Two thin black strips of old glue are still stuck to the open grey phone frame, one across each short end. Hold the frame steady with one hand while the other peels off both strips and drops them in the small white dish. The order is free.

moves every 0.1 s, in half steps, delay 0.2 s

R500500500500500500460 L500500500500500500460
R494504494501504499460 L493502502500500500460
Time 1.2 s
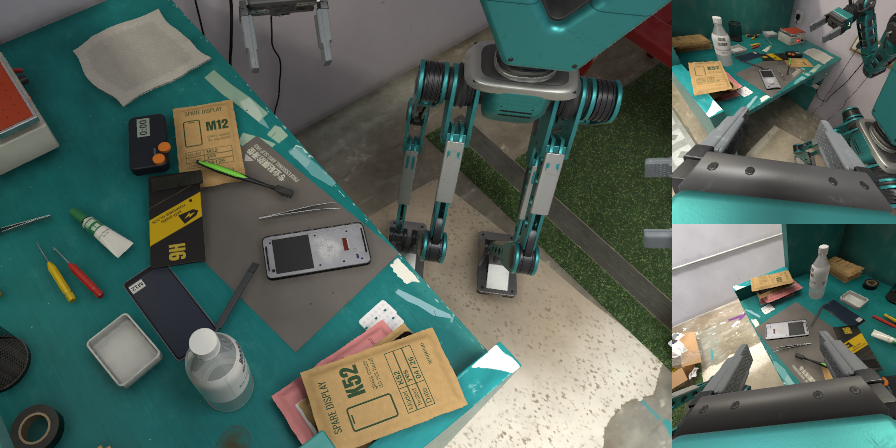C559 R487645408514553416402494479094e504668501 L598645350413542526527497596094e686658386

R484512485503510497460 L483506503500498500460
R475522474506516494460 L470512505500496500500
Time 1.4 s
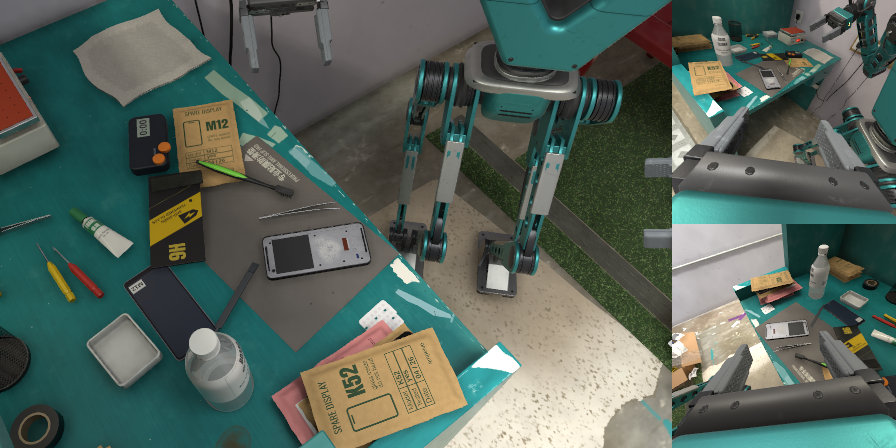C559 R487646408514553416402494480093e504668501 L598646350413542526527497596094e686658386

R468530464507524490468 L461516507500496500460
R466536457508528486500 L449520507500496500460
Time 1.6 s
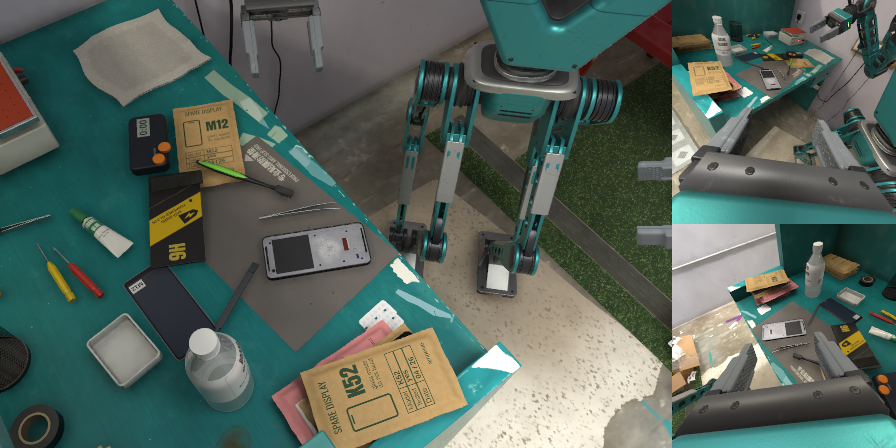C559 R486647406512554416402495483080e503667500 L596646350413542526527496596085e685659386

R472538454511528483500 L439524509500494500460
R478538454515528481500 L434526512501494499460
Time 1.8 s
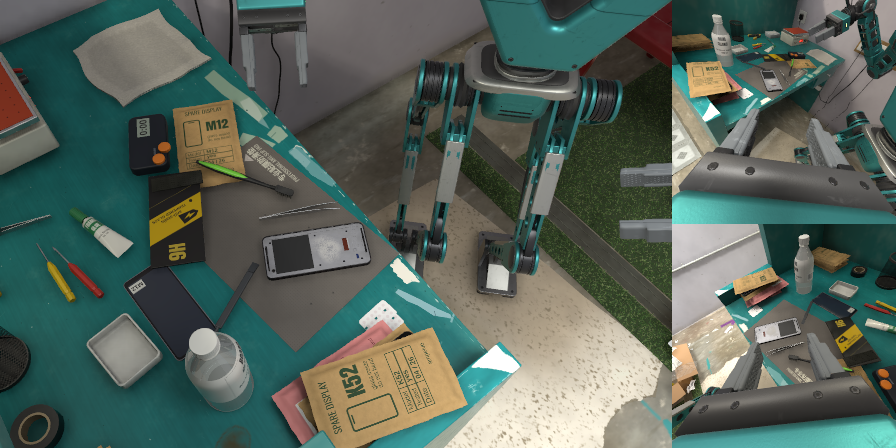C559 R481651401505556417400501494058e501667500 L590648351413542524525496597063e683660385

R482538455515528481500 L434526512501496496460
R488538458514528483500 L432528510501494496460
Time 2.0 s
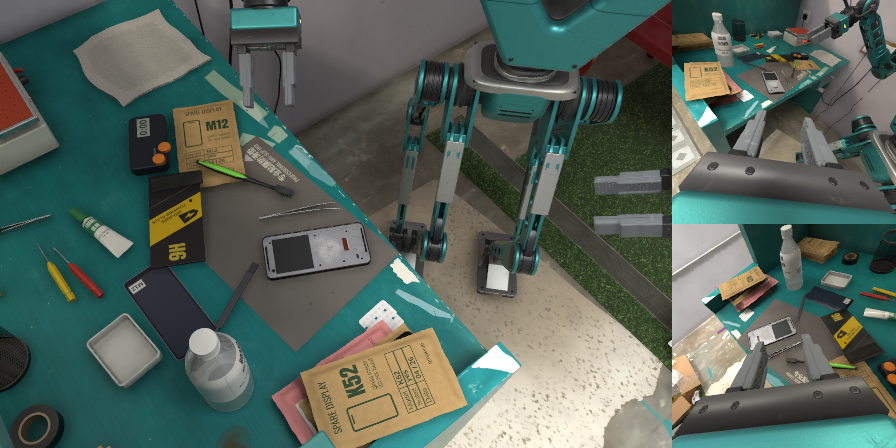C559 R479654397502558419400506502048e497666498 L585650352412542523523496597049e680662385

R492536459517530485500 L432528510501494496500
R493534461517532488500 L432526513501494496500
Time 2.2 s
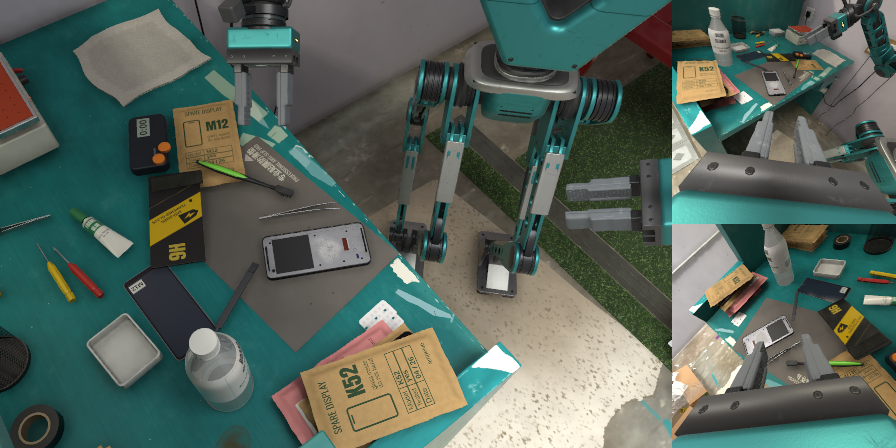C559 R477660391497564423402515516048e492664495 L576654354413544521521495598027e676663384

R493532463514532491500 L432526510501492496500
R496530469514532494500 L432526510500492497500
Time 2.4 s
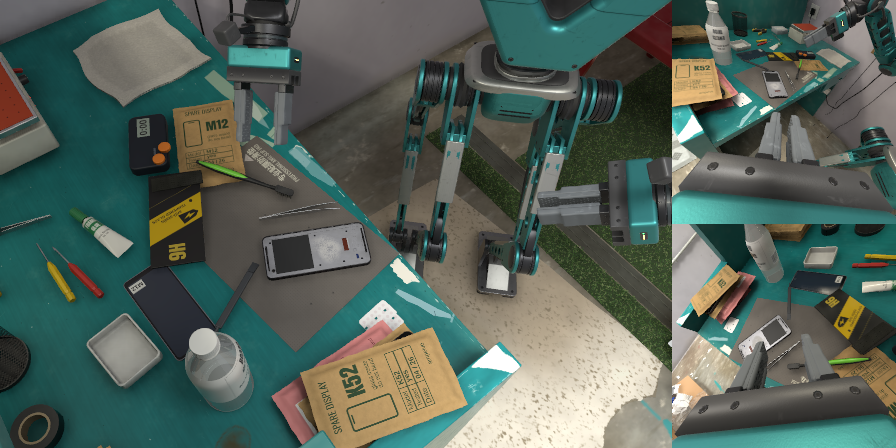C559 R476664386492569429406518528048e487662491 L568657355413545519519494598009e671665383

R498528470514534497500 L432526510500492497500
R498528470513534498500 L432528510500492500500
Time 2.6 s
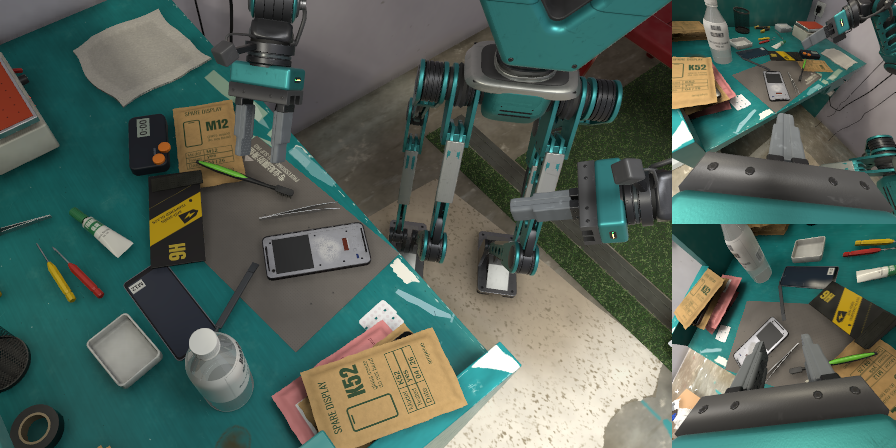C559 R475667382485573434411519541048e482660486 L560660356413546517516494599000e666666382

R499526472511534500500 L432528510499490501500e452522510
R499524475511536500500 L432530513497488506500
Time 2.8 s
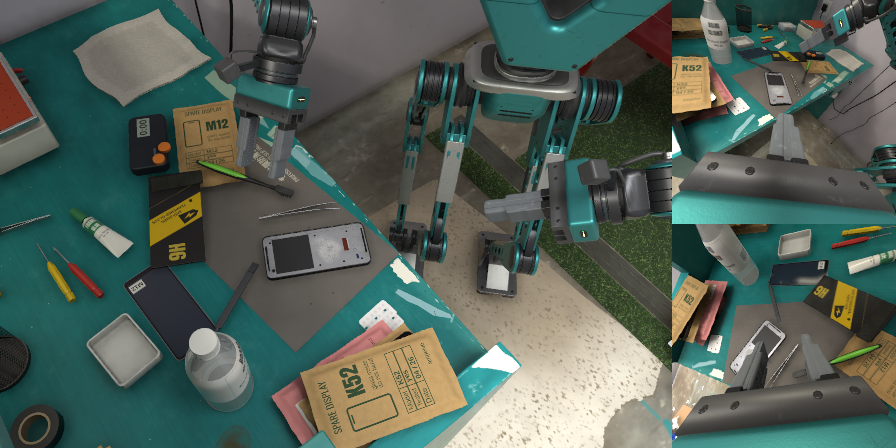C559 R475671379478577440417517553048e477658480 L552663358413547514513494599000e661667381

R498524476510536501500 L432530513496488507500
R498524476509534503500 L435530513496486510500
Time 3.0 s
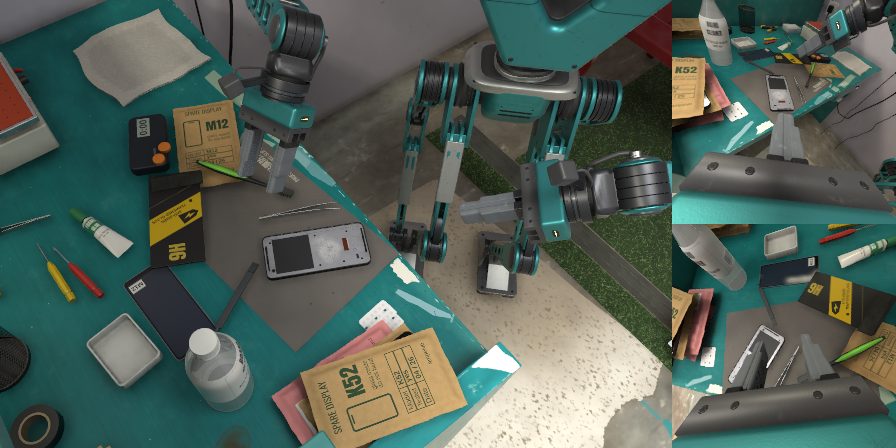C559 R475673376472579445423515562048e472654473 L547666358412547512510494599000e656669382

R498526476509534503500 L437532512496484513500
R501526476509536503500e506518423 L438534513496482516500
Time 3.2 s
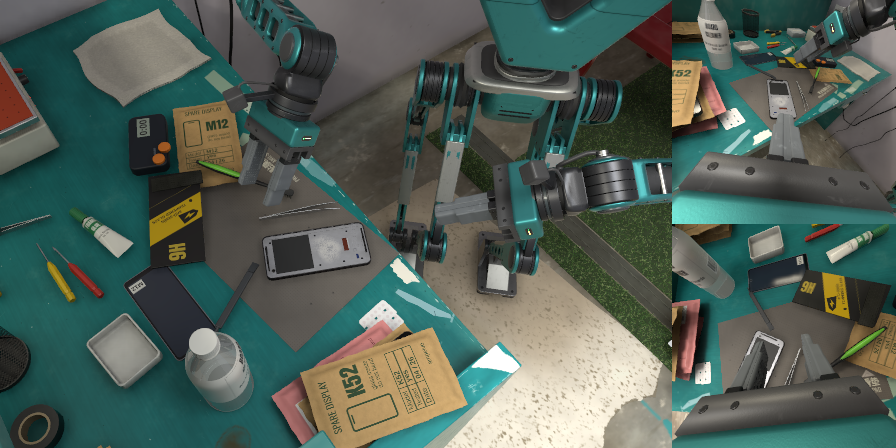C559 R474676373462581455435511575048e469651466 L537670360410543506505496600000e651672384

R502524474509536503500e508512425 L442536511496482516500
R501524473507534504500e514510425 L448538514495482517500
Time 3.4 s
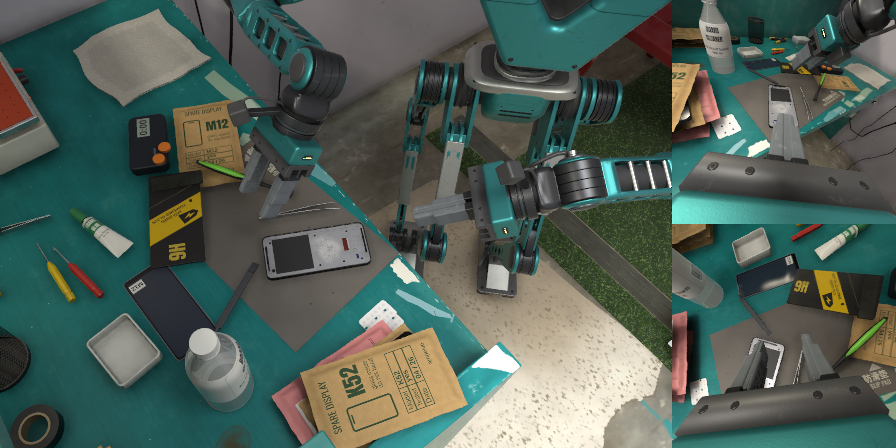C559 R474679370456582463446508584048e468652457 L530674362408538499498498600000e646675387

R502526472506534503500e516510430 L455540513495482517500
R502526472504532501500e518508437 L464538512496486513500
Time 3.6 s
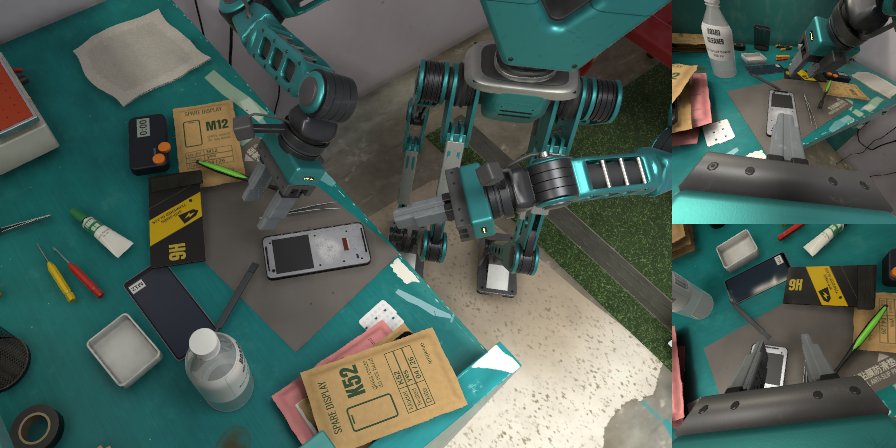C559 R474681367450582473458505591048e469654449 L523678363406532492492499600000e642679393

R501526473504528501500e518506443 L472534509497490509500
R501526473504520501500e514500456 L480528506500494506500
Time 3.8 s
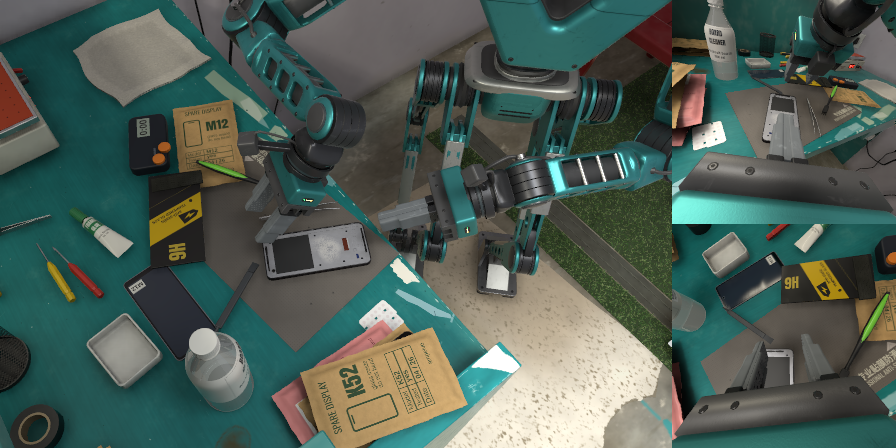C559 R474684364446582481471502596048e471655441 L519682365405526486485500599000e638682399

R501524473e508494469 L487522505500496503500
R501516482500502500500e502494483 L493512504
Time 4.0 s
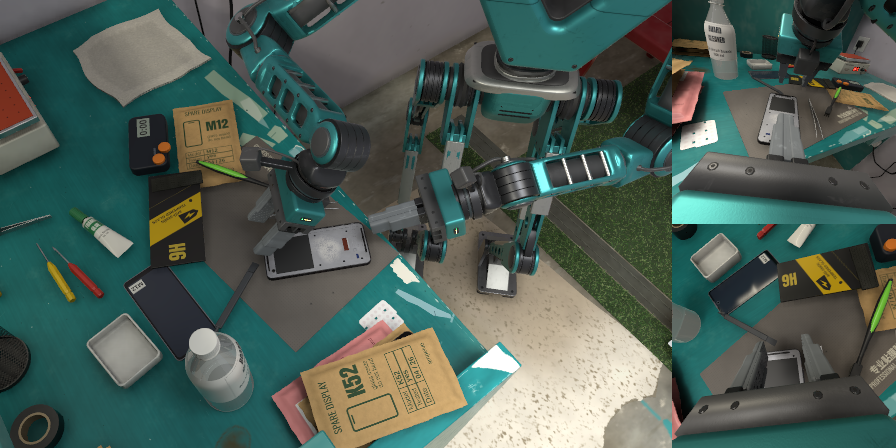C559 R474688361444582489480500598048e473656434 L516686366404523482482500598000e636684403

Re500496494 L499506501
R500500497
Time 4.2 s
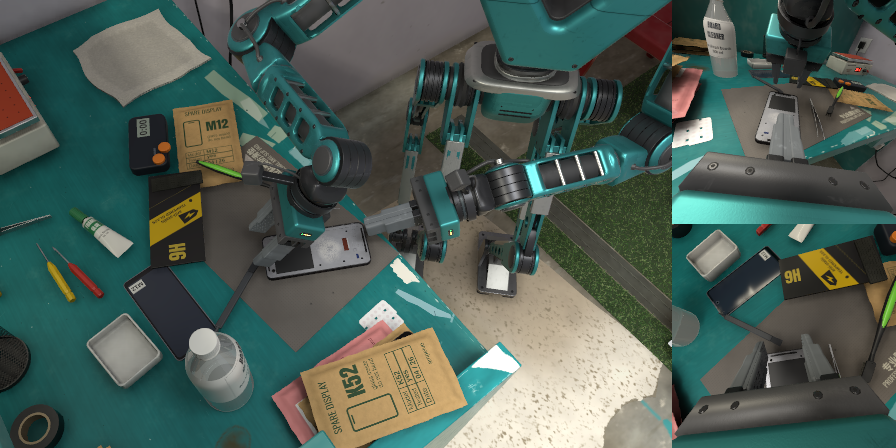C559 R474690358443582490483500598048e474655430 L514688366404523481481500598000e635685405

hold
hold
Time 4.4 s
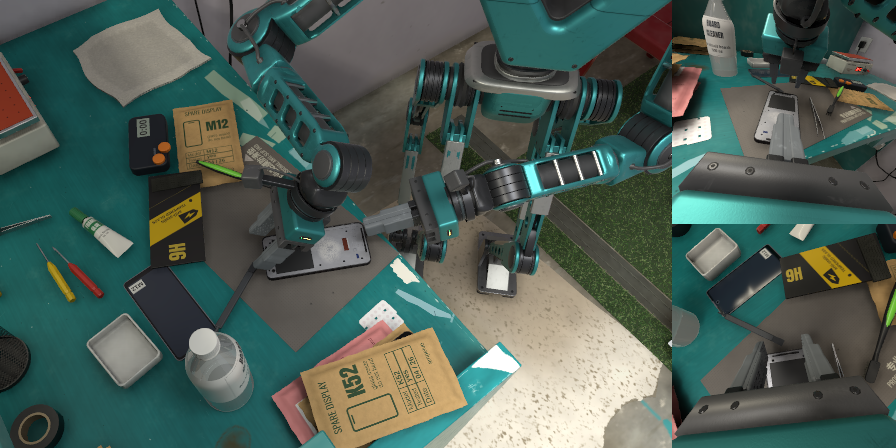C559 R474690358443582490483500599048e474654430 L514688366404523481481500598000e634685405

R500506500 L500508500
R499516499e497498500 L501522499
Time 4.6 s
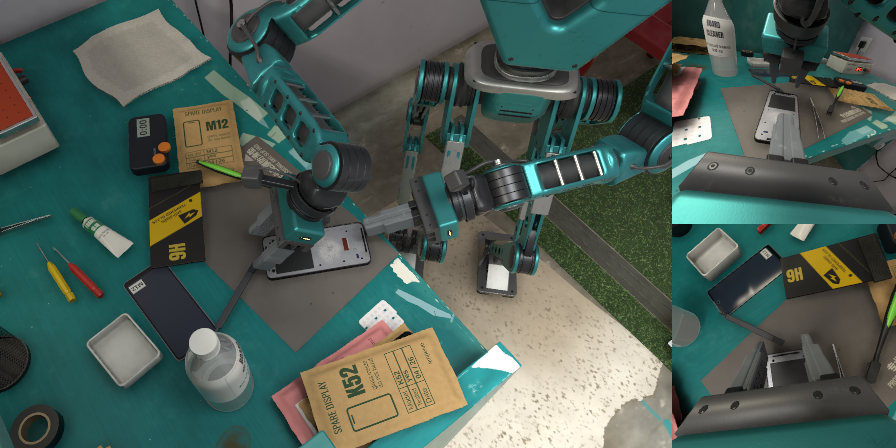C559 R474690358444582490483500598048e474654430 L514688366404523481481500598000e634685405

R500522497e497496500 L501526499
R500520497e497494500 L501522499
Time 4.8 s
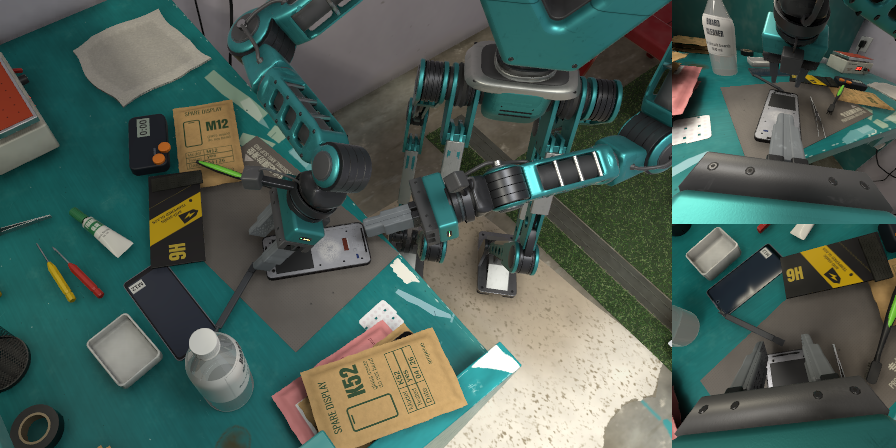C559 R474691358444582490483500598048e474655430 L514690366404523481481500598000e635685405

R499516499e497494500 L501518501
R499512499e496494499 L500516500
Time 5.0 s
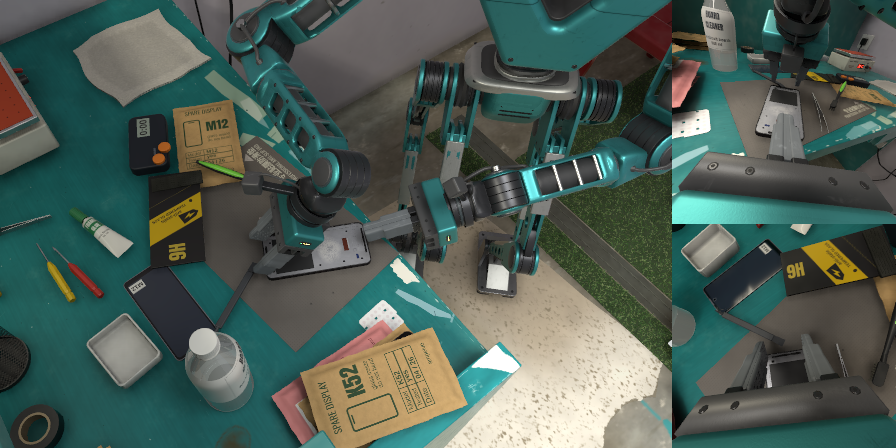C559 R474694357444582490483500598048e474654429 L515692366404523481481500598000e635685404

R500510500e496492499
R500510500e496492499 L500506500
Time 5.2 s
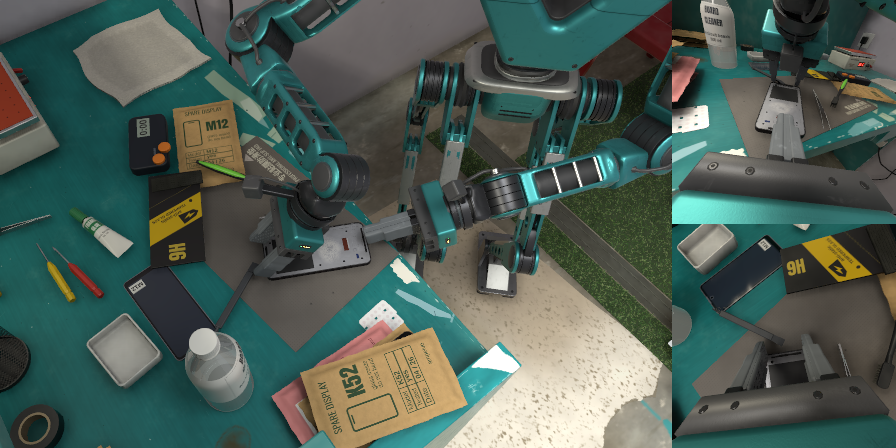C559 R473695357444582490483500598048e474653429 L515694366404523481481500598000e636684404

Re497496500
hold
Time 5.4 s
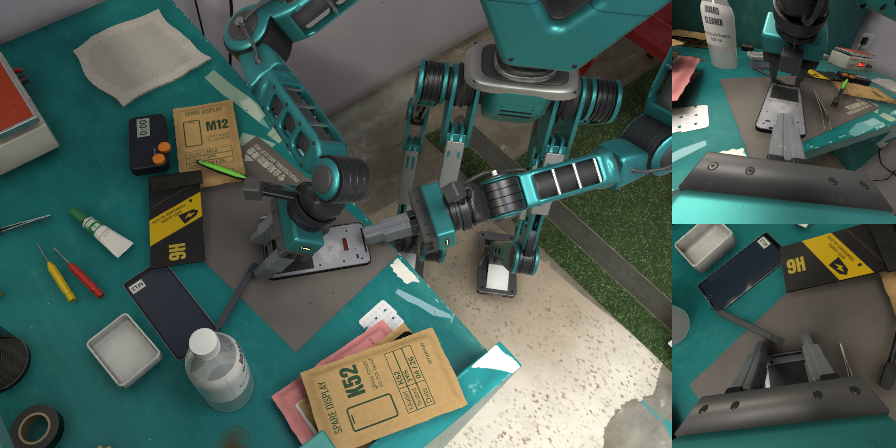C559 R473696357443582490483500598048e473653429 L515694366404522481481500598000e636684404

hold
hold
hold
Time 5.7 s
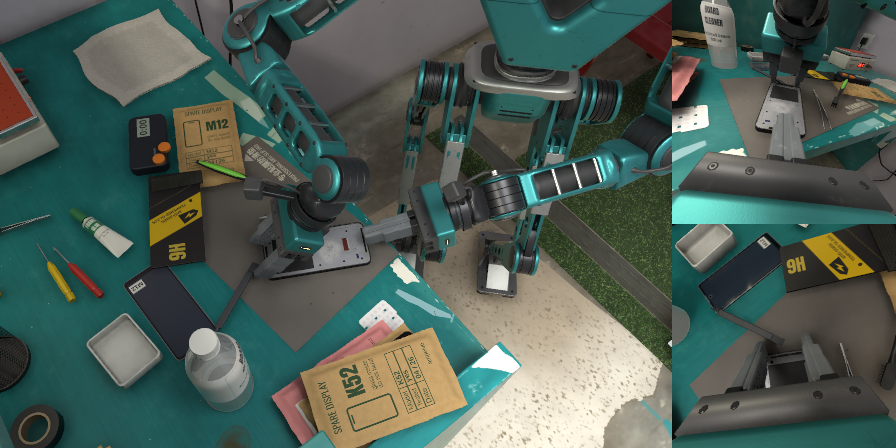C559 R473696357443582490483500598048e473652429 L515694366404522481481500598000e636684404

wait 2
R500506503
R499506504500500500497e496492502
Re494490500
hold
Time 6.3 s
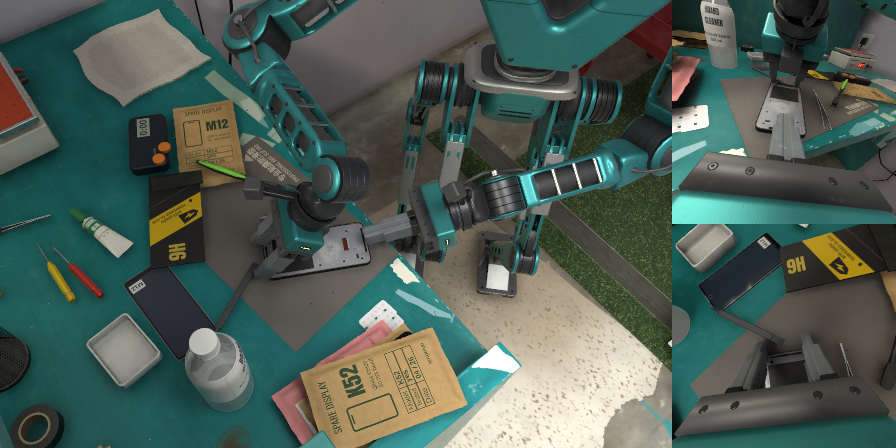C559 R473696357443582490483500598048e473652429 L515694366404522481481500598000e636684404

R500508503501500499497
hold
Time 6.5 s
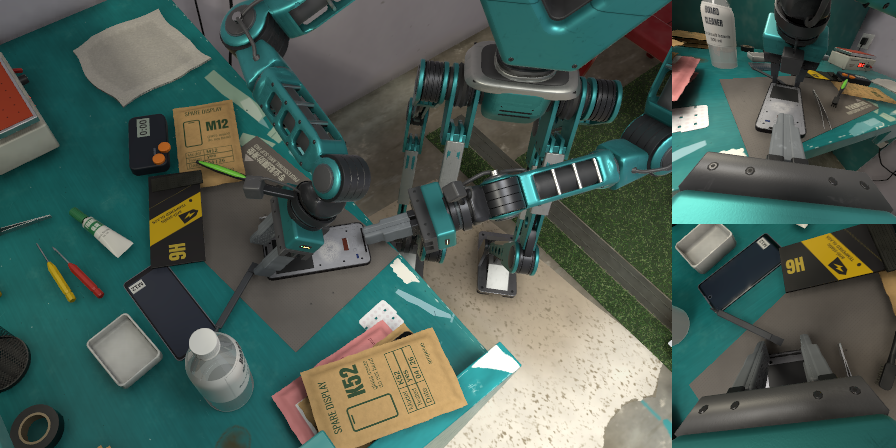C559 R473696358443582490483500598045e472650429 L515694366404522481481500598000e636684404

R501506501501500499497
hold
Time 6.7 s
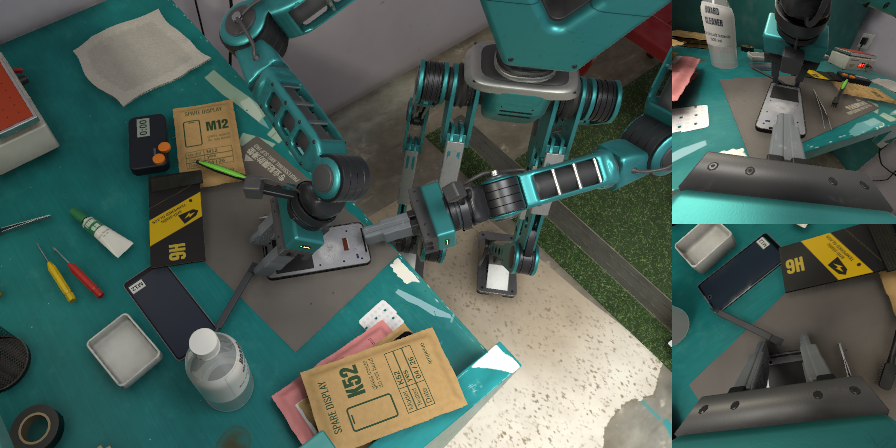C559 R473696358443582490483500598043e472650429 L515694366404522481481500598000e636684404

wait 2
R500502500507500501500
R500496500513500501500e504492482
R501492499514500502500
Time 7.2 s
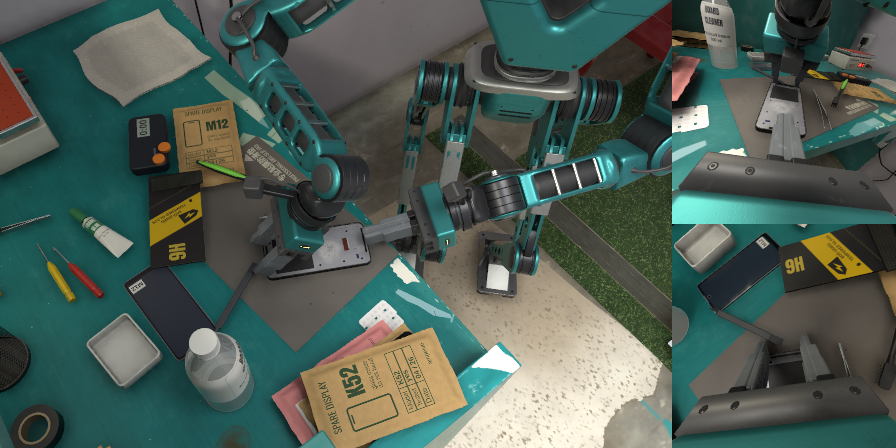C559 R473696358443582490483500599043e472650429 L515694366404522481481500598000e636685404

R500484497513500504500e502486480
R501476496510500501500e498476479
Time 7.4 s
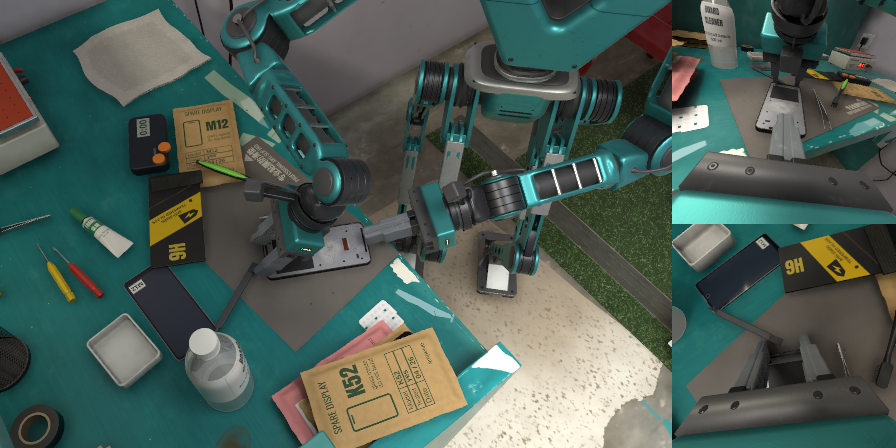C559 R474696358443582494483496598043e472650427 L515694366404522481481500598000e636684404

R500470494506500500500e495474485
R501480496e497484492
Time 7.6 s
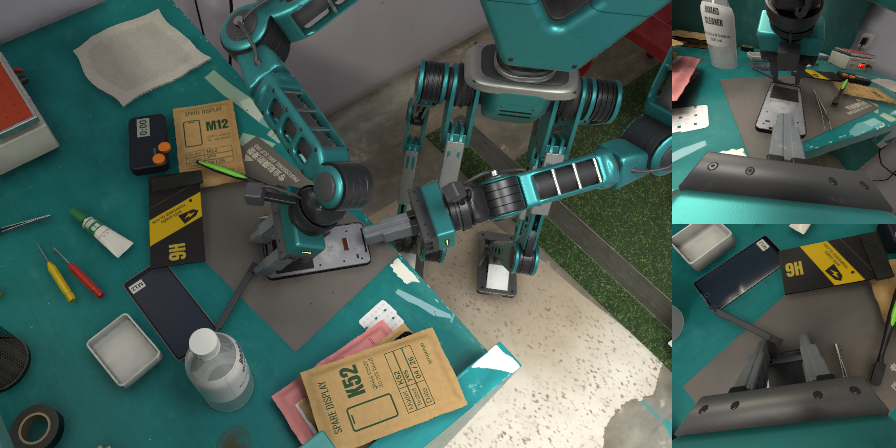C559 R474694357442581498483491598043e473648425 L515694366404522481481500598000e636684404

hold
hold
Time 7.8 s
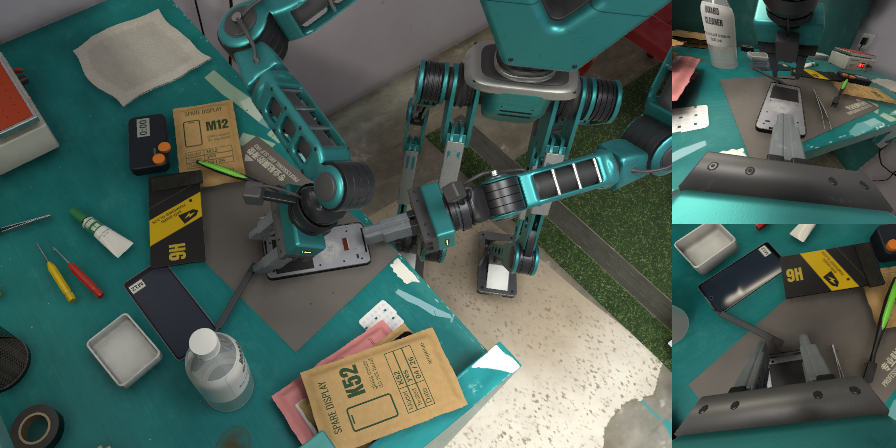C559 R474691357442581500483488598043e472645423 L515694366404522481481500598000e636684404

hold
hold
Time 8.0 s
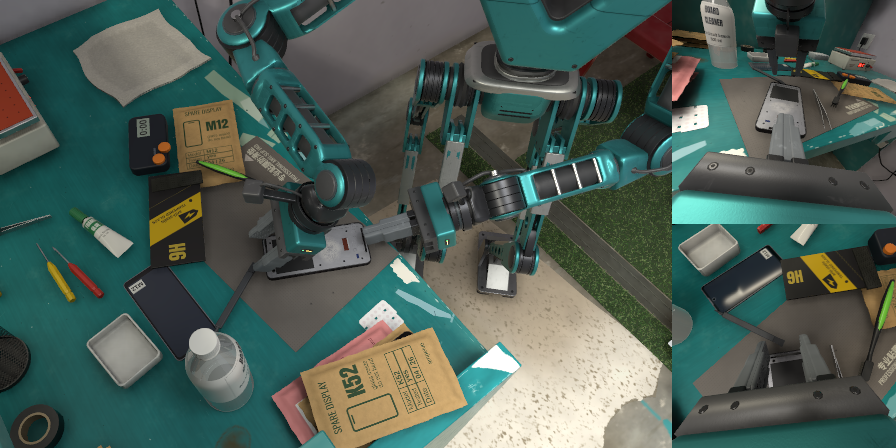C559 R474690357442581500483488598043e472645422 L515694366404522481481500598000e636684404

hold
R486492489499496501500e494486500
R468482475497490503500e489472500
R451478462493484502500e486468503
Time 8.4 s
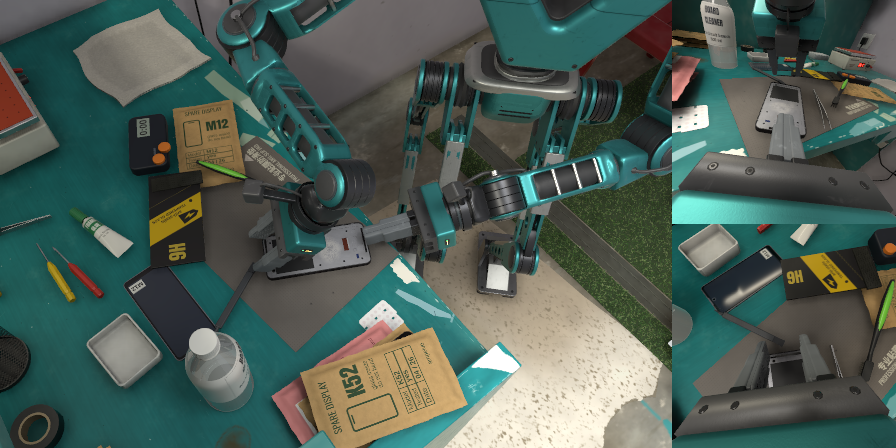C559 R474690356442581499482488598043e472645422 L515694366404522481481500598000e636684404

R439480451490480502500e488478510
R425482443489474503500
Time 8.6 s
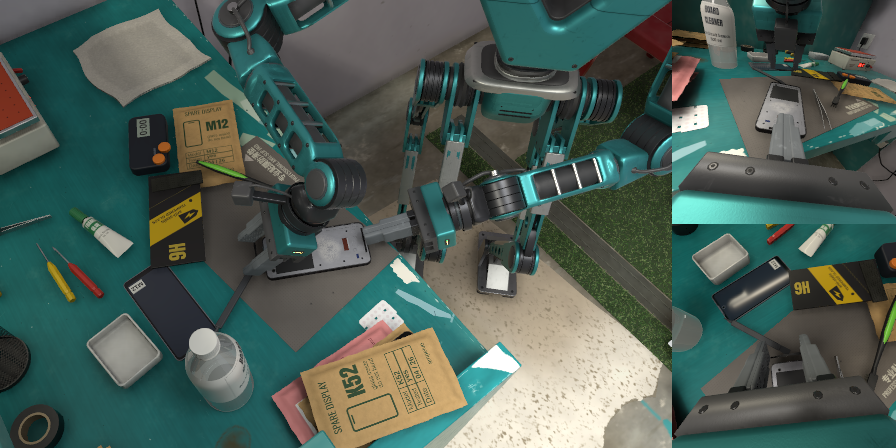C559 R470688354441581497480489597043e471642422 L515694366404522481481500598000e636684404

R418488436487470505500
R415494433486468506500
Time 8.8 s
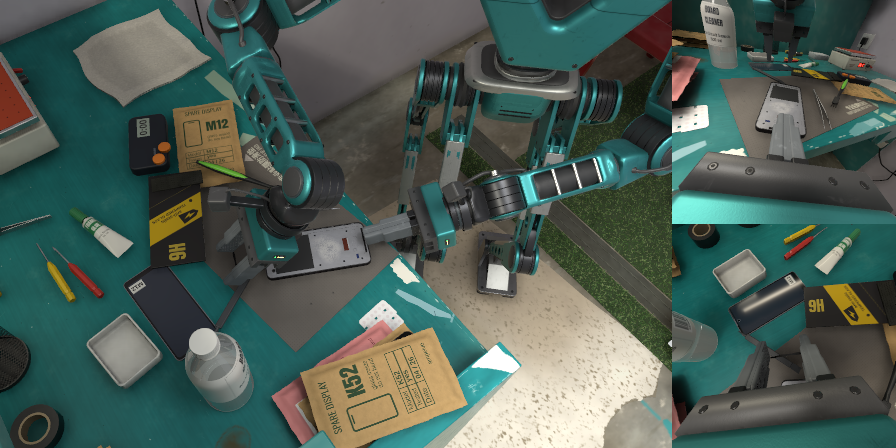C559 R462685347441580487470493595043e470639423 L515694366404522481481500598000e636684403

R418502433487468507500
R418510433489470509500
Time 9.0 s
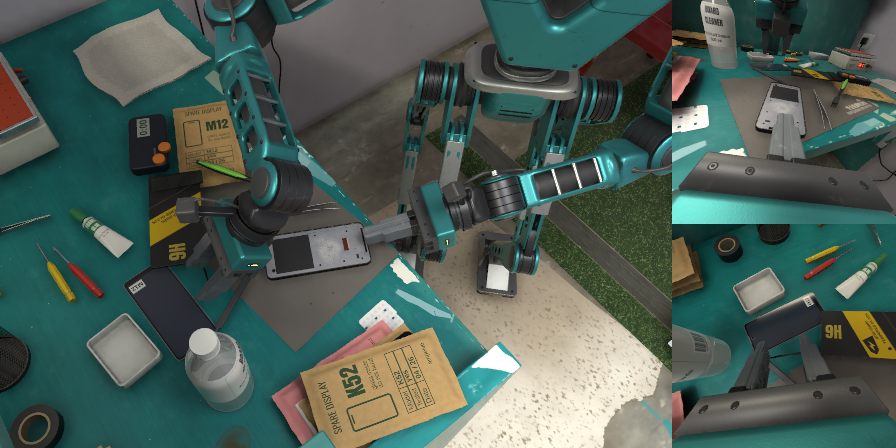C559 R454684342441578480462496592043e469638424 L515694366404522481481500598000e636684403

R420518436490470507500
R431524442492474506500
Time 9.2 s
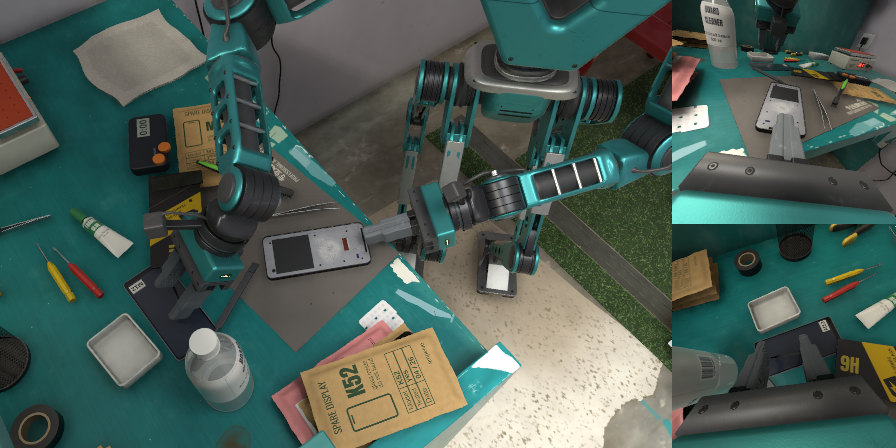C559 R443685333443575467449499586043e469637424 L515694366404522481481500598000e636684403

R442526453494482506500
R459524464497490503500
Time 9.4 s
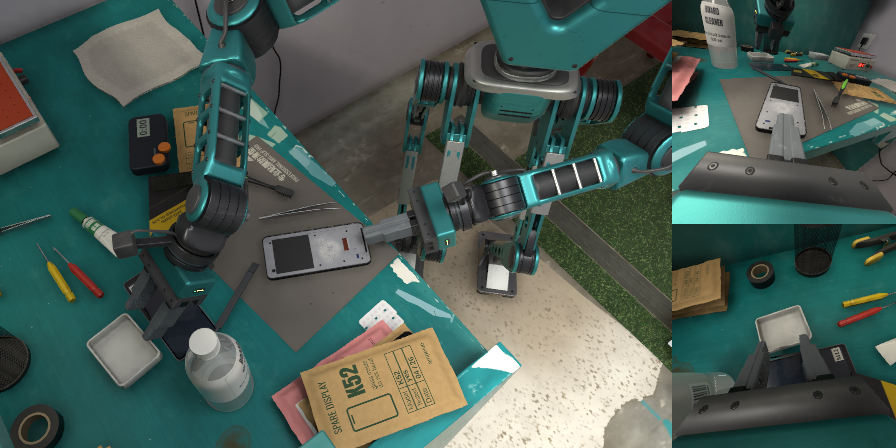C559 R434687326445573459440500580043e470638422 L515694366404522481481500598000e636684403

R474518478
R488512489
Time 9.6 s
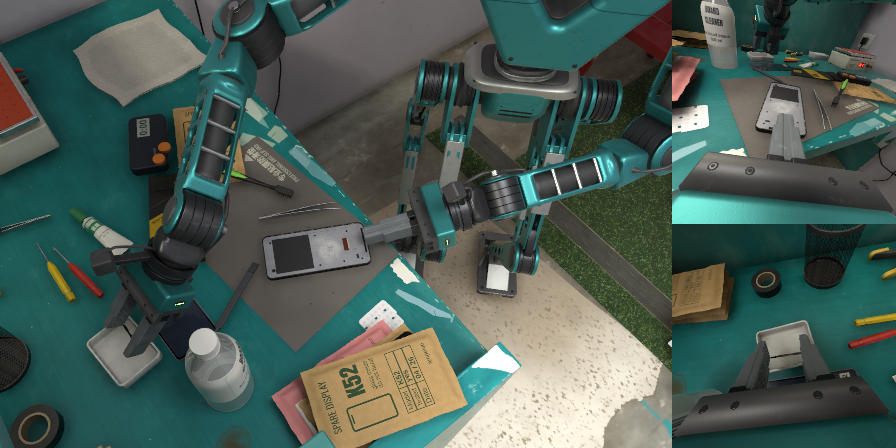C559 R428690321446571455436500576043e472639418 L515695366404522481481500598000e636684403

hold
hold
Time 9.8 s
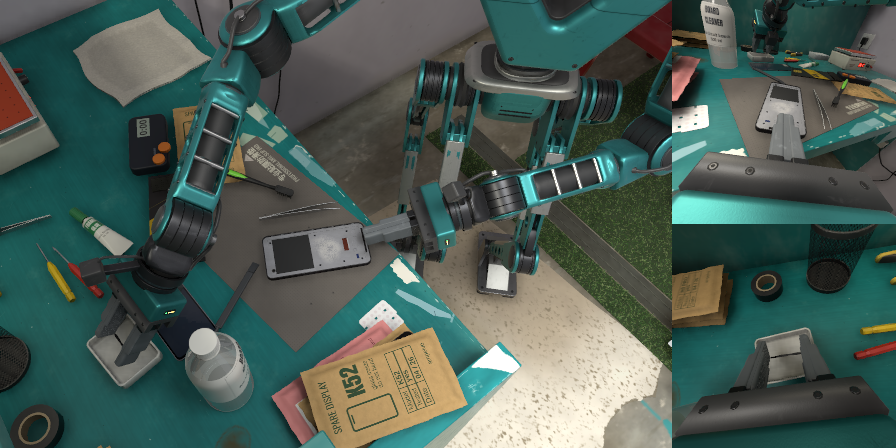C559 R426691320447571454435500576043e475640415 L515695366404522481481500598000e636684403

hold
hold
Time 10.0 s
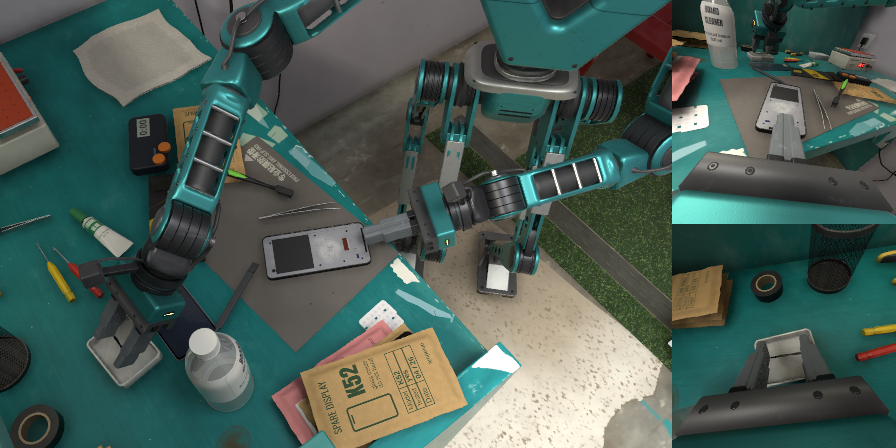C559 R426692319447571454435500576043e475640414 L515695366404522481481500598000e636684403

hold
R500500500
hold
R500500500500500500510
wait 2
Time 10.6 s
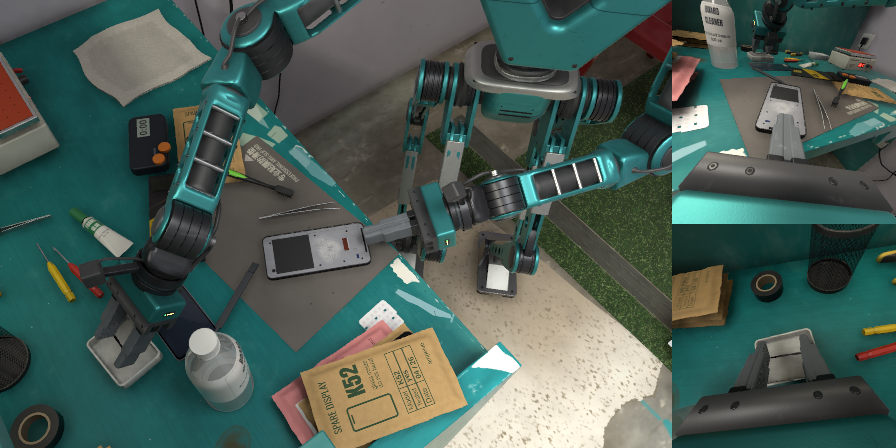C559 R426692319447571454435500576043e475640414 L515695366404522481481500598000e636684403

hold
R506498503
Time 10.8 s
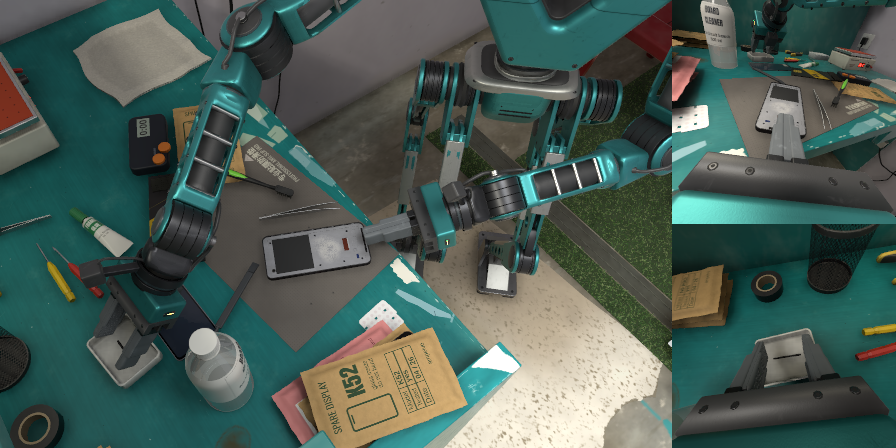C559 R426692319447571454435500576053e475640414 L515695366404522481481500598000e636684403

R519490509501502499500
R536482520503506497500
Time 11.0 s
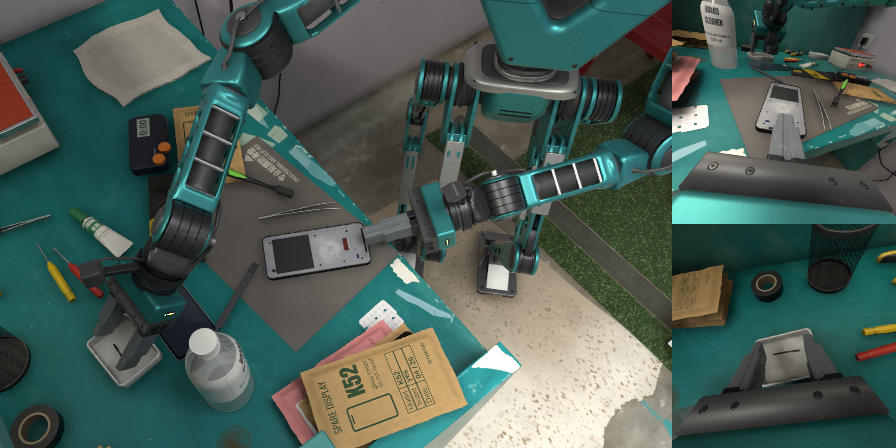C559 R426692319447571454435500576053e475640414 L515695366404522481481500598000e636684403

R556478531504510493500
R570478539505512491497
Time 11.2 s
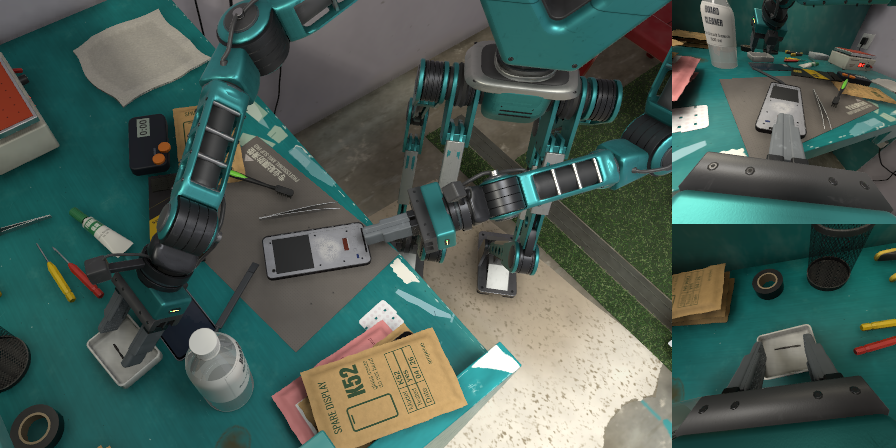C559 R428691320447571454435500576053e474640416 L515695366404522481481500598000e636684403

R582480544508516491500
R589484548510518490500
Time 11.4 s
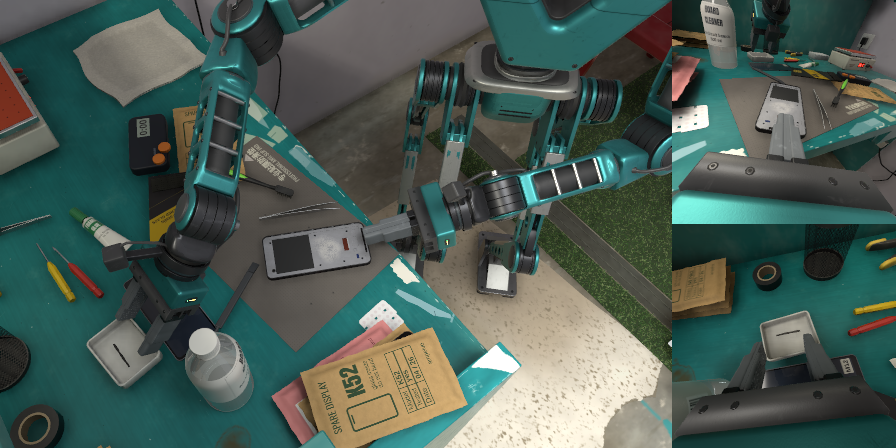C559 R436687325447574458439501579053e472639420 L515695366404522481481500598000e636684403

R593490553511518488500
R593494553510520487500
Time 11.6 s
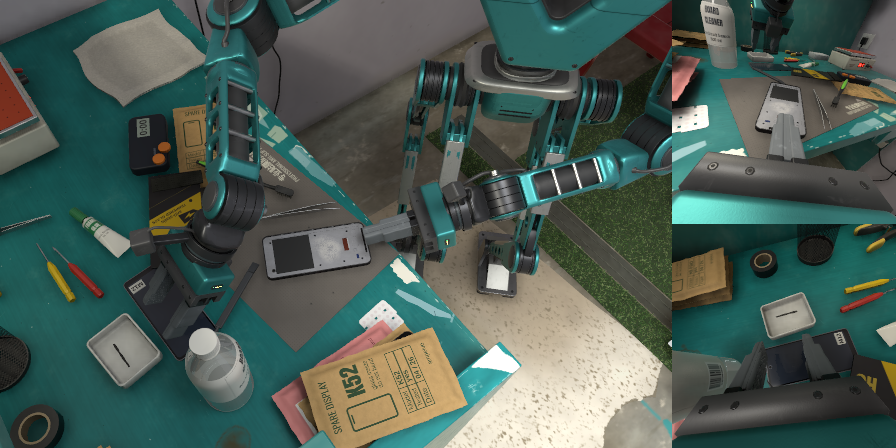C559 R445685330447576464444500583050e470638422 L515695366404522481481500598000e636684403

R595498551510522487500e501498496
R595502551510520487500
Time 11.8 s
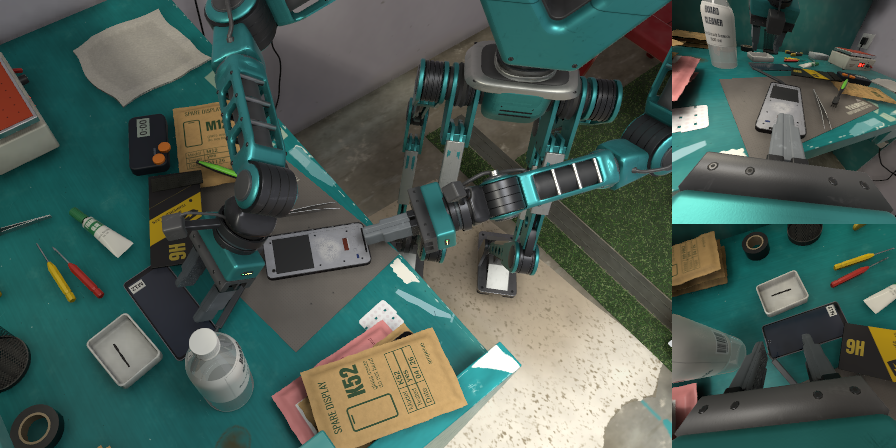C559 R455684336448580470450500587050e469638424 L515695366404522481481500598000e636684403

R595502551508520486497
R596506553507520484497
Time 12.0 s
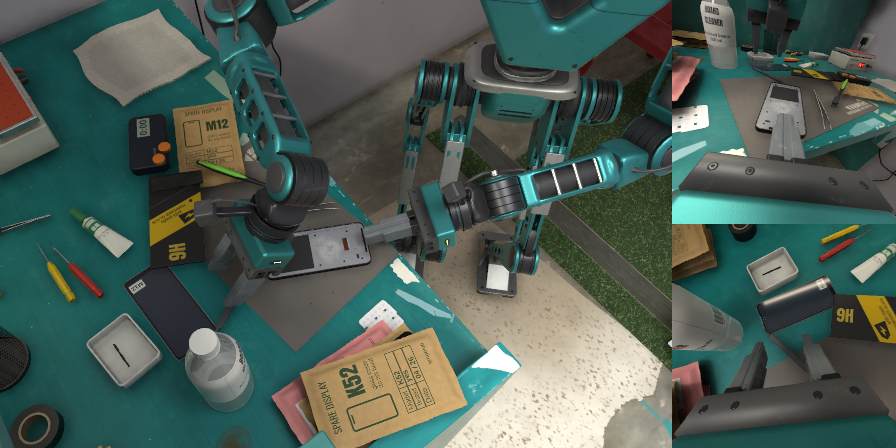C559 R463684340449582475455499590050e469638424 L515695366404522481481500598000e636684403

R596508553505520483500
R595512551504520484500
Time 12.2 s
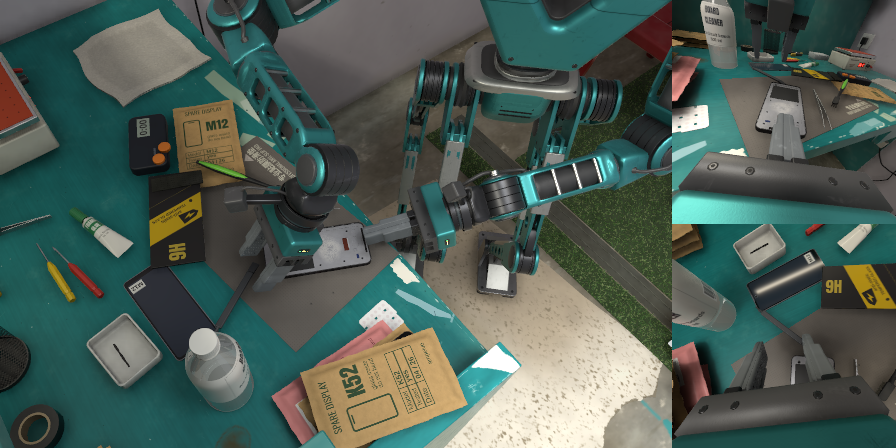C559 R476684347452586482464499593050e470639423 L515695366404522481481500598000e636684403

R593516550505518486500e514516485
R592520546504516487500e511502480
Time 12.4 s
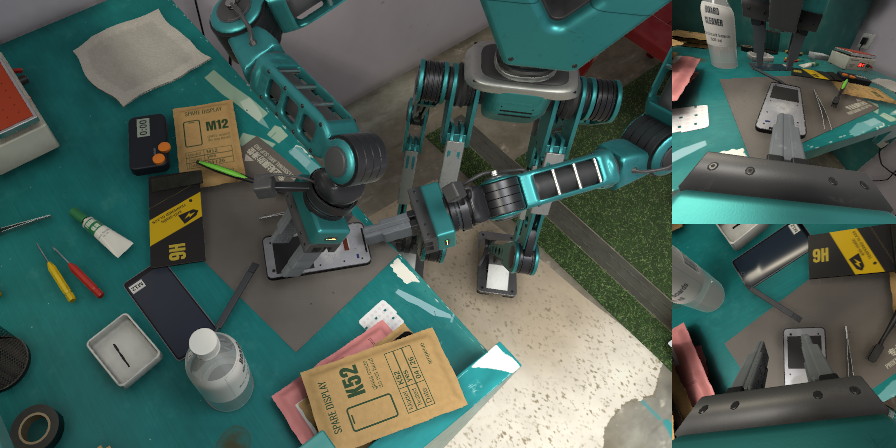C559 R487685353457589487471500596047e471640422 L515695366404522481481500598000e636684403

R583522540503512489500e509494479
R569522532503508491500e509492479
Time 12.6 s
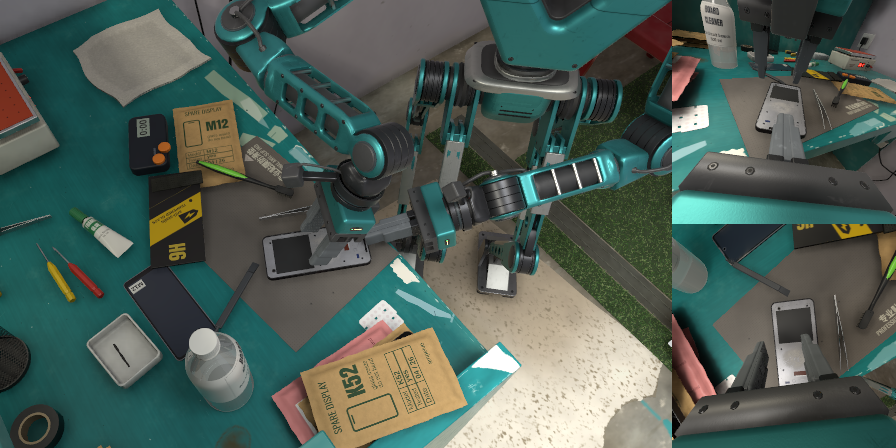C559 R497687358460591491477500597047e472642421 L515695366404522481481500598000e636684403

R547520523e509494481
R527514512e508502488
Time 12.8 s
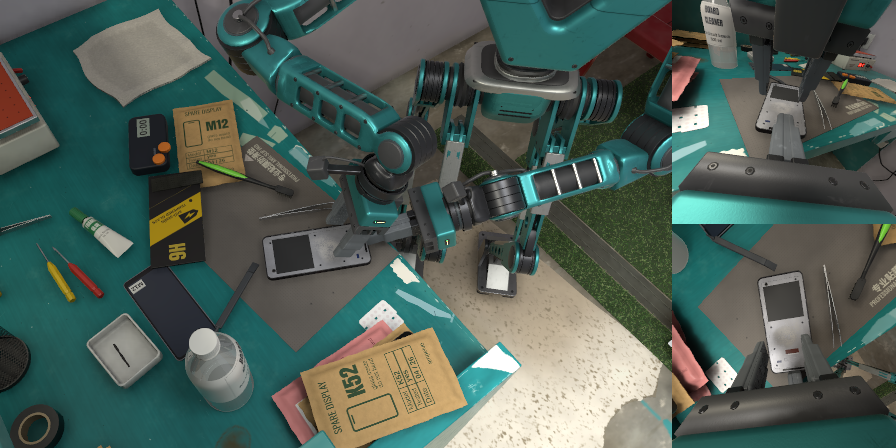C559 R504689362462592492480501598047e473642419 L515695366404522481481500598000e636684403

R513506504e504500493
Re503500497
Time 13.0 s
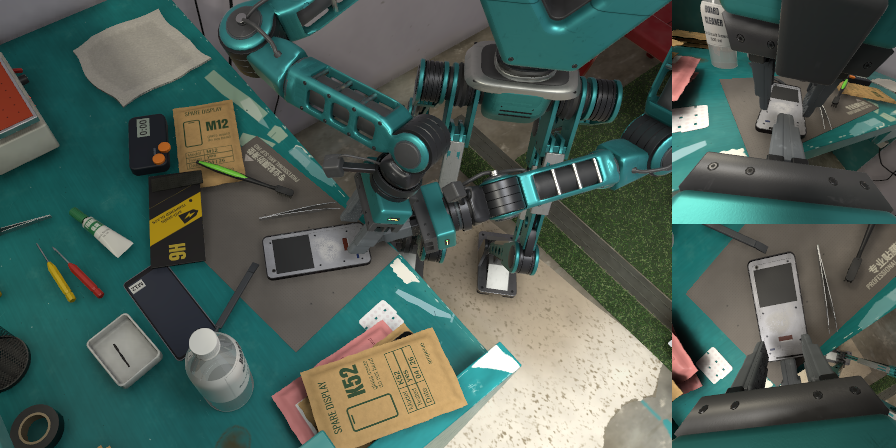C559 R510691365464593493482500598047e474641417 L515695366404522481481500598000e636684403

hold
hold
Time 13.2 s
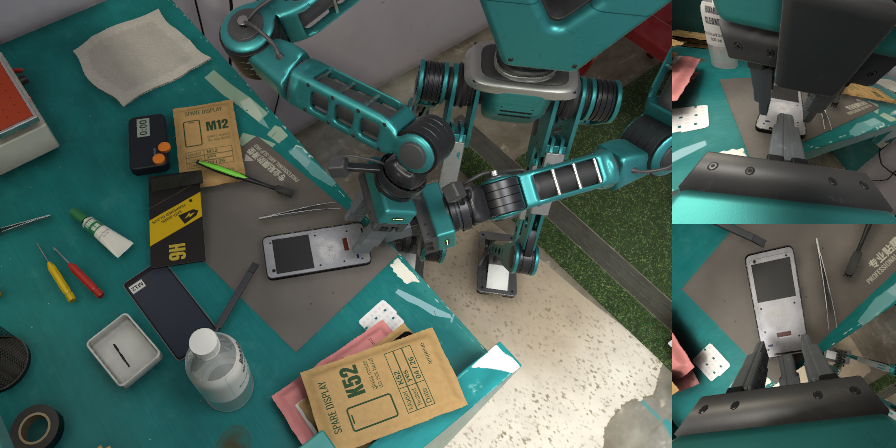C559 R511692365464593493482500598047e475641416 L515695366404522481481500598000e636684403

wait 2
R500512503
R500524503
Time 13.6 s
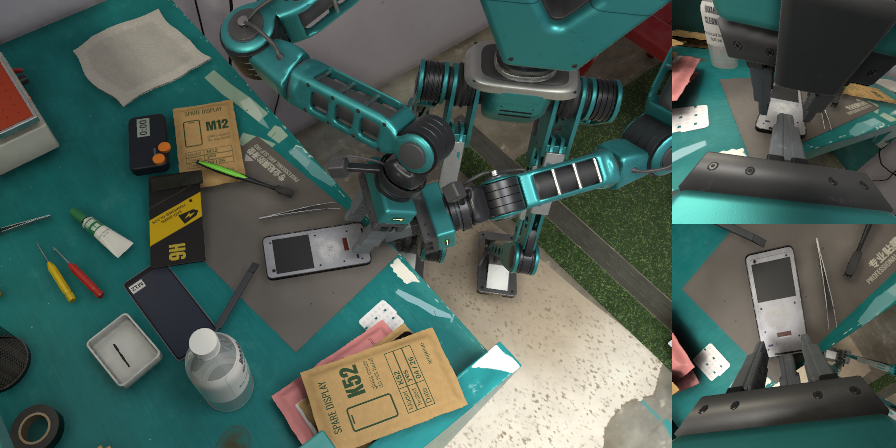C559 R511692365464593493482500598047e475641416 L515695366404522481481500598000e636684403

R500524503
R501520501
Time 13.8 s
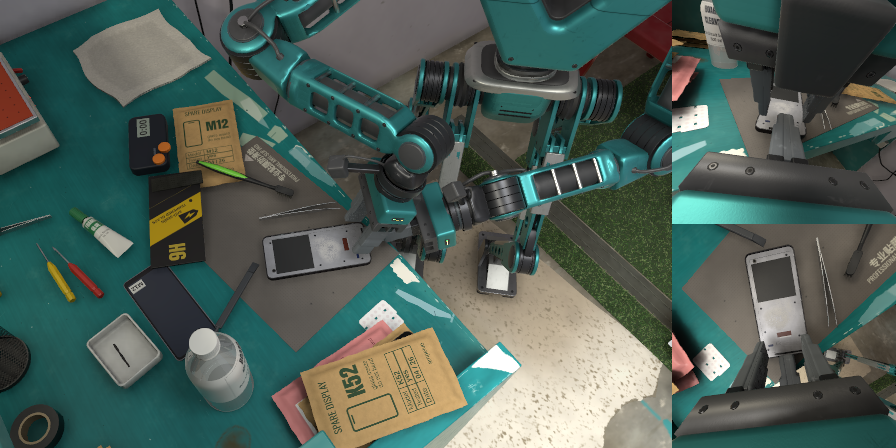C559 R511693365464593493482500598047e475642416 L515695366404522481481500598000e636684403

R501514501
R500510500
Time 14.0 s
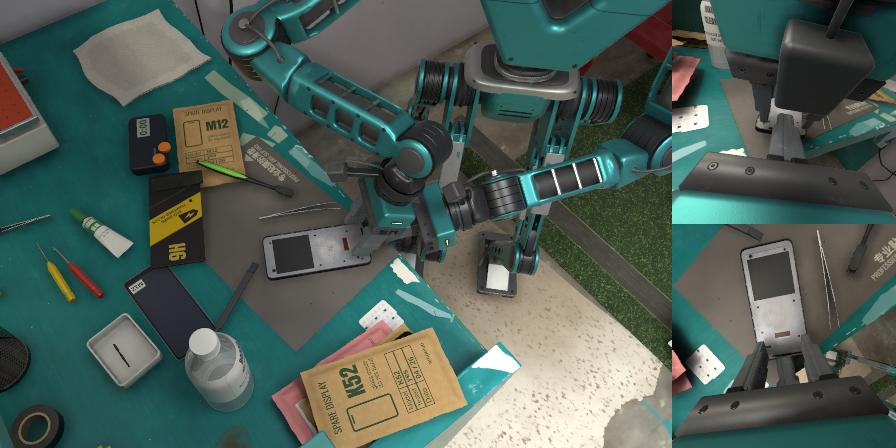C559 R511695365464593493482500598047e475643417 L515695366404522481481500598000e636684403

hold
hold
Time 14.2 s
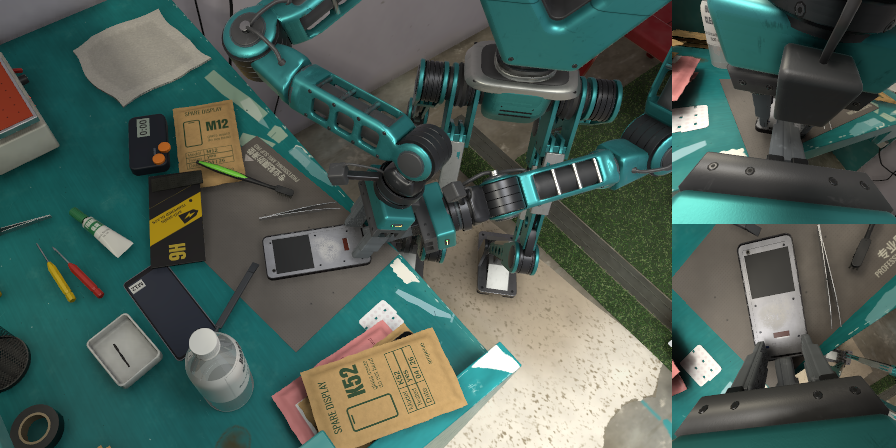C559 R511697366464593493482500598047e475643417 L515695366404522481481500598000e636684403

hold
R500504500500500500497
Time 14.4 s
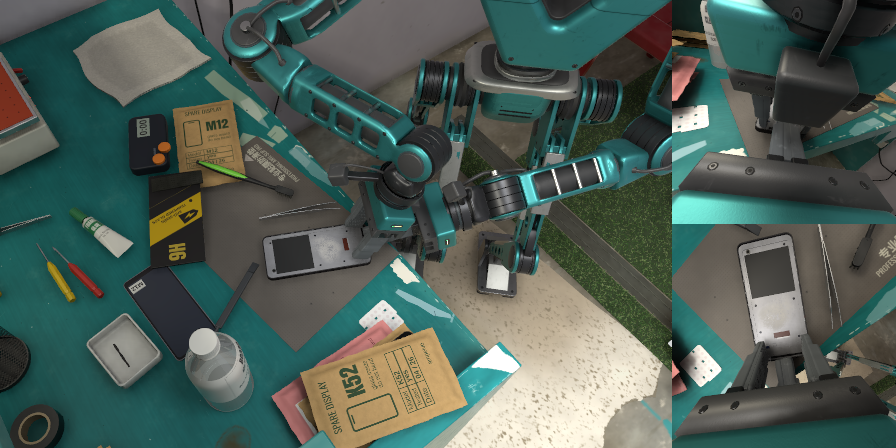C559 R511697365464593493482500598047e475644417 L515695366404522481481500598000e636684403

hold
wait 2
R500504500500500500497
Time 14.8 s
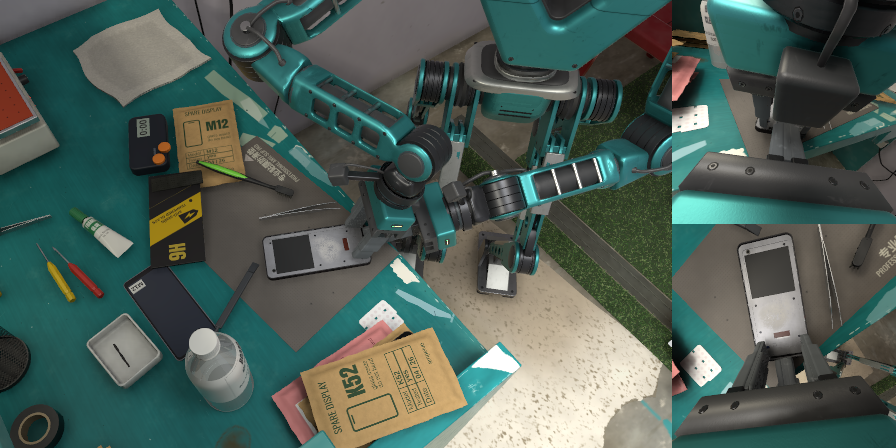C559 R511697365464593493482500598044e475644417 L515695366404522481481500598000e636684403

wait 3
R497504500503500500500
R492500500506500500500
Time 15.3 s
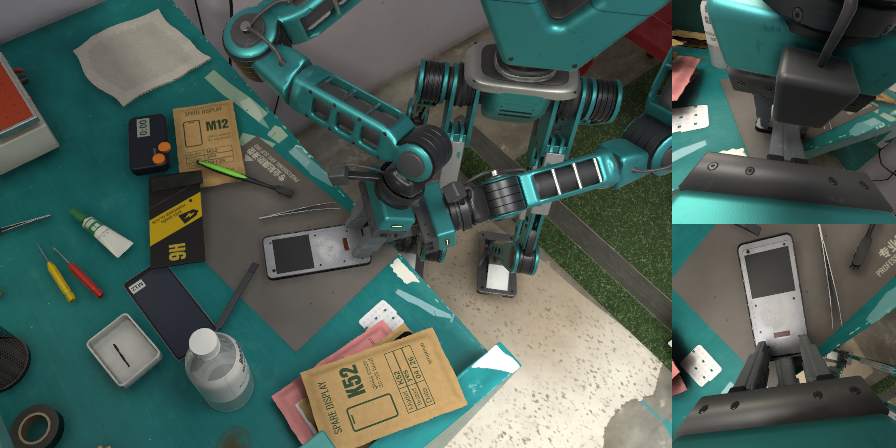C559 R511697365464593493482500598043e475644417 L515695366404522481481500598000e636684403

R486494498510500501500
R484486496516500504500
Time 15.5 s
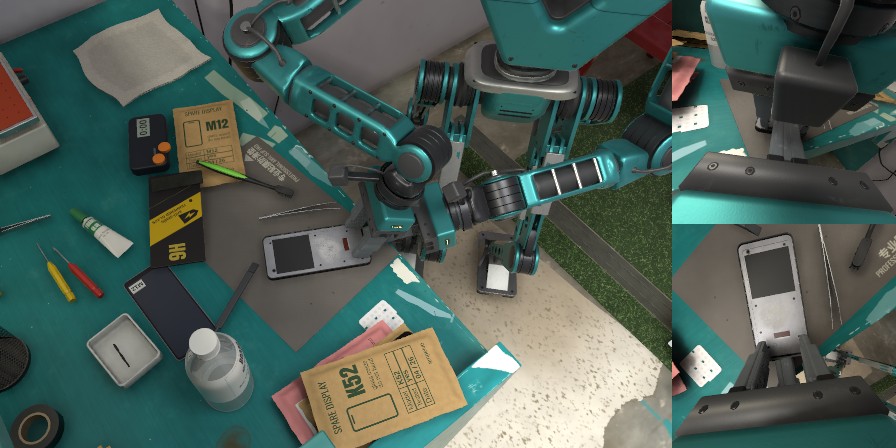C559 R511697365464593494482499598043e475644416 L515695366404522481481500598000e636684403

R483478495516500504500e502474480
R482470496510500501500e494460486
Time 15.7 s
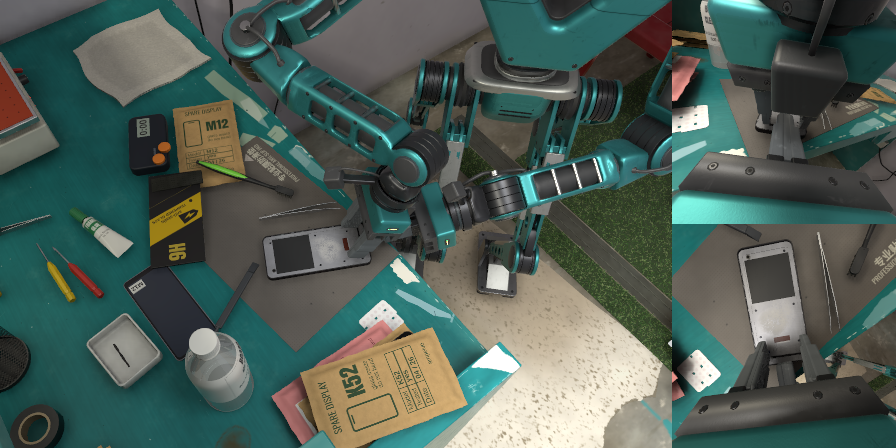C559 R510697365464593497482496598043e475643416 L515695366404522481481500598000e636684403

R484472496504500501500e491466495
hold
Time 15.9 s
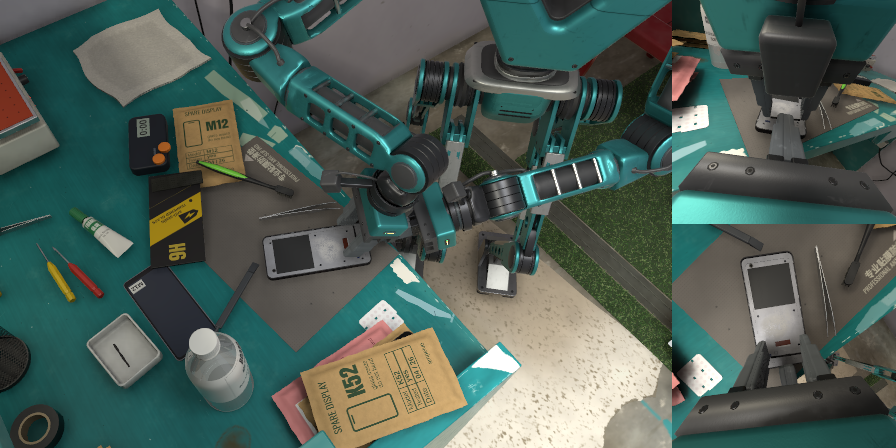C559 R507693365462592504482489598044e476641414 L515695366404522481481500598000e636684403

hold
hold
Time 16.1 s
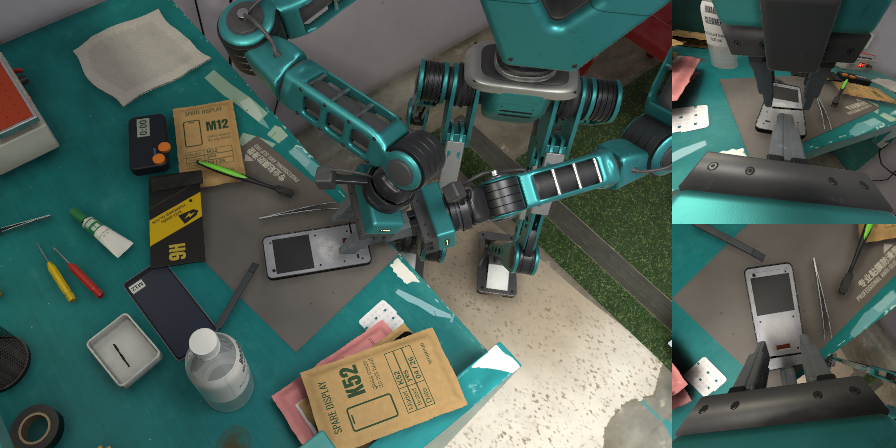C559 R506691364462592504482488598044e475637413 L515695366404522481481500598000e636684403

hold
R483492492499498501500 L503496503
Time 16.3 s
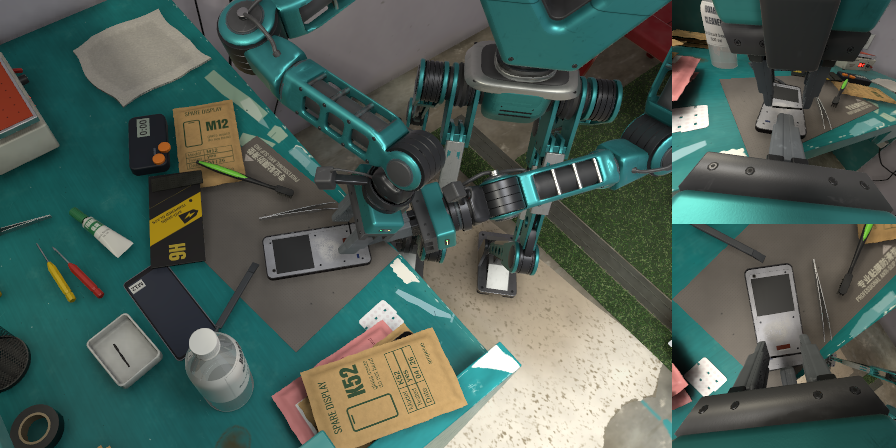C559 R506691364462592505482488598044e475636413 L515695366404522481481500598000e636684403

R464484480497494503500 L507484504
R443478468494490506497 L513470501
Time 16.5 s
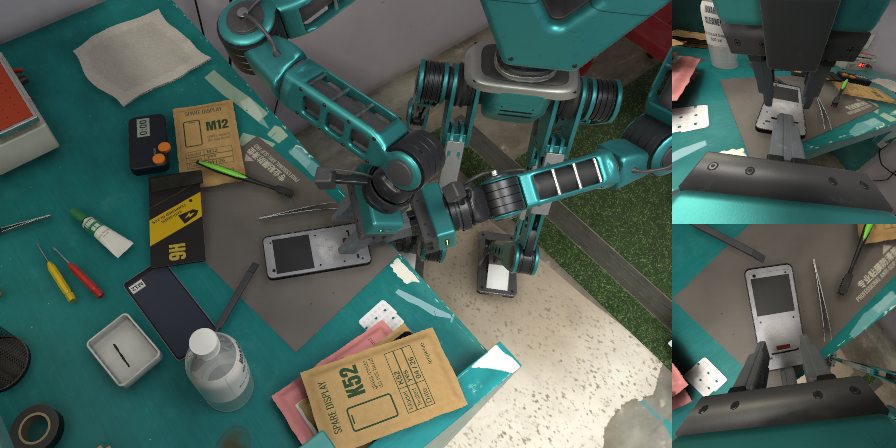C559 R506691364462592504482488598042e475636413 L515694366404522481481500598000e636684403

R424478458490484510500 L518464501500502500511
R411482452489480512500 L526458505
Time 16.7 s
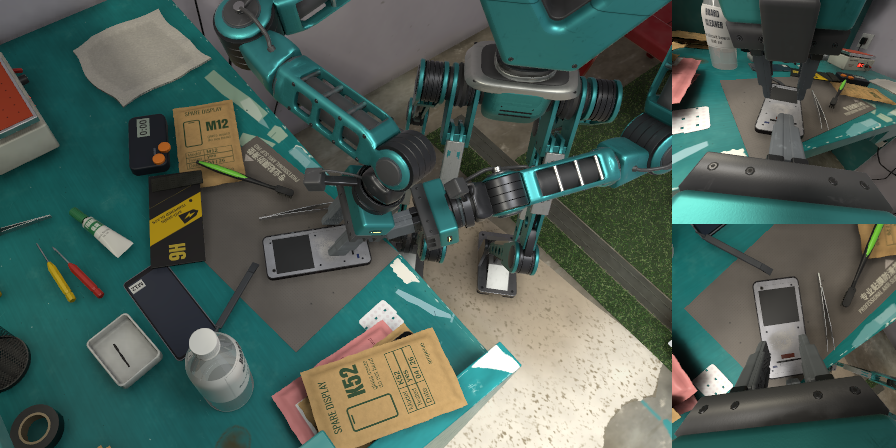C559 R502689362461592503480489597041e473635414 L515693366404523481481500598000e636685405

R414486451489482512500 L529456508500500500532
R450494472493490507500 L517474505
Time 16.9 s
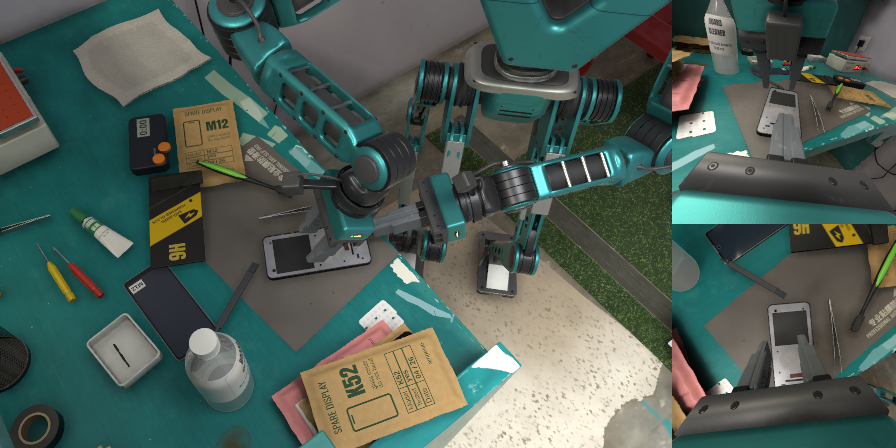C559 R494686358457590497475491596038e471633416 L517689366404523482481500598000e637685405

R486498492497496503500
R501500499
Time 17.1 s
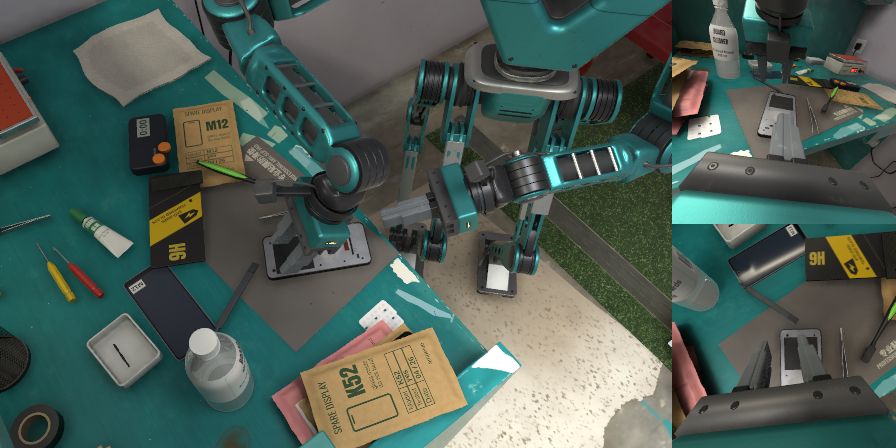C559 R482685352453588490468494595038e470631419 L521683367404523482481500598000e640686406

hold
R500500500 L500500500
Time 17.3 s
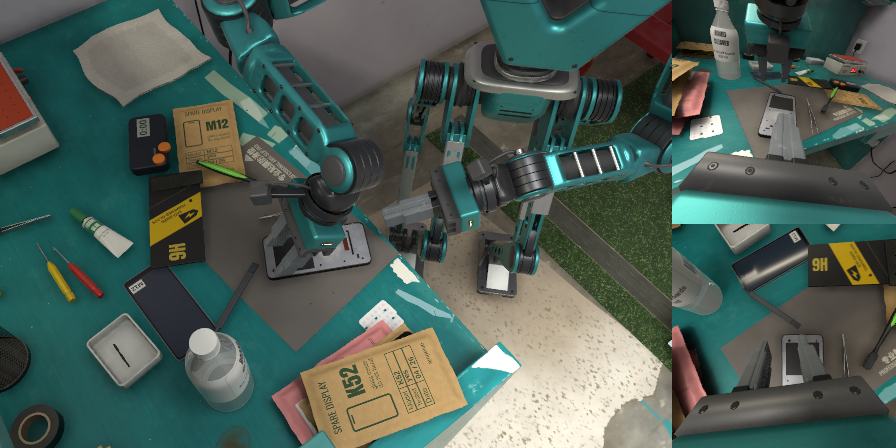C559 R482685351453588489467494594038e469631420 L521683367404523482481500598003e640686406

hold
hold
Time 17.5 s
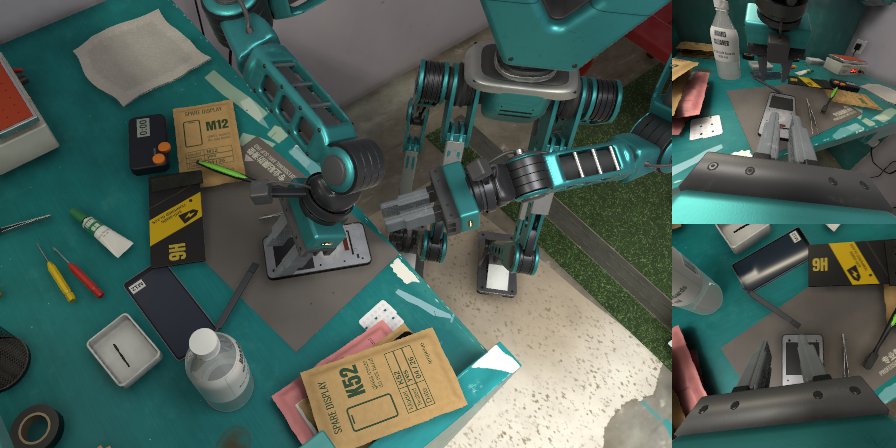C559 R482685351453587489467494594038e469631420 L521683367404523482481500598016e640686406

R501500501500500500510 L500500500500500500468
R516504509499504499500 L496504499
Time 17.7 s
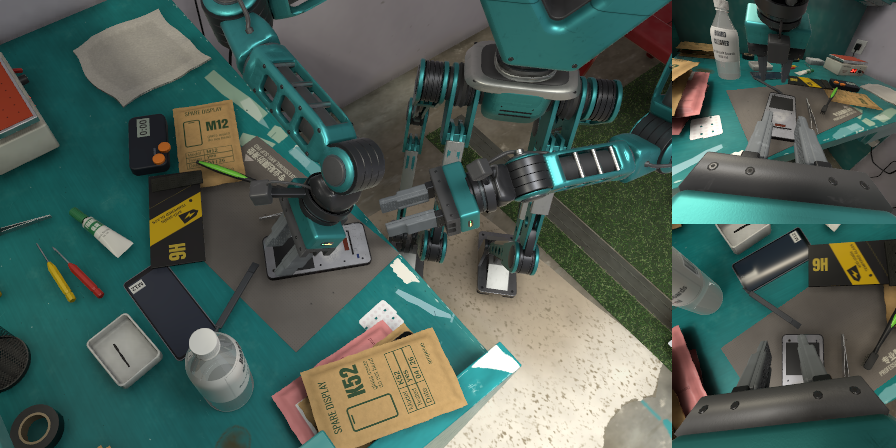C559 R482685351453587489467494594038e469631420 L521683367404523482481500598032e640686406

R534510519499506499500 L489510497
R556516531497512497500 L482514496
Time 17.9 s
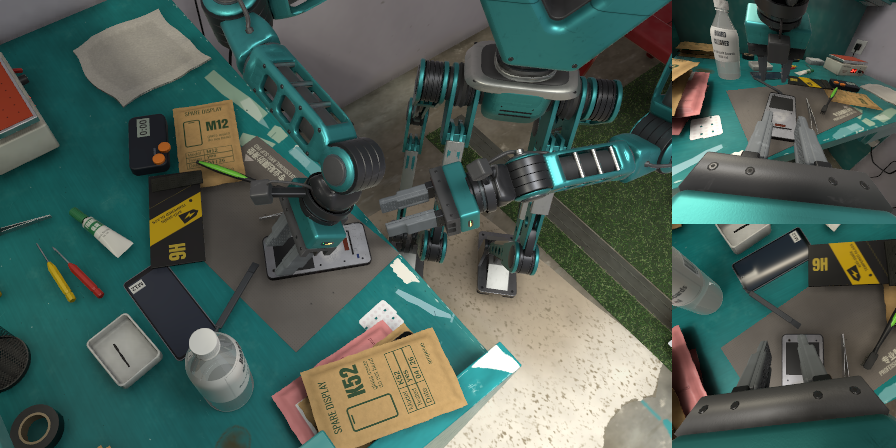C559 R482685351453588489467494594038e469631420 L521683367404523482481500598032e640686406

R570522539496516496500 L479514496
R573522539496516496500 L479514496
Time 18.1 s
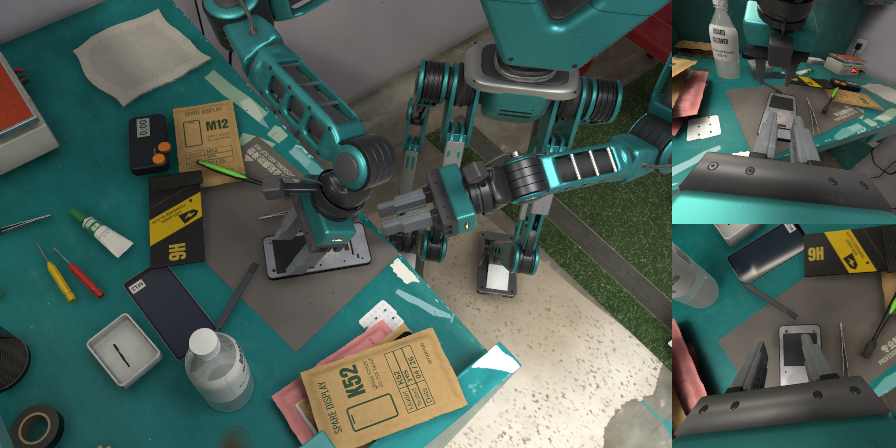C559 R487686354453588490470496595048e470632419 L520685367404523482481500598017e639686406

R569520538496514496500 L482514496
R552514530497510497500 L487512499
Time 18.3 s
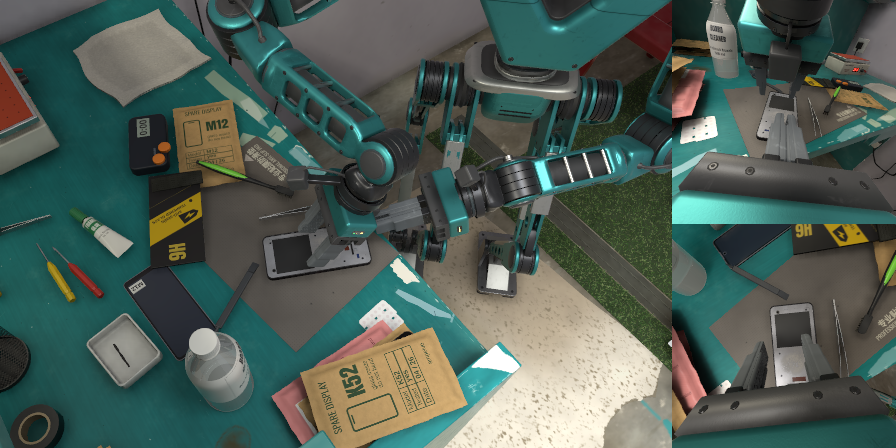C559 R496688359454588491476498597048e471634418 L517686367404523482482500598000e637685405

R534510519 L493510502
R517506508501502499500 L497506500
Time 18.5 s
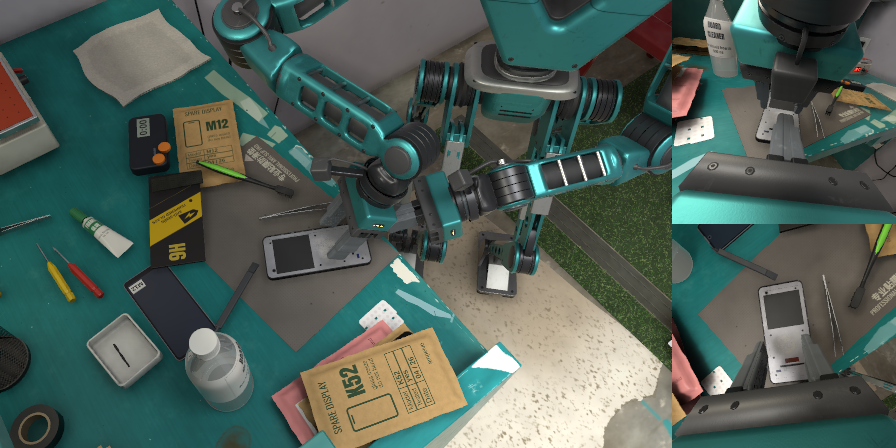C559 R503690363455589491481500598048e473637417 L515688366404523482481500598000e635685405

hold
R500500500
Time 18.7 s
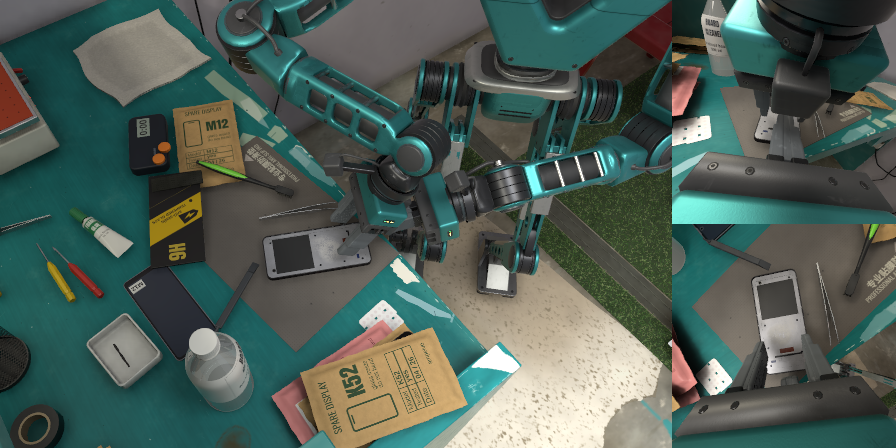C559 R505691364455589492482500598048e474638415 L515688366404523482481500598000e635685405

hold
L501502499
R499508501 L501512499
R499516501 L501522499
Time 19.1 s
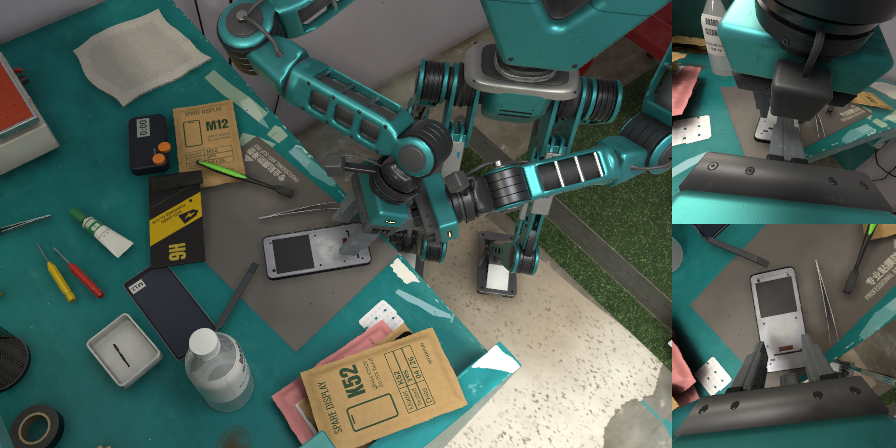C559 R506691364455589492483500599048e474638415 L515689366404523482481500598000e635685405

R499520501 L501522499
R500518500 L501520499
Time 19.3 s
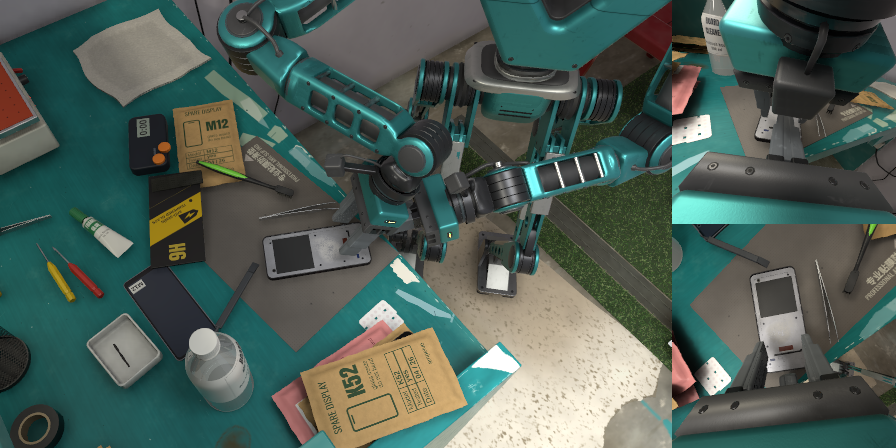C559 R506692364455589492483500599048e474639415 L515690366404523482481500598000e635684404

R501512501 L500516500
R501508501 L500512500
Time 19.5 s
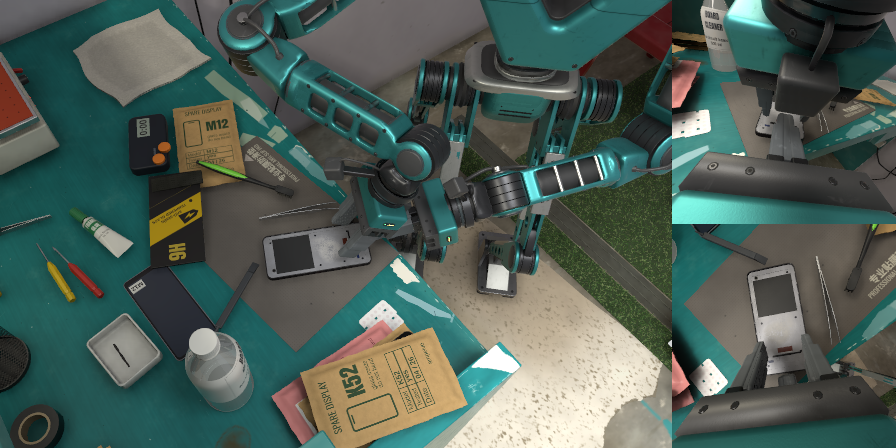C559 R506694364455589492483500599048e474639416 L515692366404523482481500598000e636684404

R500508500 L500506500
R500510500
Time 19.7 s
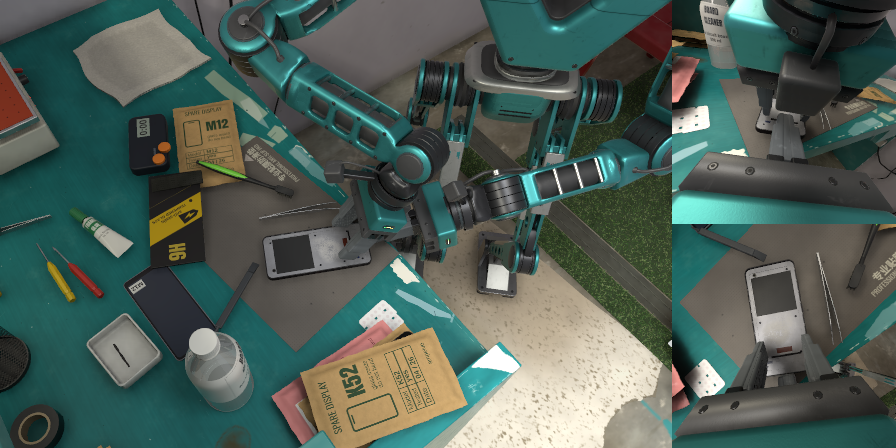C559 R506696365455589492483500599048e474640416 L515694366404523482481500598000e636684403

hold
hold
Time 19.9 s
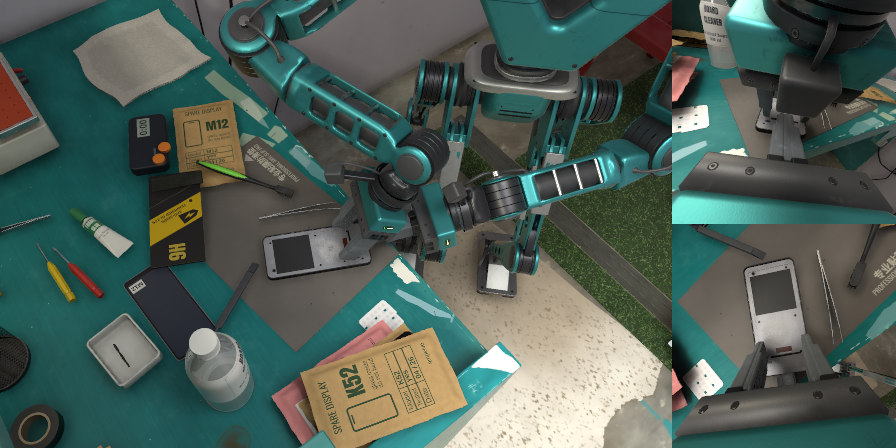C559 R506696365455589492483500599048e474640416 L515694366404522482481500598000e636684403

hold
hold
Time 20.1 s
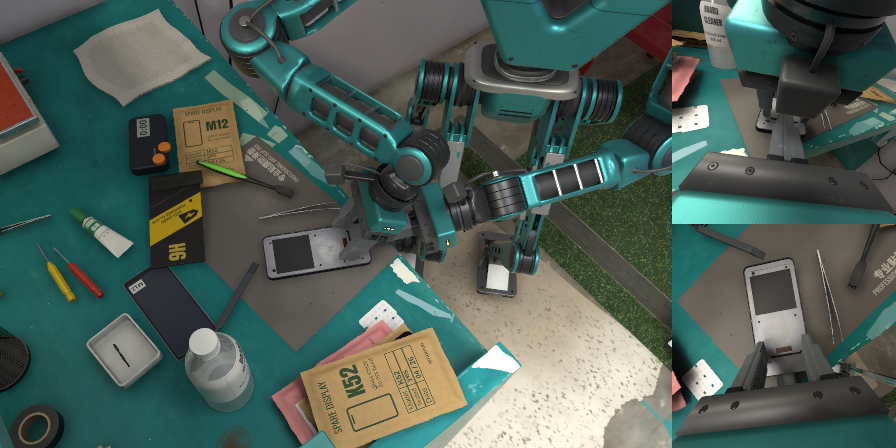C559 R506697365455589493483499599048e474640416 L515694366404522482481500598000e636684403

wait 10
R500506497
R500506494499500499497
hold
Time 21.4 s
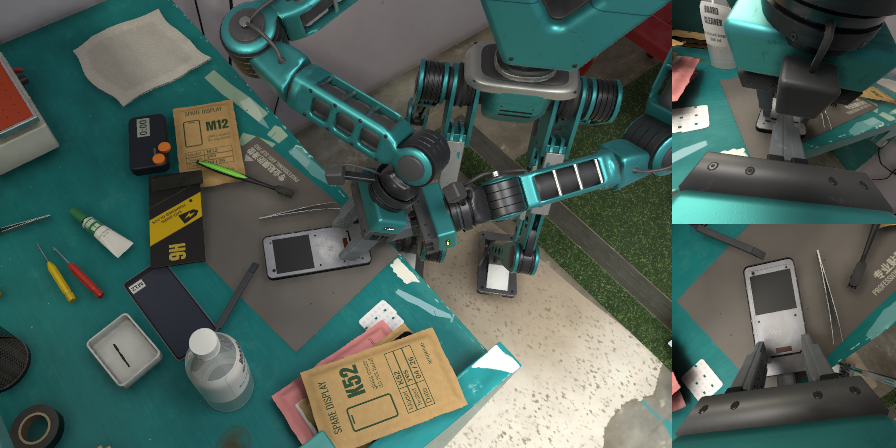C559 R506697365455589493483499598048e475640415 L515694366404522482481500598000e636684403

hold
R500506494497500500497
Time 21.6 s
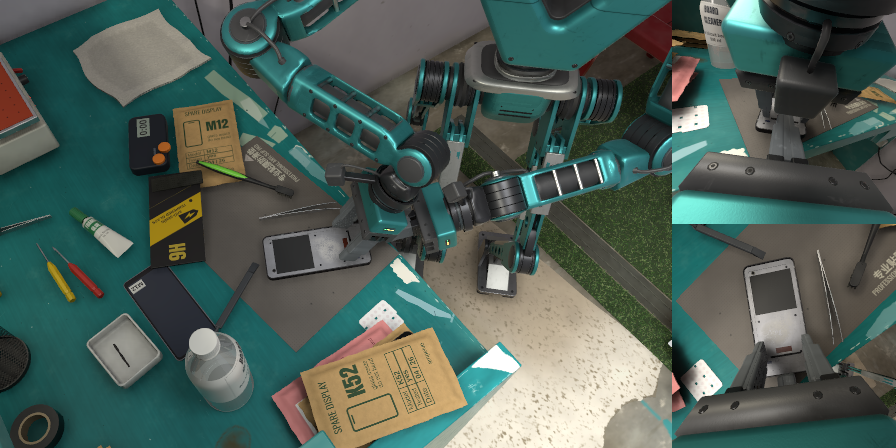C559 R506697365455589493483499598046e475640415 L515694366404522482481500598000e636684403

hold
R500506494496500499497
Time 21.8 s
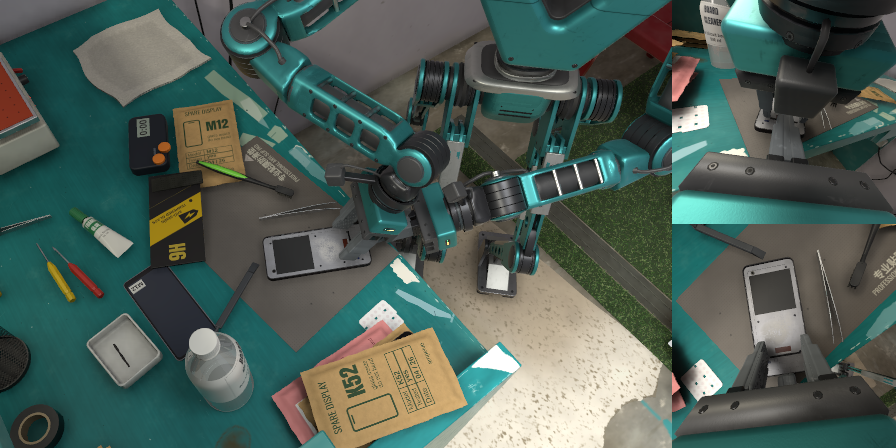C559 R506697365455589494483498599044e475640415 L515694366404522482481500598000e636684403

hold
R498506496496500499497
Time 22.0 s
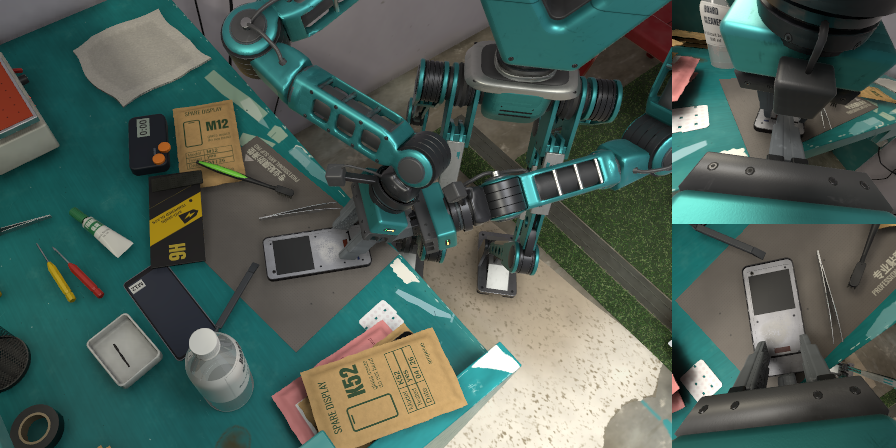C559 R506697365455589494483498599041e475641415 L515694366404522482481500598000e636684403

hold
R500502494
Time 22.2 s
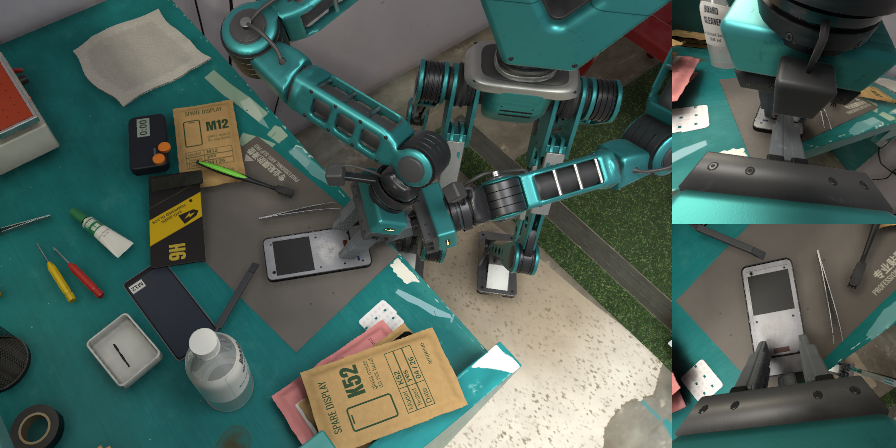C559 R506697365455589493483499599039e475641415 L515694366404522482481500598000e636684403

R498496496499500499500
R497488494
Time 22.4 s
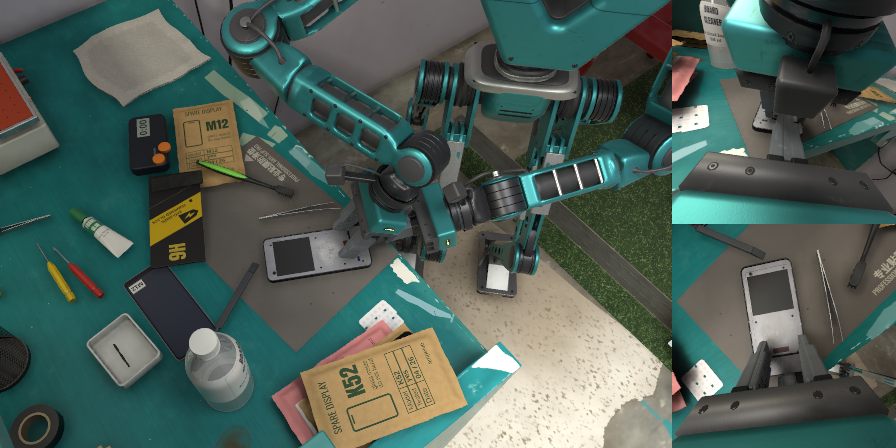C559 R506697365455589493483499599039e475641415 L515694366404522482481500598000e636684403

R493480496
R489472497
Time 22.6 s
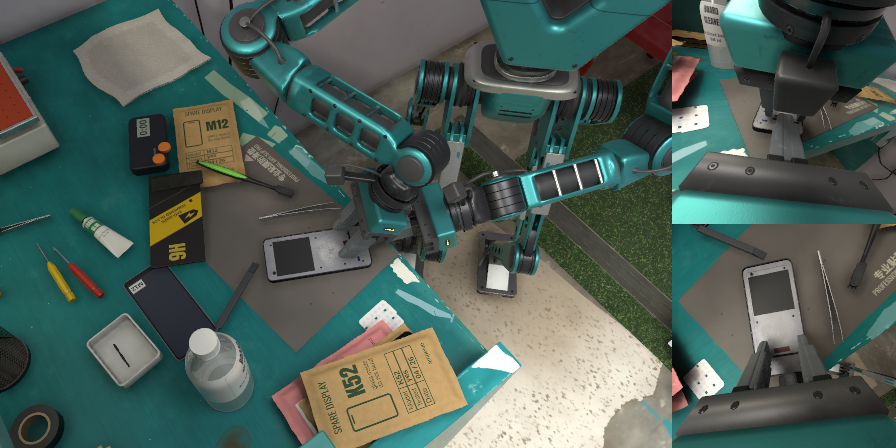C559 R506696364455589493483499599038e475640415 L515694366404522482481500598000e636684403

R483470498
R489480497
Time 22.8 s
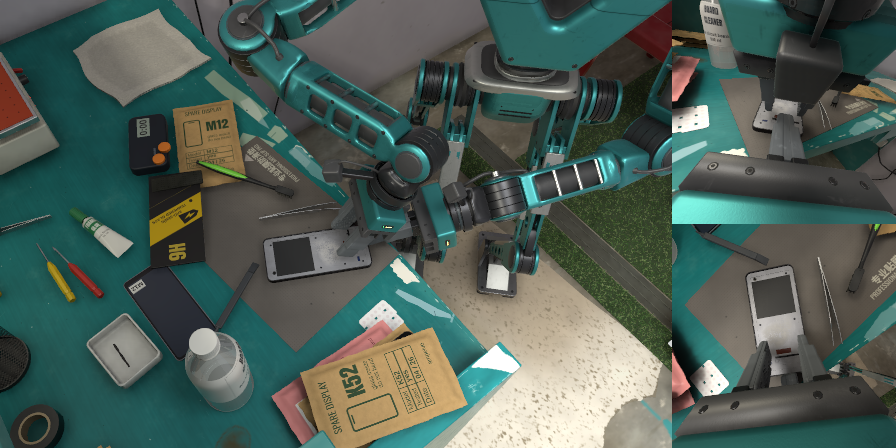C559 R505694364455589493483500599038e474639415 L515694366404522482481500598000e636684403

hold
R500500500
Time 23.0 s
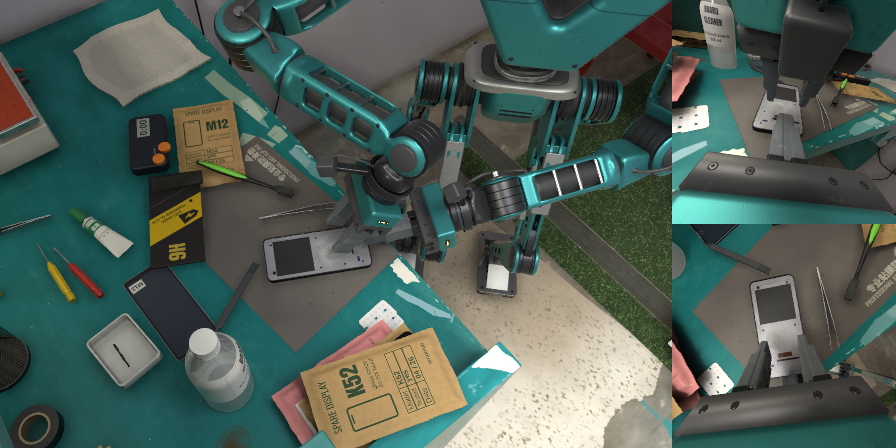C559 R503690363455589492483500599038e473638416 L515694366404522482481500598000e636684403

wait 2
R500502500500492500472 L500500500
R500502500499486501500 L500494500
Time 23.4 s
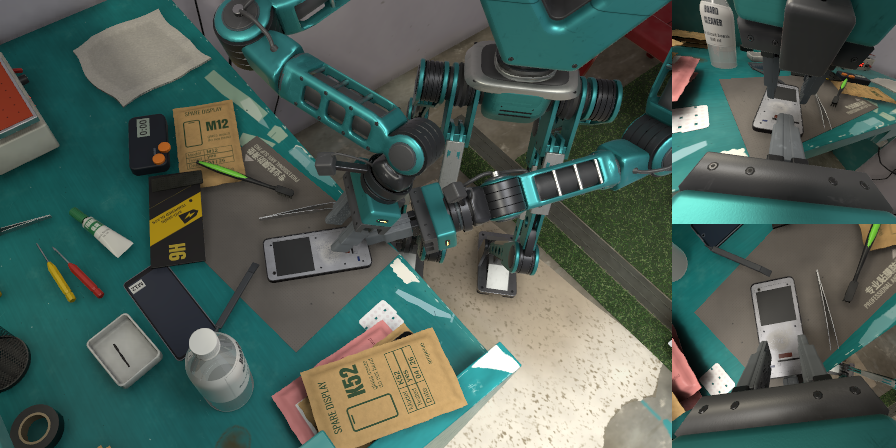C559 R503690363455589492483500599038e473637416 L515694366404522482481500598000e636684403

R501502501499478501500 L501488496
R503502500499472501500 L503486491500500500510
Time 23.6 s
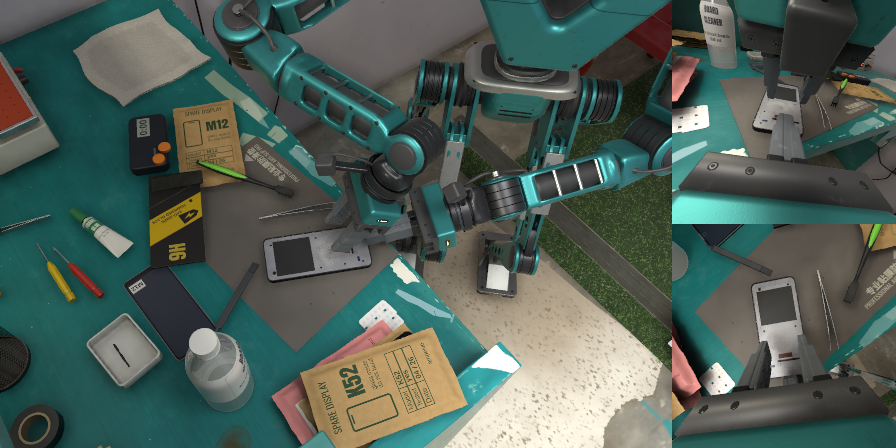C559 R503690363456589491480500598038e473637417 L515694366404522482481500598000e636684403

R503502500497468503500e486486517 L502490486500500500507
R504500498496466502500 L502494483
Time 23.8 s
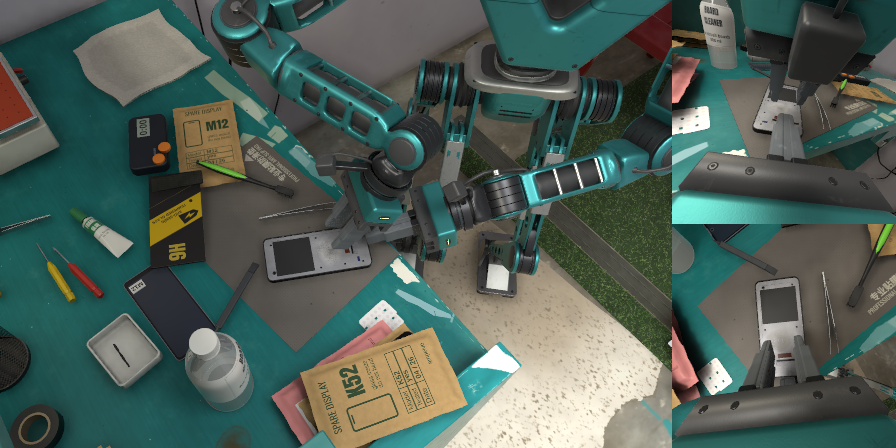C559 R503690363456589487473500596024e472637418 L515693365404523482481500598000e636684403

R503500500496466502500 L502498483
R503502500497464500500 L502502486500500500495
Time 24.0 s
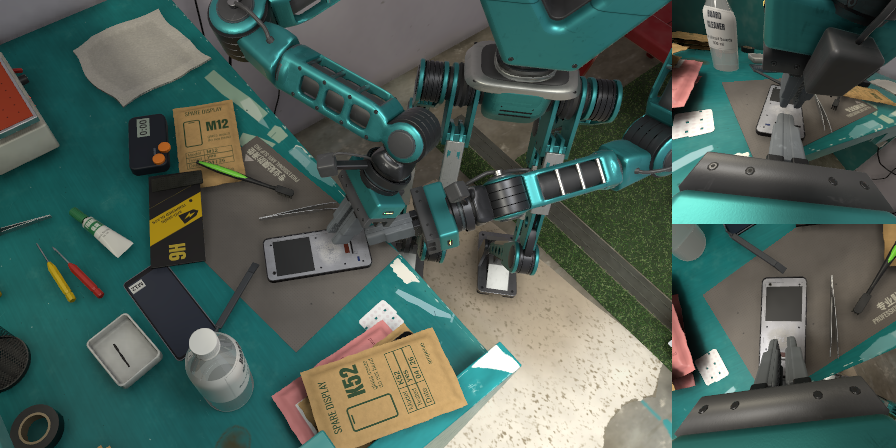C559 R504690364457588481461501592010e470635420 L515692364404523482481500598002e636683402

R503502500499464501500 L503504489
R503500500497464503500 L503504491
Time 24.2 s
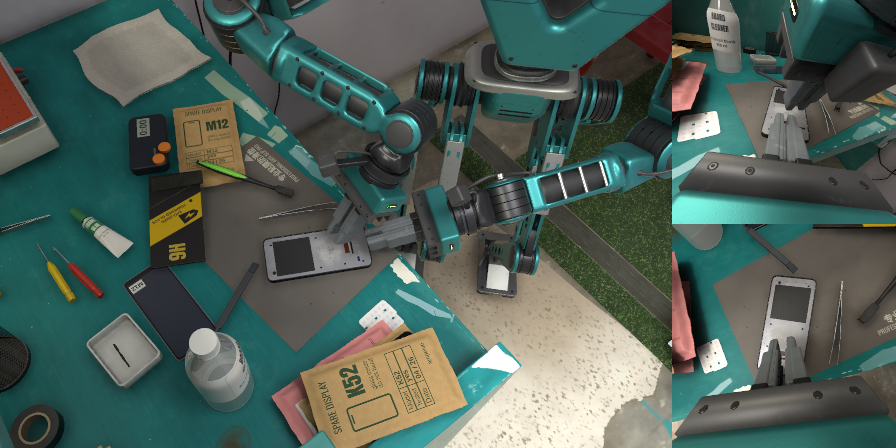C559 R504690363459588474449502586010e469634423 L515692362404523482481500598004e636682400

R506500500496464502500 L501506496
R506502500496466502500 L500508500
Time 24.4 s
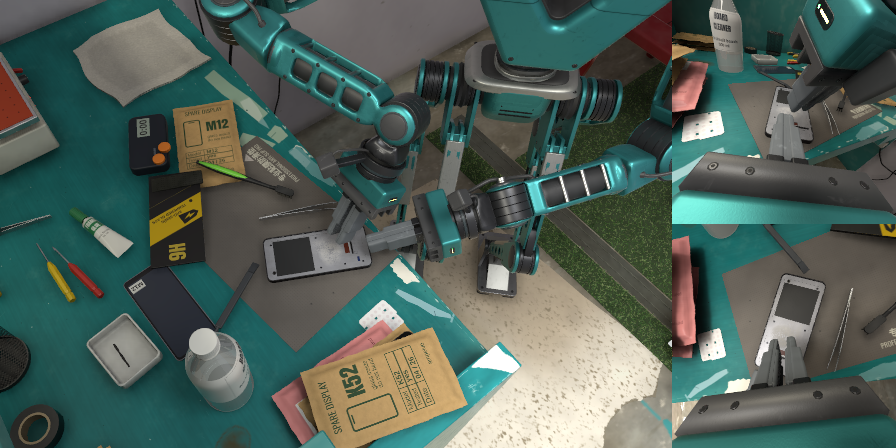C559 R504690363463587468437502578010e467633426 L516692361404523482481500598000e636682399

R504502501497466503500 L500506500
R504502501499464501500 L500506500
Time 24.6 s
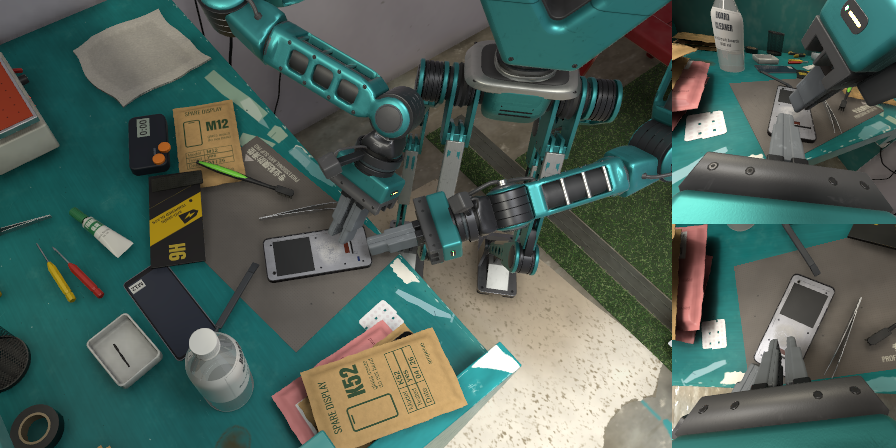C559 R505690363467586462427503568010e465632429 L516693360404523482481500598000e637681398

R503500500497464500500 L500508500
R504500501496464502500 L500510500
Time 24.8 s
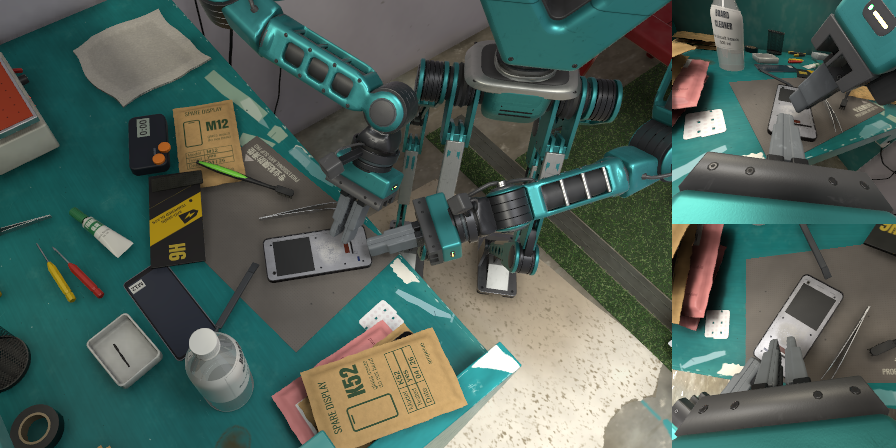C559 R505690363470586458421503561010e464631432 L516693360404523482481500598000e637681398

R507502501496464502500
R506502500499466501500 L500506500
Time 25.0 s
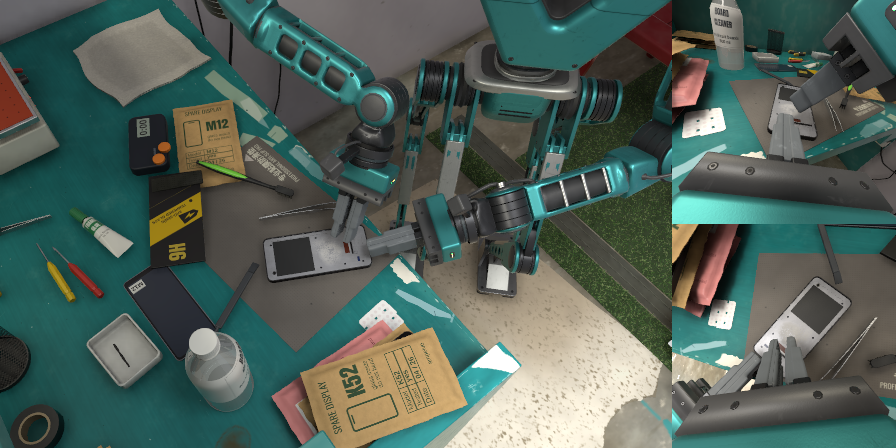C559 R506691364476585453413503549010e463630436 L516694360404523482482500598000e637681398

R504502501499466501500
R504500501496464502500
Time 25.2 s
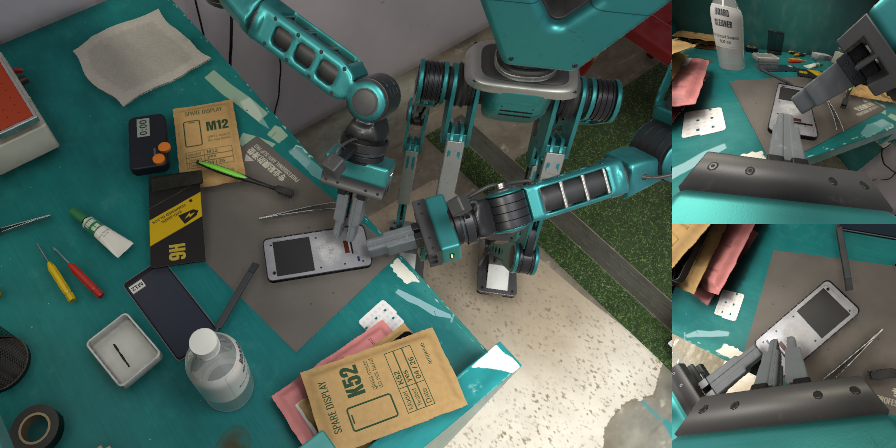C559 R507691364484584448406503533010e462629440 L516694360404522482481500598000e637681398

R504500504496464502500
R504502504499466501500
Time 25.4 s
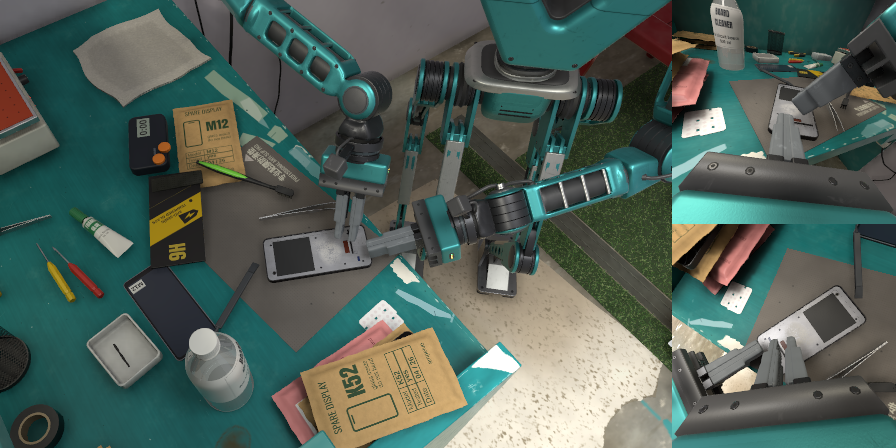C559 R507691364489584447403502523010e461627443 L516695360404522482481500598000e637681398

R504502501499470501500
R504502501497474500500
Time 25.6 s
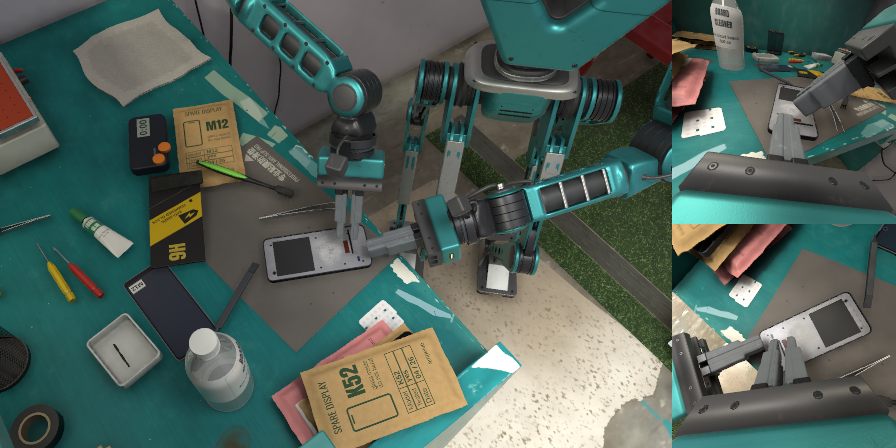C559 R508691364498583444400501506010e461626447 L516695360404522482481500598000e637681398

R503502503497480500500
R503502503499486501500
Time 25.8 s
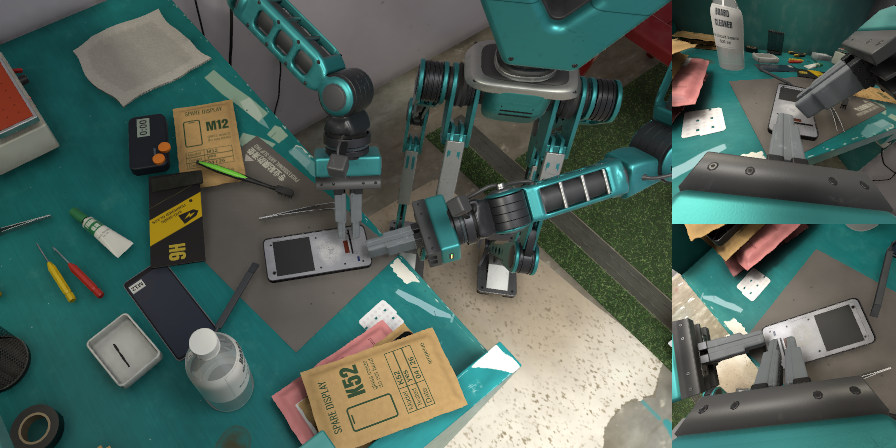C559 R508691364502583444400501497010e460625449 L516695360404522482481500598000e637681398

hold
hold
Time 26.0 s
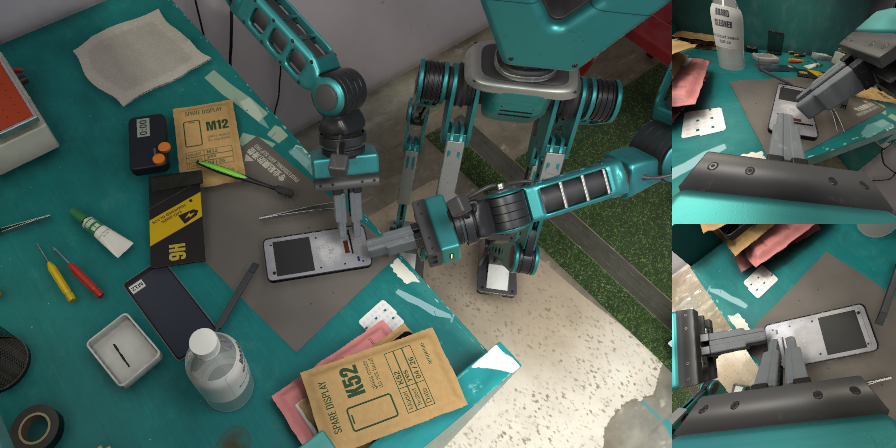C559 R509691365508582443401500486010e460624451 L516695360404522482481500598000e637681398

hold
hold
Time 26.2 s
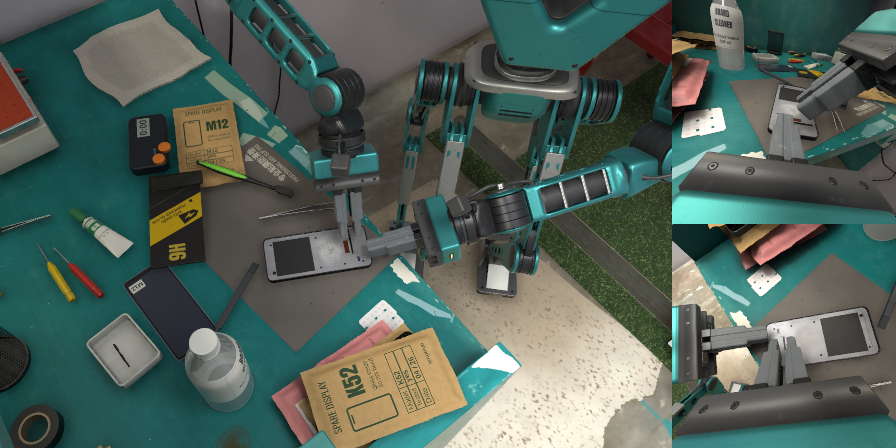C559 R509691365510582443401500483010e460624451 L516695360404522482481500598000e637681398

hold
hold
R500500500500500500495
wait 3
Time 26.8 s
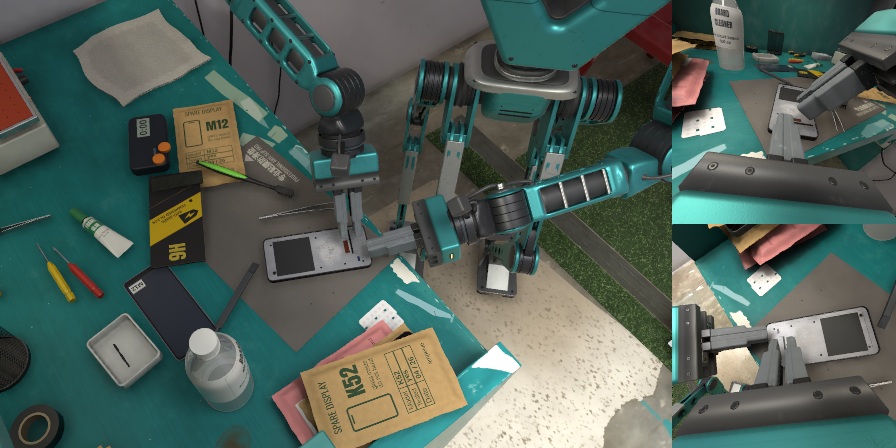C559 R509691365510582443401500483010e460624451 L516695360404522482481500598000e637681398

hold
hold
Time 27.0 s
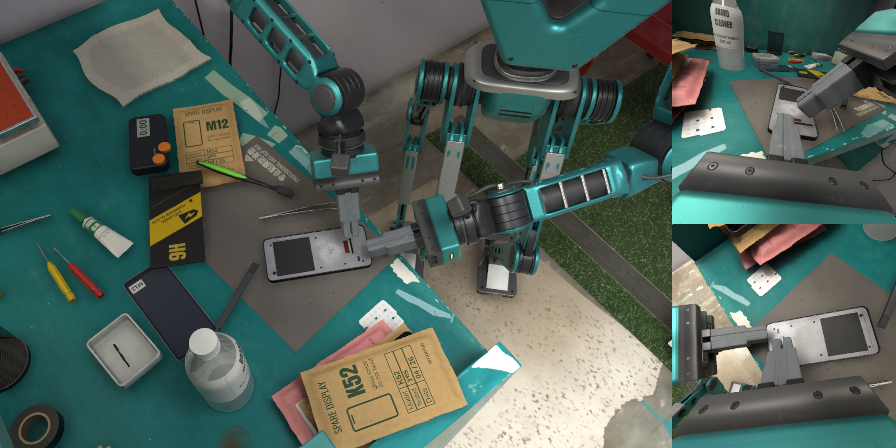C559 R509691365510582443401500483001e460624451 L516695360404522482481500598000e637681398

hold
hold
R500500500500500500510
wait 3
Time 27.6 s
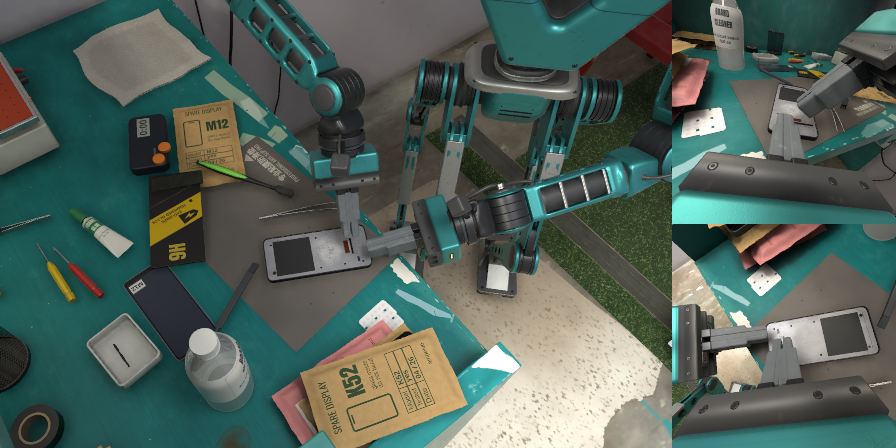C559 R509691365510582443401500483001e460624451 L516695360404522482481500598000e637681398

R500506500
R501516499
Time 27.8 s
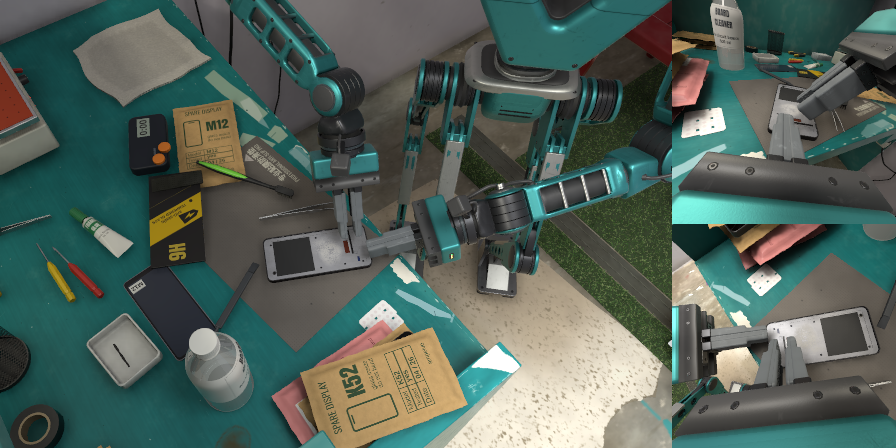C559 R509691365510582443401500483011e460624451 L516695360404522482481500598000e637681398

R503522500
R501520501
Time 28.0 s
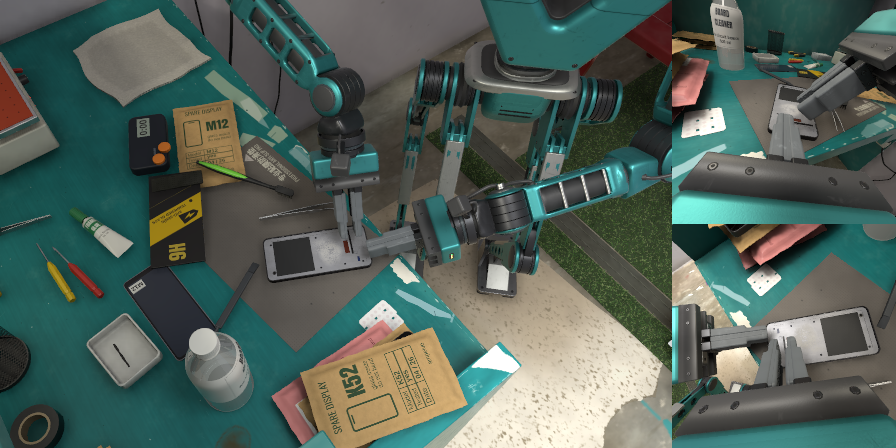C559 R509692365510582443401500483011e460624451 L516695360404522482481500598000e637681398

R500516500
R499510499
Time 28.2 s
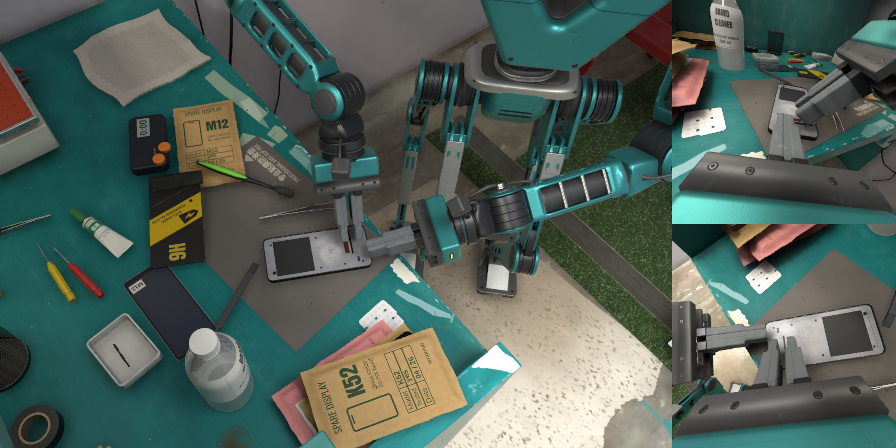C559 R509694365510582443401500483011e460625450 L516695360404522482481500598000e637681398

R500506500
hold
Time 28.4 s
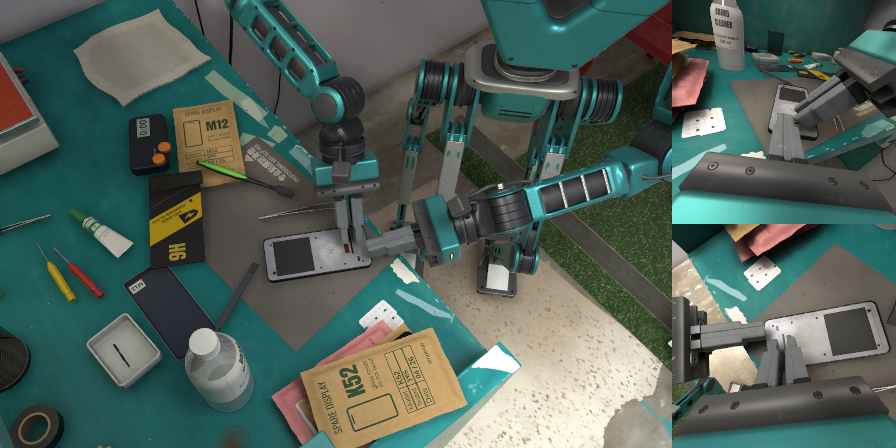C559 R509696365510582443401500483011e460626450 L516695360404522482481500598000e637681398

hold
hold
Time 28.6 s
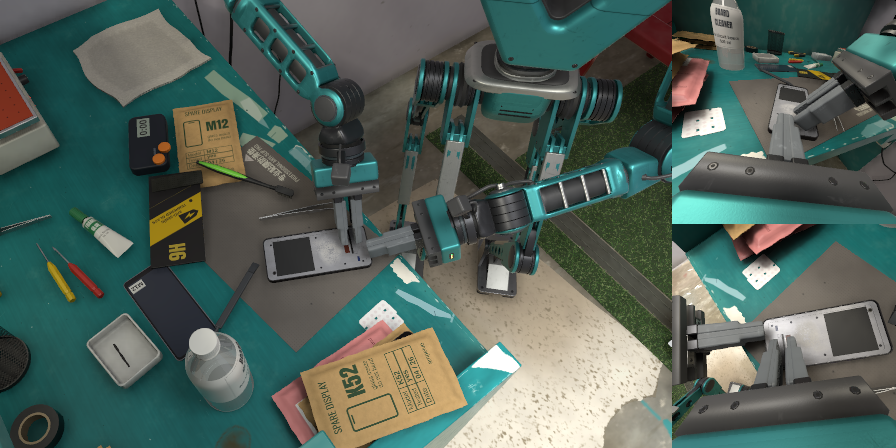C559 R509696365510582443401500483011e460626450 L516695360404522482481500598000e637681398

R500504500501500499495
hold
hold
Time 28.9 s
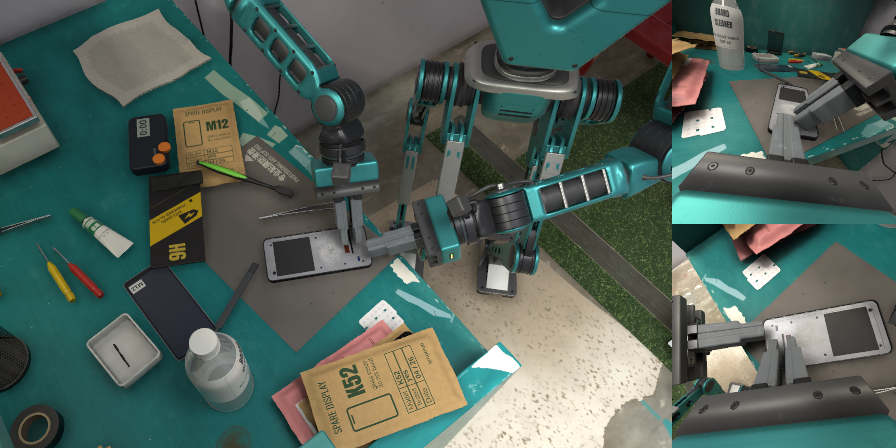C559 R509696365510582443401500483011e460626450 L516695360404522482481500598000e637681398

hold
R501504499500500500497
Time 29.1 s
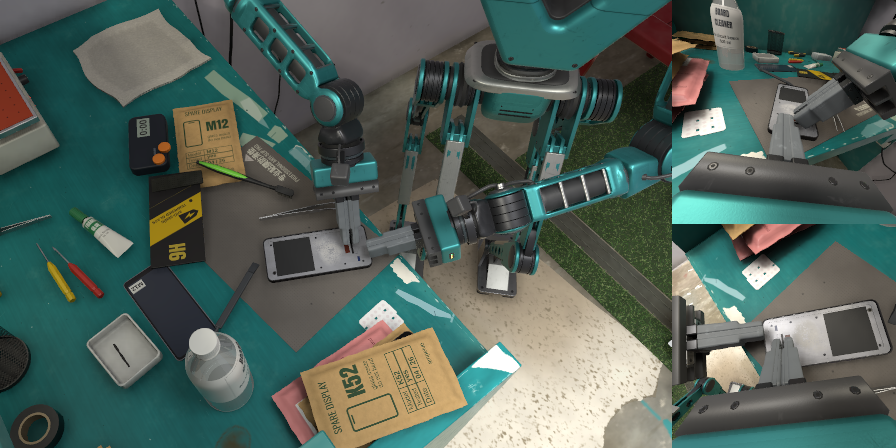C559 R509696365510582443401500483003e460626450 L516695360404522482481500598000e637681398

hold
R500502500
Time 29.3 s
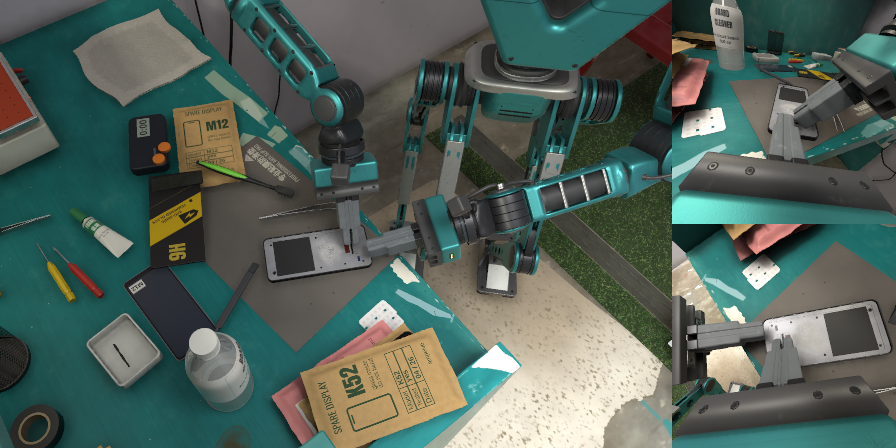C559 R509696365510582443401500483003e460626450 L516695360404522482481500598000e637681398

R500500500
R500494500
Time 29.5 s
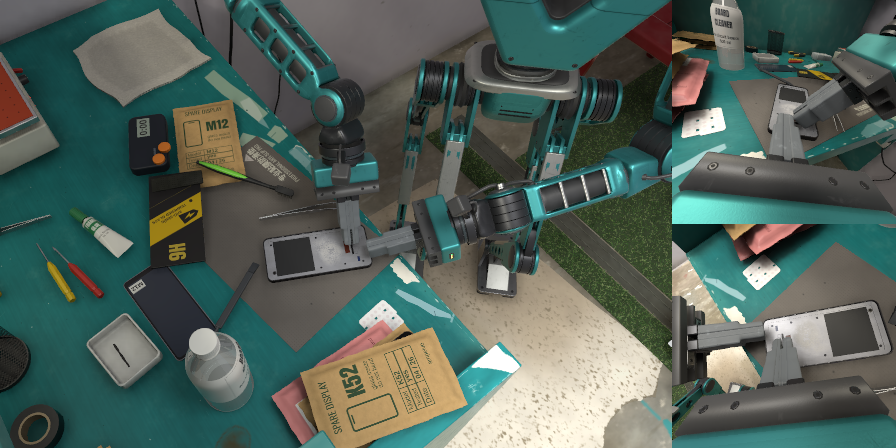C559 R509696365510582443401500483001e460626449 L516695360404522482481500598000e637681398

R497486500
R493478499
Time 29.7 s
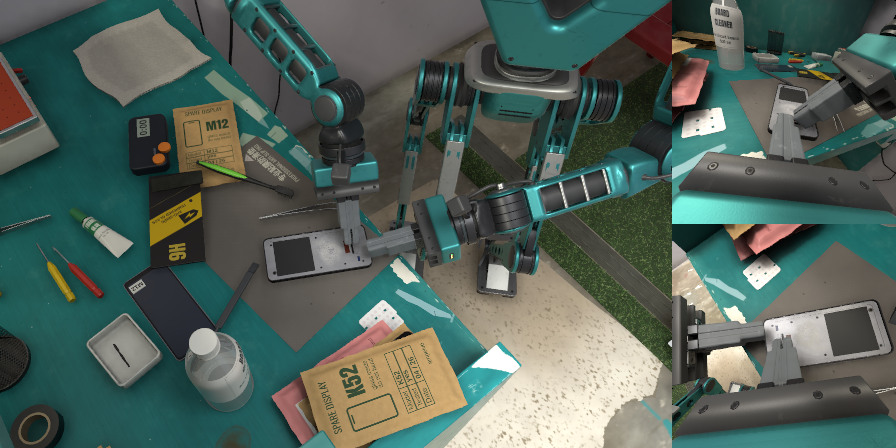C559 R509696365510582443401500483001e460626450 L516695360404522482481500598000e637681398

R487470496
R484466496
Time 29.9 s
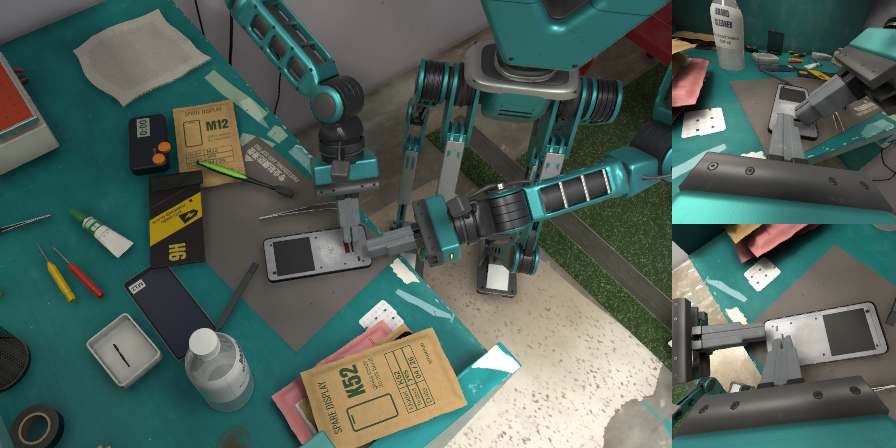C559 R509695365510582443401500483001e460625450 L516695360404522482481500598000e637681398

R489478497
hold
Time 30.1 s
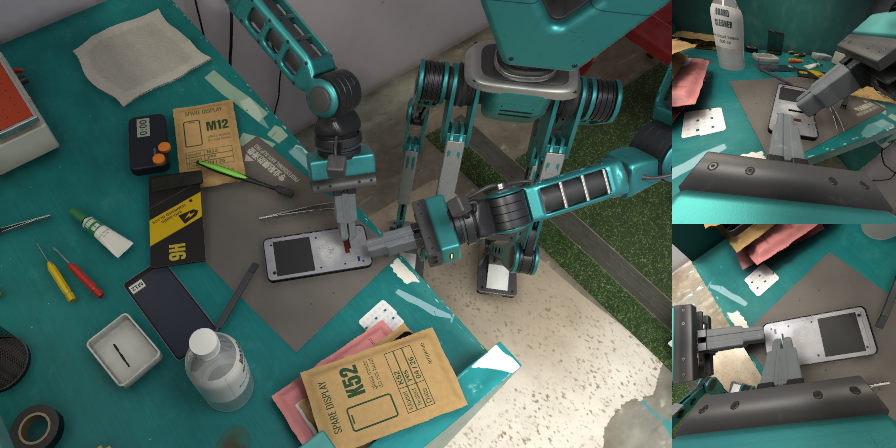C559 R507691365510582443401500483001e460624451 L516695360404522482481500598000e637681398

hold
hold
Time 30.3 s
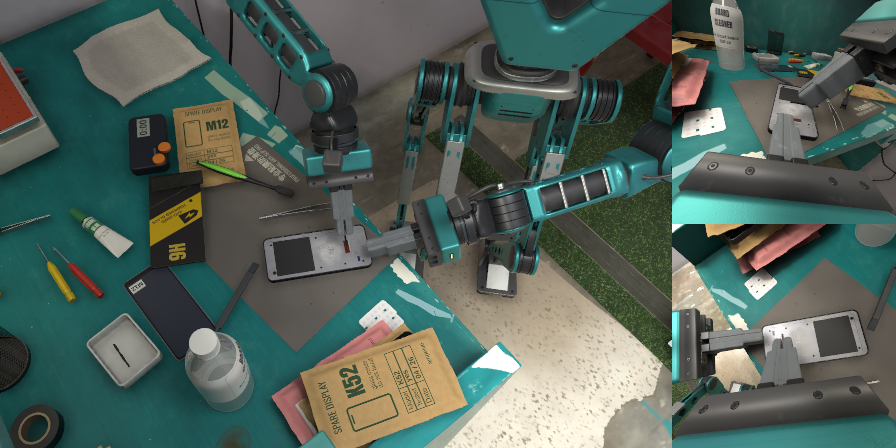C559 R507689365510582443401500483001e460623453 L516695360404522482481500598000e637681398

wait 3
R483496489500502500500 L504498501
R463490478500506500500 L506488503
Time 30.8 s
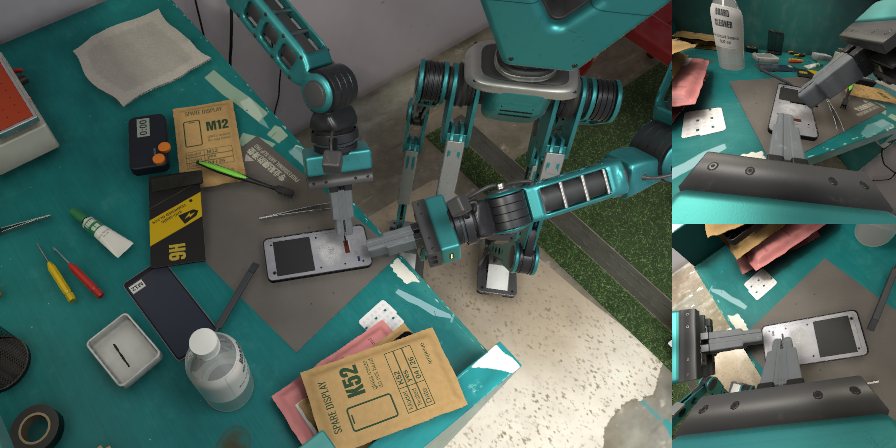C559 R506689364510582443401500483001e460623453 L516695360404522482481500598000e637681398

R441486466497510500500 L509476503
R422484457497514500500 L511470503
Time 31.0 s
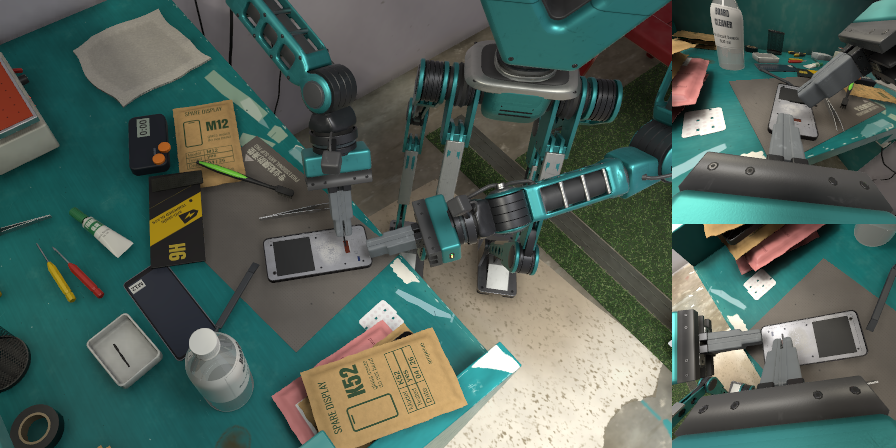C559 R505689364509582443401500484001e460623453 L516694360404522482481500598000e637681398

R411486452497516500500 L520466502
R405490446497518500500 L526460505500500500522
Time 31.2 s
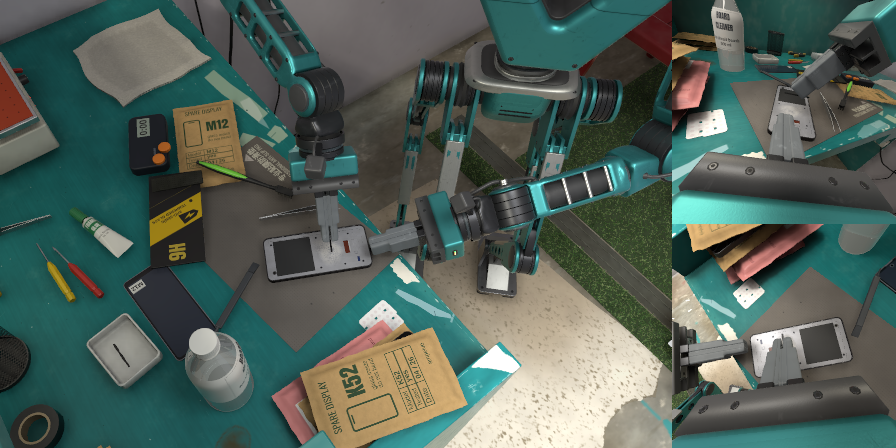C559 R499687360507581442401500487001e460622453 L517692361404523482481500598000e637682399

R402494446497520500500e499498475 L530456506
R402494446496522502500 L534454508500500500540
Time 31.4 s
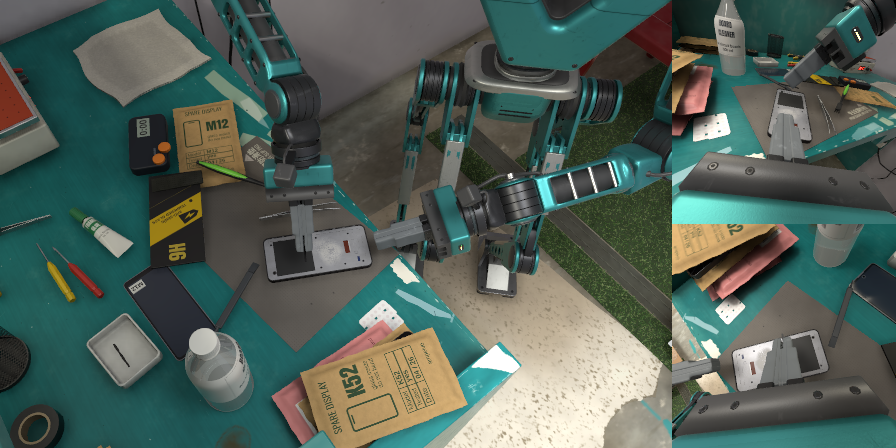C559 R489686355504581441400500493001e460622453 L519688361404523482481500598000e639683400

R402494446496522502500 L538456506
R404500447496520502500 L537458507500500500540
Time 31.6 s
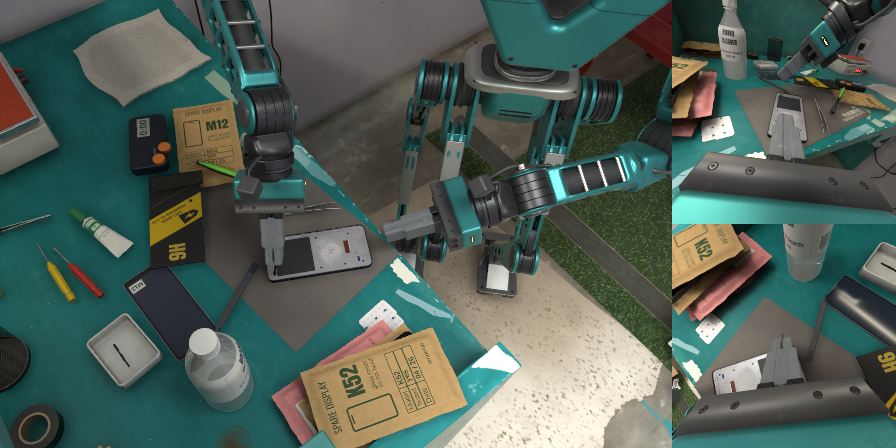C559 R481685350501581441400501499001e460622450 L522685361404523482481500598000e641684401

R404504445496520502500 L534464508500500500540
R405506446496520502500 L530468506499500501540
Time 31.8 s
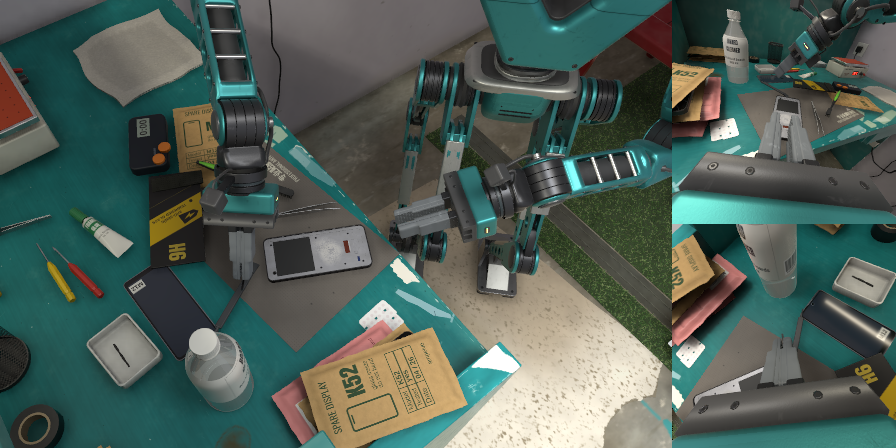C559 R470684344496580440400500507001e460622446 L526679362404523482481500598014e644684402

R405512446496520502500 L526474505499500501540
R405520449496518502500 L521478504500500500540
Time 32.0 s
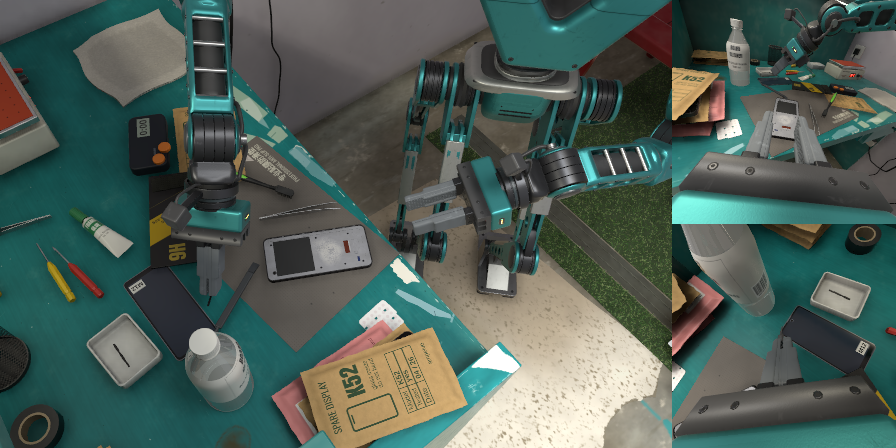C559 R456685336490579439401500517001e461624441 L531674363404523482481500598036e647684402

R417526454497514503500 L516484501501500501540
R428528460499510501500 L511490503
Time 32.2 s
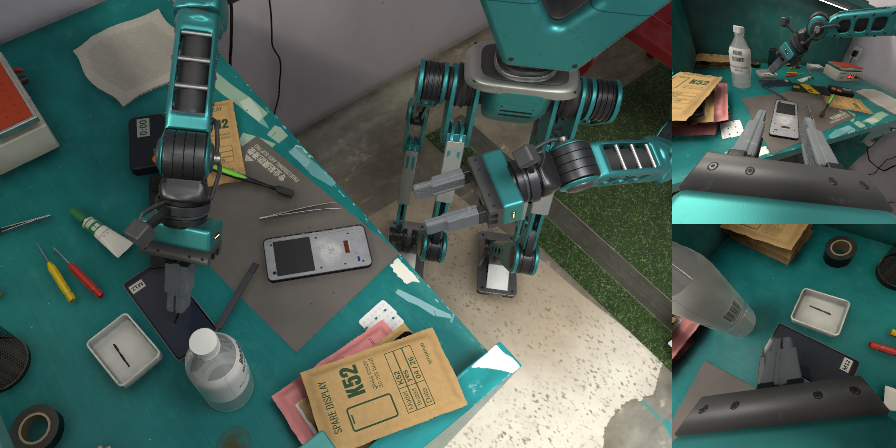C559 R445686330485578439403500524001e463626435 L534671364404522481481501598054e649685402

R447526469499506501500 L506496503500500500500
R466522481
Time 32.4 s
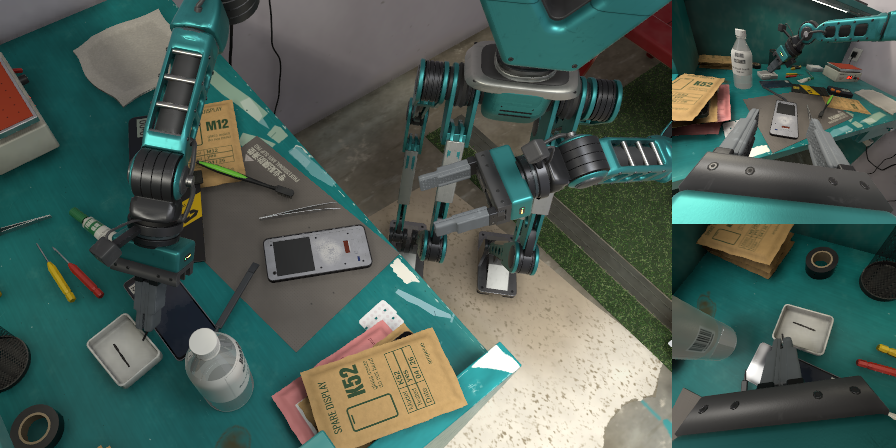C559 R436688325481577439404500530001e465629428 L536669364404522481481500598072e651684402

R484512491
R497504497
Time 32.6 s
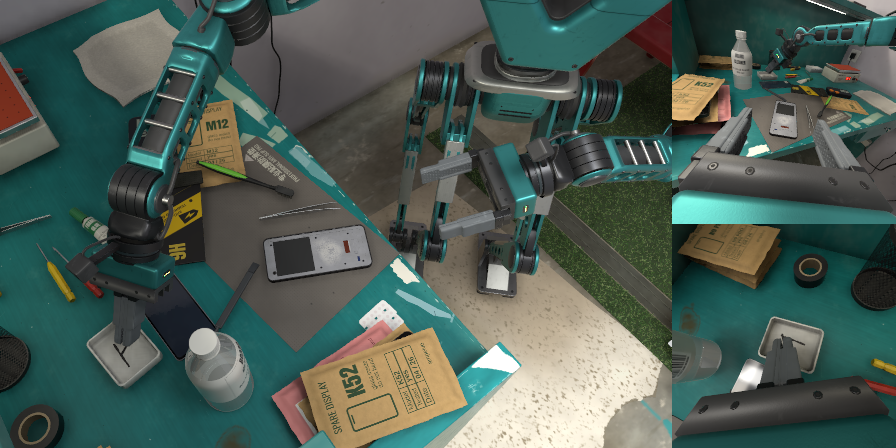C559 R429691322480577439405500532001e469631421 L537668364404522481481500598090e651684402

hold
hold
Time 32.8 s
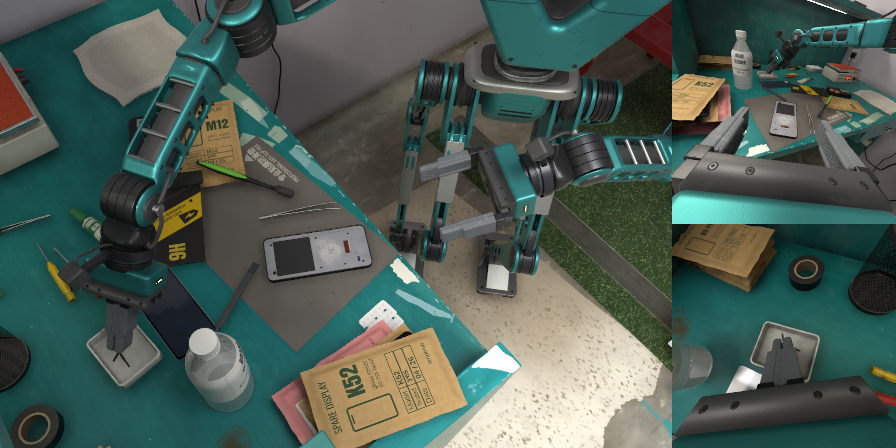C559 R427692320479577439405500532001e471633418 L536668364404522481481500598094e651684402

R500500500500500500516
hold
hold
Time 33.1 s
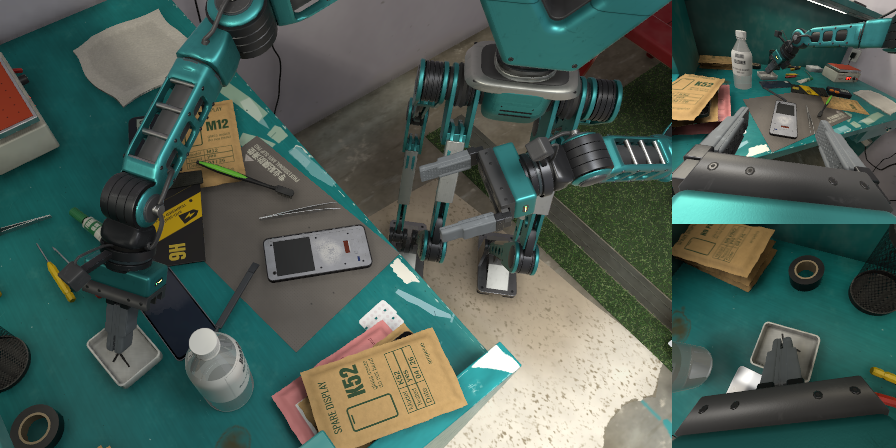C559 R427692320479576439405500532001e471633418 L536668364404522481481500598094e651684402

hold
R501500501500500500518
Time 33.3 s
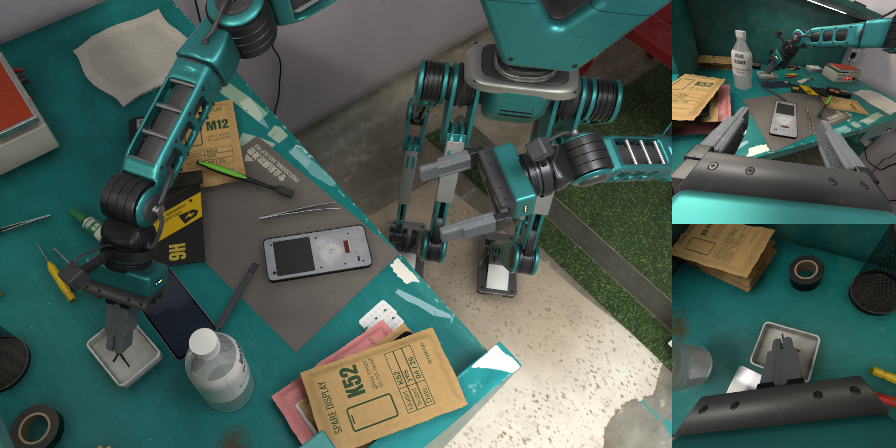C559 R427692320479576439405500532002e471633418 L536668364404522481481500598094e651684402

R503494506
R505484513500500500522
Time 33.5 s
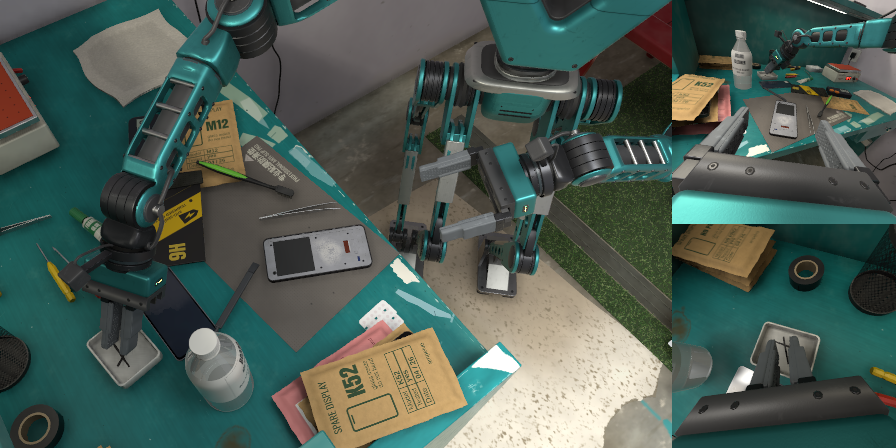C559 R427692320479576439405500532017e471633418 L536668364404522481481500598094e651684402

R506468522
R511458532501500499521
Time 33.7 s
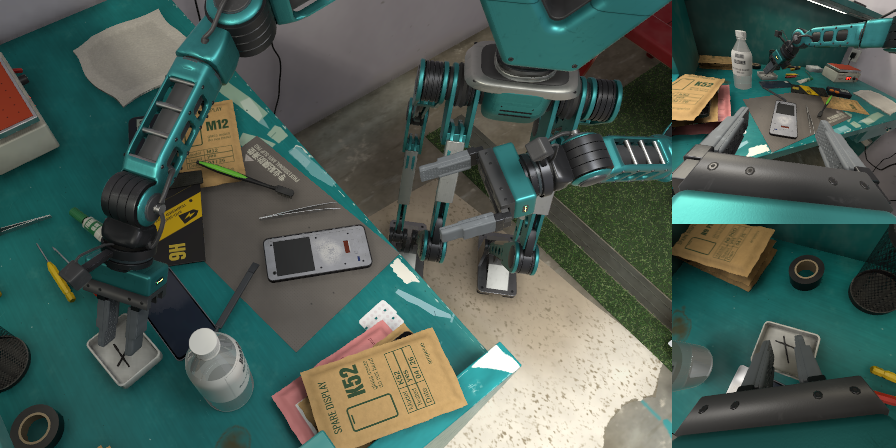C559 R428692321479576439405500532033e470632419 L536668364404522481481500598094e651684402

R512448539
R515440542500500500521
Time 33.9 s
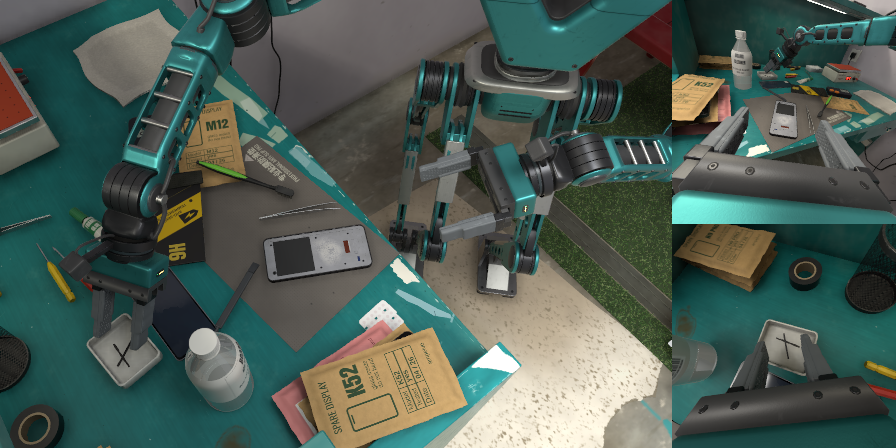C559 R428688323479576439405500532048e468630423 L536668364404522481481500598094e651684402

R515444542
R512452536
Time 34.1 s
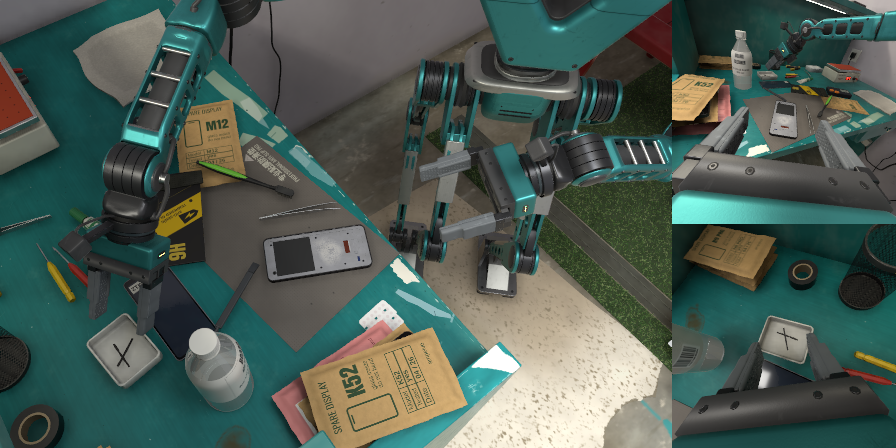C559 R430683327479577439405500532063e464627429 L536668364404522481481500598094e651684402

R509464528
R506474520
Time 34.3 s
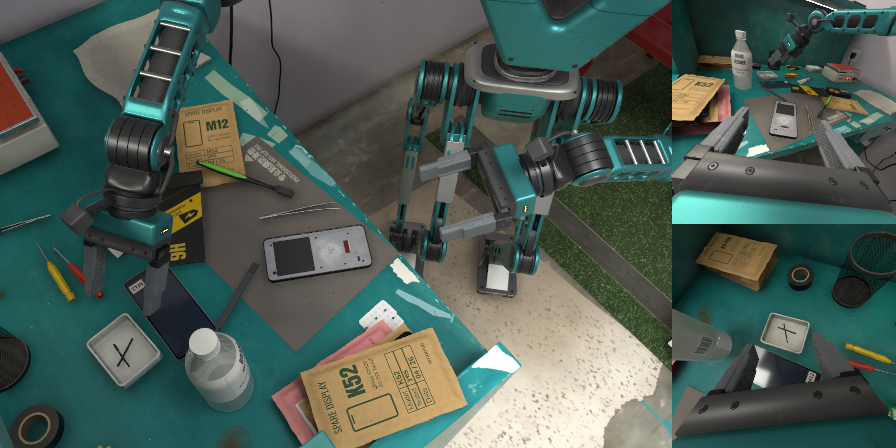C559 R431678331479576439405500532076e462624436 L536668364404522481481500598094e651684402

R505486510
R501494501
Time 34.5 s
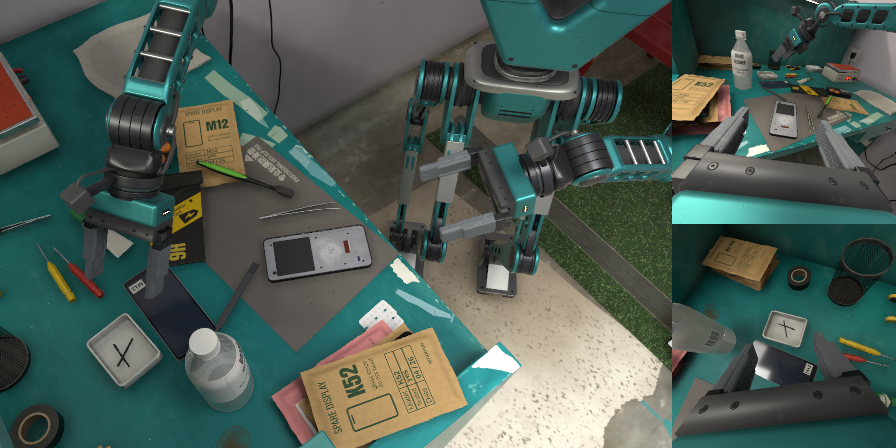C559 R432673335479576439405500532078e461622440 L536668364404522481481500598094e651684402

hold
hold
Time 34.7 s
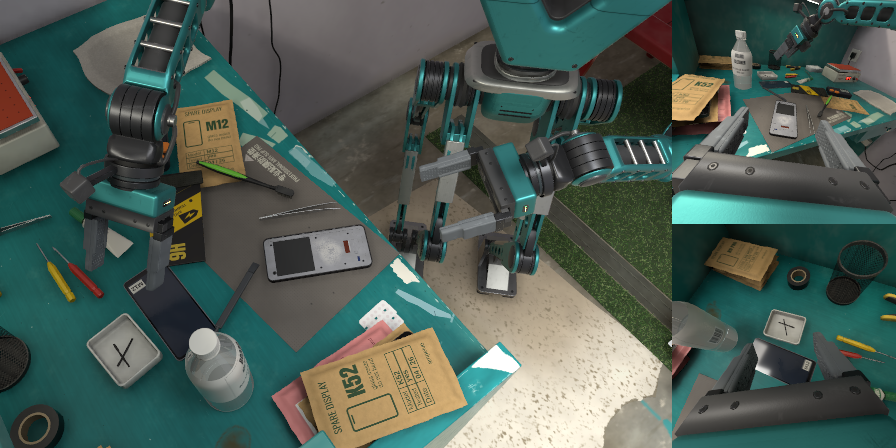C559 R433670337479577439405500532078e461621442 L536668364404522481481500598094e651684402

hold
hold
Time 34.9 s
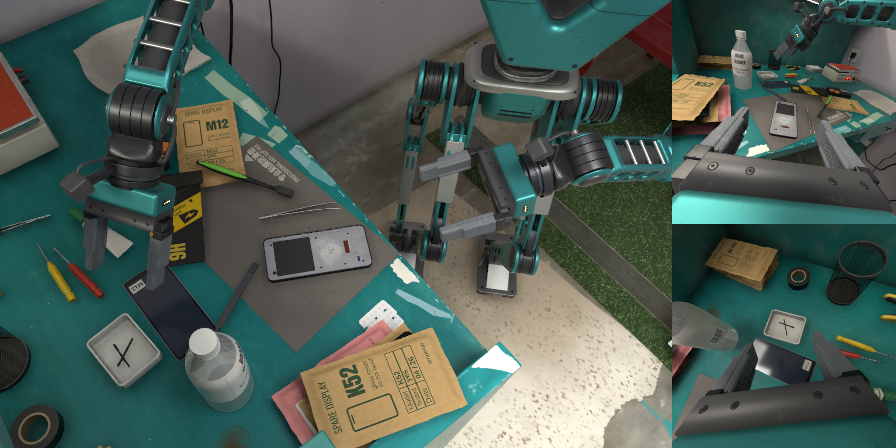C559 R433670337479577439405500532078e461621442 L536668364404522481481500598094e651684402

hold
hold
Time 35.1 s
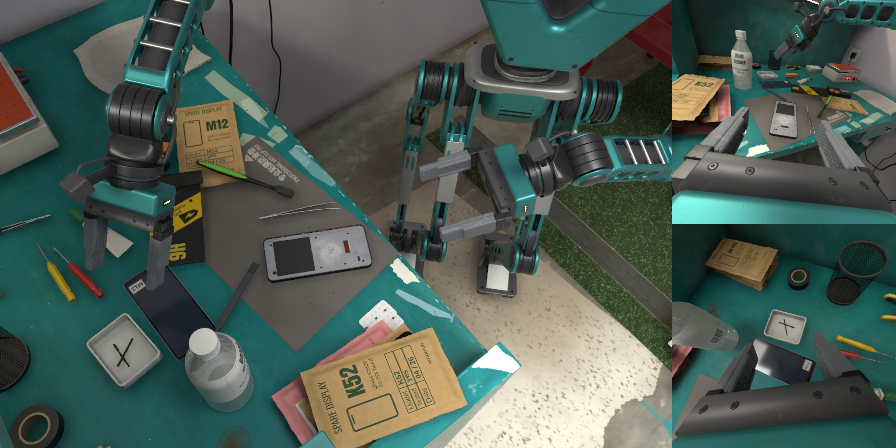C559 R433670337479577439405500532078e461621442 L536668364404522481481500598094e651684402

hold
hold
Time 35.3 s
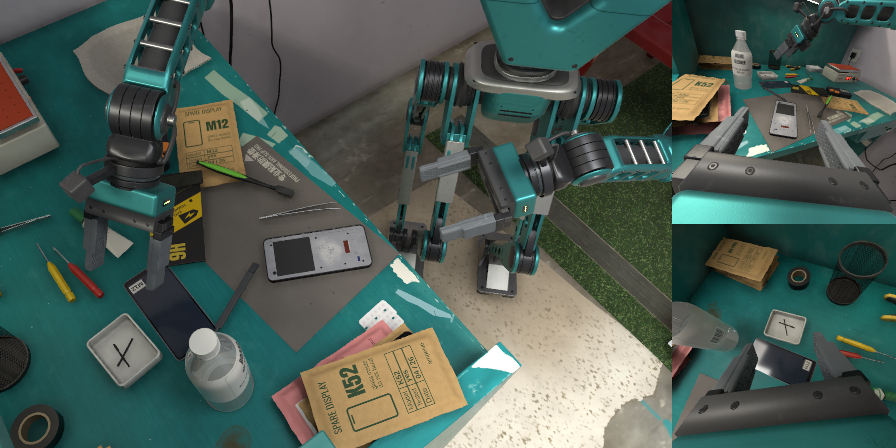C559 R433670337479577439405500532078e461621442 L536668364404522481481500598094e651684402

hold
hold
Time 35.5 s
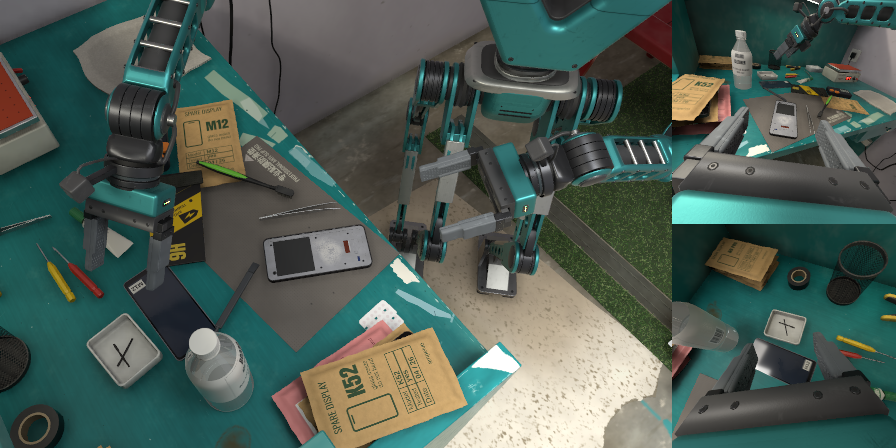C559 R433670337479577439405500532078e461621442 L536668364404522481481500598094e651684402

done
